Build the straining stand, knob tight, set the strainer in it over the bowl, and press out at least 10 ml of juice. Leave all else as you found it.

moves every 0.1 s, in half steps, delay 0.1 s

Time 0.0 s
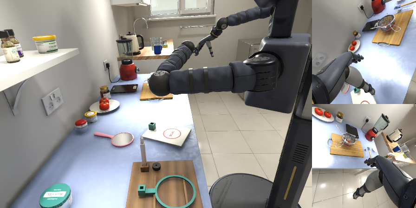C526 R579573584500600500419500559096t515488623i521606624m504606625r487607622l472604602e677507559 L516591503500600500581500441096t515512623i521394624m504394625r487393622l472396602e501560417

hold
B500500505
B500500517
B500500533
R496498497 L498500496 B500500548
R494498496 B500500560
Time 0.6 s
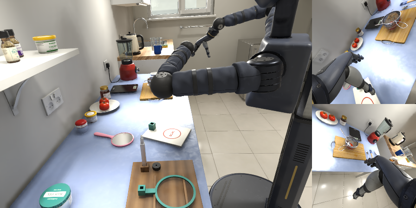C526 R572573582500600500416500555096t515488623i521606624m504606625r487607622l472604602e671507561 L513591498500600500584500445096t515512623i521394624m504394625r487393622l472396602e502560411

L498500496 B500500567
R499500498 L498500496 B500500570
B500500568
B500500561
B500500551
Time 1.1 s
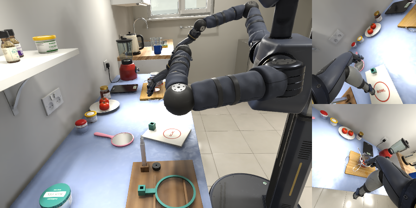C526 R536572561500600500405500531096t515488623i521606624m504606625r487607622l472604602e640507567 L501591464500600500595500469096t515512623i521394624m504394625r487393622l472396602e513560380

L501500502 B500500538
L502500504 B500500522
R504500503
R504500505 L502498504
L502498504
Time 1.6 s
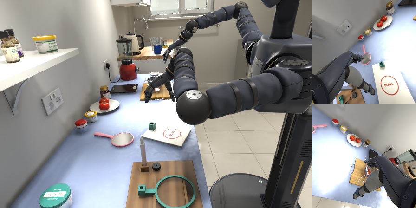C526 R525573551500600500402500521096t515488623i521606624m504606625r487607622l472604602e624507568 L500591452500600500598500479096t515512623i521394624m504394625r487393622l472396602e521560367

hold
hold
hold
Li499500500m500504500
Li498500500m500524497r500516501l500505503
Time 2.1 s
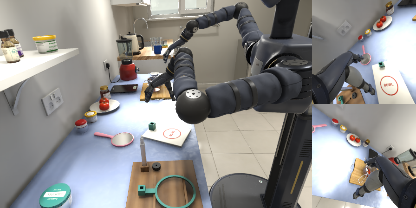C526 R525572551500600500402500521096t515488623i521606624m504606625r487607622l472604602e625507568 L500591452500600500598500479096t515512623i521394624m504394625r487393622l472396602e521560368

Li496500500m501550480r500544492l502529507
Li495500500m502555456r502562465l506558492
Lm502534457r503547448l507559463
Lm501512474r502521458l504532454
Ll501507466
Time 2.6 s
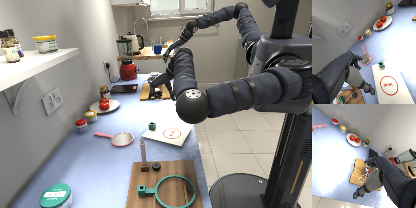C526 R525572552500600500402500521096t515488623i521606624m504606625r487607622l472604602e625507568 L500591452500600500598500479072t515512623i516395624m506454586r489457589l478454594e521560368

Lm500501495l500498487
Lt500499501i500499500r500500496l501500495
L497498488r500499497
L490496474500498500500t500498501i500503501l500500499
L483494455500496500500t500495501i500505501m500500499r500500499
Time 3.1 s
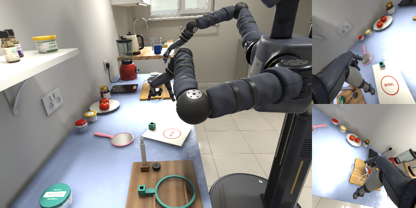C526 R525573552500600500402500521096t515488623i521606624m504606625r487607622l472604602e625507568 L500591451500600500598500479070t515512623i515396624m506456575r490460567l479461560e521560367

L479492441500494500500t500487503i500513503m500500497r500500497l500499498
L477492433500494500500t500494501i500503500m500500499r500500499l501500500
L476492432500494500500t500493502i500506502r500500499
L474490432500494500500t500505499i500497499m500500502r500500501
L475490434500492500500t500499499i500502499m500500501l500500501
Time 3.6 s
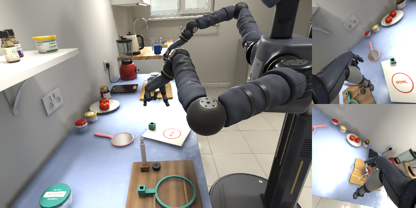C526 R525572552500600500402500521096t515488623i521606624m504606625r487607622l472604602e625507568 L494589434500600500599500484056t515501626i515405627m506456573r490460565l479461559e526560353

L475492434500492500500t500496498i500504498e529488449
L475492434500494500500t500496501i500501500m500500499r500500499l500500499
L474490432500494500500t500502499i500497499m500500501r501500500l501500500
L476490432500494500500t500495499i500504499m500500501r501500500l500500501
L475490434500494500500i500508499r500500501l500500501
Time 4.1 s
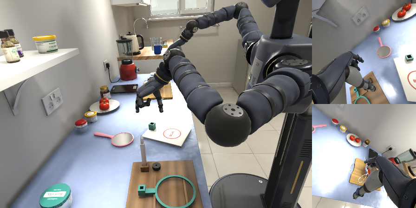C526 R525572552500600500402500521096t515488623i521606624m504606625r487607622l472604602e625507568 L487586416500600500600500490054t515501625i515406626m506456574r491460566l479461559e535558340

L475492434500494500500t500491500i500511500r499500500
L475492434500494500500t500495500i500506500m500500499
L477492433498494501500t500496500i500505500
L482502449498494501500t500497500i500505500
L488516466t500497500
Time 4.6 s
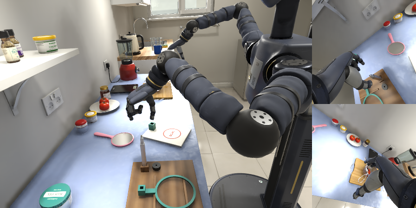C526 R525572551500600500402500521096t515488623i521606624m504606625r487607622l472604602e625507568 L480584398500600500600500496038t516491624i515418625m506456574r490460566l479461560e543558330

L492522484500498500500t500496500
L498518496500498500500
L500512500t500496500
Li500505500l500500499
Lt500499500i500501500
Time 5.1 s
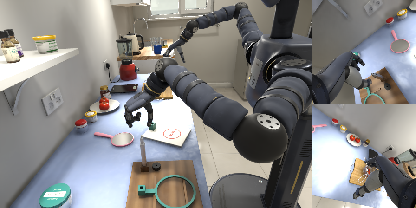C526 R525573552500600500402500521096t515488623i521606624m504606625r487607622l472604602e625507568 L479588395500600500600500498031t515486624i515422626m506456574r490460566l479461560e546559327

Lt500499500
hold
hold
L501510502t500499500
L503524501t500497500i500502500
L502540499t500495499i500505499
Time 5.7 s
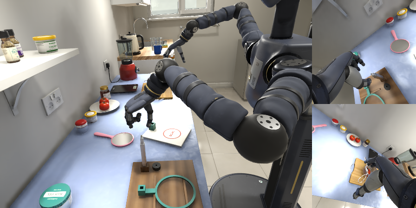C526 R525572552500600500402500521096t515488623i521606624m504606625r487607622l472604602e625507568 L479590395500600500600500498029t515484624i515423626m506456574r490460566l478461559e546559327

L502550499t500497500i500503500e505508497
L500556500t500497500i500503500
L500556500t500494499i500506499m500500498r500500498l501500499
L500554500t499500500i500501500m500500501r501500500l501500500
L502548499t500496499i500504499m501500500r500500499
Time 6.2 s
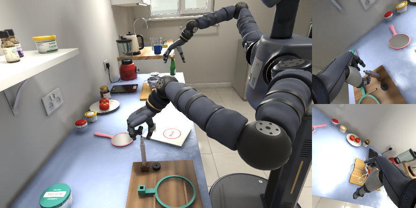C526 R525572552500600500402500521096t515488623i521606624m504606625r487607622l472604602e625507568 L480604395500600500600500498019t516477624i515429625m506456573r490460565l479461559e548562326

L500536500t500499501i500501501m500500501r500500501l500500501
L500522500t500498500i500502500
Lt500493499i500507499m500500498r500499498l500500498
Lt499500500i499500500m500500501r500500501l500500501
Lm500500501r500500501l500500501
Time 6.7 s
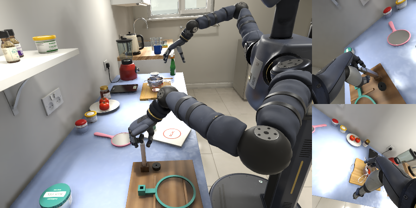C526 R525572552500600500402500521096t515488623i521606624m504606625r487607622l472604602e625507568 L480611395500600500600500498013t515473624i516434625m506457573r490460565l479461558e549565326

L500500500t500499501i500502501
hold
Lt500495500i500505500
Lt500495500i500506500
Lt500495500i501506500
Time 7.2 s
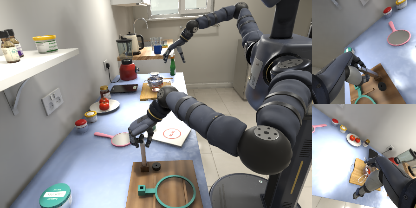C526 R525572552500600500402500521096t515488623i521606624m504606625r487607622l472604602e625507568 L480611395500600500600500498010t515471624i515436626m506457574r490460566l479461560e549565326

Lt500496500i501506500
Lt500496500i501506500
Lt500496499i500505499r500500499l500500499
Lt501491497i501509496m500500498r500500497l500500498
Lt501485495i502514494m500500497l501500497
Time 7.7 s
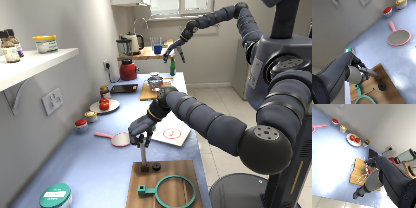C526 R525572552500600500402500521096t515488623i521606624m504606625r487607622l472604602e625507568 L480611395500600500600500498004t515468625i516441626m506457574r490460566l478461559e549565326

Lm500500497r500500497
Lt501485495i502514495m500500497r500500497l501499497
Lm500500497r500500497
Lm500500497r500500497l500500498
Lm500500497r500500497l500500498
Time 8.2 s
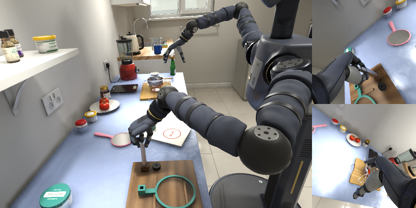C526 R525572552500600500402500521096t515488623i521606624m504606625r487607622l472604602e625507568 L480611395500600500600500498003t515467624i516441625m506456569r490460561l479460555e549565326

L500490500
L500476500t502486496m500500497r500499497l500499498
L500458500
L501444502m500500497l500499498
L502438508
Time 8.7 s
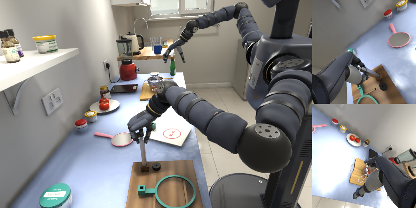C526 R525572552500600500402500521096t515488623i521606624m504606625r487607622l472604602e625507568 L479605395500600500600500498003t515467624i516441625m507456565r490459557l479459552e548564326

L502442519m500499498r499499499l500499499
L505456542500506500500e473484522
L507474574500514500500
L510488599500520500500r500498499
L510496610500522500500
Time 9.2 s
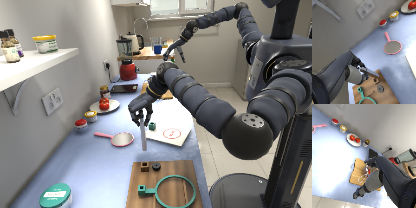C526 R525572551500600500402500521096t515488623i521606624m504606625r487607622l472604602e625508568 L481593407500600500600500491004t515467624i516441625m507455563r490458556l478458551e542561332

L511498612500520500500
L513498611500520500500
L513498611500520500500e455496577
L511498612500520500500
L511496612500520500500
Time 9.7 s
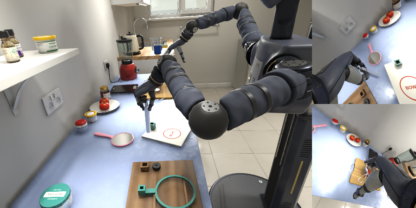C526 R525573551500600500402500521096t515488623i521606624m504606625r487607622l472604602e625508568 L483593438500600500596500472004t515467624i516441625m507455563r490457556l478458551e527562351

L513498611502522499500
L510502599503520501500
L508508582501516502500
L506516555501512502500
L505524524
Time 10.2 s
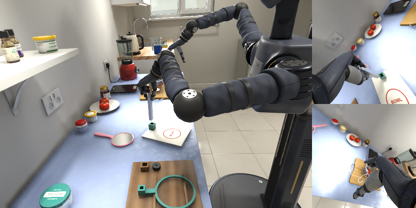C526 R525573552500600500402500521096t515488623i521606624m504606625r487607622l472604602e625508568 L486594464500600500590500455004t515467624i516441625m507455563r490457556l478458551e520563373

L502524504502504499500e502508499
L501518497e502502495
L499508498
hold
L500500500
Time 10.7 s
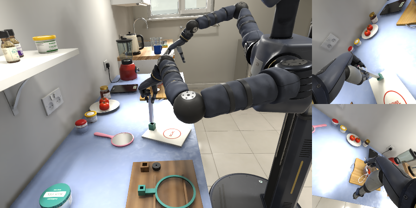C526 R525573551500600500402500521096t515488623i521606624m504606625r487607622l472604602e625507568 L486599466500600500588500453004t515467624i516441625m507455563r490457556l478458551e520564375

hold
hold
hold
hold
hold
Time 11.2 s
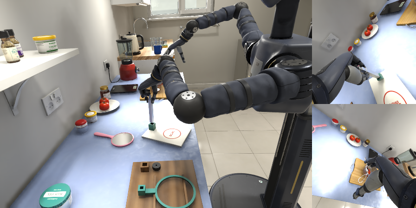C526 R525573552500600500402500521096t515488623i521606624m504606625r487607622l472604602e625507568 L486599466500600500588500453004t515467624i516441625m507455563r490457556l478458551e520565375

L502500499500498500500
L501502497500496500500
L498506496500494500500
L498506496500494500500
L499506498500494500500
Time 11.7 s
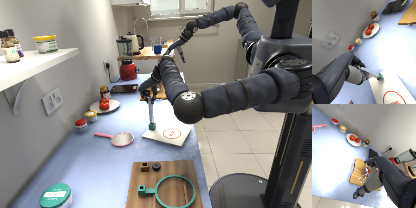C526 R525573552500600500402500521096t515488623i521606624m504606625r487607622l472604602e625507568 L486600465500600500590500456004t515467624i516441625m507455563r490457556l478458551e520565375

L500508500
L502510499
L502510499
L500510500
L500510500
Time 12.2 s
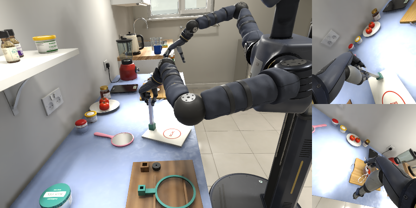C526 R525573552500600500402500521096t515488623i521606624m504606625r487607622l472604602e625507568 L486602465500600500591500458004t515467624i516441625m507455563r490457556l478458551e520566375

L500510500
L500510500
L500510500
L500510500
L502510499
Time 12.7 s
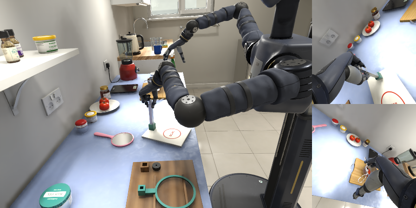C526 R525573552500600500402500521096t515488623i521606624m504606625r487607622l472604602e625507568 L486605465500600500591500458004t515467624i516441625m507455563r490457556l478458551e520568375

L502510499
L500510500
L500510500
L500510500
L500510500
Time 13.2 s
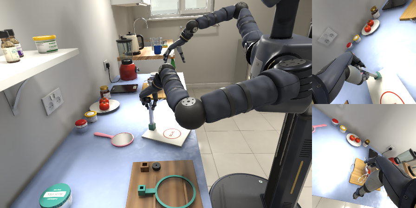C526 R525573552500600500402500521096t515488623i521606624m504606625r487607622l472604602e625507568 L486608465500600500591500458004t515467624i516441625m507455563r490457556l478458551e521570375

L500510500
L502510499
L502508499
hold
L500500500
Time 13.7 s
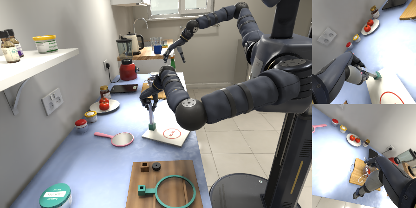C526 R525572551500600500402500521096t515488623i521606624m504606625r487607622l472604602e625507568 L486610465500600501591500458004t515467624i516441625m507455563r490457556l478458551e521571375

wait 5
Lt501492498i501508498
Lt500499500i500501500
Lt500501500i500499500
Lt500503500i500498500
Lt500504500i499497500
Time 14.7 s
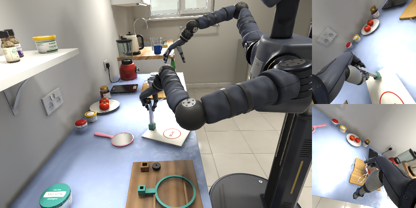C526 R525572552500600500402500521096t515488623i521606624m504606625r487607622l472604602e625507568 L486609465500600500591500458005t515468625i516441626m507455563r490457556l478458551e521570375

Lt500507500i499492500m500500502r500501502l500501501
Lt500510500i499487500m500502504r500502504l501502503
Lm500503505r500503505l501503504
Lm500501506r500501506l501501505
Lm500500506
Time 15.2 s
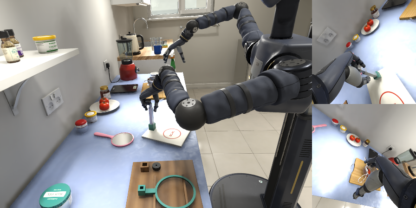C526 R525572552500600500402500521096t515488623i521606624m504606625r487607622l472604602e625507568 L486610465500600500591500458019t515477625i515430626m507456566r490458558l478460553e521571375

Lm500499505r500500504l500501503
Lm500500502l500500502
Lm499499502r500500502l500500502
hold
L499492498r500500501
L499476498
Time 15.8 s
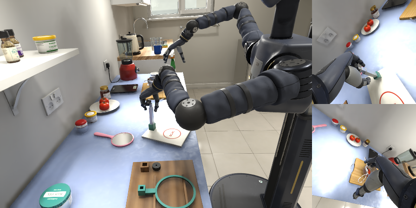C526 R525572552500600500402500521096t515488623i521606624m504606625r487607622l472604602e625507568 L486610465500600500591500458024t515480624i515426626m506457573r490459565l478461559e521571375

L500454500
L501432502
L501426502
L500440500
L500462500
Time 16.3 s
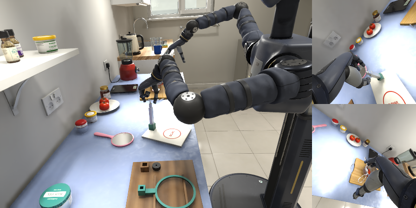C526 R525572552500600500402500521096t515488623i521606624m504606625r487607622l472604602e625507568 L486598465500600500591500458024t515480624i515425626m506456574r490459566l478461559e520564376

hold
L500496500
hold
hold
hold
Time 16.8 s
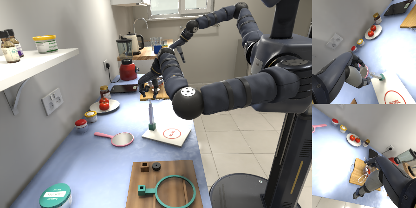C526 R525573552500600500402500521096t515488623i521606624m504606625r487607622l472604602e625507568 L486591465500600500591500458024t515480624i515425626m506456574r490459566l478461559e519562376

hold
hold
Lt500502500i501498500m500500502
Lt500510501i501489501m500501514
Lt500521501i503479501m499485536
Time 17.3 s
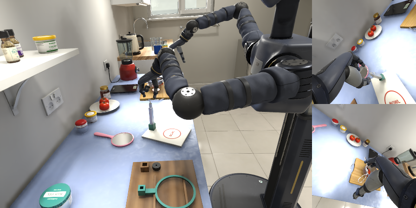C526 R525573552500600500402500521096t515488623i521606624m504606625r487607622l472604602e625507568 L486591465500600500591500458025t515481624i515425626m506456574r490459566l478461559e519562376

Lt501527499i507474499m498453547
Lt501522497i506484498m499440534
Li506490497m502458513
Lm502477501
hold
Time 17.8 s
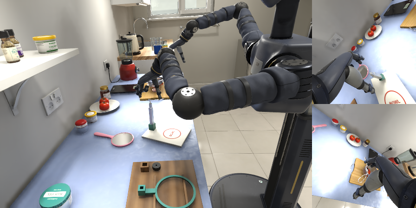C526 R525573552500600500402500521096t515488623i521606624m504606625r487607622l472604602e625507568 L486591465500600500591500458092t515509624i522398625m504407626r490459566l478461559e519562376

Li500499500
hold
hold
hold
hold
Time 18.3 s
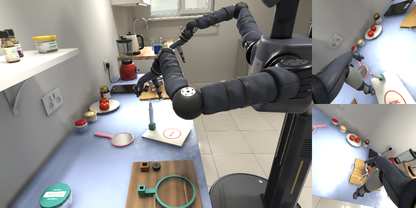C526 R525573552500600500402500521096t515488623i521606624m504606625r487607622l472604602e625507568 L486591465500600500591500458096t515512623i524394624m506394626r490459566l478461559e519562376

hold
L497504475498508501500t500499501i500501501m500501500
L495506447498518501500t500496502i500504501m500504500e512502441
L494510417500526500500t500492502i500501500m500502500e524504407
L492512395502532499500t500487502i500501500m500503500r500500498l501500498
L492514386502534499500t500496500i500501499m500504499r500501500l501500500
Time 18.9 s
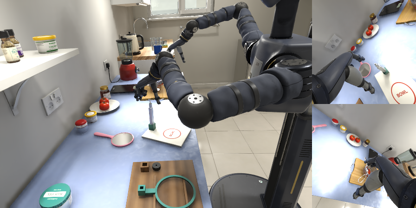C526 R525573552500600500402500521096t515488623i521606624m504606625r487607622l472604602e625507568 L485593452500600499584500445094t515507624i523400626m506396626r490459566l478461559e522563365

L491514387500536500500t500498500i500500499m500504500r500500501l500500501
L490514390500536500500i501498499m500505500
L491512389500536500500t500496500i501501498m500506500
L491514387498536501500t500496499i501503498
L491514387498536501500t499494499i500504498m500505500
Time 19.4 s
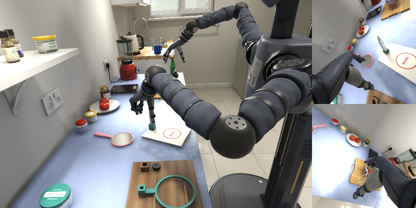C526 R525573552500600500402500521096t515488623i521606624m504606625r487607622l472604602e625507568 L483597421500600500561500421080t516500625i524406627m506404625r490460566l478461560e537565338

L491514387500536500500t499498499i500501499m500505500
L489514388500536500500t500496500i500504500m500505500e541490461
L490514390497536499500t500496500i500505500m500505500
L491512389497536499500t500495500i500505500m500505500
L491514389500536500500t500496500i500505500m500505500
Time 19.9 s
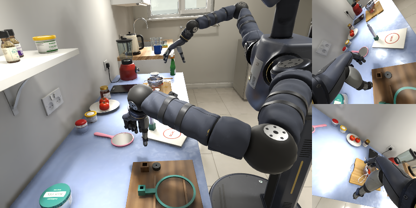C526 R525572552500600500402500521096t515488623i521606624m504606625r487607622l472604602e625507568 L480601391500600499532500405067t515494625i524412625m506412625r490460566l478461560e550563325

L490516392500536500500t500496500i500505500m500505500
L491524407498532501500t500496500i500505500m500505500
L494536427498528501500t500496500i500505500m500505500
L496546460498520501500t500496500i500505500m500505500
L498548487498512501500t500496500
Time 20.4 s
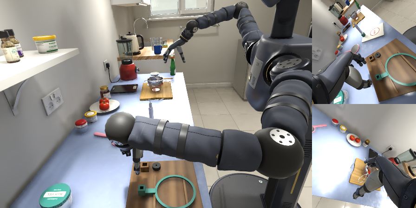C526 R525572551500600500402500521096t515488623i521606624m504606625r487607622l472604602e625507568 L479606367499600500505500400055t515489624i524419625m506419625r490460566l478461560e552565323

L500540500497508499500t500499500i500501500m500501500
L500526500t500494500i500503500m500503500r500500498l501500499
L500512500t500499500i500501500m500501500r500500499
L500502500500500500500t500493499i500504499m500504499r500500499
Lt500501500i500499500m500499500r500500501l500500501
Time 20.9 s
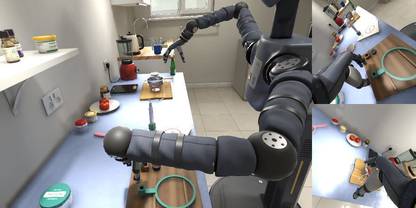C526 R525572551500600500402500521096t515488623i521606624m504606625r487607622l472604602e625507568 L478615365499600499498499400042t515481624i524425625m506424625r490460565l479461559e551568325

Ll500500501
hold
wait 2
L502508499
L502520499t500499500i500501500
L504534498m500501500e505504497
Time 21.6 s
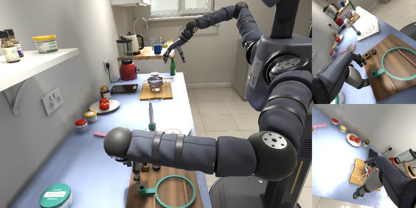C526 R525572552500600500402500521096t515488623i521606624m504606625r487607622l472604602e625507568 L478616365499600499498499400046t515484624i524422625m506422625r490460566l479461560e551568325

L504544500502500499500m501500500e502504499
L504548498t500495500i500502500m500502500r500500499l500500499e503510501
L502548499t500498500i500502500m500503500r500501500
L502546499t500495500i500503500r500500499
L500540500t500500499i500501500r500500501
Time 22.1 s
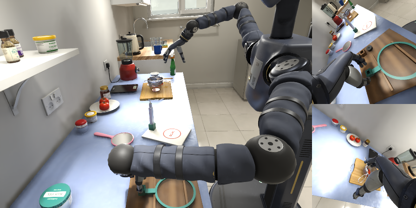C526 R525572552500600500402500521096t515488623i521606624m504606625r487607622l472604602e625507568 L479628365500600500498500400040t515480624i524425625m506425625r490460566l479461559e551570325

L500528500t500501500l500500501
L500518500t500502500
L500508500
hold
Lr500500499
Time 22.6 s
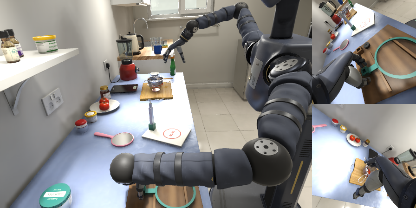C526 R525572552500600500402500521096t515488623i521606624m504606625r487607622l472604602e625507568 L479634365500600500498500400040t515481624i524426625m506426625r490460567l479461560e551573326

Lt500495500i500505500m500504500
hold
Lt500495500i500505500m500504500
Lt500496500i500505500m500504500
Lt500496500i500505500m500504500
Lt500496500i500505500m500504500
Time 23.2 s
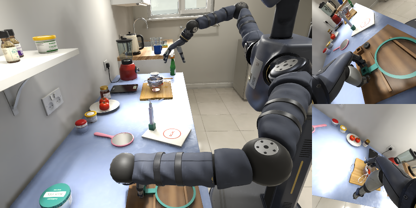C526 R525572552500600500402500521096t515488623i521606624m504606625r487607622l472604602e625507568 L479634365500600500498500400027t515475624i524433626m506432625r490460566l479461560e551573326

Lt500496500i500505500m500504500
Lt500496500i500503500m500504500
Lt500501500i500500499m500504500
Lt500498499i500503499m501500500
Lt500491498i499506499m500502499r500500499l500500499
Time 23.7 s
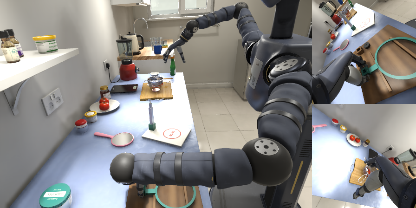C526 R525572552500600500402500521096t515488623i521606624m504606625r487607622l472604602e625507568 L479634365500600500498500400022t515473625i524436625m506436625r490460566l479461560e551573326

Lt501484496i499508498m500504498r500500497l501500497
Lt502481495i498510498m499507497
Li498510497m499508497r500500497l501499497
Lr500500497l501500497
Lr500500497
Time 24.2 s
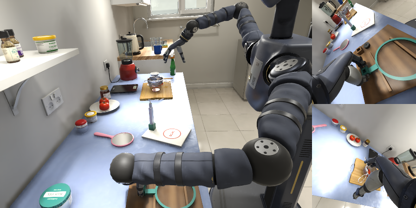C526 R525572552500600500402500521096t515488623i521606624m504606625r487607622l472604602e625507568 L479634365500600500498500400019t515471624i523437626m506437625r490460562l479460556e551573326

Li499510497m500507497r500500497l500500498
hold
Lr500499497l500500498
L500494500t503478492i498512496m500509496l500499498
L500482500t503477492
L500466500m500510496r499499499l500499499
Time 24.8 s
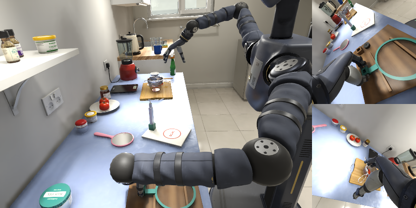C526 R525572552500600500402500521096t515488623i521606624m504606625r487607622l472604602e625507568 L479633365500600500498500400019t515471624i524438626m506437625r491459558l479460553e551573326

L501452502i498513496l500499499
L502436504
L501418506500504500500t503477492r500499499l500499499
L501404506499508498500
L500396509499510498500
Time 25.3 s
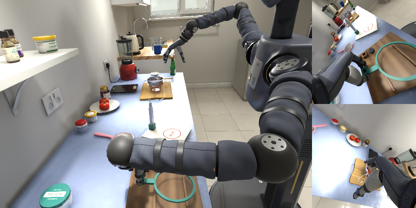C526 R525572551500600500402500521096t515488623i521606624m504606625r487607622l472604602e625507568 L479619366499600500497500400018t515471624i524437626m507437625r490458557l478458551e551569325

L501396515499510498500e480466509
L502402523499510498500
L505418538501510497500
L503438554500510496500
L505458571498512496500
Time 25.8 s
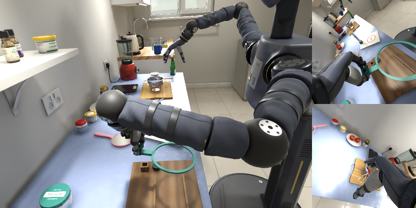C526 R525572551500600500402500521096t515488623i521606624m504606625r487607622l472604602e625507568 L480593371500600500488500401018t515471624i524437626m507437625r490458556l478458551e546561328

L507476590499512498500
L509488602499510498500
L510494608501510497500e462500545
L508498609501510497500e461498549
L508498609499510498500
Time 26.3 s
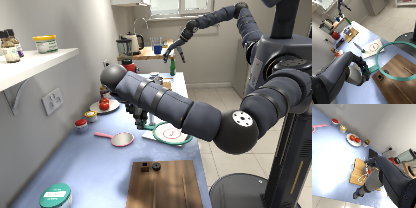C526 R525572552500600500402500521096t515488623i521606624m504606625r487607622l472604602e625507568 L481586396503600499478499403018t515471624i524437626m507437625r490458556l478458551e536561338

L510498608499510498500
L510496608500510500500
L508496609502510499500
L508496609501510497500e465490576
L509498607499510498500
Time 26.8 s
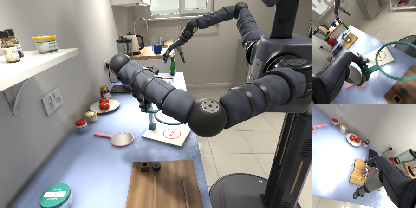C526 R525573552500600500402500521096t515488623i521606624m504606625r487607622l472604602e625507568 L483585426504600498468499405018t515471624i524437626m507437625r490458556l478458551e526561355

L509496607500510500500
L510496608500510500500
L510498608499510498500
L508500596501510497500
L506504573502508499500
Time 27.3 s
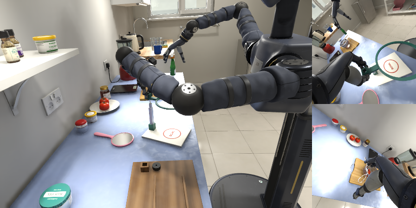C526 R525572552500600500402500521096t515488623i521606624m504606625r487607622l472604602e625507568 L485585455506600497459499409018t515471624i524437626m507437625r490458556l478458551e519559379

L505508542500504500500
L502510514
L500508500
Le501498493
hold
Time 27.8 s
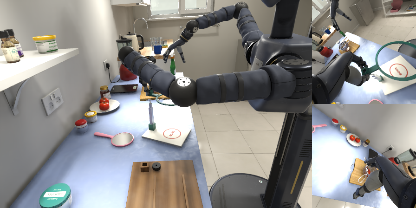C526 R525572552500600500402500521096t515488623i521606624m504606625r487607622l472604602e625507568 L486587466506600496456500410018t515471624i524437626m507437625r490458556l478458551e518559390

hold
L500500500
hold
hold
hold
L502508499499500498500
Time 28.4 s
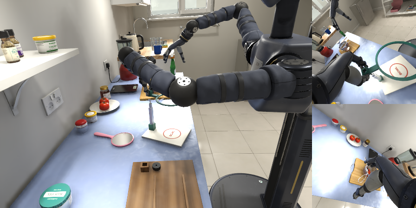C526 R525573552500600500402500521096t515488623i521606624m504606625r487607622l472604602e625507568 L486587466506600497456500410018t515471624i524437626m507437625r490458556l478458551e518558389

L502518499500498496500
L499530498499498494500t504477492m499510496r500499500
L497534499499498494500
L500530500
L500522500
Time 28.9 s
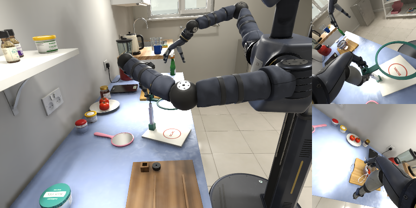C526 R525573552500600500402500521096t515488623i521606624m504606625r487607622l472604602e625507568 L486594466510599496457501410018t516471624i524437626m506437625r490457556l478458551e518561390

L502512499
L502508499
hold
hold
hold
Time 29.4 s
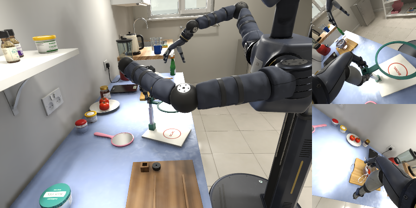C526 R525573552500600500402500521096t515488623i521606624m504606625r487607622l472604602e625507568 L486597466510599496457501410018t516471624i524437626m506437625r490457556l478458551e518564389

hold
hold
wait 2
L500500500499500498500
L498502501499504498500
L498506501499504498500
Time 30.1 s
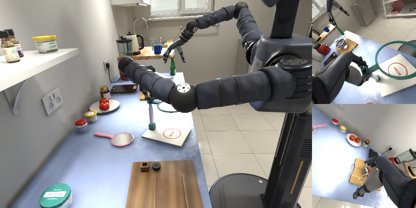C526 R525573552500600500402500521096t515488623i521606624m504606625r487607622l472604602e625507568 L486597466511599496457501410018t516471624i524437626m506437625r490457556l478458551e518563390

L501506502499502498500
L500508500
L500510500
L500510500
L500510500
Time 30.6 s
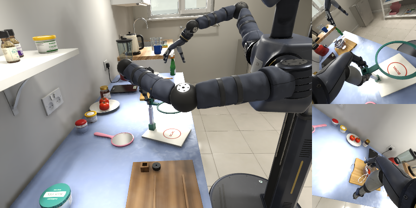C526 R525573552500600500402500521096t515488623i521606624m504606625r487607622l472604602e625507568 L486599466512599495455501411018t516471624i524437626m506437625r490457556l478458551e519564391

L500510500t502477492m499509497
L502512499
L502512499
L500510500
L500510500
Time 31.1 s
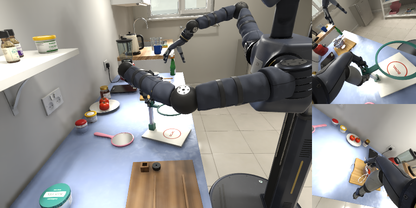C526 R525573552500600500402500521096t515488623i521606624m504606625r487607622l472604602e625507568 L486602466512599495455501411018t515471624i524437626m506437625r490457556l478458551e519566391

L500510500
L500508500
L499508498
L499510498
hold
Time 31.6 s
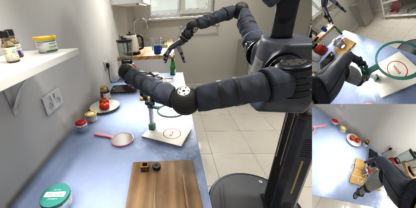C526 R525572552500600500402500521096t515488623i521606624m504606625r487607622l472604602e625507568 L486603466511599496455501411018t515470624i524437626m506437625r490457556l478458551e519567391

L498500501
L500500500
hold
hold
L499502498
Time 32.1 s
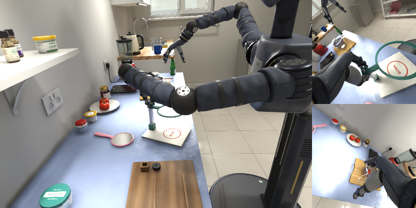C526 R525573552500600500402500521096t515488623i521606624m504606625r487607622l472604602e625507568 L486603466512599495455501411018t515470624i524437626m506437625r490457556l478458551e519567391

hold
hold
Lt501481494i499511496m500508497
Lt500492498i500505499m500503499
L502502499t500501500i500499500m500499500
Lt500502500i499498500m500498500
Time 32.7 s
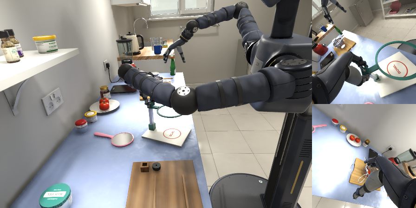C526 R525572552500600500402500521096t515488623i521606624m504606625r487607622l472604602e625507568 L486603466512599495455501411019t515471624i524437626m506437625r490457556l478458551e519567391

Lt500503500i499497500m500497500
Lt500503500i500496500m500496500
Lt500509500i500489500m500490500r500501502l500501503
Li500490499m500491500r500502506
Lr500501505l501502506
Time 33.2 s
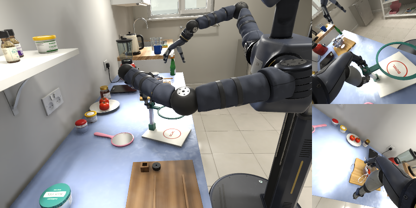C526 R525573552500600500402500521096t515488623i521606624m504606625r487607622l472604602e625507568 L486604466512599495455501411030t515476624i524431626m506431625r490457557l478458551e519567391

Lr500501503l500501503
Lr500500502l500500503
Lr500500502l500500502
Lr500500502
Lr500500502
Lr500500502l501500501
hold
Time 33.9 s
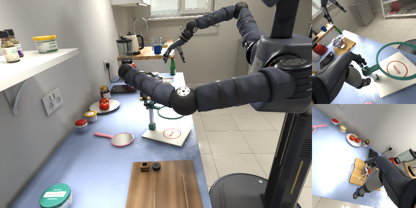C526 R525572552500600500402500521096t515488623i521606624m504606625r487607622l472604602e625507568 L486604466512599495455501411043t515482624i523424625m506424625r490459564l478460558e519567391

Lr500501501
L500498500r500501501l500501501
L500484500
L500464500
L499440494
L502426486t500501500i500499500m500498500
L502438453501502502500
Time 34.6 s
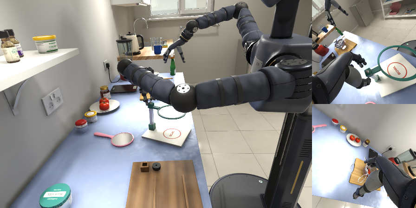C526 R525573552500600500402500521096t515488623i521606624m504606625r487607622l472604602e625507568 L486596465512599495455501411043t515482624i523424625m506424625r490460566l479461560e519564391

L504466416502506504500t500502500i500499500e503494423
L505488394502506504500e510506404
L506498386502506504500t500502500i500499500m500499500e514508405
L507500388501506502500e521506408
L508500390501506502500t500502500i500498500m500498500
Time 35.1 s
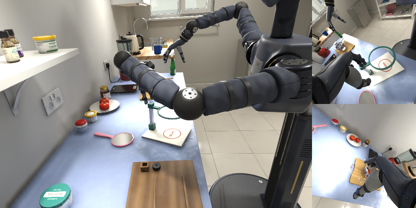C526 R525572551500600500402500521096t515488623i521606624m504606625r487607622l472604602e625507568 L487587444508600496452501412047t515484624i523423625m506422625r490460566l479461560e520562372

L506500391501504502500t500501500
L507500388501504502500t500502500i500498500m500498500
L507500388502506504500t500501500
L506502391502506504500t500502500i500498500
L505518404501506502500t500501500i500499500
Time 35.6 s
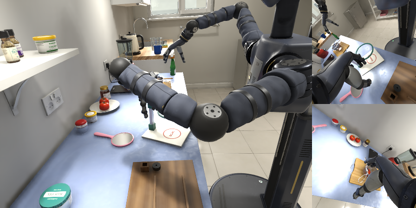C526 R525573552500600500402500521096t515488623i521606624m504606625r487607622l472604602e625507568 L489587416505600497448501415051t515486624i523420625m506420625r490460566l479461560e529564350

L504536420501506502500t500502500i500498500m500499500e534504451
L502564444501506502500t500501500i500499500
L501586464502506504500t500501500i500499500m500498500
L501598479i500499500
L500596487501504502500t500501500
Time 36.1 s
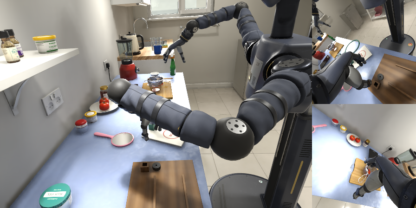C526 R525572551500600500402500521096t515488623i521606624m504606625r487607622l472604602e625507568 L490600394502600499443501418054t515488624i524418625m506419625r490460566l479461560e537568338

L501580493501504502500
L501562497
L500542500
L501526502499500503500
L500512500
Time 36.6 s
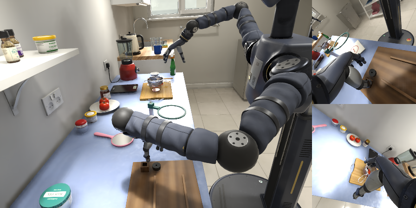C526 R525572552500600500402500521096t515488623i521606624m504606625r487607622l472604602e625507568 L490619392501600500441501419056t515489624i524418625m506418625r490460566l479461560e540575337

hold
L500500500
hold
hold
L502510504500496500500
L506522508500492500500t500499500
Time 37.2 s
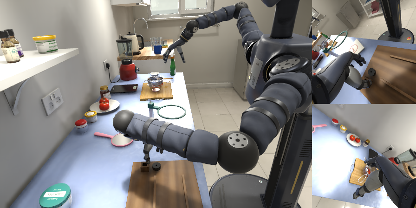C526 R525573552500600500402500521096t515488623i521606624m504606625r487607622l472604602e625507568 L490622393500600500441500419056t515489624i524418625m506418625r490460566l479461560e540575337

L507536510500490500500t501495500i500503500m500502500l500500499e508508494
L505546511500490500500t500497500m500503500l501500500e507510497
L503550507502492499500t500496500m500502500
L502548504t500499500i500502500m500502500
L500534500500500500500t500496500i500502500m500502500
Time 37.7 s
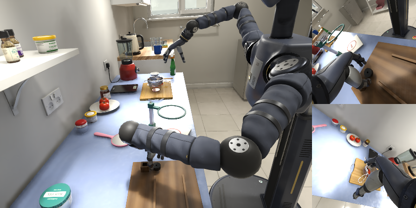C526 R525572552500600500402500521096t515488623i521606624m504606625r487607622l472604602e625507568 L492633395500600500448500415050t515485624i524420625m506420625r490460566l479461560e542578337

L500522500t500501500i500501500m500501500
Lt500501500
hold
Lt500496500i500504500m500504500
Lt500495500i500505500m500505500
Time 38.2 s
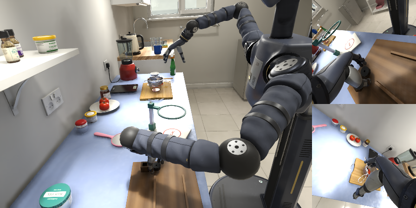C526 R525572552500600500402500521096t515488623i521606624m504606625r487607622l472604602e625507568 L492637395500600500448500415048t515485624i524422625m506421625r490460566l479461560e542581338

L500500500t500495500m500505500
Lt500496500i500505500m500505500
Lt500496500i500504500m500505500
Lt500496500i500504500m500505500
Lt500496500i500504500m500505500
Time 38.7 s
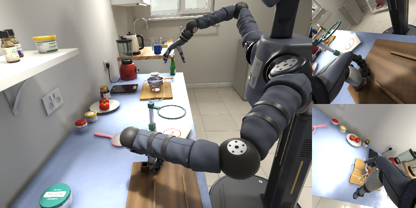C526 R525572552500600500402500521096t515488623i521606624m504606625r487607622l472604602e625507568 L491637395500600500448500415033t515478625i523429625m506430625r490460566l479461560e542581338

Lt500495500i500504500m500505500
Lt500495500i500504500m500505500
Lt500498500i500501500m500501500
Lt500493498i500502499m500502498r500500499l500500499
Lt501487497i499505499m500505498r500500497l500500497
Lt501485496i499507498m500507497
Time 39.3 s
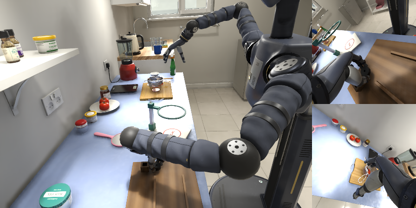C526 R525573552500600500402500521096t515488623i521606624m504606625r487607622l472604602e625507568 L491637395500600500448500415027t515475625i524432625m506433625r490460565l479461559e542581338

Lr500500497l501500497
Lt501486496i499508498m500508497r500500497l501500497
hold
Lr500500497l500500498
hold
R502502499500498500500 Lm500507498r500499497l500499498
R503508501498494501500
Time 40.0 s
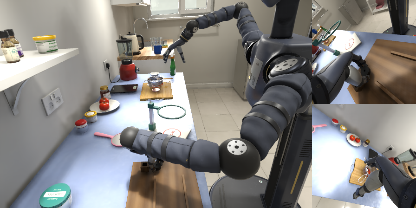C526 R525572552500600500402500521096t515488623i521606624m504606625r487607622l472604602e625507568 L491637395500600500448500415025t515474624i524433625m506434625r491460560l479461554e542581338

R506516499496490502500
R509524500492484502500 Lr499499499l500499499
R510532498491478504500
R511540495490474507500
R513546490489470510500 Lr500499499l500499499
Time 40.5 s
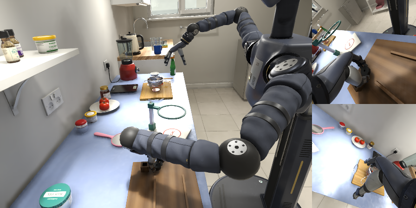C526 R527578551499600495400499509096t515488623i521606624m504606625r487607622l472604602e628515573 L491637395500600500448500415025t515474624i524433625m506434625r490459557l479459552e542581338

R512548483489468514500
R509548476489466519500
R506550471489466523500e525604519 Lr500499499
R504548467489468528500e526612512
R500542462490470531500e526612503
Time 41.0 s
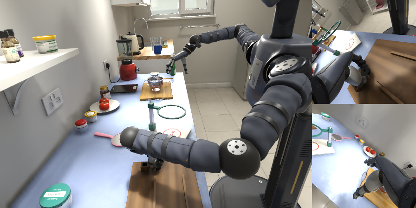C526 R529591545487598483403484480096t515488623i521606624m504606625r487607622l472604602e635540580 L491637395500600500448500415025t515474624i524433625m506434625r490458556l478458551e542581338

R497538457491474533500e518610496
R495532456492478535500e516610488
R493526457495480536500e511602481
R492522460496484533500e509594478
R491514462496490529500e506582475
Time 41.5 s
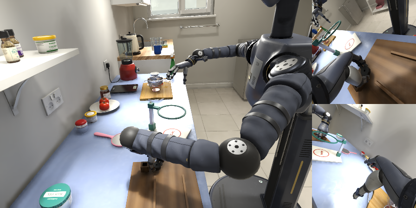C526 R527599535466589471418456462096t515488623i521606624m504606625r487607622l472604602e640570579 L491637395500600500448500415025t515474624i524433625m506434625r490457556l478458551e542580338

R491510467497494526500e504566476
R492506475499496521500
R496504482498496514500
R499500489500498509500
R500500496
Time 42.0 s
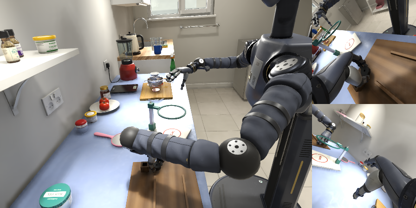C526 R524602525448577465435437458096t515488623i521606624m504606625r487607622l472604602e640587573 L491637395500600500448500415025t515474624i524433625m506434625r490457556l478458551e542580338

hold
R500500500
hold
R500500500r500498500l500499501 L500498500
R501504493t500505501i500498501m500499500 L500488500
R504508485498500501500t500502501m500498500r500498500 L500474500
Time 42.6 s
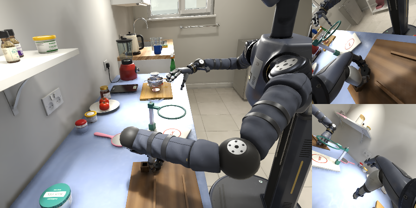C526 R524602525446577465436436458096t515488623i521606624m504606625r487605622l472604603e641588572 L492637395500600500447500415025t515474624i524433625m506434625r490457556l478458551e542580338

R505512478t500507502i500495501m500496500r500497500l500498501 L501450502500494500500
R507516472499500503500t500516503i500490502m500493500r500494500l500495503 L501428502500488500500
R509518467497500504500t500504500i500495500m500495500r500495500l500498501e503506496 L500408504500478500500
R510518464497500504500t500501499i500496500m500495500r500495500l500498501 L500400509500468500500
R508518465t500497498i500498499m500495500r500495500l500498501 L500394509500464500500
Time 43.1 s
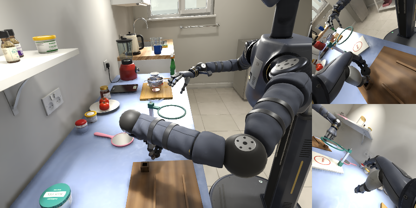C526 R526606518445575463437434459081t515501626i521596626m504600625r488600622l472600605e641589571 L491622396500600500456500410025t515474624i524433625m506434625r490457556l478458551e543575334

R508518465499500503500t500501500i500499500m500498500r500494500l500496502 L500394509500464500500e508458479
R507518468497500504500t500515501i500493501m500495500r500495500l501494503 L499402516500464500500e504460485
R509518467t500505500i500495500m500495500r500495500l500499501 L498412523500466500500
R509518467499500503500i500497499m500495500r500495500l500497501 L498428538502466499500
R506520466499500503500t500499499i500499499m500495500r500495500l500495502 L497444555502464499500
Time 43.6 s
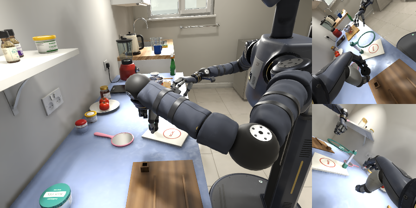C526 R528611508443573462439432460069t515506625i521589626m504592625r488591622l472595607e641591570 L491593401500600500491500400025t515474624i524433625m506434625r490457556l478458551e545566330

R506520466497500504500t500502500i500496500m500495500r500495500l500494502 L496466575500464500500
R507518468t500504500i500494500m500495500r500495500l500495501 L495482591500464500500
R509518467498500501500t500504500m500495500r500495500 L494494600500464500500
R508518465498500501500t500506500i500495500m500495500r500495500l500496500 L494498605500464500500e457494554
R508518465497500504500t500503500i500495500m500495500r500495500l500497499 L494500605500464500500e457492558
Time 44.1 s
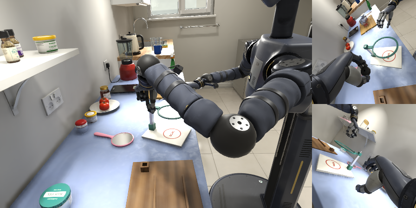C526 R530616499442571461440430461061t515509625i521584625m504585625r488583622l473586610e642600565 L490586423500600499524499403025t515474624i524433625m506434625r490457556l478458551e537564337

R509520467t500506500i500495500m500495500r500495500l500494499 L494498605501464502500e458492564
R509520467499498503500t500504500i500495500m500495500r500495500l500496500 L493498607501464502500
R506518466499498503500t500506500i500495500m500492500r500495500l500494500 L493500607500464500500
R507518468497500504500t500509500i500495500m500495500r500495500l500494500 L494500605500464500500
R509518467t500507500i500492500m500495500r500495500 L494500600501466502500
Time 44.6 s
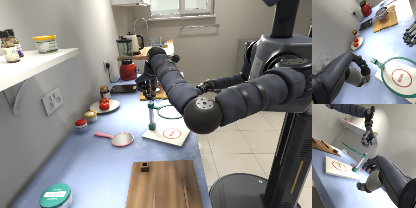C526 R532621490440569460443427462044t515516625i521576625m504575625r488575622l473577609e644609557 L488586452500600499555499416025t515474624i524433625m506434625r490457556l478458551e525562357

R508518465499500503500i500495500m500495500r500495500l500495500 L496508571503474501500
R508518465497500504500t500504500i500495500m500492500r500495500l500495500 L498518534502484499500
R508518465t500505500i500495500m500495500r500495500l500495500 L500518509500492500500
R508520465498500501500t500508500i500495500m500495500r500495500l500495500 L500514500
R504518467499500503500t500505500i500495500m500495500r500495500l500495500
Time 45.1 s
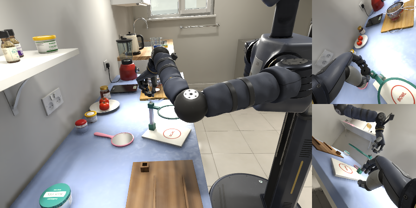C526 R534626480438567459444425463027t515525625i521567625m504567625r488567622l472569609e646615548 L487589465500600500568500427025t515474624i524433625m506434625r490457556l478458551e520562372

R501516469499500503500t500505500i500495500m500495500r500495500l500495500
R497514470497500504500t500505500i500495500m500495500r500495500l500495500
R494514469t500505500i500495500m500495500r500495500l500495500
R481514465t500506500i500495500m500495500r500495500l500495500
R467514458t500508498i500496499m500498499e472542442
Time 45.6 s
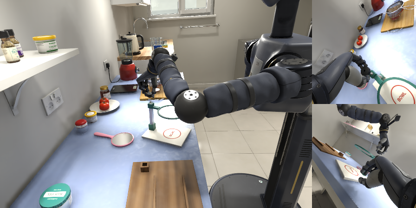C526 R533631472436564457446424465011t516533625i521560625m504559625r488560622l472561609e646620541 L487590465500600500568500427025t515474624i524433625m506434625r490457556l478458551e520562371

R454512455t499503500i500498500m500498500e460542439 Le499494498
R447510459t500506498i500497499m500498499e452536441
R442506461t500499500i500499500m500499500e447530445
R442506461t500499500e445524449
R448506465e448518456
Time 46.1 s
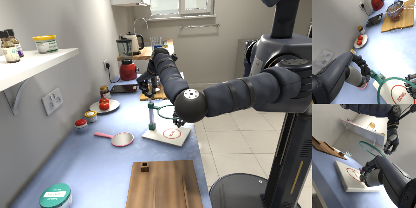C526 R520633460436564457446424465001t515540623i521556625m504556625r488557622l472559609e635630525 L487590465500600500568500427025t515474624i524433625m506434625r490457556l478458551e520562371

R455506470t500498501i500501501m500501501e456512463
R467504478t500503499i500499500m500499500e467508473
R481500487t500500501i500499500m500499500e480504485
R491500495e492502493
Rt500499500e498500496
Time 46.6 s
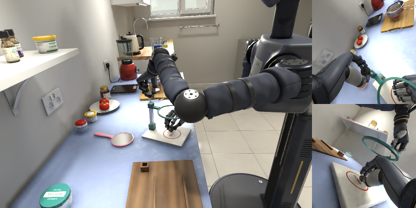C526 R510634454437564457446424465002t515539624i521555625m504556625r488557622l472559609e624633517 L487590465500600500568500427025t515474624i524433625m506434625r490457556l478458551e520562371

Ri500501500
hold
hold
L500504500
L502508499
L502510499
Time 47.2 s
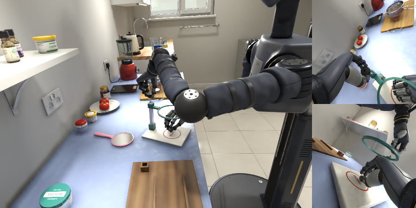C526 R510635454436564457446424465003t515538624i521556625m504556625r488557622l472559609e624633516 L487590465500600500568500427025t515474624i524433625m506434625r490457556l478458551e520562371

L501510497
L502510499
L502510499
L502510499
L500510500
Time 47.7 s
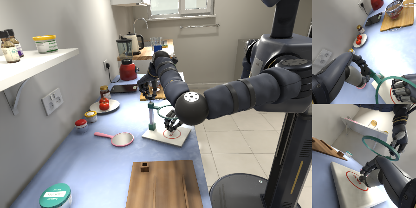C526 R510635454436564457446424465003t515538624i521556625m504556625r488557622l472559609e624633516 L487593465500600500568500427025t515474624i524433625m506434625r490457556l478458551e521563370

L500510500
L500510500
L502510499
L502510499
L500508500
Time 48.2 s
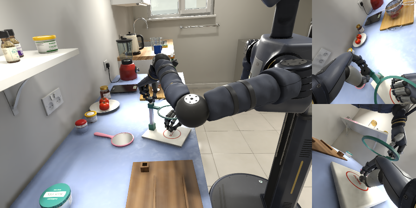C526 R510635454436564457446424465003t515538624i521556625m504556625r488557622l472559609e624633516 L487596465500600500568500427025t515474624i524433625m506434625r490457556l478458551e521565370

L500508500
L500506500
L502504499
hold
hold
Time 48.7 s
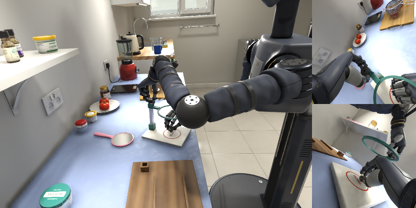C526 R510635454436564457446424465003t515538624i521556625m504556625r488557622l472559609e624633516 L487597465500600500568500427025t515474624i524433625m506434625r490457556l478458551e521566370

L500504500
R500504500
R500508500
R500512500
R500512500
R500510500t500498501
R499510498
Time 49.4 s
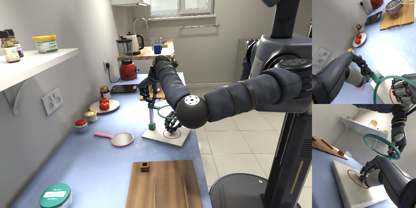C526 R510636454436564457446423465000t515541623i521556625m504556625r488557622l472559609e624633518 L487597465500600500568500427025t515474624i524433625m506434625r490457556l478458551e521566370

Rt499495502
Rt499493502
Rt499492502
Rt499491503
Rt499490503 L500504500500504500500t501488498
R498510501t499489503 L500504500499534498500t501490498i500506499m500506498e501490488
R498512501t499488503 L499506498499570498500t501492499i500505499m500505499
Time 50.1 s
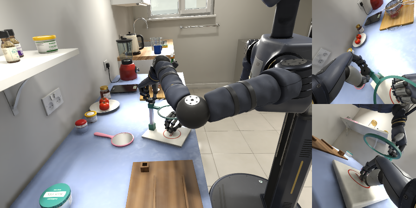C526 R510637454436564457446423465000t515543623i521556625m504556625r488557622l472559609e624633518 L487597465500600500568500427025t515474624i524433625m506434625r490457556l478458551e521566370

R497514499t499487503 L499506498499590498500t500493499i500504499m500504499
Rt499485503 L499506498499594498500t500495499i499503499m500503499r500500501l500500501
R499514498 L499506498500598500500t500497499i499502499m500502499r500501503l500501502
Rt498483503 L499506498500604500500i499502500r500501504l501501503
R499514498t498482504 L500504500499608498500r500501504l501501504
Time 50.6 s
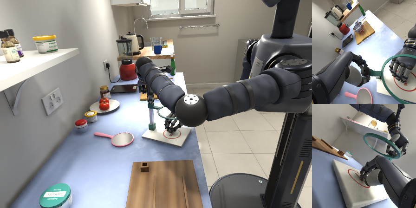C526 R510637454436564457447423465000t516543623i521556625m504556625r488557622l472559609e624633519 L487597465499600500497500400026t516475625i524433625m506434625r490458557l478459552e520566374

Rt498481504 L502504499499610498500t500492498i500505499m500504499l501501502e491472602
R500516500t498480504 L500504500499610498500t500495499i500503499m500503499r499500500
Rt498479504 L500504500499608498500t500499500i500500499m500501500r500500498l500500498
L502504499499580498500t500501500i500498500m500498500
Rt498477504 L500504500500500500500t500502500i500496500m500496500e498498496
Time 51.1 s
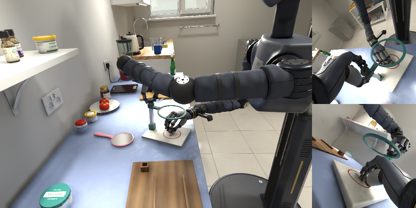C526 R510637454436563457447423465000t516542623i521556625m504556625r488557622l472559609e623633519 L487597465500600500420500440026t515475624i524433625m506434625r490459560l479460555e519559402

R499516498t497476504 L497502499500428500500t500503500i500495500m500495500e488522404
Rt497475504 L498500492500394500500t500505500i500495500m500494500r500500501l500500501
Rt497475504 L498498496500388500500t500504500r500501503l500500503
R500516500t497475504 L499500503502390499500t500502500m500497501r500502503
L500500504502394499500r500502503l500500503
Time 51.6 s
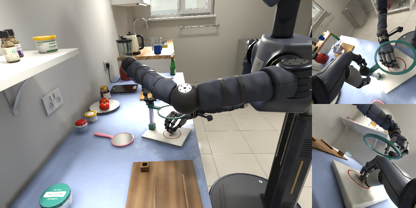C526 R510636454436563457447423465000t515541623i521556625m504556625r488557622l472559609e623633519 L487598464499600499453498412038t515481624i524427625m506427625r490459560l478460554e519564384

Rt497474504 L500498500502400499500r500500502e510486429
L500498500503408501500r500500502l500500502
Rt497474503 L498500501503410501500i500499501r500500502e505492473
L499502503502410499500l500500501
R501516502t498473503 L499502503502408499500r500499502l501501502
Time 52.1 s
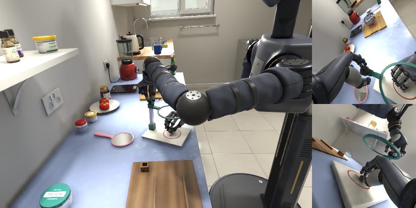C526 R510636454436563457447422465001t515540624i521556625m504556625r488557622l472559609e623633519 L487597464499600499541500409040t515481624i524426625m506426626r491461564l478460558e521562368

L497500504500402500500
L496500502500396500500
R501518502 L497500504500390500500
L499500503499388498500e490494596
L498502501497386499500e494482600
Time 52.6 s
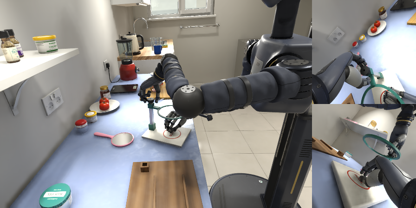C526 R510636454436563457447423465002t515539624i521556625m504556625r488557622l472559609e623633518 L487598465500600501598500478040t515481624i524425626m506426626r491460566l479461560e519561379

L498502501497386499500e498444603
L498502501497386499500e508416600
L497498499497386499500t500497500i500504500m500503500e518414598
L497498499500386500500t500495500i500507500m500506500e525434599
L498498501500392500500t500495500i500507500e530458590
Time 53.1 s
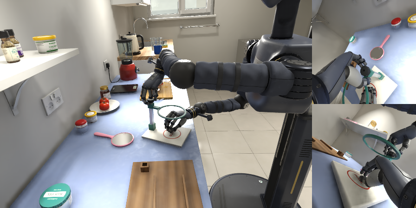C526 R510636454436563457447423466002t515539624i521556625m504556625r488557622l472559609e623633518 L487598465500600500574500567040t515481624i524425626m506426626r491460566l479461560e520546405

L498500501500462500500t500495500m500505500
L498500501500550500500t500499500m500501500e499456470
Rt497475503 L498502496500598500500t500494499i499505499m500503499r499500499l500500499
L499500498500608500500t500488497i499508498m500506498r500500497l500500497
Rt497475503 L499502503499610498500t500487497i499509498m500506498
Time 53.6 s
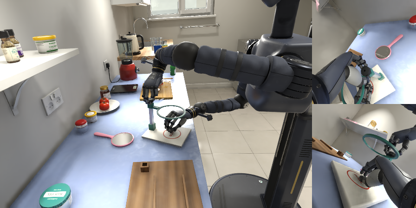C526 R510636454436563457447423466003t515538624i521556625m504556625r488557622l472559609e623633518 L487598465499600500562500579029t516476625i524432626m506433625r490460566l479461560e522535408

R501516502 L499500503499610498500r500500497l501500497
L500500500502610499500t500490498r500500497l501499498e496496398
L500502500502610499500t499491498i499507498m500503499l501500498
Rt497476503 L500502500502608499500t499492498m500502499r500500497l500500498e504512407
L500502500502604499500t499495499i500506499l500500498
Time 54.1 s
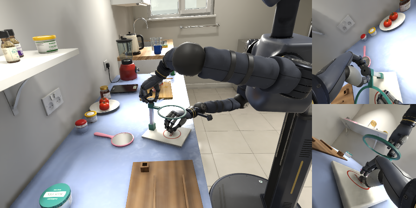C526 R510636454436563457447423465003t515538624i521556625m504556625r488557622l472559609e623633519 L487598465500600500599500487026t516475624i524432626m506434625r491460561l479460555e520533383

L500500500502596499500r499499498
L500500500502584499500t500495499l500499499
Rt497477503 L500502500500576500500i499507498
L500502500499574498500t500496499r500498499
L500500500501576497500
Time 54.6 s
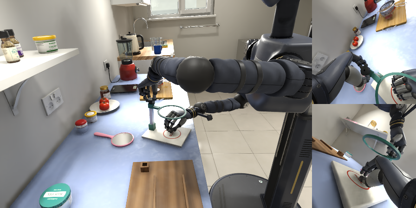C526 R510636454436563457447423465003t516538624i521556625m504556625r488557622l472559609e623633519 L487598465499600500561500421027t515474624i525432626m506433625r490460559l479460553e522539368

Rt496477504 L500500500501576497500r500499500e489574514
L500500500499584498500t500494499i498507499m501505499e490600534
Rt496477503 L500502500499594498500t501492499r500500499l500499499e489588561
R500518500t496477502 L499502498500602496500r500499498
L500502500499608498500t501494499i500504499m500503499
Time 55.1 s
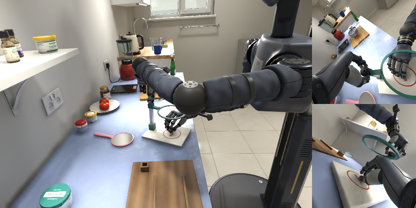C526 R510636454436563457447423465002t515539625i521556625m504556625r488557622l472559609e624632519 L487597465499600500482499402026t515475624i524434626m506434625r490458558l479459553e519558374

L501502502500610500500t500497499i500502499m500501499r499500500
L500502500500608500500t499500500i500499500m500499500r500501501l500501501
L500502500499578498500t500501500i500498500m500498500
L500502500497534499500t500503500i500496500m500497500
R500514500t497477502 Lt500504500i500495500m500496500
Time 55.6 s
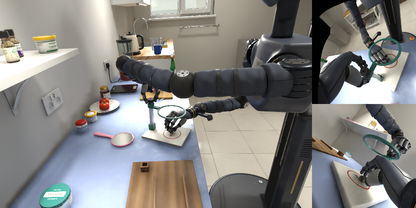C526 R510636454436563457447423465002t515539624i521556625m504556625r488557622l472559609e623633519 L487598465501600501411501455029t515477625i524433626m506432625r490458558l478459553e519557404

Lt499506500i500492500m500494500r500500502l501500502
R500516500 Lt500503500i500495500r500500504l501501504
Lt500501500r500501503
Rt498479503 Lr500500502l500501504
L497502504r500500502
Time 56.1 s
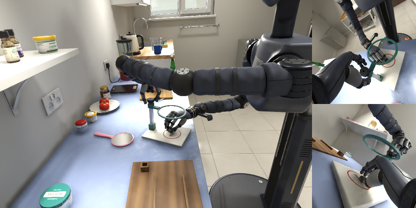C526 R510636454436563457447423465003t515538623i521556625m504556625r488557622l472559609e623633518 L487598465500600500409500458041t515482625i524425626m506426625r490459561l479460556e520556406

Lr500500502
L496502502r500500502l501500501
Rt498479504 Lr500500502
hold
Rt498480504 L500502500500488500500
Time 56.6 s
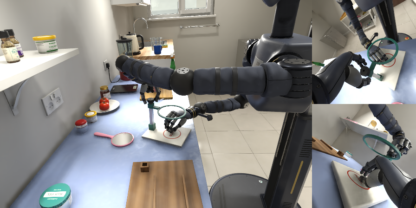C526 R510636454436563457447423465003t515538623i521556625m504556625r488557622l472559609e623633518 L487598465500600500409500458041t515481625i524425626m506425625r490459564l479461559e520556407

L498502501500446500500r500501501e489512421
L497500499501408502500
L499498494500392500500
L501498497502392499500e507506379
L501500502502396499500
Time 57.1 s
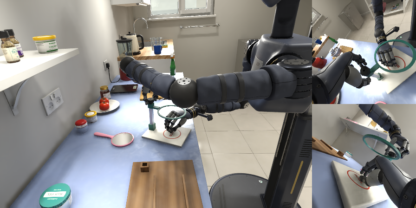C526 R510636454436563457447423465002t515539624i521556625m504556625r488557622l472559609e624633518 L487598465499600499446498416041t515481625i524425626m506425625r490460566l479461559e518559386

L499500503503402501500
L498500501503408501500e511474444
Re499500507 L498500501502414499500
Rt498479502 L498500501502414499500
L499502503502414499500
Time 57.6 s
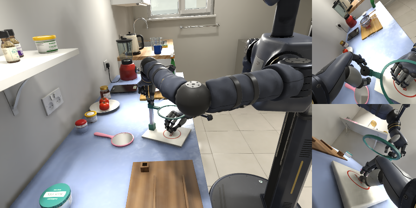C526 R510636454436563457447423465002t515539624i521556625m504556625r488557622l472559609e623632519 L487598465500600499532499405041t515481625i524425626m506425625r490460566l479461559e521554367

L498500501500412500500
Rt499479503 L498502501500404500500
L499500503500396500500
L499500503500390500500
L496502502500388500500e491492597
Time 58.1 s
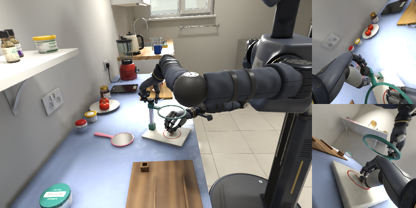C526 R510636454436563457447423465003t515538623i521556625m504556625r488557622l472559609e623633519 L487598465500600500593500463041t515481625i524425626m506425625r490460566l479461559e519550375

L498502501497390499500
Rt499480504 L500502500497390499500e503486605
Re500498504 L501502502499390498500e512456605
Rt499481504 L498502501499390498500t500497500i500504500m500502500e522440602
L498500501499390498500t500494500i500506500m500505500e527462598
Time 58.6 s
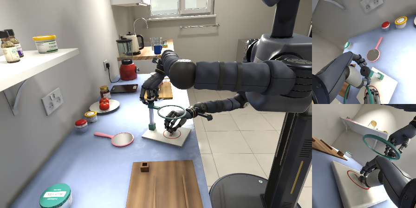C526 R510636454436563457447423465003t515538624i521556625m504556625r488557622l472559609e623633519 L487598465500600501580500561041t515481625i524425626m506425625r490460566l479461559e519545400

L498498501500396500500i500506500e525492585
L500500500500464500500t500495500i500505500m500505500
L497500499500550500500m500501500e495468471
Rt498479503 L498500496500598500500t500492498i499505499m500503499r500500499l500500499
Rt497479503 L501500497499610498500t501487497i499507498m500505498r500500497l500500497
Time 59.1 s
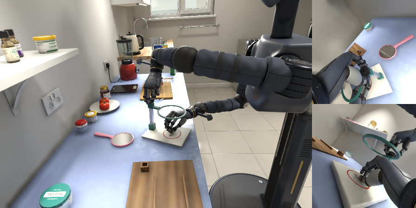C526 R510636454436563457447423465001t516540624i521556625m504556625r488557622l472559609e623633519 L487598465500600500536500593029t515476625i524432626m506431625r490460566l479461559e523537412

L500502500499610498500t500486496i499508497
L498502501500610500500i499509498m500505499r500500497
L498500501500610500500t500488497r500500497l501499498e497494400
L500500500502608499500t500488497m500505499l501499498
L500502500502606499500r500500497l500499498e504512407
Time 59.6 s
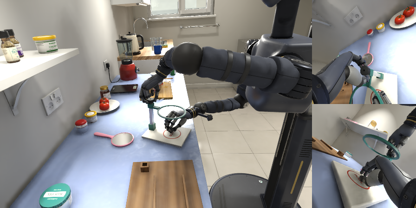C526 R510636454436563457447423465002t515539624i521556625m504556625r488557622l472559609e623633519 L487598465500600499598500518026t515473624i524432626m506433625r490460562l479461556e520533388

L497502499502604499500t500491498i499507498m500504499r500500497l500500498
L497502499502596499500t500492498m500503499l500500498
L497502499502584499500t500493498i500506498r499499498l500499498e505522455
Rt498479502 L498500501501578497500t500493499
L498502501501576497500i499507498l500499499
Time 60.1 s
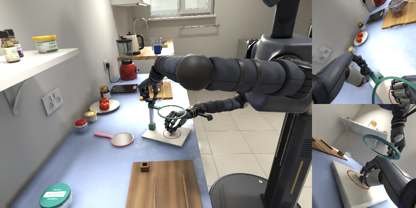C526 R510636454436563457447423465002t515539624i521556625m504556625r488557622l472559609e623633519 L487598465499600500567500425026t515473624i524432626m507432625r490460558l479459553e522537369

L498500501502574499500t501490498i499508499m500504499r500499499l500499499
L498500501500576500500t501490498e489574514
Re500500504 L498500501499584498500t501494499i499506499m500502500r500498499e489598536
Rt498480504 L500502500499594498500t501496499i499504499m500501500r500499500l500501500e489586561
Re501500502 L500502500500602500500t501497499r500500502l501501502
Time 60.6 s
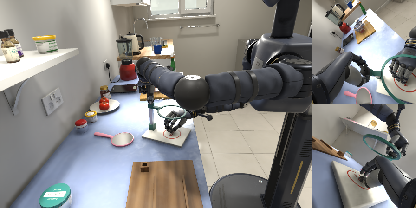C526 R510636454436564457447423465003t515538623i521556625m504556625r488557622l472559609e623633519 L487598465499600500509500400026t515474624i524432626m507432625r490458557l478458551e520554371

L500502500500608500500l501501502
R501514502 L500502500500610500500t500498500i500502500r500500501l500500501
Rt498480503 L500502500500608500500t500499500i500499500m500499500r500499498l500499499
L500502500498546501500t500501500i500498500m500498500
L499502498496458502500t500502500i500496500m500496500e496506444
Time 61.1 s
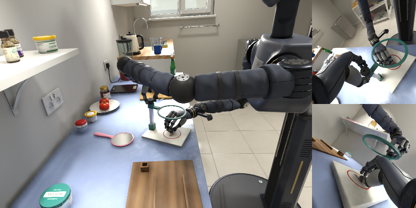C526 R510636454436564457447423465003t515538624i521556625m504556625r488557622l472559609e623633519 L487598465500600501417501445028t515475625i524432626m506433625r490458558l478459553e519558400

R501512497 L497502493498404501500t500503500i500496500m500496500l500500499
L497500493500390500500t500505500i500494500m500495500r500501502l500501502e502510375
Rt498481503 L497500499500394500500r500503504e510498391
Rt499482503 L499500503501400502500i500498500r500502506l501502506
L499500503503404501500t500501500r500501504l500501503
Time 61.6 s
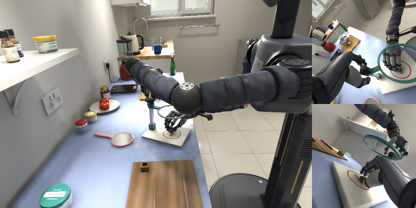C526 R510636454436564457447423465004t514537624i521556625m504556625r488557622l472559609e623633519 L487598464500600499464499407038t515480625i524426626m506427625r490458557l478459552e519559377

Rt499483503 L500500500503410501500l500500503e509466454
L500500500502414499500r500500502l500500502
L499500503502414499500r500500502e499482494
L498502501500414500500r500500502
R500514500t499484504 L498502501500410500500r500500502l500500501
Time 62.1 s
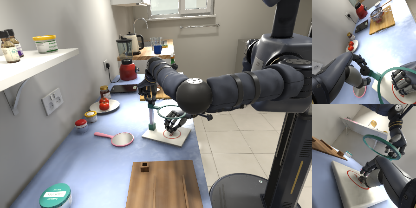C526 R510636454436564457447423465003t515538624i521556625m504556625r488557622l472559609e623633519 L487598465500600500554500416041t515481625i524425626m506426625r490460564l478460558e521553367

R500516500 L498500501500400500500r500500502
L498500501500392500500e487486575
Re499500503 L496500502500390500500l501501501
L496502502499388498500e494494598
Rt499482502 L498504501499388498500e500494606
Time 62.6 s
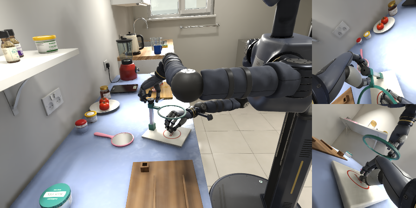C526 R510636454436563457447423465002t515539625i521556625m504556625r488557622l472559609e623633519 L487598465500600501600500493041t515481625i524425626m506426625r490460566l478460559e518550381

L498502501497390499500e509466607
L500504500497390499500e518448602
L497500499497390499500t500494500i500507499m500505500e526448601
L497500499499390498500e526482592
Rt499482503 L498498501500408500500i500506500m500505500e524498573
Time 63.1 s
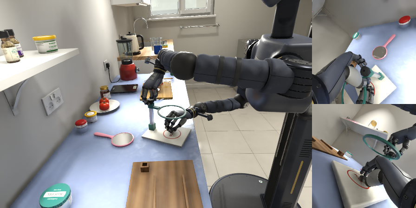C526 R510636454436564457447423465002t515539624i521556625m504556625r488557622l472559609e623633519 L487598465500600500557500582039t515480625i524426626m506427625r490460566l479461560e521541409

L500502500500450500500t500499500i500501500m500501500
Lt501493498i500503499m500502499r500500499l500500499
Rt498481503 Lt501486496i499507498m500506498r500500497l500500497
Lt502482496i499509498m500508498
L498500501500500500500t501485496r500500497l501500497
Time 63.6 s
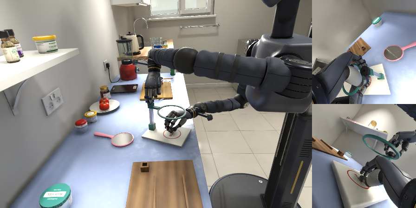C526 R510636454436564457447423465002t515539624i521556625m504556625r488557622l472559609e623633519 L487598465500600500517500598026t515474624i524432625m506432624r490460565l479461559e524541418

L498500501500502500500t501488497i499508498m500505498r500500497l501499497
L497502499500536500500t501491498i499506499m500503499r500500497
L496500500500580500500t500492498r500500497l500500498e482492438
L497500499499604498500r500500497l500500498
L497502499499610498500l500500498e485476412
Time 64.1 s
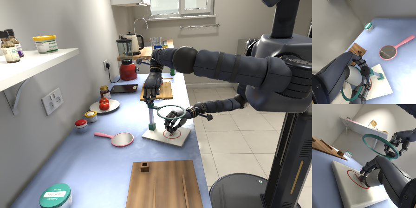C526 R510636454436564457447423465002t515539624i521556625m504556625r488557622l472559609e623633519 L487598465499600500545500589026t516473624i524432625m507433625r491460560l479460554e522540412

L499502498500610500500t500490498r500499498l500499498
L500502500502608499500t500489497i499507498m499504499
L500500500501608497500r499499499l500499499e497492402
L500502500499610498500m500504499r499499499l500499499
L500502500502608499500e506510406
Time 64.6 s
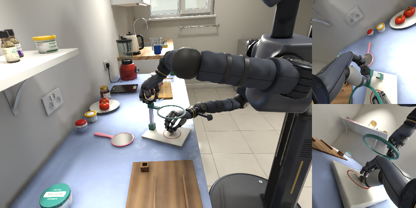C526 R510636454436564457447423465002t515539624i521556625m504556625r488557622l472559609e623633519 L487598465500600500600500508026t515473624i524432625m506433625r490459557l479459552e520536387

L500502500502604499500t500488497r500499499
L497502499502596499500r500498499
L496500500501586497500i499508498
L497500499501580497500
L498502501502576499500
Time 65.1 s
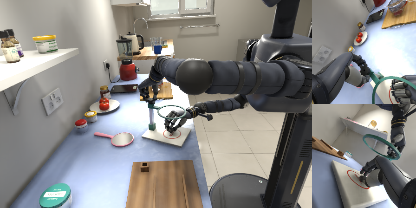C526 R510636454436564457447423465002t515539624i521556625m504556625r488557622l472559609e623633519 L487598465499600499566500425025t515473624i524432625m506433625r490457556l478458551e521540369

L498502501502576499500
L498500501499578498500t500493499i500505499m500502499e493556517
L498500501499586498500e490582540
L497502499500596500500t500493499e489578565
L499502498500602500500t500494498
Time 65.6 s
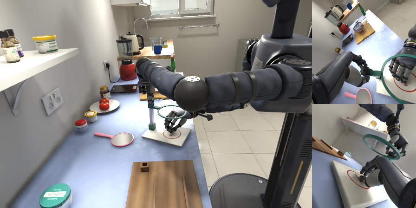C526 R510636454436564457447423465002t515539624i521556625m504556625r488557622l472559609e623633519 L487598465500600500498500400026t515474624i524432625m506433625r490457556l478458551e520555371

L500502500498608501500t500495499i499504499
L500502500498610501500t500498500i500502500m500501500
L500502500500604500500t501500500i500499500m500499500
L499500498500536500500t501501500i500498500m500498500e502484546
Re499498503 L497502499498450501500t500502500i500496500m500496500
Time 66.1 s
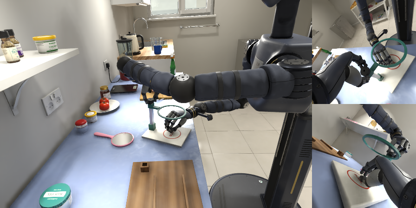C526 R510636454436564457447423465002t515539624i521556625m504556625r488557622l472559609e623633519 L487598465500600500422500438027t514475624i524432625m506433625r490457556l478458551e519558400

L497502493498402501500t500503500i500495500m500495500
L497502495500392500500t500505500i500496500r500502503l500500502e503510377
L497500499500394500500i500497500m500497501r500503504l500501503
L498500501500398500500r500500505l501502506
L498500501501404502500r500501503
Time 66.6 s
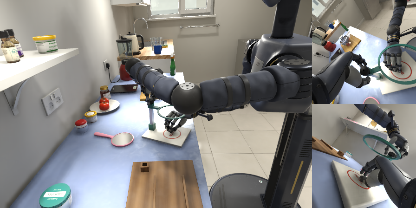C526 R510636454436564457447423465002t515539624i521556625m504556625r488557622l472559609e623633519 L487598465500600499475499403038t514480624i524426625m506427625r490459558l478459553e519559377

L500500500501412502500r500500502l500500503
L500502500503416501500t501500500r500500502l500500502
Rt499482503 L498502501502414499500r500500502l500500502
L498500501502412499500r500500502l501501502
L496500502500408500500r500500502
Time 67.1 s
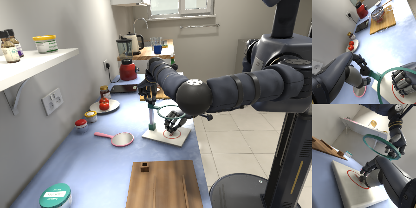C526 R510636454436564457447423465002t515539624i521556625m504556625r488557622l472559609e623633519 L487598465500600500548500412040t515481624i524425625m506426625r490459563l478460558e521553367

L496502502499400498500r500500502
Rt500482504 L497500504500392500500
L498500501500390500500
L498502501498390501500
R499516498 L498504501497388499500e502480606
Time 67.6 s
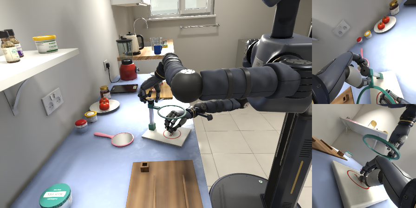C526 R510636454436564457447423465002t515539624i521556625m504556625r488557622l472559609e624633519 L487598465500600501600500495040t515481624i524425625m506426625r490459565l479461559e518550382

L498504501499388498500e510450606
L498500501499390498500e519440601
L499500498499390498500t500495500i500505500m500505500e526450601
Rt499481502 L497498499499390498500e527484594
L498498501498432501500t500495500i500505500m500505500
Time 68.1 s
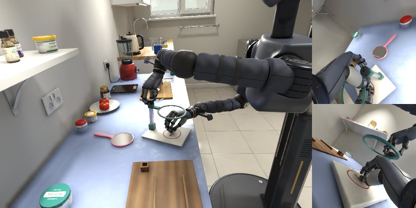C526 R510636454436563457447423465002t515539625i521556625m504556625r488557622l472559609e624633519 L487598465500600500555500583038t515480624i524426625m506427626r490459566l479461559e521540409

L498502501500518500500t500499500i500502500m500501500e500482491
L497502499500584500500t500495499i499503500m500503499e490458443
R501516497 L497500495500608500500t501488497i499506499m500506498r500500498l500500498
L499502498499610498500t501483496i499508498m500509497r500500497
L498502501499610498500l501500497
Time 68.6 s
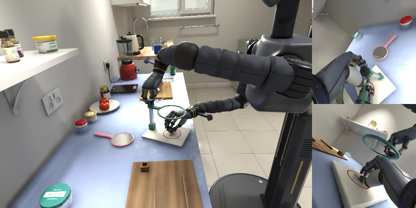C526 R510636454436564457447423465002t515539624i521556625m504556625r488557622l472559609e623633519 L487598465499600500564500577028t516475624i524432625m506431625r490459565l479461559e522534406

L498500501502610499500i499508498m500509497r500500497
R499516498 L499500498502610499500t499486496i499507498r500500497l501499497e499500396
L499502498502608499500t499487497i499506499m500508498
L498500501502606499500t499488497i499505499m500507498r500500497l500500498e506516411
Rt499481504 L498500501502602499500t498490497m500506498l500500498
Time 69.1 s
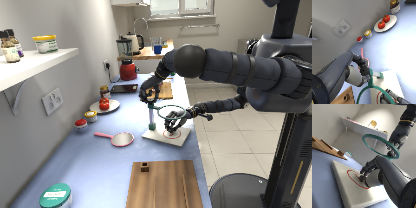C526 R510636454436564457447423465002t515539623i521556625m504556625r488557622l472559609e623633519 L487598465500600499597500476025t517473624i524433625m506433625r490459560l479460555e521534380

L497502499503590501500t498491498i500504499m500505499r500499497l500500498
L496502500502580499500t498492498i500503499l500499498
Rt499480503 L496502500502576499500
L496500500502574499500t499493498m500504498r499499499l500499499
L497500499500576500500l500499499e491560509
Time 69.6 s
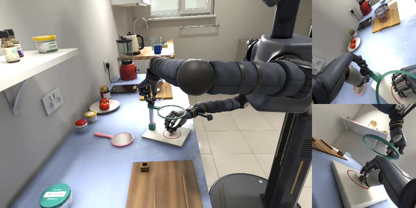C526 R510636454436563457447423465002t515539624i521556625m504556625r488557622l472559609e623633519 L487598465500600500548500412026t515474624i524433625m507432625r490459557l479460552e522541368

Re498500505 L498500501500582500500m500504499r499499499e489584528
L498502501500590500500t500490498m500506499r500499499e487588553
L497502499500600500500t500487497i499505499m499507498
L497502499500606500500
L498502501500610500500t500492498i500503499m500504498
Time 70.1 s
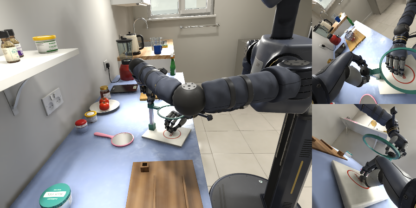C526 R510636454436564457447423465002t515539624i521556625m504556625r488557622l472559609e623634519 L487598465500600500480500402026t516474624i524433625m507432625r490457556l478459551e519559377

L498502501498610501500t500499500i500501500m501501500
L498500501498594501500t500502500i500499500m501499500
L500500500498552501500t500503500i500497500m500497500
Rt498479504 Lt499503500i500496500m500496500
Lt499504500i500495500m500494500r500501502l500501501
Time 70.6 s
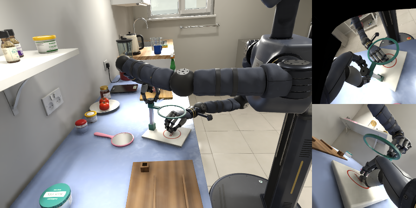C526 R510636454436563457447423465002t516539624i521556625m504556625r488557622l472559609e623634519 L488598465501600501410501457030t517477624i524432625m507431625r490457556l478459551e519557405

Lt499504500i500496500l501502503
Li500497500r500502506l500502505
Lr500501504
L495502498
R499516498 Li500499500r500500502l501500502
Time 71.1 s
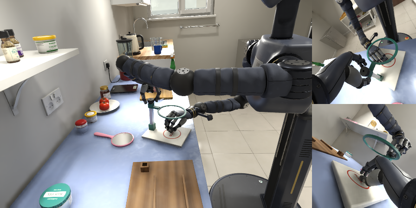C526 R510636454436563457447423465002t515539624i521556625m504556625r488557622l472559609e623634519 L487598465500600500409500458040t515481624i524426625m507425625r490459561l478461555e519556406

hold
Rt499479503 Lr500500502l501500502
Lr500500502l500500502
L497502499500498500500r500500502
L498502501500464500500r500500502e491504449
L498504501500420500500
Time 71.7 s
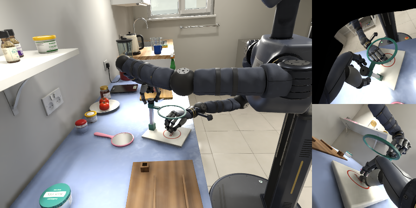C526 R510636454436563457447423465002t515539624i521556625m504556625r488557622l472559609e623634519 L487598465500600500409500458041t515481624i524425625m507425625r490459564l479461559e519556406

Rt498478502 L498502496502396499500
L498500496502390499500e502512375
L500500500502394499500
L501500502503400501500
R500516500 L499500503503406501500
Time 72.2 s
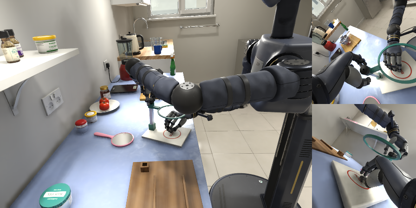C526 R510636454436563457447423465003t515538623i521556625m504556625r488557622l472559609e623633519 L487598465500600499475499403041t515481624i524425625m507425625r490459566l478461559e519559377

Rt499480504 L498500501502412499500
L500500500502414499500
L500502500502414499500
L498502501500412500500
L496500502500408500500
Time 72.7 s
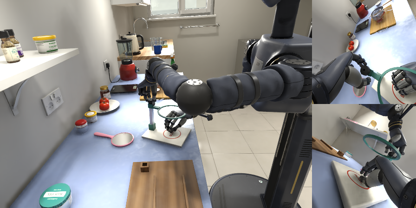C526 R510636454436564457447423465003t515538624i521556625m504556625r488557622l472559609e623633519 L487598465500600500555500417041t515481624i524425625m507425625r490459566l478461559e521553367

L497500504500400500500
Rt499481503 L496500502500392500500
L498502501499388498500e489492589
L498502501499388498500
L498502501497390499500e501492604
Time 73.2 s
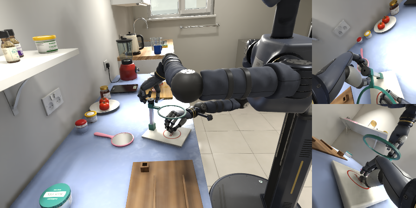C526 R510636454436564457447423465003t515538624i521556625m504556625r488557622l472559609e623633519 L487598465500600501600500495041t515481624i524425625m507425625r490459566l478461559e518550382

L500504500497390499500e509468607
Rt499481504 L500502500497390499500e519446604
L498500501499390498500t500495500i500504500m500505500e526448601
L498498501500388500500e526486592
L498498501500430500500i500504500m500505500e517500554
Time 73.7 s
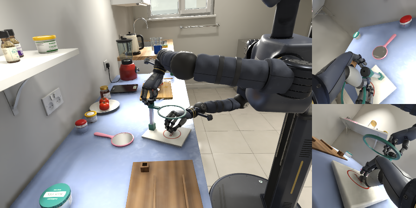C526 R510636454436564457447423465002t515539624i521556625m504556625r488557622l472559609e623633519 L487599465500600500556500583039t515480624i524426625m507426625r490459566l478461559e521541409

L498502501499518498500t500496500i500504500m500504500e503474492
Rt499480503 L496500497500584500500t500501500i500499500m500501500
L500502496500608500500t500496499i500501500m500502499
L499502498500610500500t501488497i499506499m500506498r500500497l501499498
Rt499480503 L498502501500610500500t501482496i499509498m499509497e492480404
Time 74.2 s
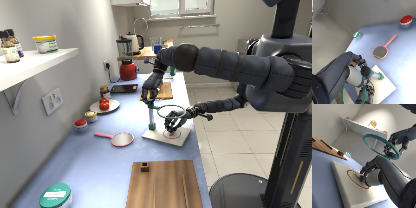C526 R510636454436563457447423465002t515539624i521556625m504556625r488557622l472559609e623633519 L487598465500600500571500570030t515476624i524430625m506431625r490459566l478461559e521536405

L498502501500610500500t500485496r500500497l501499497
L499500498499608498500t499485496r500500497e499500401
L497500499501608497500m500509497l500500498
L497502499502606499500r500500497l500500498e507514412
L497502499502600499500l500500498
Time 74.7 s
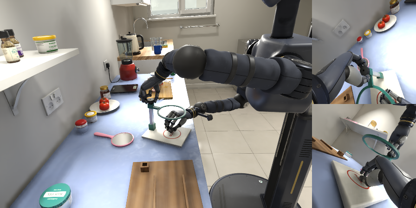C526 R510636454436563457447423465002t515539624i521556625m504556625r488557622l472559609e623633519 L487598465500600499597499476025t516473624i524432625m506433625r490459561l479460555e520534380

L497500499502588499500r500499497l500499498
L496500500502578499500
R499514498t498480503 L496500502502576499500r500499498l500499498
L496500500502576499500
L496500500500576500500m500508498r499499498l500499498e492562506
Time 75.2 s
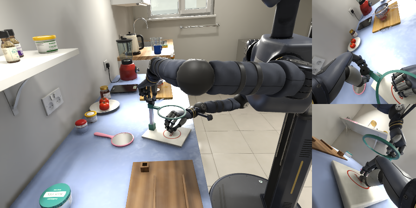C526 R510636454436564457447423465002t515539624i521556625m504556625r488557622l472559609e623633519 L487598465500600499554500416025t516473624i524433625m506433625r490459558l479459553e522541368

Re499498503 L498500501500580500500t498486497e490584525
L498502501500590500500e490590549
Re499500503 L497502499500600500500
L498502501500606500500t499489497i499505499m500506498r500499500
L499502503498610501500t499493499i500503500m500504499
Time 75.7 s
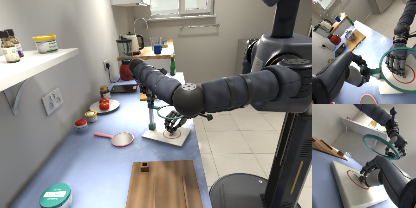C526 R510636454436564457447423465003t515538624i521556625m504556625r488557622l472559609e623633519 L487598465500600500471500404025t515473624i524433625m506433625r490458556l478458551e519559377

L498502501498610501500t500499500i500501500m500501500r500501500
L500502500500576500500t500501500i500499500m500499500r500501500
Rt499481502 L500502500498494501500t500502500i500497500m500497500
L496502497496422502500t500503500i500496500m500496500e494514403
L497502493500394500500t500506500i500494500m500494500r500500501l500501501
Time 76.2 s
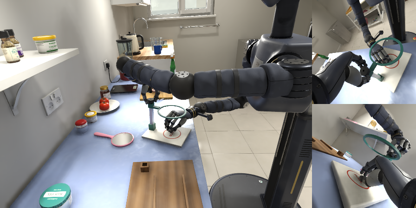C526 R510636454436563457447423465002t516539624i521556625m504556625r488557622l472559609e623633519 L487598466500600500419500441029t516476625i524431625m506431625r490458556l478458551e518558398

L498500496500392500500t500505500r500502503e508500381
L499500503500396500500i500498500r500501506l501502505
L499500503501402502500r500501504l501501504
Rt499482504 L498500501503408501500m501500500r500500503l501501506
L500500500503414501500r500500502
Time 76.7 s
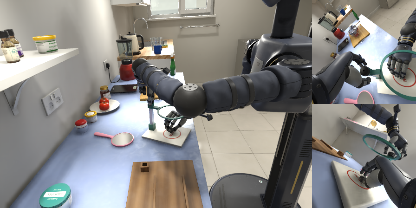C526 R510636454436564457447423465003t515538623i521556625m504556625r488557622l472559609e623633519 L487599465500600499502499400040t515481625i524426625m506425626r490460561l478460555e520558371

Rt499483504 L501500502500416500500i500499500r500500502l501501503
L499500503500414500500r500500502l500500502
Rt500483503 L496502502502410499500r500500502l500500501
L498502501502404499500r500500502l500500501
R500516500 L498500501500396500500r500500502
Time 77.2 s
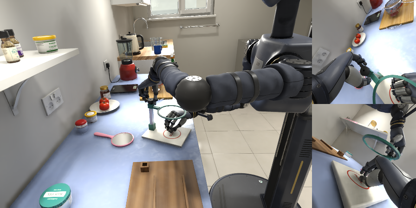C526 R510636454436564457447423465002t515539624i521556625m504556625r488557622l472559609e623633519 L487598465500600499568500427041t515481625i524425625m507425625r490460564l479461559e520551369

L496500502498390501500
L496502502500388500500
L498502501499390498500e497498601
L500502500499390498500e504478602
L500502500497390499500e513452607
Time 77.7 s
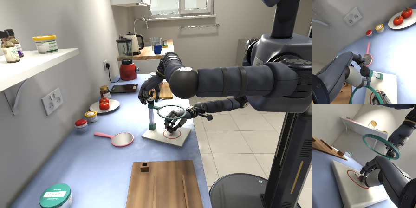C526 R510636454436564457447423465002t516539624i521556625m504556625r488557622l472559609e623633519 L487599465500600501597500526041t515481625i524425625m507425625r490460566l479461560e518550390

Re500500500 L500502500497390499500t500496500i500503500m500504500e523440604
L498498501499388498500t500494500i500504500m500506500e527464598
L498496501500394500500i500504500e525498585
Rt499481503 L498500501500432500500t500495500i500504500m500505500
R499516498 Li500504500e507502519
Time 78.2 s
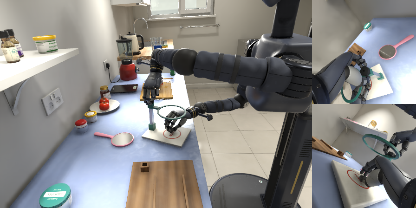C526 R510636454436564457447423465002t516539624i521556625m504556625r488557622l472559609e623633519 L487598465500600500537500593033t515477625i524428625m507430626r490460566l479461560e523541416

L497502499500496500500t500497499i499500500m500502499
Rt498481504 Lt501491497i499502499m499504498r500500498l500500498
L498502501t501485496i499505499m499507497r500500497l501500497
Lt501485496
Lt501488497r500500497l501499497
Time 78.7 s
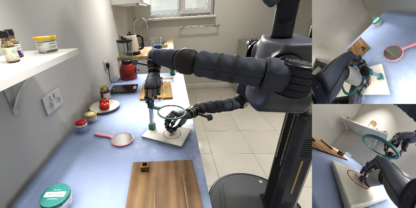C526 R510636454436564457447423465002t516539624i521556625m504556625r488557622l472559609e623633519 L487598465499600500517500599027t515473624i523431625m506432625r490460564l479461558e524542418

Rt498480503 L499500498t501491498i500503499m500506498r500500497
L501500497l500500498
Lt500491498r500500497l500500498
Rt497480503 Lt500489497l500500498
Lt500488497i499504499m500507498r500499497l500499498
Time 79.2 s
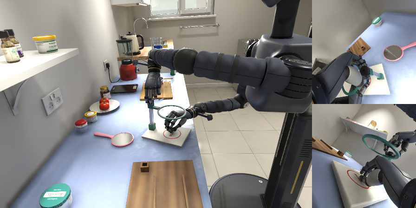C526 R510636454436563457447423465001t516540624i521556625m504556625r488557622l472559609e623633519 L487598465499600500517500598026t516473624i523432625m506432625r490460561l479460555e524542418

Rt497479503 Lt500486496i499505499l500499498
L499500498499520498500t500485496i499506499m500508497r500499498
L498500496499564498500t500484496i499507499m499509497r500499499l500499498e485492450
L498500496500596500500
L498500496500608500500
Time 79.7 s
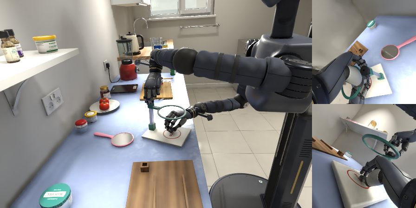C526 R510636454436563457447423465001t516540624i521556625m504556625r488557622l472559609e623633519 L487598465500600500538500593026t516473624i523432625m506432625r490459557l478459552e522541414

Rt497479503 L499500498500610500500t499486496i500506498m500508497r499499499
L497500499500612500500t498488497i500505499m500507498e492478404
L497500499500612500500t498489497m500506498r499499499
L499500498499612498500t498490497i499504499e501496400
L500500500501610497500t498490498
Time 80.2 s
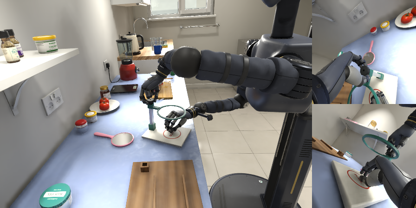C526 R510636454436563457447423465002t515539624i521556625m504556625r488557622l472559609e623633519 L487598465500600500599500517026t516473624i524432625m506432625r490458556l478458551e520536389

Rt497479503 L500500500502608499500t498491498r500499500e508516410
L499500498502602499500t498490497i500504499
L497500499502592499500
R499516498 L498500501502584499500
L498500501502580499500e502522481
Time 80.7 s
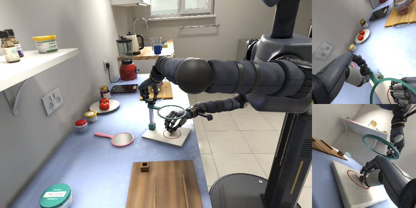C526 R510636454436563457447423465002t515539624i521556625m504556625r488557622l472559609e623633519 L487598464500600499571499430026t515473624i523432625m506432625r490457556l478458551e521540369

L497500499502578499500t499488497i499505499m500507498
L498498501502576499500t500487497m500508498e492554511
Rt498479503e498498505 L498500501500582500500t500486497i499506499e491582527
L497500499500592500500t500489497i500504499m500507498e491586551
R498516501e500502500 L497500499500600500500t499492498i500503499m501505498
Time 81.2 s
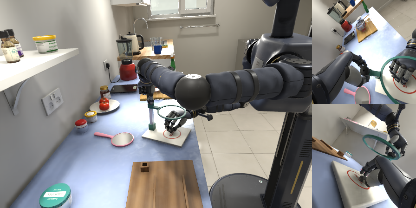C526 R510636454436563457447423465003t515538624i521556625m504556625r488557622l472559609e623633519 L487598465500600500505500400026t515473624i523432625m506432625r490457556l478458551e520553370

L498502501500606500500t499494499i500502500m501504499
L500500500500610500500t499496499i500501500m500502499
L500500500498610501500t500499500i499500500m499500500
L500500500498568501500t501500500i500499500m499499500
L499502498498482501500t500502500i500497500m500497500
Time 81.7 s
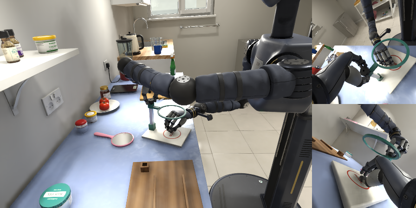C526 R510636454436564457447423465003t515538624i521556625m504556625r488557622l472559609e623633519 L487598465500600501420501440027t515475624i523432625m506432625r490457556l478458551e518558397

R499514498 L496502495498414501500t499503500i500496500m500496500e495514392
L497502493500390500500t499505500i500494500m500494500r500501502l500501501
L498500496500390500500i500497500r500502503l500501504
L499502503500396500500t500503500i500498500r501503505l501502506e512490408
Rt498481503 L499502503501402502500m501500500r500501506l500500504
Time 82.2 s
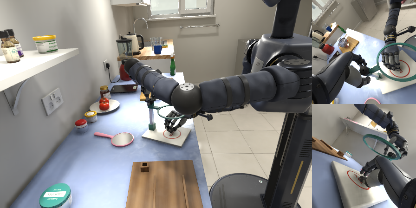C526 R510636454436564457447423465003t515538624i521556625m504556625r488557622l472559609e623633519 L487598464500600499470499405038t515480625i523426625m506426625r490458558l478459552e519560378

R500516500 L498500501503410501500r500500504l500500502
L498500501502414499500r500499503l500500502
L498502501502416499500r500500502
L498500501500414500500r500500502
R500514500t498481503 L498500501500414500500l501500501
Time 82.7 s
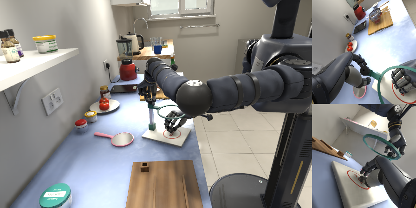C526 R510636454436563457447423465003t515538624i521556625m504556625r488557622l472559609e623633519 L487598464500600500544500410040t515481625i523426625m507426625r490459564l478460557e521553366

L498502501500406500500r500501501
Rt499482503 L496502502500394500500l500500501
L497500504500388500500l500501501
L499500503500386500500
L498502501499386498500e498496603
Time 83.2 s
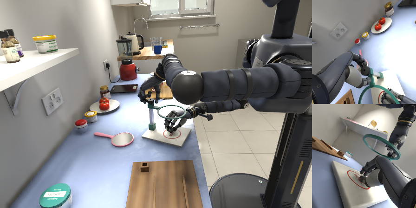C526 R510636454436564457447423465003t515538624i521556625m504556625r488557622l472559609e624633518 L487598464500600501599500488040t515481625i523426625m507426625r490460566l478460559e518550380

L500504500497386499500t500498500i501501500m500502500e507464607
L500502500497386499500t501496499i500501500e517436609
L500498500497388499500t500498500i501500500e527430607
Rt499483503 L498498501499420498500i500501500e524452575
L498498501500466500500t500501500
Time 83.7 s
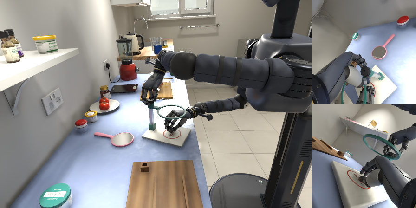C526 R510636454436564457447423465003t515538624i521556625m504556625r488557622l472559609e623633519 L487599464500600500559500581036t515478624i524427625m507427625r490460566l478461559e521540408

hold
hold
hold
R500516500
Rt499483503
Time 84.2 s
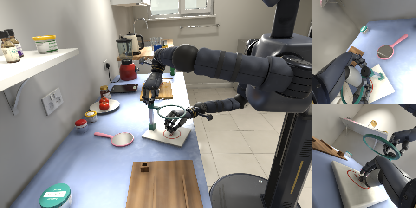C526 R510636454436564457447423465003t515538624i521556625m504556625r488557622l472559609e624633519 L487598464500600500546500589036t515479624i524427625m507428625r490460566l478461559e522538412

L499502503
hold
hold
hold
L496500500
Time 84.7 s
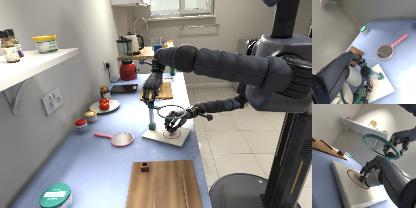C526 R510636454436563457447423465002t515539624i521556625m504556625r488557622l472559609e623633519 L487598465500600500547500588036t515479624i524427625m507428625r490460566l478461559e522538412

L494500501t500496500i500503500m500505500
Li500504500
Lt500496500i500504500m500505500
Lt500499500i500504500m500506500
Lt500501500i500504500m500500499
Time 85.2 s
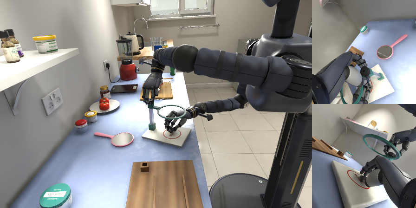C526 R510636454436564457447423465002t515539624i521556625m504556625r488557622l472559609e623633519 L487598465500600500547500588029t515476624i524431625m507432626r490460566l478461559e522538412

L497502499i500504500m500500499
Li500504500
Lt501492498i499502499m500505499
Lt502478495i499508498m499511497r500499498l501500498
Lt503467488i498514495m499516494r500500497
Lt503469489r500500497l501499497
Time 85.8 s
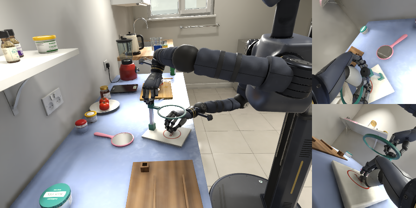C526 R510636454436564457447423465002t515539624i521556625m504556625r488557622l472559609e623633519 L487598465500600500547500588026t515476624i524434625m506434625r490460565l479461559e522538412

Lt502477493i498512496m500511496r500500497
Lr500500497l501500498
Lr500500497l500500498
Lr500500497l500500498
L498500501500506500500
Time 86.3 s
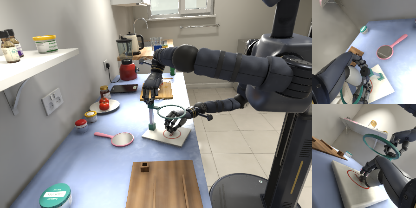C526 R510636454436564457447423465002t515539624i521556625m504556625r488557622l472559609e623633519 L487598465500600500547500588025t515474624i524434625m507434625r490460561l479460555e522538412

L498500501500538500500r500499497l500499498
L498502501500574500500
L499502498500590500500e491474429
L499500498500592500500r499499499l500499499
L500500500500592500500t502476492m499512495l500499499
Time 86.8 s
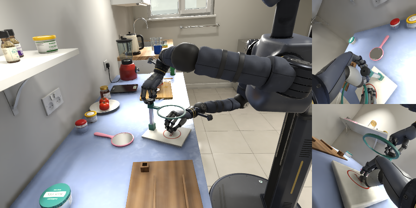C526 R510636454436563457447423465002t515539624i521556625m504556625r488557622l472559609e623633519 L487598465500600500575500566025t515474624i524434625m507434625r490459557l479459552e521534402

L498502501501590497500t502472490i498514495m499514494r500499499e498490417
L497502499501572497500t502469488i498516494m499516493r500499499
L499500498500554500500t502468487i498517494r500498499
L500500500500546500500t502471489i498515495m499514494
L498500501502544499500t501478493i498512497m500511496l500500499
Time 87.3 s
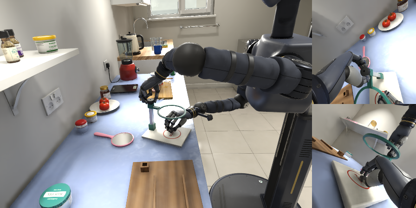C526 R510636454436564457447423465002t515539624i521556625m504556625r488557622l472559609e624633519 L487598465500600499600500491024t515474624i524434625m506435625r490458556l478458551e520533384

L498500501502544499500t501476492i498513496m500512495
L498500501500544500500t501478493i498512496m500511496e503506465
Rt499482503 L497502499500544500500
L499502498499544498500
L499500498501546497500
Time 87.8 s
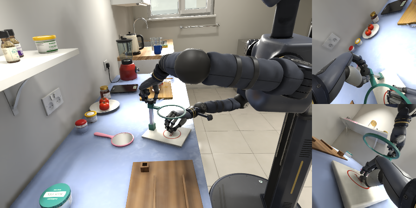C526 R510636454436564457447423465002t515539624i521556625m504556625r488557622l472559609e624633519 L487598465499600500587501451025t515474624i523434625m506435625r490457556l478458550e521535374

L497500499502546499500e504508476
L498500501500544500500t501476492i499513496m500512495
L498500501500544500500t500478493i499512496m500511495
L498500501500546500500
L499500498500546500500m500511496
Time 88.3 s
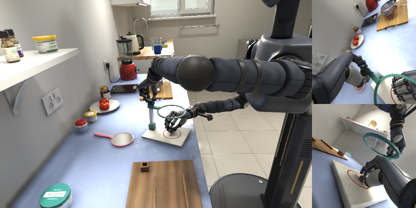C526 R510636454436564457447423465002t515539624i521556625m504556625r488557622l472559609e624633519 L487598465500600500559500419025t515474624i524434625m506435625r490457556l478458550e522538369

L499500498500544500500
L499500498500544500500
L498502501500546500500
Rt498483504 L498502501500546500500
L500500500500546500500e492520521
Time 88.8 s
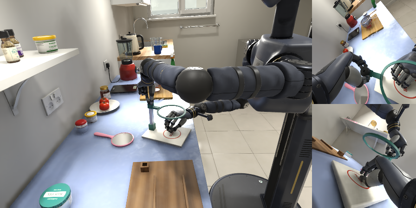C526 R510636454436564457447423465002t515539624i521556625m504556625r488557622l472559609e624633519 L487598465500600500526500403025t515474624i524434625m506435625r490457556l478458550e521546368

L499500498500546500500t500476492i498513496m500512495
L499502498500546500500t500473491i498514496m500514495
L500500500498546501500t501469489i498516495m500515494
Rt498482502 L498500501498546501500t501468488i498517494m499516493
L498502501499546498500
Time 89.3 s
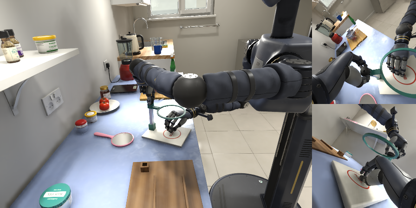C526 R510636454436564457447423465001t515540625i521556625m504556625r488557622l472559609e624633519 L487598465500600500479500402025t516474624i523434625m506435625r490457556l478458550e519552374

Rt498481502 L499502498499546498500t500468488
L499500498500546500500e496500546
R499516498 L499500498500546500500
L500502500498546501500t497468487
L500502500500546500500
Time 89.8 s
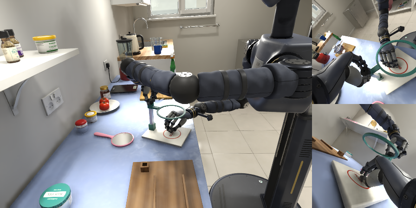C526 R510636454436564457447423465002t515539623i521556625m504556625r488557622l472559609e624633519 L487598465500600500445500417024t518474624i523434625m505436624r490457556l478458550e518554386

R499514498 L499500498500542500500t494469487
Rt498481504 L501500497500528500500
hold
Lt492470488
R499516498t498481503
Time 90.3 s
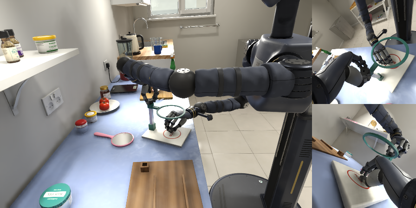C526 R510636454436564457447423465002t515539624i521556625m504556625r488557622l472559609e624633519 L487598465500600501421500439022t520473624i523435625m504435625r490457556l478458550e518554396

Lt497478493i499512497m501512495
Lt497492498i500504499m501504499
Lt500501500i500499500m500499500
Rt498480503 Lt499502500i500497500m500498500
Lt500503500i500496500m499497500
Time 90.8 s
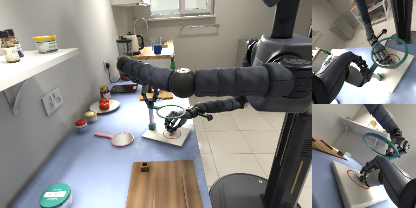C526 R510636454436564457447423465002t515539624i521556625m504556625r488557622l472559609e624633519 L487598465500600500421500439025t520475624i523434625m504434625r490457556l478458550e518554396

Rt499480503 Lt500503500i500496500m500496500
Lt497506500i500494500m501493500r500502504l501502502
Lt496505500r500501503l501502505
Lt496503500i500496500m502496500r500502507l500501504
Lr500501504l500501506
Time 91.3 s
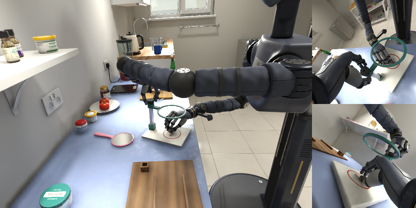C526 R510636454436564457447423465002t515539624i521556625m504556625r488557622l472559609e623633519 L487598465500600500421500439039t517481624i524427625m505426625r490458559l479460554e518554396

L498502501500492500500r500500504
L496502502498456501500t499500500r500500502l501501504e497496446
L496502500498418501500r500500502
L497500495500402500500
L498500496502398499500r500501501e512476399
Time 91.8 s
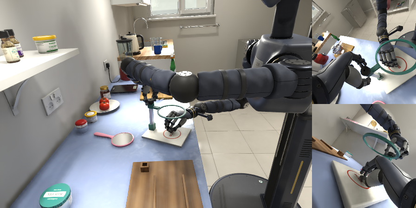C526 R510636454436564457447423465002t515539624i521556625m504556625r488557622l472559609e623633519 L487599465499600499451498413040t515481624i523426625m506426625r490459564l479461559e518553386

L498500501503404501500r500501501
L499500503503414501500e514444447
L500500500502420499500r500500501
Rt499481504 L500500500502424499500
L498502501502426499500t500499500m500501500
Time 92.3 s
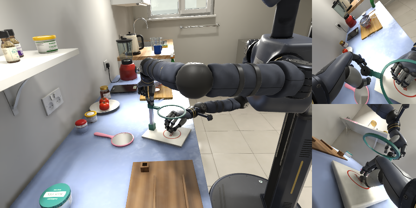C526 R510636454436563457447423465002t515539624i521556625m504556625r488557622l472559609e623633519 L487598465500600499531499405040t515481624i523426625m506426625r490460566l479461560e521542368

L498500501502426499500t500496500e503468512
L498502501500422500500t499500500e495502518
L496502502500428500500t500495500i500501501m500502500
L496500502500456500500t500500501i500502500m500501500
L496498500500484500500t501492499i500503500m500503499r500500499l500499499
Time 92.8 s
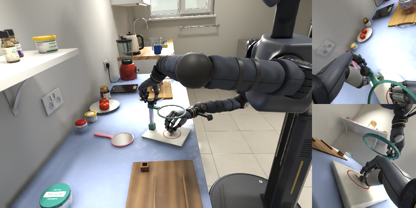C526 R510636454436563457447423465002t515539624i521556625m504556625r488557622l472559609e624633519 L487598465500600500583500444036t515478624i523426625m506427625r490460566l479461560e521536372

Lt500501500i500501500m500500501r499500500l500499500
L497502499r500500501
Rt499480502 Lr500500501l500500501
R497516499
Lm500500499
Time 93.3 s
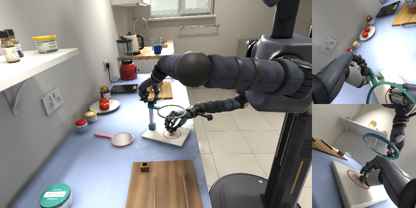C526 R510636454436563457447423465002t515539624i521556625m504556625r488557622l472559609e624633519 L487598465500600500584500446035t515478624i524428625m506428626r490460566l479461560e521536373

hold
hold
L496502502t500496500i500504500m500504500
Lt500495500i500505500
Li500505500m500504500
Lt500499500i500505500m500505500
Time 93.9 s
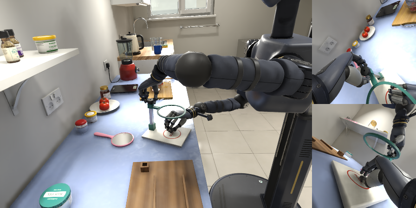C526 R510636454436564457447423465003t515538623i521556625m504556625r488557622l472559609e623633519 L487598465500600500584500446029t515475624i524431626m506431625r490460566l478461560e521536373

Lt500501500i500500499
Rt498482504 Li500499500m500505500
Lt501486497i499506498m500504498r500500498l501500499
Lt502475493i499513497m500508496r500500497l501500497
Lt501482495i499509498m500505497
Lt501481495i499511498m500508497r500500497l501500497
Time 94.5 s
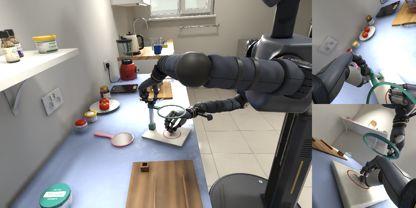C526 R510636454436564457447423465002t515539624i521556625m504556625r488557622l472559609e623633519 L487598465500600500584500446025t515474624i524433625m506434625r490460565l479461559e521536373

Lt502478493i498513496m499509496r500500497l501500497
Lt502476492i498514496m499510496r500500497
Lt502475492i498514496m499511496r500500497l500500498
Rt498481503 L497500499500504500500t503470489i498517495m500512495r500500497l500500498
L497500499500520500500t503469488m500512495l500500498
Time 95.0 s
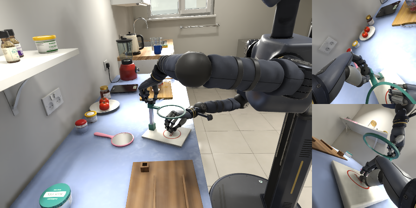C526 R510636454436564457447423465002t515539624i521556625m504556625r488557622l472559609e623633519 L487598465500600500584500446024t515473624i524433625m506435624r490460561l479461555e521536373

R499514498 L500500500500536500500t503467486i497519493m500513494r500499498l500499498
L500500500500546500500r500499498
L500500500500548500500t500468487l500499499
L501500502499548498500t497469487i498522493m500512495r499499499l500499499
L501500502499546498500
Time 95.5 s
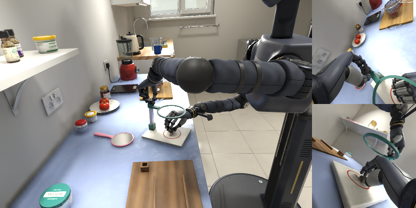C526 R510636454436564457447423465002t515539624i521556625m504556625r488557622l472559609e624633519 L486598465499600500564500423023t522472624i523431626m505437624r490459557l479459552e522539368

L501500502502536499500t492469488r500499499l500499499
L501500502502524499500
L503500501500518500500
L503500501500518500500t490469487r499498499
L498500501500500500500
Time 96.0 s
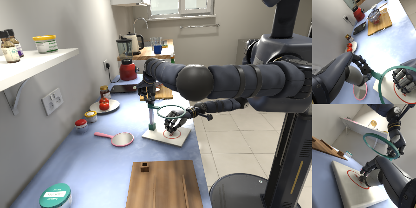C526 R510636454436564457447423465002t515539624i521556625m504556625r488557622l472559609e624633519 L486598465500600500540501408022t523471624i525432626m504437624r490458556l478458551e521543367

hold
Rt498481502 Lt489469487i496521493
hold
hold
L503500501500504500500
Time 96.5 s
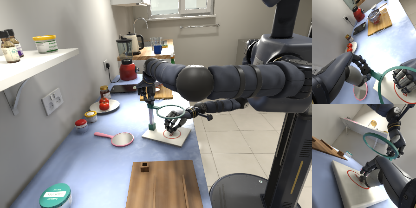C526 R510636454436564457447423465003t515538623i521556625m504556625r488557622l472559609e624633519 L486598465500600501541501409022t521471624i525432626m504436624r489457555l478458551e521543367

L505500502500512500500t489470487m502512495
L508500503499522498500
L506500504499528498500
Rt499482504 L506500504499530498500t487470487
L507500501499530498500
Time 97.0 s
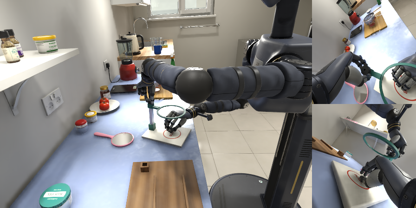C526 R510636454436564457447423465003t515538623i521556625m504556625r488557622l472559609e624633518 L486598465500600500530500405022t520472624i525432626m505436624r489457555l478458551e521545367

L507502501500530500500
L505500502500530500500
Rt498482503 L507500501499528498500
L507500501499520498500
hold
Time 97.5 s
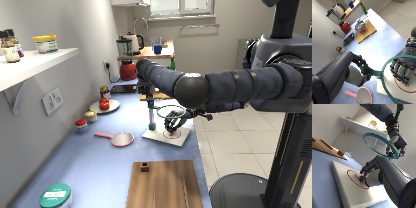C526 R510636454436564457447423465002t515539624i521556625m504556625r488557622l472559609e624633518 L486598465500600500508500400023t520472624i525432626m505436625r489457555l478458551e520550369

hold
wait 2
L500500500500500500500
hold
hold
R500512500
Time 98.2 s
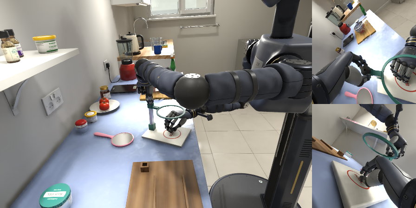C526 R510636454436564457447423465002t515539624i521556625m504556625r488557622l472559609e624633519 L486598465499600501507501400023t520472624i525432626m505436625r489457555l478458551e520550370

L500500500500500500500
hold
hold
hold
Rt498483503
L500500500500500500500
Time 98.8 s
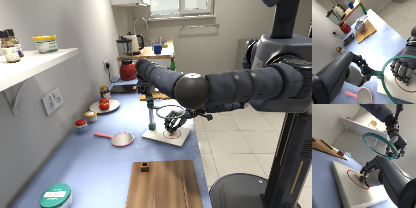C526 R510636454436564457447423465002t515538624i521556625m504556625r488557622l472559609e624633519 L486598465499600501509501400023t520472624i525432626m505436625r489457555l478458551e520550369

hold
hold
hold
Lt496482494i498513496m501507497
Lt498497499i500502499m500501499
R500514500 Lt500501500i500499500m500499500
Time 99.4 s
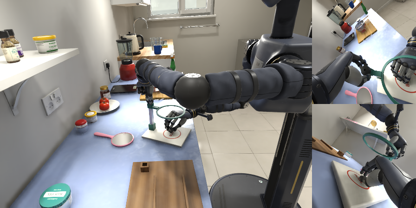C526 R510636454436564457447423465002t515539624i521556625m504556625r488557622l472559609e624633519 L486598465499600501510501400023t521472624i525432626m505436625r489457555l478458551e520550369

Lt498502500i500498500m500497500
Lt498503500i499497500m500496500
Lt498506500i499495500m500493500r500501501l500501501
Lt496510500i499492500m501489500
Lt496507500i499496500m501492501r500502506l501502505
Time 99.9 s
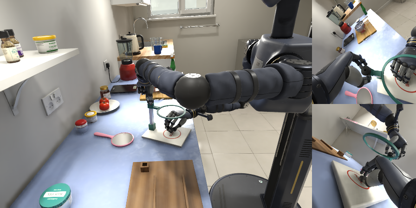C526 R510636454436564457447423465002t515539624i521556625m504556625r488557622l472559609e623633519 L486598465499600501509501400035t519478624i525426626m505430625r490457556l478459551e520550369

Lt497503500i499499500m501496501r500501504l501501504
Lt498500500r500501507l501501506
hold
Lr500501505l500501504
Lr500500502l500500502
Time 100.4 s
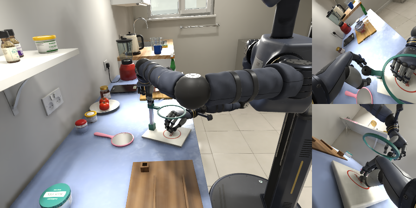C526 R510636454436564457447423465002t515539624i521556625m504556625r488557622l472559609e623633519 L486598465499600501509501400044t515483624i524423626m506423626r490459564l479461558e520550369

Lr500500501
hold
L500496500
R503508501 L505486502
R507502506t498482503i500501500m500501500r500501500l500501500 L507468501
R517494512 L504448500
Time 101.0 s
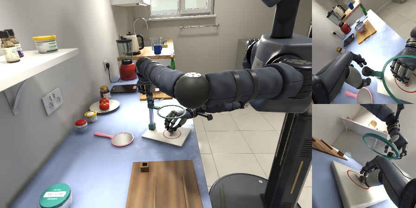C526 R510636454436564457447423465003t515538624i521556625m504556625r488557622l472559609e624633518 L487596465499600501509501400044t515483624i524423626m506423626r490459566l478461560e520549369

R530492521t498480502i500504500m500504500r500504500l500504500 L503434501
R542496529t499482501m500504500 L503438501
R551500533t499483500i500506500m500506500r500506500l500506500 L501450502e502474504
R553504537 L498468501e502478504
R553504537t499484500i500506500m500506500r500506500l500506500 L498482501
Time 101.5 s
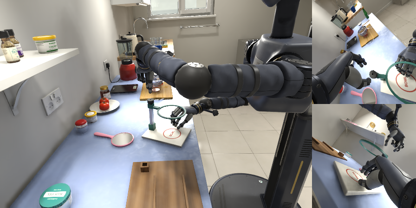C526 R519633460436564457446423465019t514527625i521561625m504560625r488561622l472563609e632631524 L487582465499600501509501400044t515483624i524423626m506423626r490459566l478461560e521543369

R555504536t500486500
R551504533t500484500i500505500m500506500r500505500l500505500
R545502530t501493500 L500500500
R535498523t501507499i500503500r500503500l500503500
R525498515t501511499
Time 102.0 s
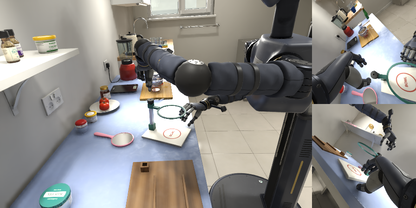C526 R533633470436564458446424465042t514512625i521569625m504569625r488569622l472571609e644623538 L487580465499600501509501400044t515483624i524423626m506423626r490459566l478461560e521541370

R515500508t501509499
Rt501505500
hold
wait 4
L502500499
hold
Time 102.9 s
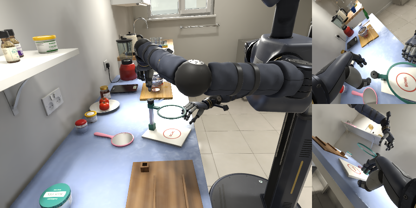C526 R536633471436564457446424465031t515524624i521570625m504569625r488571622l472572609e647620542 L487580465499600501509501400044t515483624i524423626m506423626r490459566l478461560e521541370

hold
R501478511501502497500m500501500 L499498503504494503500
R499454525502504495500t500499500i500501500r500501500l500501500 L497498504510490506500
R497432541504506494500m500501500 L499498503517484512500
R493416550505508491500i500501500m500501500r500501500e508520461 L498498505520478515500i500501500m500501500
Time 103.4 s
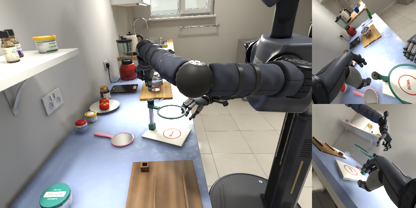C526 R536627475437566459443425465032t515523624i521570625m504570625r488571622l472573609e649621539 L487579466495600505514506401044t515483624i524423626m506423626r490459566l478461560e521541368

R477414555504510489500i500501500 L497496508523476516500
R460418556504512489500t500499500i500501500m500501500r500501500l501501500 L498496510523476516500
R447422556506512488500m500501500 L498500510523476516500
R440426555505512487500t500499500i500501500m500501500r500501500l500502500 L498500510522476514500
R435426555505512487500t500499500m500501500 L498500510522476514500
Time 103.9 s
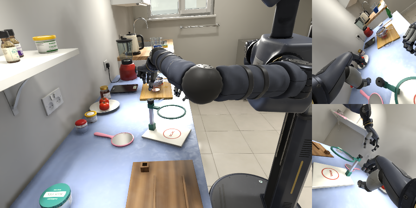C526 R526605490441574468433433468035t515522624i521572625m504572625r488572622l473574609e638626534 L485579469478595523533529410043t515483624i524424626m506424626r490459566l478461560e524541359

R435426555506512488500t500498500i500501500m500501500r500501500 L498500510523476516500t500499500
R435426555506512488500t500499500i500501500m500501500e379468535 L499498512523476516500
R435428555506512488500t500499500i500501500m500501500r500501500l500501500e385458533 L497498512523476516500
R434430551506512488500t500499500i500501500m500501500r500501500e390448530 L496498511524476517500
R430436544506512488500i500501500m500501500r500501500l500501500 L496498511524476517500
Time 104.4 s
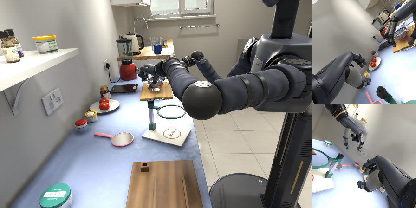C526 R509585506447582478423443473037t515521624i521573625m504573625r488574622l472576609e605620543 L484578472458584535545552427043t515482624i524424626m506424626r490459566l478461560e524551357

R424444532504510489500 L496498511523476516500e498560519
R416454520505510491500 L497500512523476516500e498558528
R408468506506510493500 L497500512523476516500
R401480492504508494500t500499500i500501500m500501500r500501500l500501500 L499500512523476516500
R396488481504508494500 L497498512524476517500
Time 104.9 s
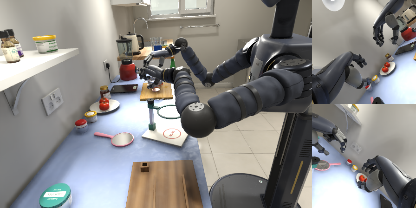C526 R489574512453587486415451478039t515520624i521574625m504574625r488574622l472576609e578604544 L483577475441570539550570449043t515482624i524424626m506424626r490459566l478461560e524568362

R393492476504508494500 L497498512522476518500
R390496473504508494500 L498500510520478515500
R391498472504508494500 L500500509517482512500
R401498474504506494500 L499500507511486508500e501518526
R416496478503506496500e458438471 L500500504507492506500
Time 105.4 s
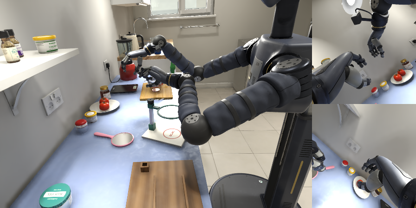C526 R457571506461592492410460483040t515519624i521575625m504575625r488575622l472577609e558589533 L482576478423552537546585476043t515482624i524424626m506424626r490459566l478461560e525582373

R441498484502504499500e473452484
R465500492502502499500
R484502494
hold
hold
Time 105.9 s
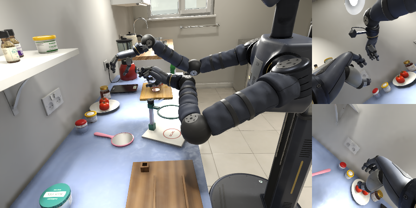C526 R446571503463593494409462485040t515519624i521575625m504575625r488575622l472577609e551578527 L481576478422550537546587479043t515482624i524424626m506424626r490459566l478461560e525583375

hold
hold
B500500504
B500500512
B500500522
R498500496 B500500531
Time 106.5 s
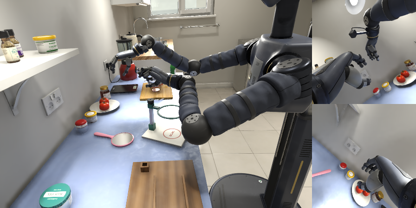C526 R445571500462592494409462484040t515519624i521575625m504575625r488575622l472577609e550578526 L481576477421550535546586480043t515482624i524424626m506424626r490459566l478461560e526583373

L498500496 B500500539
R500498496 L498500496500498500500 B500500546
B500500553
B500500560
R501500497 B500500565
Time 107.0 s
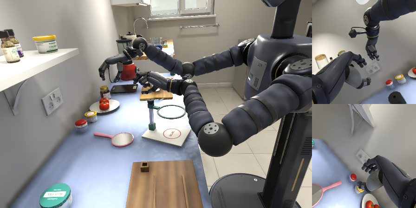C526 R438571471464592488413462470040t515519624i521575625m504575625r488575622l472577609e538578512 L477576453416550522549586487043t515482624i524424626m506424626r490459566l478461560e538583358

B500500570
R501500497 L501498497 B500500574
B500500578
B500500580
B500500582
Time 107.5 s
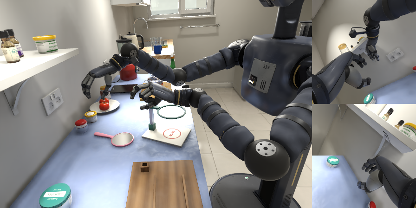C526 R437571418468593479424462447040t515519624i521575625m504575625r488575622l472577609e522578485 L479576411414550499550586501043t515482624i524424626m506424626r490459566l478461560e563583337

B500500583
R500498500 B500500582
B500500580
B500500578
L501500502 B500500575
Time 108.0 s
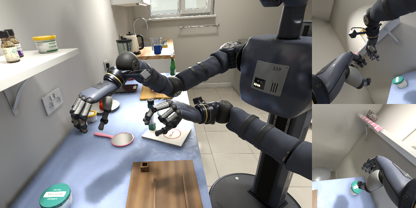C526 R453571360476593470443462427040t515519624i521575625m504575625r488575622l472577609e513578450 L495576367418550473548586516043t515482624i524424626m506424626r490459566l478461560e598583321

B500500570
B500500565
B500500559
R499500503 B500500553
L499500503 B500500545
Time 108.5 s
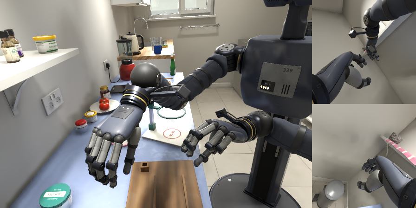C526 R480571317485593465464462415040t515519624i521575625m504575625r488575622l472577609e515578420 L519576335428550453542586528043t515482624i524424626m506424626r490459566l478461560e630583317

R499500503 B500500538
B500500530
R497500504 B500500521
L498500501 B500500512
R497500504 L497500504 B499500504
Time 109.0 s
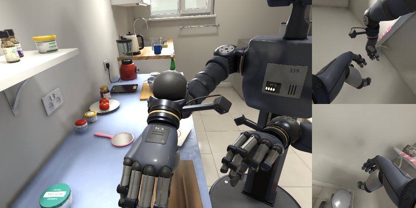C526 R496571300489593464476462411040t515519624i521575625m504575625r488575622l472577609e518578405 L533576322434550444538586533043t515482624i524424626m506424626r490459566l478461560e646584318

B492500500
B481500499
B468500500
B457500500
R505492506 L505494506 B448500500
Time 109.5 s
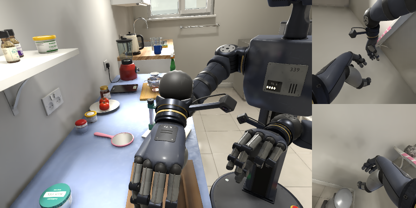C526 R502572304490593464477462410040t515519624i521575625m504575625r488575622l472577609e523578410 L538577326435551443538586534043t515482624i524424626m506424626r490459566l478461560e651584325

B442500500
B438500500
B436500500
B436500500
B438500500
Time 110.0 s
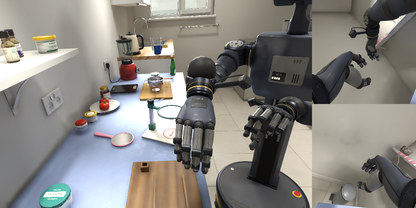C526 R521571330490593463477462410040t515519624i521575625m504575625r488575622l472577609e542578436 L558576352435550443538586533043t515482624i524424626m506424626r490459566l478461560e670584350

B444500500
B452500500
B461500500
B471500500
B484500500
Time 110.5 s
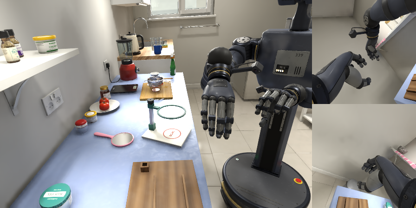C526 R537570352490592463477462411040t515519624i521575625m504575625r488575622l472577609e559578459 L574576374435550443537587533043t515482624i524424626m506424626r490459566l478461560e687584373

B495500499
B500500494
B501500487
B500500478
R501496506498502501500 B500500471
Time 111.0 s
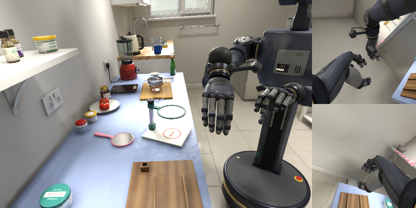C526 R539571357489593464476462411040t515519624i521575625m504575625r488575622l472577609e561578464 L576577379435550444538586533043t515482624i524424626m506424626r490459566l478461560e687584376

L500498504500502500500 B500500464
B500500457
R496502500 L497500499 B500500450
B500500444
B500500439
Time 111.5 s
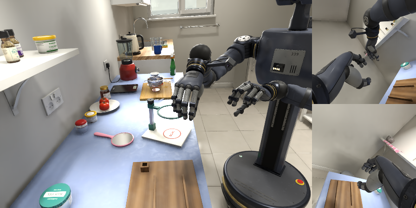C526 R519571379483592465462462416040t515519624i521575625m504575625r488575622l472577609e557579481 L559576395426550455543586527043t515482624i524424626m506424626r490459566l478461560e669584375

L499500503 B500500434
R501498502 B500500430
B500500426
B500500422
B500500419
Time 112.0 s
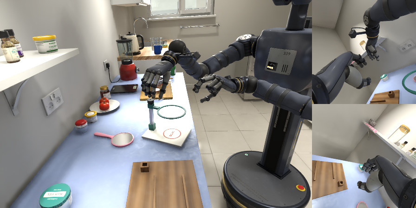C526 R494571422475592471442462428040t515519624i521575625m504575625r488575622l472577609e556579511 L536576428417550475548586515043t515482624i524424626m506424626r490459566l478461560e638584380

R501500502 B500500418
B500500417
B500500416
B500500416
B500500417
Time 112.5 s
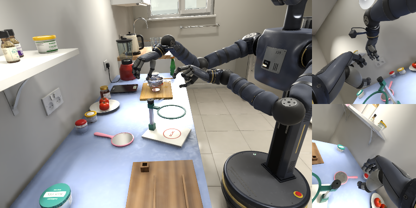C526 R480571475468592479424462447040t515519624i521575625m504575625r488575622l472577609e565579546 L522576468414550499550586501043t515482624i524424626m506424626r490459566l478461560e603584396

B500500419
B500500422
B500500426
B500500430
B500500434
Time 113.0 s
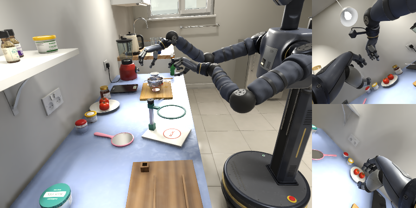C526 R482571534463592489412461472040t515519624i521575625m504575625r488575622l472577609e584579575 L520576515417550525548586486043t515482624i524424626m506424626r490459566l478461560e576584421

B500500439
B500500444
R499498498 B500500451
B500500457
R498500496 B500500465
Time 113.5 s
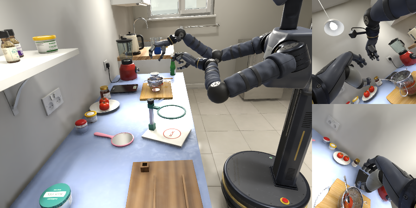C526 R495571578461592498408461494040t515519624i521575625m504575625r488575622l472577609e604579593 L528576550425550543544586475043t515482624i524424626m506424626r490459566l478461560e561584445

B500500472
L498500496 B500500479
R501500497 B500500486
R500500496
hold
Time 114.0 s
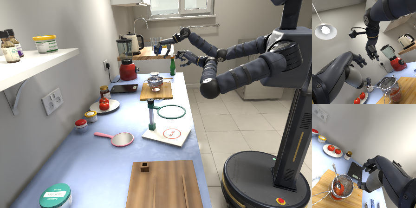C526 R505571597461592503408461505040t515519624i521575625m504575625r488575622l472577609e613579599 L535576566431550552540586470043t515482624i524424626m506424626r490459566l478461560e557584456

hold
hold
hold
hold
Rt500499500i500501500
Rt500493501i500508502m500505501r500496498
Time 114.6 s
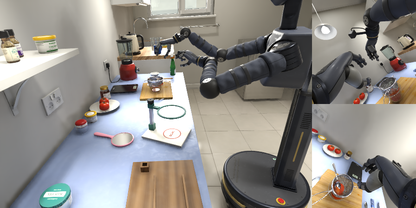C526 R505571597462592503408461505040t515519624i521575625m504575625r488575622l472577609e613579599 L535576566431550552540586470043t515482624i524424626m506424626r490459566l478461560e557584456

Rt500482502i501517502m501514502r501478488l503487498
Rt501475500i502526499m502524501r502466467l506468484
Rt501476497i502519498m502525499r502472452l507463462
Ri502513497m501518498r502488460l504477456
Rt500493498l501494469
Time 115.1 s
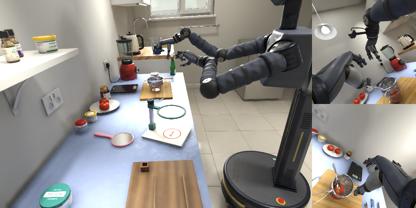C526 R505571597462592503408461505089t515495625i523600626m506598627r489541588l478544592e613579599 L535576566431550552540586470043t515482624i524424626m506424626r490459566l478461560e557584456

hold
Rr500500498
Rr500500498l500500499
Rl500501499
R500502500t500501500i500499500m500498500 L500506500
R500508500 L502522499
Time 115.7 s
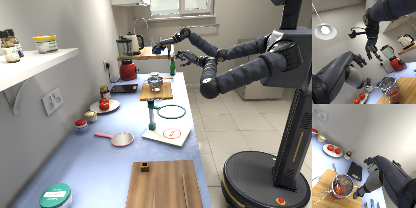C526 R505571597462592503408461505096t515488623i524605624m506607625r490540566l479539560e613579599 L535576566431550552540586470043t515482624i524424626m506424626r490459566l478461560e557584456

R500516500t500502500i500496501m500499500 L501544497
R502524499t500508503i500494502m500496501r500500499l500500499 L499564498e514530491
R502528499t500505502i500495501m500497500r499500500 L499576498e516532492
R500530500t500505501m500495500e513510514 L501582497e520536495
R500530500t500503500i500497500m500496500r500500501e515506517 L503576496500498500500e518534496
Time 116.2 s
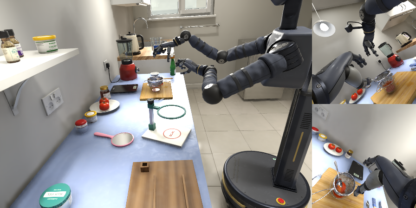C526 R505577597462592503408462505091t515494625i524599626m506602626r490540566l478539559e615582599 L535592566431550552540586470043t515482624i524424626m506424626r490459566l478461560e560590454

R502530499i500497500m500495500l501500501 L502566499e515528499
R502530499t500503500i500496500m500495500 L502550499e513520498
R502532499t500503500i500496500m500496500 L501534497
R500530500498498501500i500497500m500495500 L499518498
R500530500t500503500i500496500m500495500 L500508500
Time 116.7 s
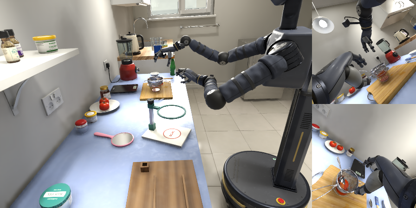C526 R506584597462592503408461505081t515499625i524594626m506595625r490540566l479539560e618585601 L535605565430550551541586471043t515482624i524424626m506424626r490459566l478461560e563597453

R500530500t500508500m500495500
R502530499i500497500m500495500
R502530499t500508500i500496500m500495500
R500524500t500502500m500495500
R500518500t500502500i500497500m500495500
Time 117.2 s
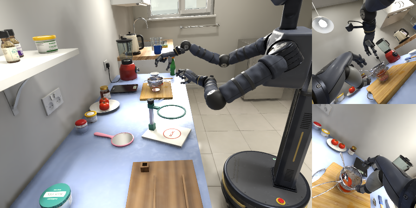C526 R506593597461592502408461504066t515507625i524589626m506588626r490540566l479539560e620590601 L535606565430550551541586470043t515482624i524424626m506424626r490459566l478461560e564597453

R501512497t500502500i500496500
R501506497
R500502500t500503500i500499500m500497500r500500499l500500499
Rt500512499i500495500m500493499r500500497l500500497
Rt500500499i500499500m500499500r500500499l500499500
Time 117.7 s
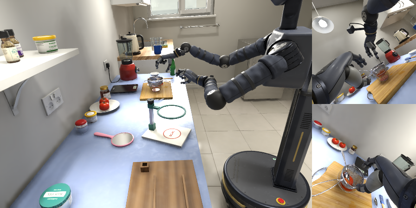C526 R506596597461592502408461504056t515511625i524584626m506582626r490540566l479539559e620591600 L535606565430550551541586470043t515482624i524424626m506424626r490459566l478461560e564597453

Rm501503500r500500501l500500501
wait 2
Rm500501500
hold
R500502500t500503501i500499500m500499500
R500508500t500508500i500497499m500496499r500500498l500500498
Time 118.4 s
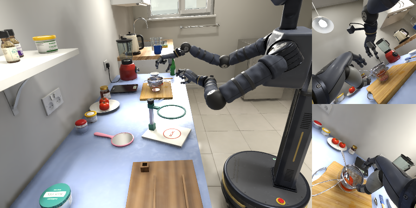C526 R506596597461592502408461504057t515511624i524583626m507583625r490540566l479539560e620591600 L535606565430550551541586470043t515482624i524424626m506424626r490459566l478461560e564597453

R502518499t500501500i500499500m500499500r499500500l500499500
R501526497500498500500t500511499i500495500m500494500r500500499l500500499
R500532500502498499500t500501500i500497500m500498500r500500501l500500501
R500534500502498499500t500503500i500495500m500495500
R501534497t500506499i500496499m500496499r500501500l501500500
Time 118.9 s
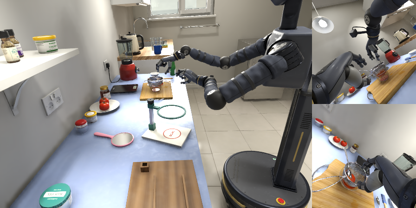C526 R506602597462592502408461503044t515519624i524578625m507578625r490540566l478539559e622593600 L535606565430550551541586470043t515482624i524424626m506424626r490459566l478461560e564597453

R501540497500498500500t500501500i500498500m500498500r500501500l501500500
R500546500i500498500m500498500r500500501
R500546500t500507499i500495500m500496500r500500499l500500499
R500540500t500501500i500498500m500498500r500499500l500500501
R500528500t500505500i500498500m500498500l499500500
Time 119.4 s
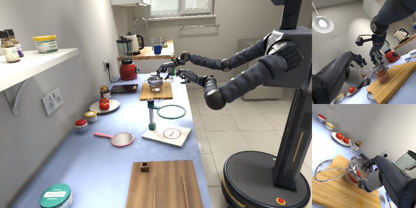C526 R506613596462592501408462502033t515524624i524572625m507573625r490540566l479539559e624597598 L535606565430550551541586470043t515482624i524424626m506424626r490459566l478461560e564597453

R502516499t501514497i499493499m499493498r500500498l500500498
Rt500501500i500499500m500499500r500501500l501500500
Rt500495501r500500501l501500501
Rt499496502i501499501m500500502
Rm500497501
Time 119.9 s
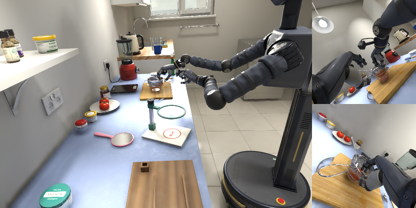C526 R506616596461592502408461502029t515526624i524570625m506571625r490540566l479539560e625599598 L535606565430550551541586470043t515482624i524424626m506424626r490459566l478461560e564597453

Rt500504500i500495500m500496500
Rt500505500i500494500m500495500
R500500500i500494500m500495500
Rt500503500i500495500m500495500
Rt500504500i500494500m500495500
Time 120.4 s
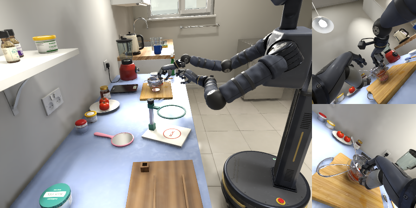C526 R506617596462592502408462502016t515531624i524562626m506564625r490540566l479539560e625599598 L535606565430550551541586470043t515482624i524424626m506424626r490459566l478461560e564597453

Ri500494500m500495500
Rt500504500i500494500m500495500
Rt500504500i500494500m500495500
Rt500504500i500494500m500495500
Rt500501500m500495500
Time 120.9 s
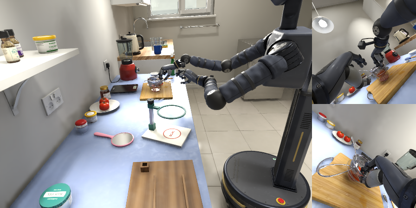C526 R506617596462592502408461502005t515536624i524554626m506557625r490540566l479539560e624599598 L535606565430550551541586470043t515482624i524424626m506424626r490459566l478461560e564597453

Rt500505499i499496499m500498499
Rt502518493i497490496m499493496r500500498l500500498
Rt504530486i495485493m499488493r500500497l500500497
Rt505533482i495483491m499486491r500500497
R500498500t505533483i495482491m499485491r500500497l501500497
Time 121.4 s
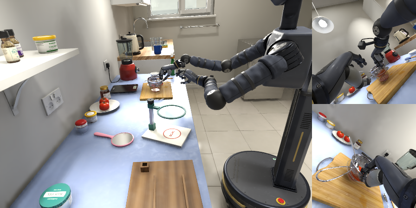C526 R506617596462592502408462502000t515539624i523551626m506552624r490540564l479539558e624599598 L535606565430550551541586470043t515482624i524424626m506424626r490459566l478461560e564597453

Rt505531484r500500497
Rr500500497l501501498
Rr500500497l500500498
hold
Rr500501497l500500498
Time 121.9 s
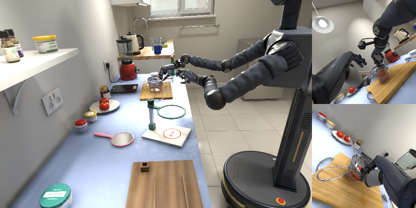C526 R506617596462592502408462502000t514540623i524551625m505552624r491540560l479540554e624599598 L535606565430550551541586470043t515482624i524424626m506424626r490459566l478461560e564597453

R500490500
R500478500
R500460500r499501499l500501499
R502448499
R502444504501494502500
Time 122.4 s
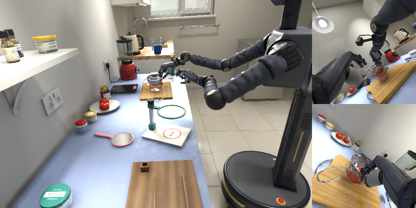C526 R506611596462592502408462502000t514539623i524551625m505553624r490541557l479540552e624597598 L535606565430550551541586470043t515482624i524424626m506424626r490459566l478461560e564597453

R499446507501488502500r500501499l500501499
R497448512500480500500
R499450516499470498500 L498502501
R499450521498466501500r500502499 L490510507
R498450519498466501500 L480524514t500501500i500499500m500499500
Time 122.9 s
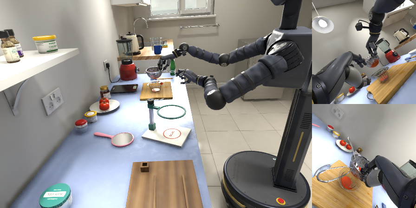C526 R505597599462592495409462485000t514539623i524551625m505553624r490542556l478542551e621588602 L535607565430550551541586470043t515482624i524424626m506424626r490459566l478461560e564597453

R497454517498468501500 L467540524
R497460512498474501500 L456552532t500502500i500498500m500498500e507508534
R497474508498482501500 L450556535e506506541
R498484505498488501500 L450550535e507506543
R501492502 L454538533e507502543
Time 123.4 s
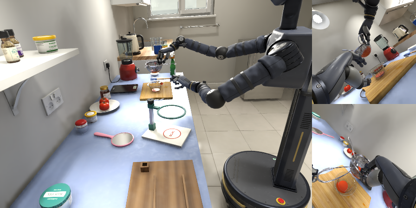C526 R505587602464592484415461465000t514539623i524551625m505553624r490543556l478542551e615576603 L524619573430550551541586470046t515484624i524423626m506422626r490459566l478461560e565599461

L457524531
L465516528
L469512524
R500498500 L476508516
L485504510
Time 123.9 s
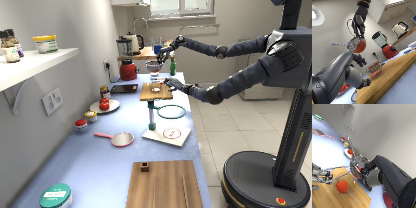C526 R505586602464592484416461463000t514539623i524551625m505553624r490543556l478542551e614574603 L513625581430550551541586470046t515484624i524422626m506422626r490459566l478461560e567599471

hold
hold
hold
L500500500
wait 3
L493498503t500499501i500501500m500501500
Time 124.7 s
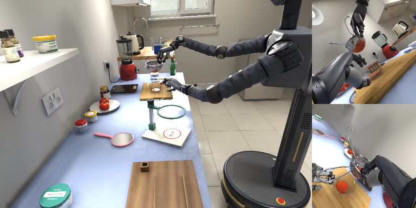C526 R505586602464592484416461463000t514539623i524551625m505553624r490543556l478542551e614574603 L512626582430550551541586470046t515484624i524422626m506422626r490459566l478461560e568599474

L486498509t500496501i500504500m500504500
L478498515t500492499i500505499m500504499l501500499
L473500522t500496500i500504500m500503500l501500500
Ri494481491 L471498523t500495499i500503500m500503499
L475498521t501488497i499506499m500507498r500500498l500500498
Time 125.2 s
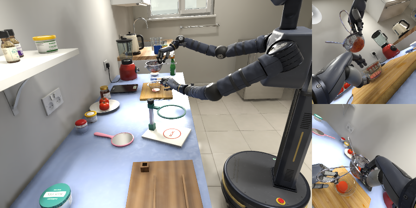C526 R505586602464592484416461463000t514539623i524551625m505553624r490543556l478542551e614574603 L506626585430550551541586470036t515478624i524427625m506426625r490459566l479461559e568598478

L480498514t500498500i500502500m500501500r500501500l500501500
L486500509t500491498i500505499m500505499r500500499l500500499
Lt499505501i501499500m500499501r500500501l500500501
Li500499500m500500501r500500501
Li500498501
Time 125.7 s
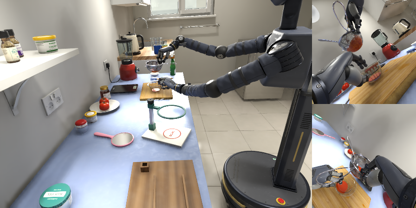C526 R505586602464592484416461463000t514539624i524550625m505553624r490543556l478542551e614574603 L502626588430550551541586470025t515472623i524432625m506431624r490460565l478461559e570596485

Lt500498501i500503501m500504501
Lm500505500
Li500506500m500506500
Lt500495500i500506500m500506500
Li500506500m500505500
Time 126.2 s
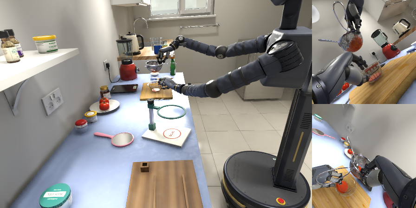C526 R505586602464592484416461463000t514539624i524550625m505553624r490543556l478542551e614574603 L502626588430550551541586470021t515472624i524435626m506436626r490460566l478461559e570596484

Lt500496500i500506500m500506500
Lt500496500i500506500m500506500
Lt500496500i500506500m500506500
Lt500495500i500507500m500506500
Lt500495500i500506499m500500499
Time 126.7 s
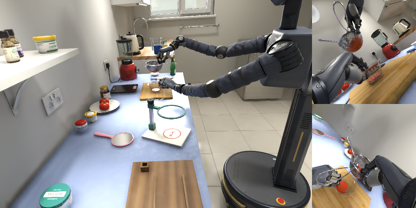C526 R505586602464592484416461463000t514539624i524550625m505553624r490543556l478542551e614574603 L502625588430550551541586470006t515465624i524444626m506444626r490460566l478461559e570596484

Lt500495500
L500500500t500494498i499505498m500505498
Lt502482493i497511496m499512496r500499498l501500498
Lt504471485i495517492m499517491r500500497
Lt505467482i494519491m499517490r500500497l501499497
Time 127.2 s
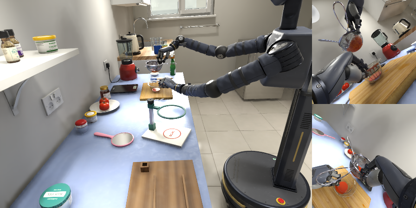C526 R505586602464592484416461463000t514539624i524550625m505553624r490543556l478542551e614574603 L502625588430550551541586470000t515461624i524448626m506447625r490460565l479461558e570596484

Lt505468483r500500497
Lr500500497l501500498
Lm501516491r500500497l500500498
Lr500500497l500500498
L502498499501500502500
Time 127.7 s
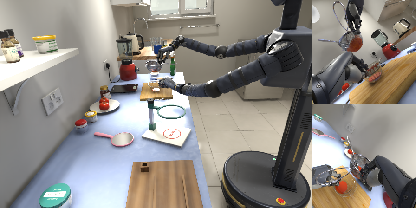C526 R505586602464592484416461463000t514539624i524550625m505553624r490543556l478542551e614574603 L502625588430550551541587471000t515461624i525449626m505447625r490460561l479460555e570596484

R501498502499500498500 L502492499502500504500r500499497l500499498
R499494503500500496500 L502484499506500508500
R498492501498500492500 L502474499510500513500
R512492497498496492500 L516472492510502513500r500499499l500499498e492496488
R538494486500490496500 L540476481507504510500
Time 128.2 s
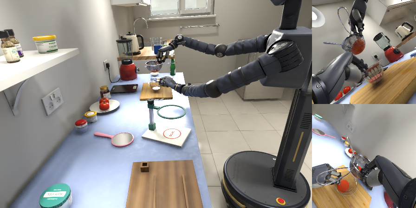C526 R505586603469593483414464463000t514539624i524550625m505552624r490543556l478542551e613571602 L503622588427543554534590475000t515461624i525449625m505447625r490459557l478459552e570596485

R559496481499486498500t507532484i494481490 L559484470503504505500
R568498476500482500500 L570492465501506502500r499499499
R569498474500482500500 L573494463503506501500
R570498471498482501500e545536530 L575496462503506501500e496514444
R571498473498480501500 L573496463500506500500e496508449
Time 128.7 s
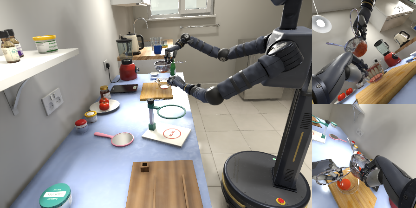C526 R519585598472594480419466453000t514539624i524550625m505552624r490543556l478542551e621580608 L518619581428539558531592475000t515461624i525449625m505447625r490458556l478458551e567600470

R572500475499480498500 L573498463500506500500e499510452
R571498473499480498500 L573496463501506502500e503512454
R570498471498480501500 L575496462501506502500e504512458
R570498471498482501500 L574496465500506500500
R569498474499482498500 L574496465500506500500
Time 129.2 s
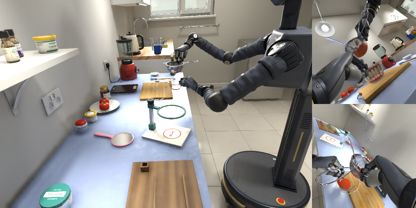C526 R540585589476594475430465438000t514539624i524550625m505552624r490543556l478542551e633588615 L540618570432539562529592474000t515461624i525449625m505447625r490458556l478458551e567602457

R569498474499480498500 L574498465501506502500
R568500474498480501500 L571498464501506502500e510510469
R562498477498484501500 L564496467500506500500e506504475
R550498480500486500500 L553496472500506500500e506506480
R537500485499490498500 L540498481e507508486
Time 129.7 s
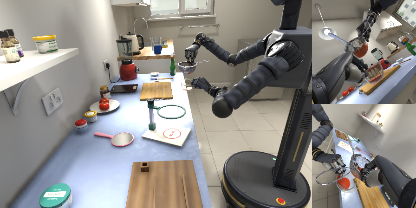C526 R558585583480594471440465428000t514539624i524550625m505552624r490543556l478542551e642594618 L559617561435540565528592472000t515461624i525449625m505447625r490458556l478458551e570606448

R524500491499494498500 L525500488
R514498496500496500500 L513500494
L505498497503502501500i494518491m499517490r500499500
hold
hold
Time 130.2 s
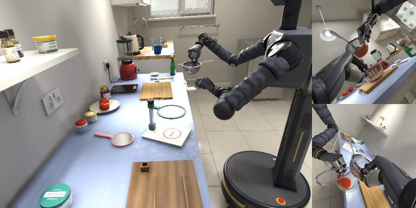C526 R563585581482594471443466425000t514539624i524550625m505552624r490543556l478542551e645595619 L564617559436539567527592472000t515461624i524449626m506447625r490457556l478458551e571607446

hold
B500500502
B500500509
B500500521
R498500496 L499500498 B500500533
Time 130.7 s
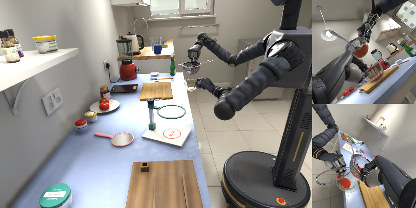C526 R561585580483594470445466424000t514539624i524550625m505552624r490543556l478542551e644595619 L563617557435539566527592472000t515461624i523449626m507448625r490457556l478458551e572607445

L498500496 B500500543
B500500551
R499498498 B500500559
B500500565
R501498497 L501498497500498500500 B500500571
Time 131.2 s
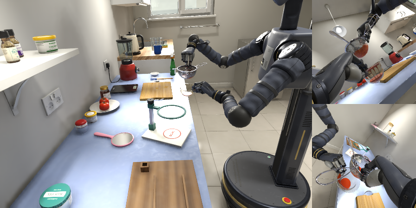C526 R548585557489594467460466415000t514539624i524550625m505552624r490543556l478542551e624595612 L554617536424539552532592478000t515461624i523449626m507448625r490457556l478458551e582607429

B500500575
B500500578
B500500579
B500500579
B500500577
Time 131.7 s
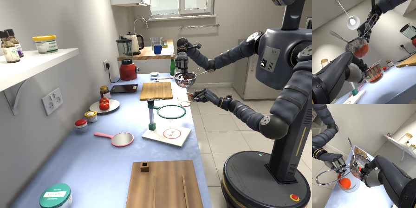C526 R536585519498594466486466407000t514539624i524550625m505552624r490543556l478542551e594595594 L548617500412539528537592488000t515461624i523449626m507448625r490457556l478458551e606607406

B500500574
B500500569
B500500562
B500500554
Rt506532484i494480490m500484491 B500500546
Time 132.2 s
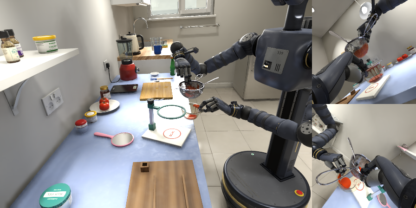C526 R536585483507594466510466407000t514539624i524550625m505552624r490543556l478542551e571595569 L552617468408539504539592498000t515461624i523449626m507448625r490457556l478458551e633607392

Lt506469484i495518492m497518489 B500500537
R499498503 B500500526
L499498503 B500500515
R500498504
hold
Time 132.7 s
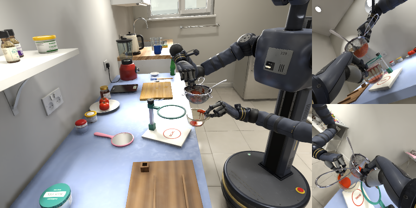C526 R538585469511594467520466408000t514539624i523550625m506552625r490543556l478542551e563595556 L556617455408539494539592502000t516461624i525449626m507448625r490457556l478458551e646607388

L501500502
hold
R502500499499500498500
hold
L500498500500502500500
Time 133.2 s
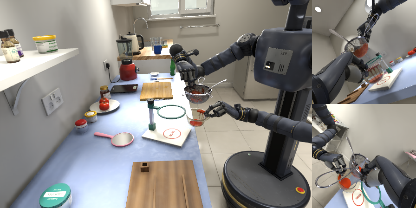C526 R538585469511594467520465408000t514539624i523550625m506552625r490543556l478542551e563595556 L556617456408539494539592502000t516461624i525449626m507448625r490457556l478458551e646607388

hold
hold
R493500499 L493500499500500500500
R483500497500502500500 L481504498
R467500496502504499500 L464508495499500498500
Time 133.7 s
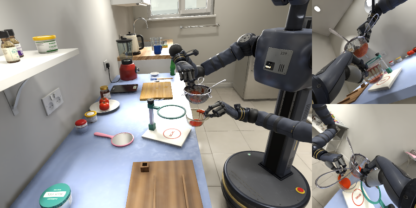C526 R537585469511594467519465408000t514539624i523550625m506552625r490543556l478542551e563595556 L554617456408540495540592502000t516461624i525449626m507448625r490457556l478458551e646607388

R451502495503506501500 L448512494499500494500
R438502492503506501500 L436514491499500494500e467488514
R432502492503506501500 L429514491499500494500e461486516
R435502493503504501500 L432512492e465490519
R438500496 L438510496e468494522
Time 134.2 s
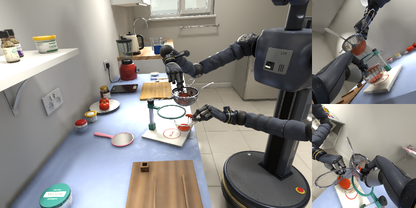C526 R522586467510595469515468406000t514539624i523550625m506552625r490543556l478542551e559590551 L538621453410544495544590501000t516461624i525449626m507448625r490457556l478458551e639605391

R441498497 L444508498e470494525
R445500497 L445508497e472494524
R462506498 L462510498
R482512500 L482512500
R494512501 L496510500
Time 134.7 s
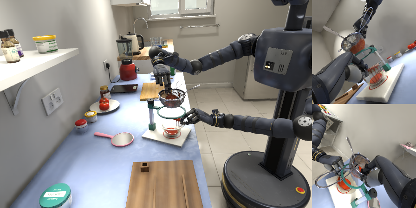C526 R508588466510595470515468406000t514539624i523550625m506552625r490543556l478542551e555582543 L525625453411544495544590501000t516461624i525449626m507448625r490457556l478458551e631603397

R500508500 L502506499500500500500
L502504499500500496500
L500504500499500494500
L501502502500500496500
Rt507532484m499484490 L503502501
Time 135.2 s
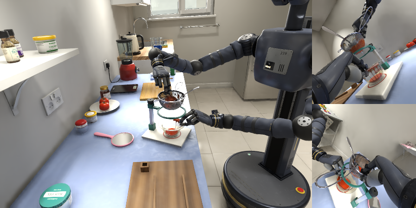C526 R508589466509595470515468406000t514539624i523550625m506552625r490543556l478542551e556583543 L524626453412547495547588501000t516461624i525449626m507448625r490457556l478458551e631604398

hold
hold
hold
L500502500499500498500t502483493i496509496m499509495
R500500500 Lt500501500i500501500m500501500
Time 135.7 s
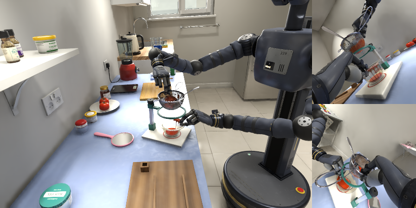C526 R508589466509595470515468406000t514539624i523550625m506552625r490543556l478542551e556583543 L525626453412547495547588501000t516461624i525449626m507448625r490457556l478458551e631604398

Lt500502500i500499500m500499500
Lt500503500i501497500m500498500
Lt500503500i500497499m500497499
Lt500504500i500492500m500494500r500501502l500501501
Lt500504500i500491499m499494500r500500504l501502505
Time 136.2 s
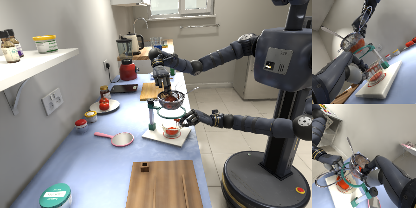C526 R508589466509595470515468406000t514539624i523550625m506552625r490543556l478542551e556583543 L525627453412548495548588501005t516465624i525446626m507444625r490457556l478458551e631604397

Lt499501500i498492498m499497500r500501504l500501504
Lt499504500i499493499m500494500l501502504
Li499496500r500503504l501501504
Lr500502504l501501504
Lm500499500r500501504
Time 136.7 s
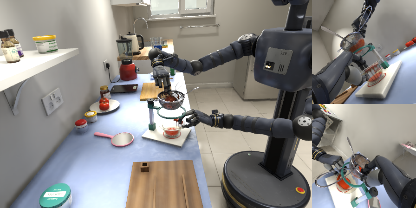C526 R508589466509595470515468406000t514539624i523550625m506552625r490543556l478542551e556583543 L525627453412548495548588501020t515470624i524435625m507436625r490460562l479461557e631604398

R500504500 Lt500505500i500496500m500496500
R500514500496500497500 Lr500500502l500500501
R500528500496500495500
R500540500496500495500
R500542500499500498500
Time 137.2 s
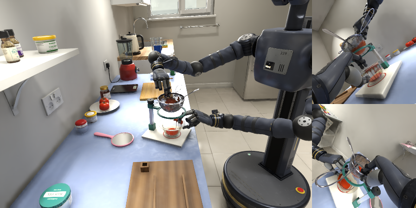C526 R508594466511594468514466407000t514539624i523550625m506552625r490543556l478542551e556585543 L525627453412548495548588501029t515475624i524431625m507432625r490460566l478461560e631604398

R499536498506502499500
R501530497510500502500 L507500501m500499500
R502524499510500502500 L518500500
R500518500509500500500 L533500500t500501500i500499500
R500510500 L549498501
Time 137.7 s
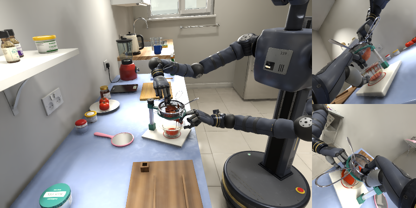C526 R508603466511596474514472405000t514539624i523550625m506552625r490543556l478542551e558587543 L527627453412548495548588501029t515475624i524431625m507431625r490460566l478461560e632604397

R502504499503500501500 L564494500e531504472
L578488501e537502467
R500504500t504517494i497490496m500491496 L567476483501502497500e541490456
Rt501500500i500499500m500499500 L539464457500506496500e538468440
Rt500498500i500501500m500501500 L513452434500510491500e534446431
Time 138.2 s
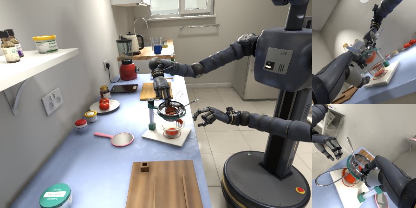C526 R508603466510596476514474404000t514539624i523551626m506553625r490543556l478542551e557587542 L544623451413549496549587501031t515476624i524430625m507431625r490460566l478461560e641604388

Rt500497500i500502500m500503500 L501450422501510488500e534434428
Rt500500499i500501500m500500499 L494446417501510488500e536426432
Rt500499500i500502500m499501500 L491446416499512489500e540426439
Rt500492500i501512499m499508500r500499502l500499501 L492446418499512489500e541426447
Rt500485500i500520497m500513500r500496504l501497503 L494446417499510489500e543430455
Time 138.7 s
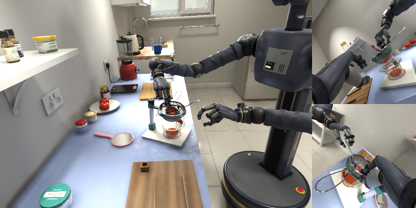C526 R508603466511596476514474404002t515536624i523552626m506555625r490543556l478542551e557587542 L544609429418557504557582495031t515476624i524430625m507431625r490460566l478461560e651587370

Rt500489501i499508497m501508500r500498506l501498505 L493448421500510491500e541438465
Rt500485501i500511500m501508500r500499504 L494456432500508491500e535444472
R500490500t500495500i500505501r500500502l500500503 L495466447501506493500
R500472500t500499500i501505501m500504500r500500502 L497476466500504496500
R500452500m500502500l500500502 L499486483501502497500
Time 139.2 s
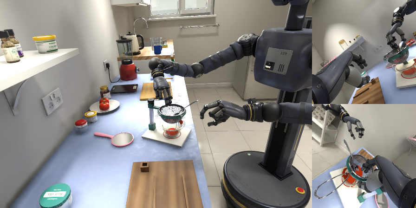C526 R508603466511596476514474404034t515520624i523570625m506569625r490541562l479539556e557587542 L543598412424564511563577491031t515476624i524430625m507431625r490460566l478461560e661571362

R501436502r500500502 L501496493
R501438502m500501500r500500502l500500502
R500454500t500501500r500500502 L500500500
R502476499r500500502
hold
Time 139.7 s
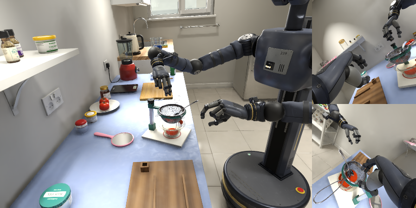C526 R508589466511596476514474404033t515523624i524570625m506571625r490541565l478539559e555581541 L543597410424564511564577491031t515476624i524430625m507431625r490460566l478461560e662569361

R500498500
hold
hold
hold
hold
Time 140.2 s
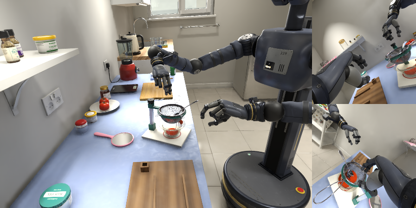C526 R508588466511596476514474404033t515523624i524570625m506571625r490541566l478539559e555580541 L543597410424564511564577491031t515476624i524430625m507431625r490460566l478461560e662570361

hold
Rt500499500i500502500
Rt500492502i500511502m500506501r499500503l501500502
Rt500479502i499523502m499517502r499501525l501498515
Rt500473500i497526500m498526502r497526551l499509538
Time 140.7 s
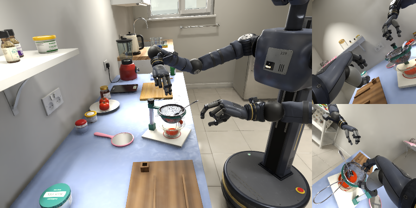C526 R508588466511596476514474404043t515518625i524578627m506574626r490540568l479539561e555580541 L543597410424564511564577491031t515476624i524430625m507431625r490460566l478461560e662570361

Rt500474497i497523497m498527499r495556551l494540546
Rm499519498r498563528l491561529
Rl494551506
Rr502518498l499526495
Rl501510495
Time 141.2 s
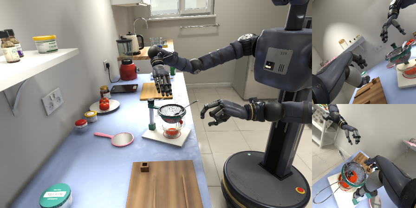C526 R508588466511596476514474404096t515489623i521605624m504606626r487603622l471596606e555580541 L543597410424564511564577491031t515476624i524430625m507431625r490460566l478461560e662570361

R503500501499502498500t500501500i500499500m500499500r500501499l501505497
R507498501496504495500
R514498502493506490500t500505501r500495500l499501500
R523496502489508485500t500503501i500497501m500496500r500496500
R528496502488510484500t500505501i500494501m500495500r500495500l499498501
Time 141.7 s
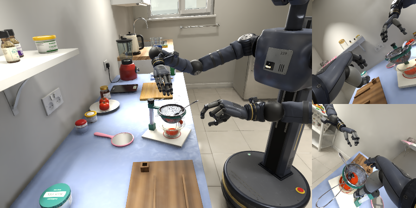C526 R510588466515595471509470405096t515491624i521604624m504605625r487603622l472600604e555582542 L543597410424564511564577491031t515476624i524430625m507431625r490460566l478461560e662570361

R528496502487512482500r500496500l500498501
R526496503487512482500t500505500i500495500m500495500r500495500
R526496503487512482500t500505500i500496500m500495500r500495500l500499501
R528498502487510482500t500504500i500496500m500495500r500495500l500498501
R527498501485510483500t500505500i500496500m500495500r500495500l500497501
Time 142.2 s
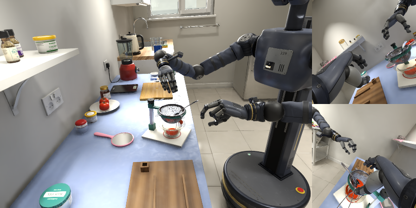C526 R518587466526587458493459409082t515499624i521595626m504597625r488596622l472598606e560592548 L543597410424564511564577491031t515476624i524430625m507431625r490460566l478461560e662570361

R527496501486512485500t500505500i500496500m500495500r500495500l500495502
R528496502488512484500i500496500m500495500r500495500l500495502e523530525
R528498502487510482500t500504500i500496500m500495500r500495500l500494501
R527500501487510482500t500504500i500496500m500495500r500495500
R524504495488510484500t500504500i500496500m500495500r500495500l500497500
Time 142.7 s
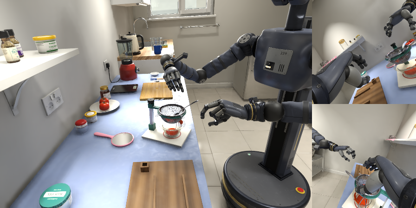C526 R526586466534576445476450417069t515505624i521589625m504589625r488588621l473587610e566601554 L543597410424564511564577491031t515476624i524430625m507431625r490460566l478461560e662570361

R520508491490508487500t500504500i500496500m500495500r500495500l499501499
R516512488492508488500t500510500i500490500m499495500r500495500l499496499
R513516485493506490500t500504500i500495500m499495500r500495500l499497498
R512516483494504492500t500504500i500495500m500495500r500495500l500496498
R510516484495504494500t500504500i500495500m500495500r500495500l500500499
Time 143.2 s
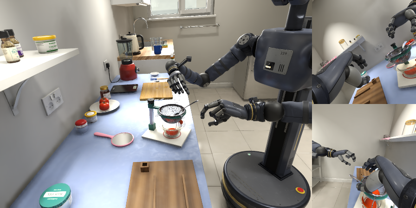C526 R530588463538568437465447423053t515513625i521580626m504582625r488581621l473579610e572608555 L543597410424564511564577491031t515476624i524430625m507431625r490460566l478461560e662570361

R507512488496504495500t500504500m500495500r500495500l500498500
R506510493496502497500t500504500i500496500m500495500
R503504496499502498500t500501500i500499500m500499500
Rt500508499i500495499m500498499
Rt500502500i500499500m500499500
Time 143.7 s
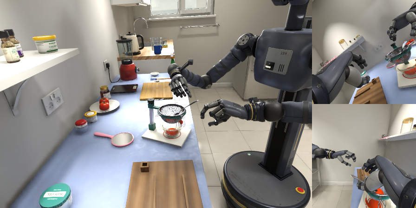C526 R532590460538564433460446426043t515517624i521575626m504575625r488575622l473577609e575611554 L543597410424564511564577491031t515476624i524430625m507431625r490460566l478461560e662570361

Rt500505500i500497500m500497500
Rt500498500i500502500m500500501
hold
Rt500498500m500501500
hold
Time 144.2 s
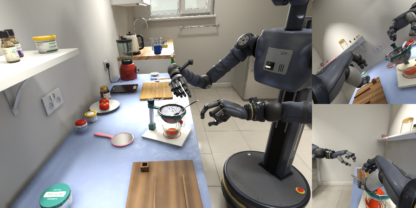C526 R532590460538564433460446426039t515520624i521574625m504574626r488575622l473577609e575611554 L543597410424564511564577491031t515476624i524430625m507431625r490460566l478461560e662570361

hold
R503504496498500501500t500501500i500499500m500499500l500499500
R506508493t500502500i500498500m500498500r500498500l500497500
R509514487496502502500t500506499
R512518483496504502500t500503500i500498500m500497500r500497500l500497500
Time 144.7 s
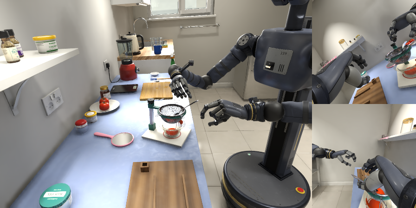C526 R532591460538564433461445426038t515520624i521573625m504573625r488574622l472576609e576612554 L543597410424564511564577491031t515476624i524430625m507431625r490460566l478461560e662570361

R513520481496504502500t500505499i500498500m500498499
R513520481t501512498i500494499m500496499r500497500l500498500
R511518481t500501500i501500500m500499500
R509516482498500501500t500505500i500497500m500497500l500498500
R507512488t499494502i500500501m500500501l500499500
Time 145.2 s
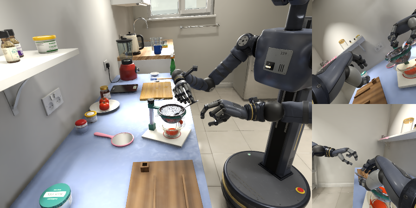C526 R536596455536562430460443428023t516531623i521568625m504569625r488570622l472572609e580616552 L543597410424564511564577491031t515476624i524430625m507431625r490460566l478461560e662570361

R504506494t500501500i500499500m500499500
R501502497t500496500m500501500
Rt500497500
hold
Rt500503500i500497500m500496500r500496500l500496500
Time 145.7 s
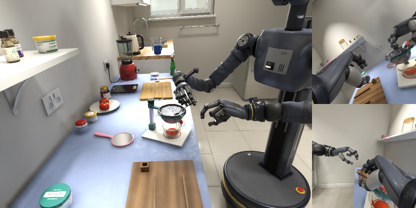C526 R536598453535562430460443429028t515526624i521568625m504569625r488569621l472572609e581617551 L543597410424564511564577491031t515476624i524430625m507431625r490460566l478461560e662570361

Rt500504500r500495500l500495500
Ri500497500m500495500r500495500l500495500
Rt500503500i500497500m500495500r500495500l500495500
Rt500503500i500497500m500495500r500495500l500494500
Rt500503500i500497500m500495500r500495500l500494500
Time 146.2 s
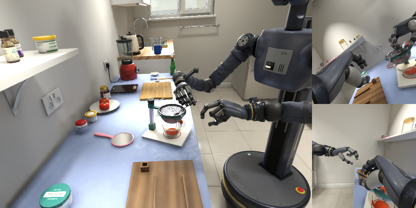C526 R536598453535562430460443429020t515529624i521565625m504563625r488564622l472566609e581617551 L543597410424564511564577491031t515476624i524430625m507431625r490460566l478461560e662570361

Rt500503500i500497500m500495500r500495500l500494500
Rt500503500i500497500m500495500r500495500l501494500
Rt500503500i500496500m500495500r500495500l501494500
Rt500504500i500496500m500495500r500495500l500495500
Rt500504500i500496500m500495500r500495500l500497500
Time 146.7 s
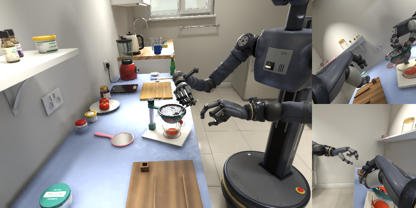C526 R536598453535562430460443429008t515534624i521559625m504555625r488555622l473555609e581617551 L543597410424564511564577491031t515476624i524430625m507431625r490460566l478461560e662570361

Rt500504500i500496500
Rt500499500i500496500m500499499r500500499
Ri500496500m500500499r500500499
Ri500496501
Rt500509498i500498499m500498499l500499500
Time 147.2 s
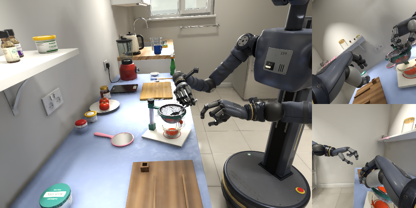C526 R536598453535562430460443429003t515535624i521553625m504552625r488553621l472553609e581617551 L543597410424564511564577491031t515476624i524430625m507431625r490460566l478461560e662570361

Rt502522493i499492496m501494498r500498499l500500499
Rt504532485i499487492m501491496r501497499l500497500
Rt504531484i499485492m501489494r501495498
Rm500488494
Rt504528486r501494497
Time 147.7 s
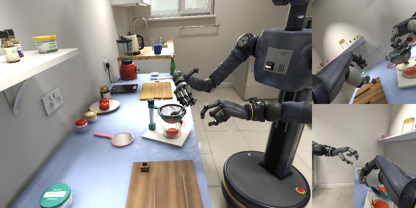C526 R537598453535562430460442429000t515542623i519551624m504552625r488554622l472550610e581617551 L543597410424564511564577491031t515476624i524430625m507431625r490460566l478461560e662570361

Ri502487494m501493497l501497499
Rt505525487i503485493r500497499l501498499
hold
Rr500498499l501498499
Rm500493496r500497499
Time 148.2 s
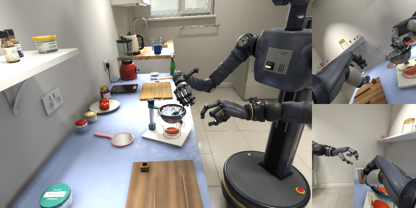C526 R537598453535562430460442429000t515547621i516553625m505548624r488552621l472550609e581617551 L543597410424564511564577491031t515476624i524430625m507431625r490460566l478461560e662570361

Rt504519490i503485493m500496497r500499499l500501500
Rt502502498i504498498m500508501r500504500l499507501
Rt500482503i503510500m500518502r499514501l499520501
Rt500476504i501512500m500518502r499518502l500519500
Ri501513501m500513501r500513500l501513499
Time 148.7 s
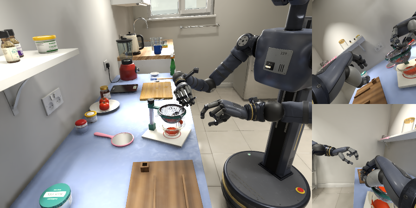C526 R536598453535562430460442429000t515545621i520557625m504555625r487557621l471559610e581617551 L543597410424564511564577491031t515476624i524430625m507431625r490460566l478461560e662570361

Rt500490501m500507500r501507499l501506499
Rr501502499
Rm500502500
hold
hold
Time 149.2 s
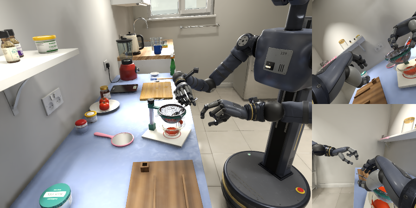C526 R536598453535562430460443429030t515524624i521570626m504569625r488570621l472573609e581617551 L543597410424564511564577491031t515476624i524430625m507431625r490460566l478461560e662570361

hold
R498494505t500499500i500501500m500501500r500501500
R493486514t500497500i500503500m500503500r500503500l500502500
R487478524
R484472527502500499500l500502500
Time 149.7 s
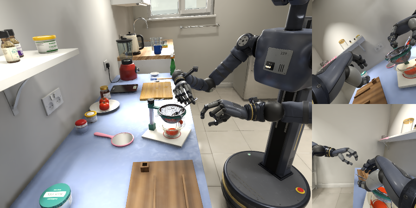C526 R535596455535562430460443429034t515522624i521572626m504571626r488572621l472574609e580616551 L543597410424564511564577491031t515476624i524430625m507431625r490460566l478461560e662570361

R485472516511494499500
R486472502520488499500t500501500i500499500r500499500l500499500
R486474493526484499500m500499500l500499500
R486474489528482498500t500500499m501500500l500500499
R485474487528482498500t500499500l500501500
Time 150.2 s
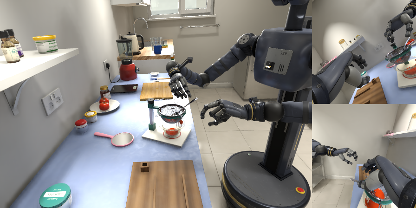C526 R532589457542571444467455417035t515522624i521572626m504572626r488573621l472574609e571607551 L543597410424564511564577491031t515476624i524430625m507431625r490460566l478461560e662570361

R487474486530482497500i500501500m500501500r500501500
R487476486530482499500
R487476486529482500500t500499500i500502500m500501500r500502500l500501500
R490484489524484500500m500501500
R494494492520488499500t500499500l500501500
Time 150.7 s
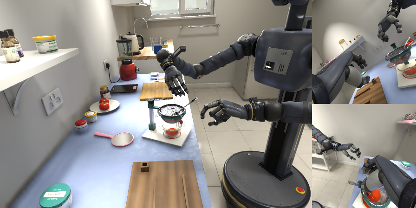C526 R528583455551582473481479404038t515521624i521573626m504573626r488574621l472576609e558588540 L543597410424564511564577491031t515476624i524430625m507431625r490460566l478461560e662570361

R496504497513492500500t500499500
R499508498509494500500
hold
R500502500
hold
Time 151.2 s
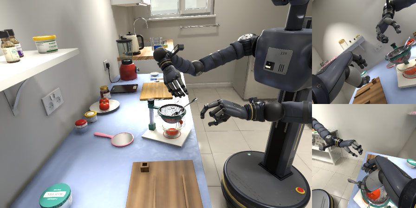C526 R528584454552584484487489401039t515520624i521574626m504574626r488574621l472576609e555581534 L543597410424564511564577491031t515476624i524430625m507431625r490460566l478461560e662570361

hold
hold
hold
hold
R501502506493502499500
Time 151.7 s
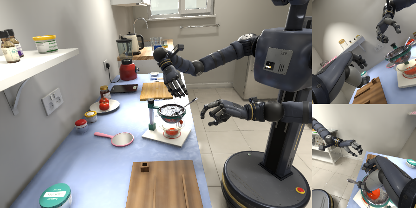C526 R528584454552584484487489401039t515520624i521574626m504574626r488574621l472576609e555581534 L543597410424564511564577491031t515476624i524430625m507431625r490460566l478461560e662570361

R503506516487504500500
R505508529478508500500
R506510535470510501500
R506512537467510500500
R507512534467508500500
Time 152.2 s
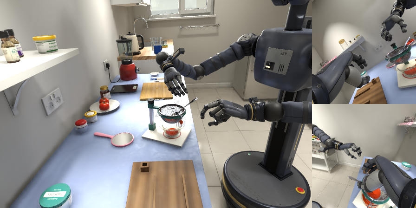C526 R529586460550579465481470406039t515520624i521574626m504574626r488574621l472576609e559591543 L543597410424564511564577491031t515476624i524430625m507431625r490460566l478461560e662570361

R510514522471508500500
R512518507478508500500
R510516498487504500500
R506510495493502499500
R503504496
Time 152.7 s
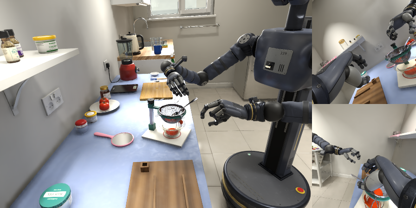C526 R531589462547570446476452416039t515520624i521574626m504574626r488574621l472576609e568604550 L543597410424564511564577491031t515476624i524430625m507431625r490460566l478461560e662570361

R502502499
hold
hold
hold
hold
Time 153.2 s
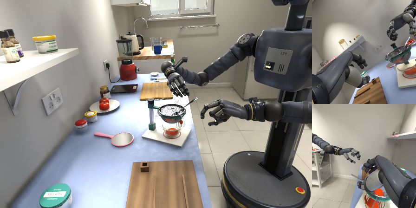C526 R531590462547569446475451416039t515520624i521574626m504574626r488574621l472576609e569605550 L543597410424564511564577491031t515476624i524430625m507431625r490460566l478461560e662570361

hold
R504504494500498500500t500501500i500499500m500499500r500499500l500499500
R506510490501496497500t500503500i500497500m500497500r500497500l500497500
R510516484503494492500t501507499i500496499m500498499
R515522480503494492500t500503500i500497500m500497500l500497500
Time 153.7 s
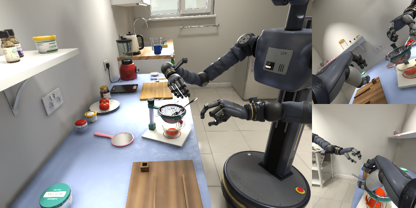C526 R532591461549569447476452416035t515521624i521572626m504572626r488573621l472575609e569605549 L543597410424564511564577491031t515476624i524430625m507431625r490460566l478461560e662570361

R517524479502496495500t500505499i500497499m500498499r500498500l500498500
R516522483t501510498i500494499m500496499r500498500l500498500
R512514488t500501500i500499500m500499500
R507510492t500505499i500497500m500498500
Rt499494502i500503501m500501501
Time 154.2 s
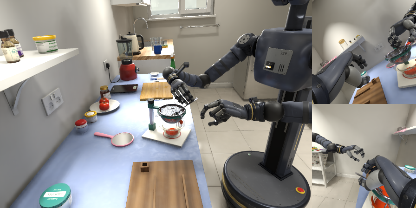C526 R536596456553568449477454414023t516529623i521567625m504569625r488570621l473572609e570607547 L543597410424564511564577491031t515476624i524430625m507431625r490460566l478461560e662570361

R502502499
Rt500500501i500498500m500497500r500496500l500496500
Rt500505500i500495500m500495500l500495500
Rm500495500r500496500l500495500
Rt500504500i500496500m500495500r500496500l500495500
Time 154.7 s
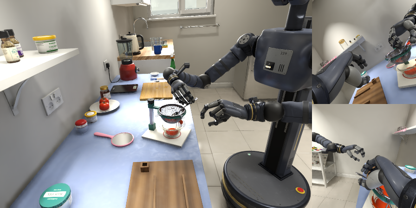C526 R536597456553568449477454414022t515528624i521566625m504566625r488567621l473569609e571607546 L543597410424564511564577491031t515476624i524430625m507431625r490460566l478461560e662570361

Rt500504500i500495500m500495500r500496500l500494500
Rt500504500i500495500m500495500r500496500l500495500
Rt500504500i500495500m500495500r500496500l500494500
Rt500504500i500495500m500495500r500496500l500494500
Rt500504500i500495500m500495500r500496500l500494500
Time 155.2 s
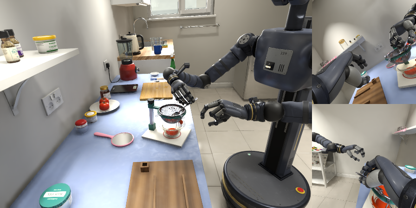C526 R536597456553568449477454414007t515535624i521558625m504558625r488560621l473559609e571607546 L543597410424564511564577491031t515476624i524430625m507431625r490460566l478461560e662570361

Rt500505500i500495500m500495500r500495500l500495500
Rt500505500i500495500m500501500r500495500
Rt500506498i500497499m500498499r500492500l500496500
Rt502518492i499491495m500494496
Rt504529485i499484492m500491496r501496498
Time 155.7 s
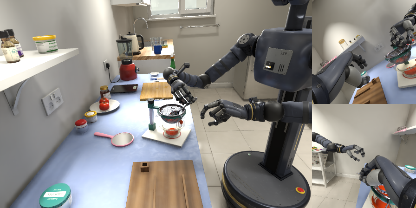C526 R536597456553568449477454414000t515539625i521553626m504555626r487554622l472553610e571607546 L543597410424564511564577491031t515476624i524430625m507431625r490460566l478461560e662570361

Rt504532482i499483491m501491495r501493497
Rt504531483m501491496l500499500
Rt504530484i497483492r501494497
Rr501493497
hold
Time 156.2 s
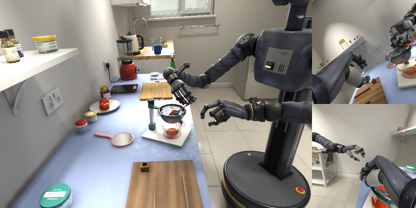C526 R536597456553568449477454414000t515541623i521552625m504553625r487553622l473550610e571607546 L543597410424564511564577491031t515476624i524430625m507431625r490460566l478461560e662570361

hold
R501492502
R500486500
R498480501495508498500
R496480500488516494500
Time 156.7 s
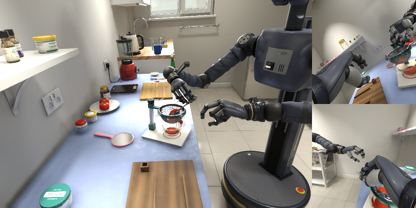C526 R536595456553568449477454414000t516541623i522553625m504553625r487551621l473550610e570607546 L543597410424564511564577491031t515476624i524430625m507431625r490460566l478461560e662570361

R494486501483522493500t503530484i497481490
R495490498480526490500
R494490496478528491500
R494490496478530491500
R495492498478530491500
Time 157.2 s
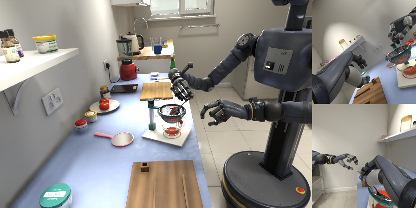C526 R534591455543553427454443432000t517542623i521553625m504552625r487549621l473550610e578614549 L543597410424564511564577491031t515476624i524430625m507431625r490460566l478461560e662570361

R495492498477528489500e546534504
R494492496478528491500
R496494495480530490500
R496494495478530491500t502529484i498480490
R496492495478530491500
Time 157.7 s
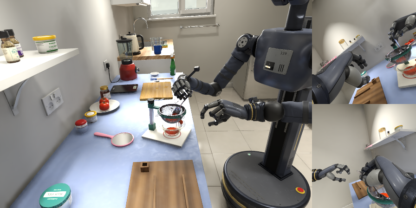C526 R532588453526535410435438457000t517542623i521553625m504552625r488549621l473550610e590623549 L543597410424564511564577491031t515476624i524430625m507431625r490460566l478461560e662570361

R495492494478528491500e547524482
R495492494478528491500e539518493
R497492493478530491500e535516494
R497492495480530490500t501529485i498479490e535514490
R497492495480526490500e535514477
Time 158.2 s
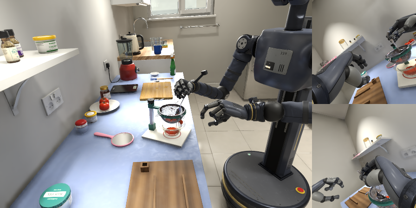C526 R529585451499511401421439493000t517542623i521554625m504552625r488549621l473550610e602630546 L543597410424564511564577491031t515476624i524430625m507431625r490460566l478461560e662570361

R497494495483522493500e538512464
R499496494488514494500
R498496496492510497500
hold
hold
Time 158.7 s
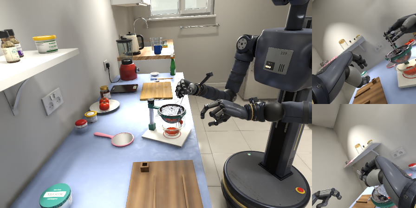C526 R528583450485500401418444512000t516542623i522554625m504552625r488549621l473550610e611632538 L543597410424564511564577491031t515476624i524430625m507431625r490460566l478461560e662570361

hold
hold
hold
hold
hold
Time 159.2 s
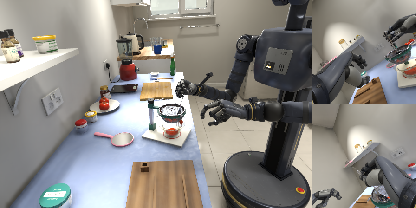C526 R528583450484500401418444513000t516542623i522554625m504552625r488549621l473550610e612633538 L543597410424564511564577491031t515476624i524430625m507431625r490460566l478461560e662570361

hold
R504504500
R524518495504502500500t500528485i498478489
R540532492508506498500
R520530495
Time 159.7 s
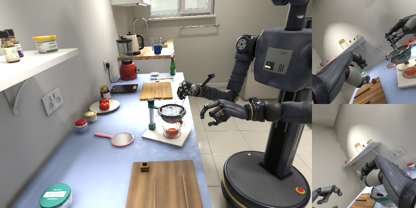C526 R530585450484501401418444513000t516542623i521553625m504552625r488549621l473550610e614633538 L543597410424564511564577491031t515476624i524430625m507431625r490460566l478461560e662570361

R487524500i499480490r502494497
R459516506502500499500
R453510509
R484500503
R518496496
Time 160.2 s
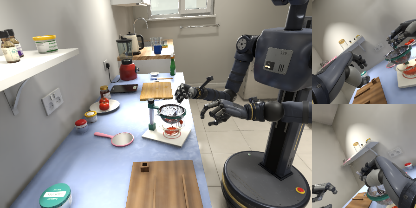C526 R527589450482504402419443513000t516541623i522552625m504553625r488552622l473550610e612633540 L543597410424564511564577491031t515476624i524430625m507431625r490460566l478461560e662570361

R537494494
R537494494
R511504499
R482514504
R461512507 L498500501
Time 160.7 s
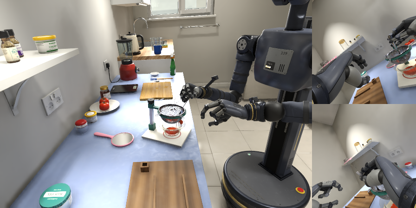C526 R533589449481504402418444513000t515541623i522552625m504553625r488552622l473550610e619634536 L544596410424564511564577491031t515476624i524430625m507431625r490460566l478461560e662570361

R457504507
R483500501
R516496497
R537494494
R539494495t502529486i497481490
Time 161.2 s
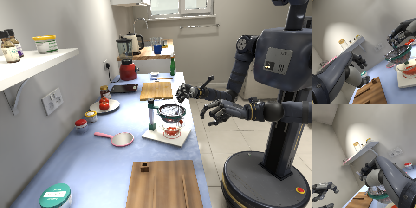C526 R529589450482504402418444513000t515541623i522552625m504553625r488552622l473550610e614633539 L543597410424564511564577491031t515476624i524430625m507431625r490460566l478461560e662570361

R513504498
R481514502
R460512508
R457504507
R486500502
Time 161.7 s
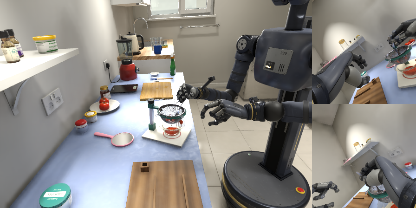C526 R530589450482504402419443513000t515541624i521552625m504553625r488552622l473550610e614633540 L543596410424564511564577491031t515476624i524430625m507431625r490460566l478461560e662569361

R516498497
R535494494
R537494494i499482491r500493496
R513504498
R484514503
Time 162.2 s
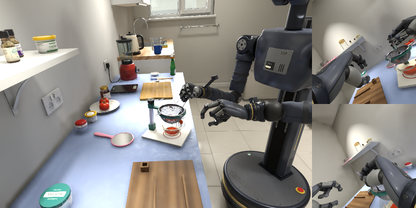C526 R533588449481504402418444513000t515541624i520552625m504553625r488552621l473550610e619634536 L543597410424564511564577491031t515476624i524430625m507431625r490460566l478461560e662570361

R461512507
R457504507e462492509
R483500501e495500489
R516498497
R535496494
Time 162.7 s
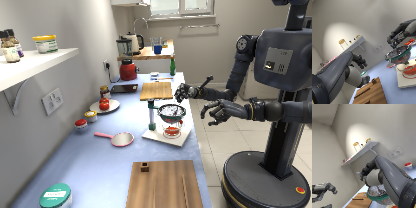C526 R528589450482504402418444513000t514541624i519552625m504553625r487552621l473550610e613633539 L543597410424564511564577491031t515476624i524430625m507431625r490460566l478461560e662570361

R537496494
R513504498
R482514504
R460512508
R457504507
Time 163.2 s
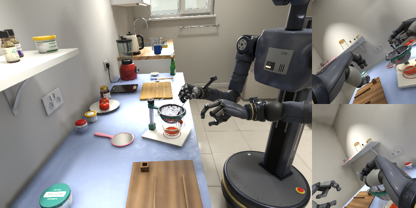C526 R531589450482504402419443513000t515541624i519552625m504553625r487553621l473550610e617634538 L544596410424564511564577491031t515476624i524430625m507431625r490460566l478461560e662570361

R483500501
R516498497
R535496494
R537496494
R513504498
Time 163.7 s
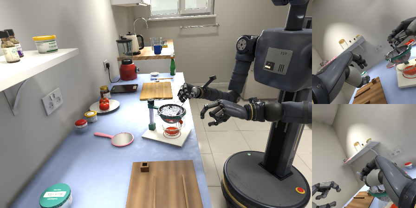C526 R532588449482504402418444513000t514541624i519552625m504553625r487552621l473550610e617634537 L543597410424564511564577491031t515476624i524430625m507431625r490460566l478461560e662570361

R484514503
R461512507
R457504507
R483500501
R514498498
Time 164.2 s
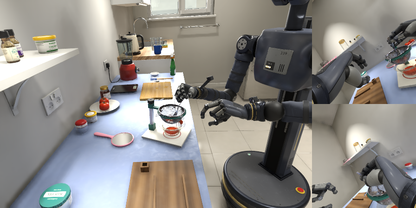C526 R527589450482504402419443513000t515541624i519552625m504553625r487552621l473550610e612633540 L543596410424564511564577491031t515476624i524430625m507431625r490460566l478461560e662570361

R535496494
R537496494
R513504498
R482514504
R461512507
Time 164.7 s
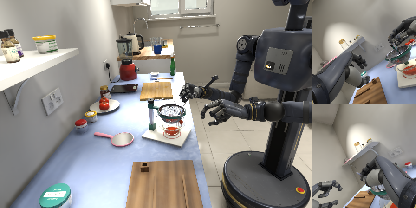C526 R533589449482504402418444513000t514541624i519552625m504553625r487552621l473550610e619634537 L544596410424564511564577491031t515476624i524430625m507431625r490460566l478461560e662570361

R457504507t504529486i501483492r502492496
R483500501
R516498497
R535496494
R539494495
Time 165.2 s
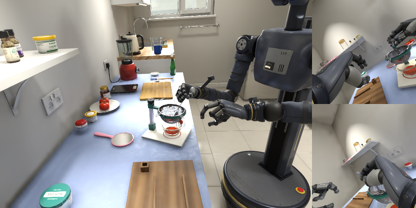C526 R529589450482504402418444513000t515541624i519552625m504553625r488552621l473550610e614633539 L543597410424564511564577491031t515476624i524430625m507431625r490460566l478461560e662570361

R525496497
hold
Rr501494497
R500500500
hold
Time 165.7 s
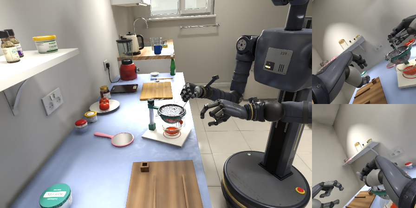C526 R534588449482504402418444513000t515541624i519552625m504553625r488552621l473550610e620634536 L543597410424564511564577491031t515476624i524430625m507431625r490460566l478461560e662570361

R500500500
hold
hold
hold
hold
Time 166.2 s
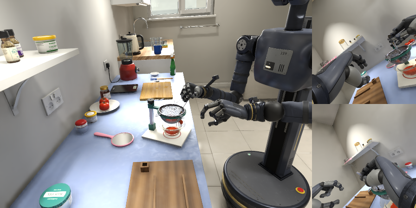C526 R534588449482504402418444513000t515541624i519552625m504553625r488552621l473550610e620634536 L543597410424564511564577491031t515476624i524430625m507431625r490460566l478461560e662570361

R487510502
R473516504
R460512508
R459504506
R486500502
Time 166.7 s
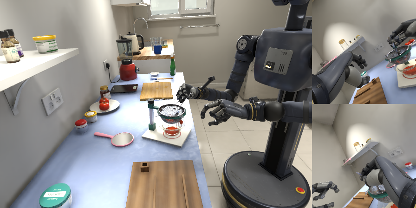C526 R528589450482504402419443513000t515541624i519552625m504553625r488552621l473550610e614633540 L544596410424564511564577491031t515476624i524430625m507431625r490460566l478461560e662570361

R516498497
R535496494
R539494493
R514504498
R482514504
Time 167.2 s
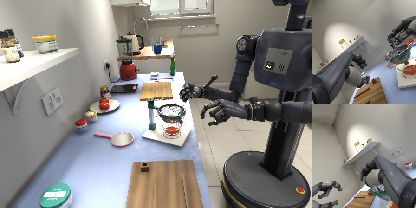C526 R533588449482504402418444513000t515541624i519552625m504553625r488552621l473550610e619634536 L543596410424564511564577491031t515476624i524430625m507431625r490460566l478461560e662570361

R460512508
R457504507
R484500503
R516498497
R537496494
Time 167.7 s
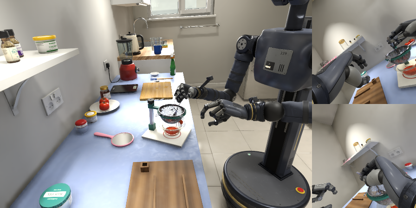C526 R527589450482504402419443513000t515541624i519552625m504553625r488552621l473550610e612633540 L543597410424564511564577491031t515476624i524430625m507431625r490460566l478461560e662570361

R537494494
R513504498
R482514504
R461512507e462492518
R457504507e462492509
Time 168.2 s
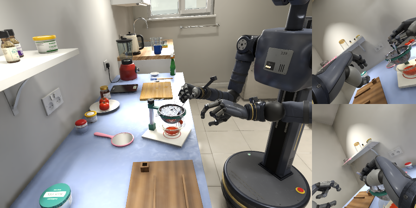C526 R531589450482504402419444513000t515541624i519552625m504553625r488553621l473550610e617634539 L544596410424564511564577491031t515476624i524430625m507431625r490460566l478461560e662570361

R484500503e491498495
R516498497e527506478
R535496494
R537496494
R513504498
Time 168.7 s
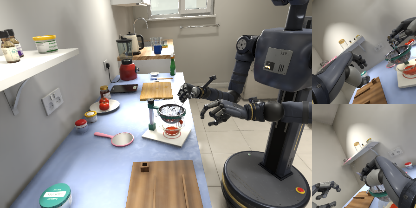C526 R532588449482504402418444513000t515541624i519552625m504553625r488552621l473550610e617634537 L543597410424564511564577491031t515476624i524430625m507431625r490460566l478461560e662570361

R481514502
R460512508
R458504509
R484500503
R515498495
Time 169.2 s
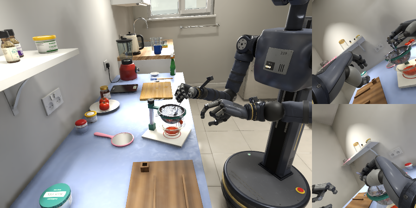C526 R527589450482504402419443513000t515541624i519552625m504553625r488552621l473550610e612633540 L543596410424564511564577491031t515476624i524430625m507431625r490460566l478461560e662570361

R534496493
R537496494
R513504498
R484514503
R461512507
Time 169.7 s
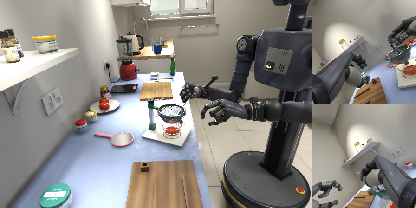C526 R533589449481504402419444513000t515541624i519552625m504553625r488553621l473550610e619634536 L544596410424564511564577491031t515476624i524430625m507431625r490460566l478461560e662570361

R457504507t503528486i501482491m500491495r500494497
R484500503
R514498498
R535496494
R537496494
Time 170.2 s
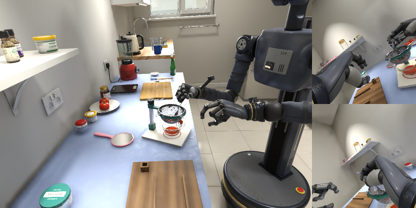C526 R530589450482504402418444513000t514541624i519552625m503553625r487552620l473550610e614633539 L543597410424564511564577491031t515476624i524430625m507431625r490460566l478461560e662570361

R513504498
R482514504
R460512508
R457504507
R484500503
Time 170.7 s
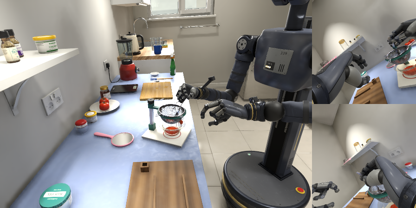C526 R528589450482504402419443513000t515541624i519552625m503553625r487552621l473550610e614633540 L543596410424564511564577491031t515476624i524430625m507431625r490460566l478461560e662570361

R516498497
R535496494
R537496494
R513504498
R483514501
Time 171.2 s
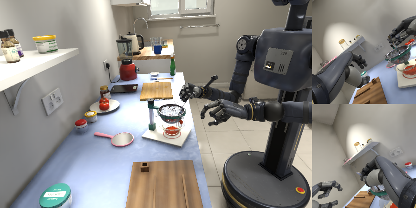C526 R533588449481504402418444513000t514541624i519552625m503553625r487552620l473550610e619634536 L543597410424564511564577491031t515476624i524430625m507431625r490460566l478461560e662570361

R461512507
R457504507
R484500503
R516498497
R535496494
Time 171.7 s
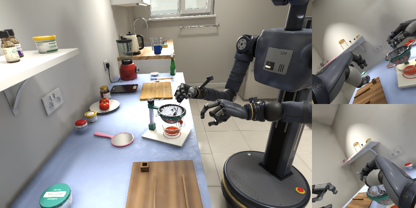C526 R528589450482504402418444513000t514541624i519552625m503553625r487553621l473550610e612633540 L543597410424564511564577491031t515476624i524430625m507431625r490460566l478461560e662570361

R539494495
R525496497
hold
hold
Rt503528486r501496498
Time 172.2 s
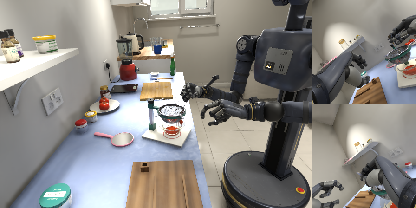C526 R534588449481504402418444513000t514541624i519552625m503553625r487552620l473550610e620634536 L543597410424564511564577491031t515476624i524430625m507431625r490460566l478461560e662570361

R500500500
hold
hold
hold
R498502501
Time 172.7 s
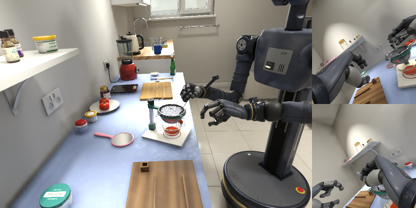C526 R534588449482504402418444513000t514541624i519552625m503553625r487553621l473550610e620634536 L543597410424564511564577491031t515476624i524430625m507431625r490460566l478461560e662570361

R487508502
R473514504
R461512507
R460504508
R484500503
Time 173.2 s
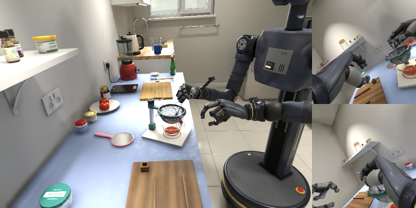C526 R530589450482504402419443513000t515541624i519552625m503553625r487553621l473550610e614633540 L544596410424564511564577491031t515476624i524430625m507431625r490460566l478461560e662570361

R516498497
R537496494
R539494495
R514502498
R482514504
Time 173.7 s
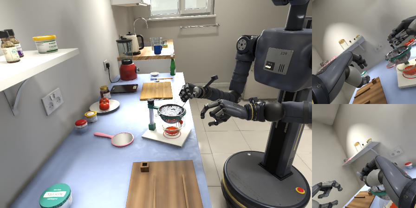C526 R533588449482504402418444513000t514541624i519552625m503553625r487553620l473550610e619634537 L544597410424564511564577491031t515476624i524430625m507431625r490460566l478461560e662570361

R461512507
R457504507
R484498503e497498488
R516496497e535506470
R537496494e549510468
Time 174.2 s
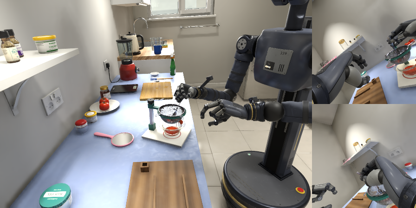C526 R528589450482504402418444513000t514541624i519552625m503553625r487553621l473550610e612633540 L543597410424564511564577491031t515476624i524430625m507431625r490460566l478461560e662570361

R539496493e544508477
R513504498e511502499
R482512504
R460510508
R457504507
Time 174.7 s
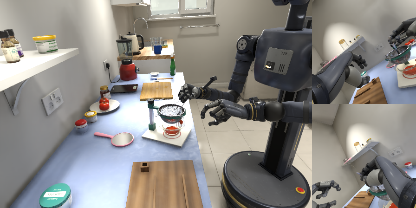C526 R531589450482504402418444513000t514541624i519552625m503553625r487553621l473550610e617634538 L544596410424564511564577491031t515476624i524430625m507431625r490460566l478461560e662570361

R486500502
R518498496
R537494494
R537494494
R513504498
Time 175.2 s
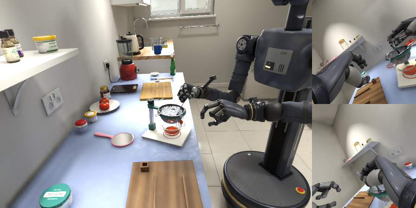C526 R532588449482504402418444513000t514541624i519552625m503553625r487553620l473550610e617634537 L543597410424564511564577491031t515476624i524430625m507431625r490460566l478461560e662570361

R482514504
R461512507
R459504506i500483492m502490495r501496498
R486500502
R516496497i499484492m502490494
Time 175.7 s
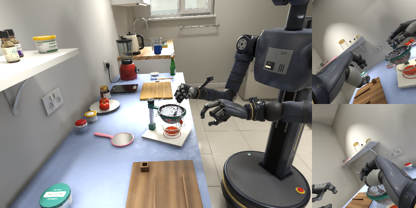C526 R527589450482504402419443513000t515541624i522552625m504553625r487553620l473550610e612633540 L543596410424564511564577491031t515476624i524430625m507431625r490460566l478461560e662569361

R535492494t501528486i497488494
R538494495i496490496
R513504498
R483514501t502527487i498484493m499489494
R461510507
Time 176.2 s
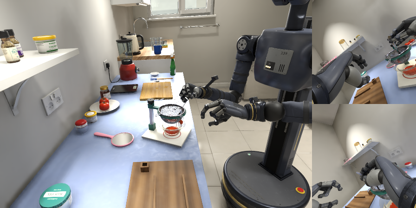C526 R533589449482504402418444513000t515541623i521553625m506554625r488553620l473550610e619634537 L544596410424564511564577491031t515476624i524430625m507431625r490460566l478461560e662570361

R460504508i499483491r500496498
R486500502i501480490
R516498497i500482491
R535494494i497488495m501490495r501498499
R539494493
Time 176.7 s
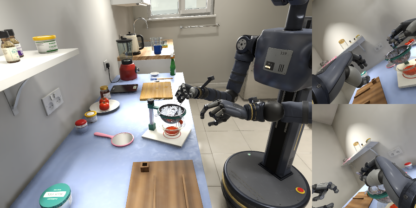C526 R530589450482504402418444513000t515541624i523552625m504553625r487553620l473550610e614633539 L543597410424564511564577491031t515476624i524430625m507431625r490460566l478461560e662570361

R513502498
R482514504i498485493m501490494
R460510508
R459502506
R487496502i495489495
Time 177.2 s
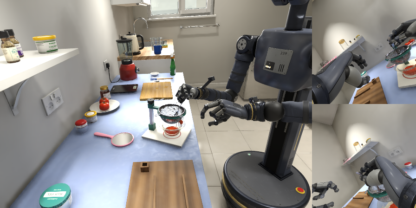C526 R528589450482504402418444513000t515541624i525552625m503553625r488554620l473550610e614633540 L543596410424564511564577491031t515476624i524430625m507431625r490460566l478461560e662570361

R520494495
R537492494i496488494
R538494495t504527487i498484492m502489494
R513504498
R482514504
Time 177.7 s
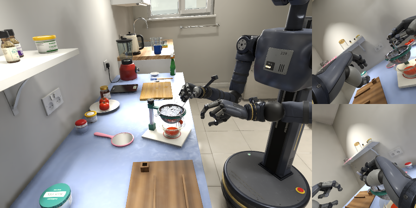C526 R533588449482504402418444513000t515541624i523552625m502553625r488554620l473550610e619634536 L543597410424564511564577491031t515476624i524430625m507431625r490460566l478461560e662570361

R461510507i496486494
R459502506
R486498502i496485493
R518496496t503526487i498483492
R537496494i499481491
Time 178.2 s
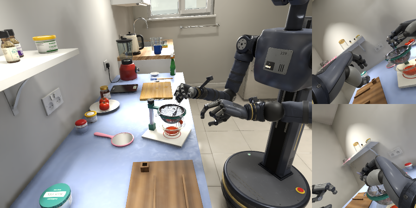C526 R528589450482504402418444513000t514541624i518553625m502554625r488554620l473550610e612633541 L543597410424564511564577491031t515476624i524430625m507431625r490460566l478461560e662570361

R539494495i502479490
R525496497
Ri498483492
hold
hold
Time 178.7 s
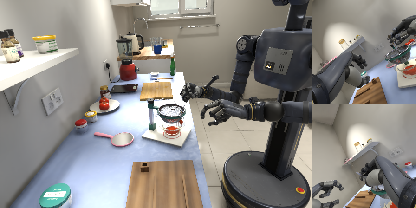C526 R534588449481504402418444513000t515541624i522552625m502553625r488553620l473550610e620634536 L543597410424564511564577491031t515476624i524430625m507431625r490460566l478461560e662570361

hold
hold
hold
R500498500504496503500
R497500499508492507500
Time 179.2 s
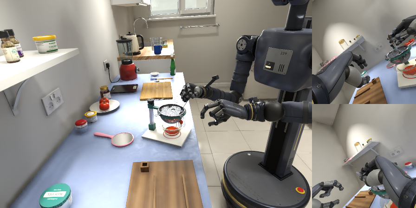C526 R534588449482504402418444513000t515541624i522552625m502553625r488553620l473550610e620634536 L543597410424564511564577491031t515476624i524430625m507431625r490460566l478461560e662570361

R495500498513486514500e432484566
R492500497516482519500
R492498497517482521500t502528486m503489494r500499500
R494500496516482519500
R496504497518484518500
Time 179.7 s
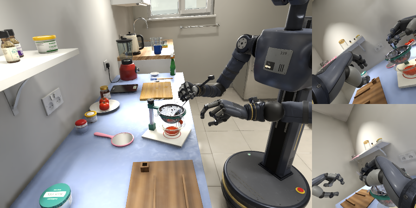C526 R533588448495515401428431493000t516541624i522552625m505552624r488552620l473550610e599627555 L543597410424564511564577491031t515476624i524430625m507431625r490460566l478461560e662569361

R493512503519486517500t500527486m499490494
R501516502518486518500
R508520498518486518500
R514522496517488516500
R510518498513490514500
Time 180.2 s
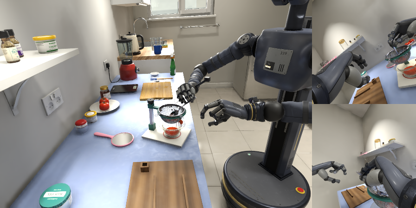C526 R534593448503531405442423473000t516541624i522552625m506552624r488552620l473550610e571598574 L543597410424564511564577491031t515476624i524430625m507431625r490460566l478461560e662570361

R507514497511492510500
R505508497508494507500t501526488m499491495
Rt500513495i498492497m499496498
Rt500499500i500501500m501500500r500501500
Rt500498500i500502500m501502500r500502500l500502500
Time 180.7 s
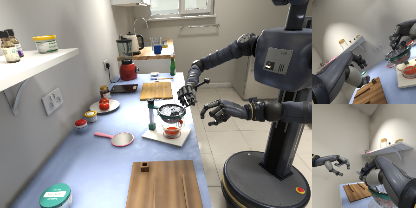C526 R535596447505538408449421465000t516541624i522552625m506553624r488552620l473550610e567591575 L543597410424564511564577491031t515476624i524430625m507431625r490460566l478461560e662569361

Rt500497500i501502500m501503500r500504500l500504500
Rt500497500i501503500m500504500r500504500l500505500
Rt499492500i500510500m500509501r500509501l499512500
Rt499488500i499513499m499512500r500513501l500516500
Rm498510500r500511501l500511500
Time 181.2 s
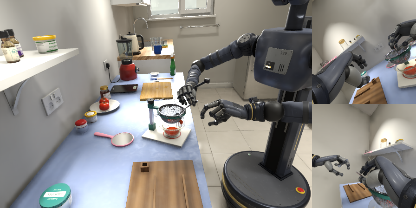C526 R535596447506538408449421465008t516535624i523558626m507558625r488558620l473557610e567591575 L543597410424564511564577491031t515476624i524430625m507431625r490460566l478461560e662569361

Ri499506500m498506500r500507501l501508500
Rl500504500
hold
Rm499501500
hold
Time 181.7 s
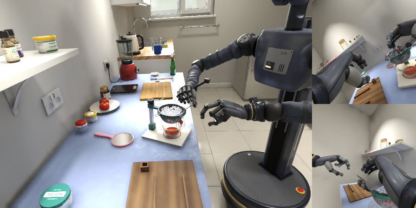C526 R535596447506538408449421465029t516525624i521569625m505568625r488569622l473571610e567591575 L543597410424564511564577491031t515476624i524430625m507431625r490460566l478461560e662569361

hold
R501496511t499499500m500501500r500501500l500501500
R499490525t499498500i500502500m500502500r500502500l500502500
R497480539
R493472545t500497500i500503500m500503500r500503500l500503500
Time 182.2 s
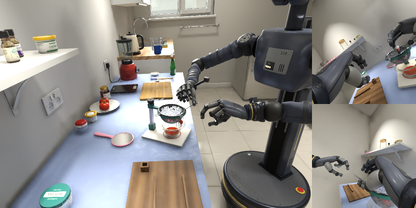C526 R535594451505538408449421465031t515524624i521570625m504570625r488570622l473572610e567589577 L543597410424564511564577491031t515476624i524430625m507431625r490460566l478461560e662569361

R484454545
R471436541t500497500i500502500m500503500r500503500l500503500
R467430533
R468436526i500502500
R475454518
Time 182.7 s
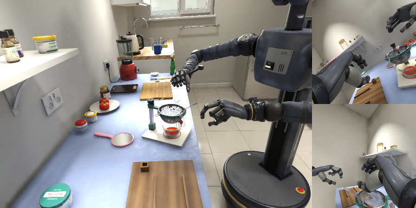C526 R529580462506538408449421465038t515520624i521573625m504574625r488574622l473576610e567576586 L543597410424564511564577491031t515476624i524430625m507431625r490460566l478461560e662570361

R485472511
R494488505
hold
hold
hold
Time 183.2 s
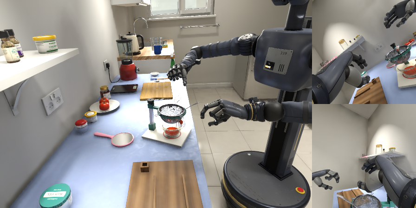C526 R526574464506538408449421465039t515520624i521574625m504574625r488574622l473576610e566570588 L543597410424564511564577491031t515476624i524430625m507431625r490460566l478461560e662570361

hold
hold
hold
hold
hold
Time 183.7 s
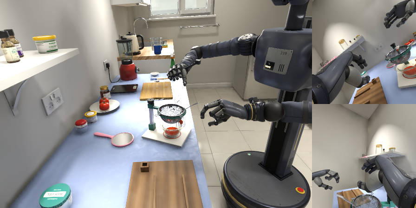C526 R526574464506538408449421465039t515520624i521574625m504574625r488574622l473576610e566570588 L543597410424564511564577491031t515476624i524430625m507431625r490460566l478461560e662569361

hold
hold
hold
hold
hold
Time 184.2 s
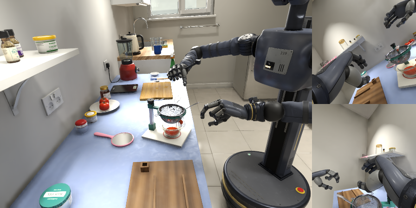C526 R526574464506538408449421465039t515520624i521574625m504574625r488574622l473576610e566570588 L543597410424564511564577491031t515476624i524430625m507431625r490460566l478461560e662569361

hold
hold
hold
hold
hold
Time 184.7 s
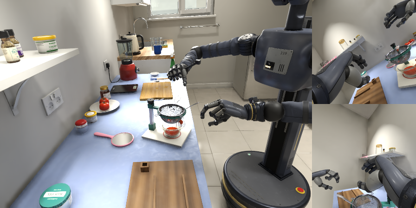C526 R526574464506538408449421465039t515520624i521574625m504574625r488574622l473576610e566570588 L543597410424564511564577491031t515476624i524430625m507431625r490460566l478461560e662569361

done
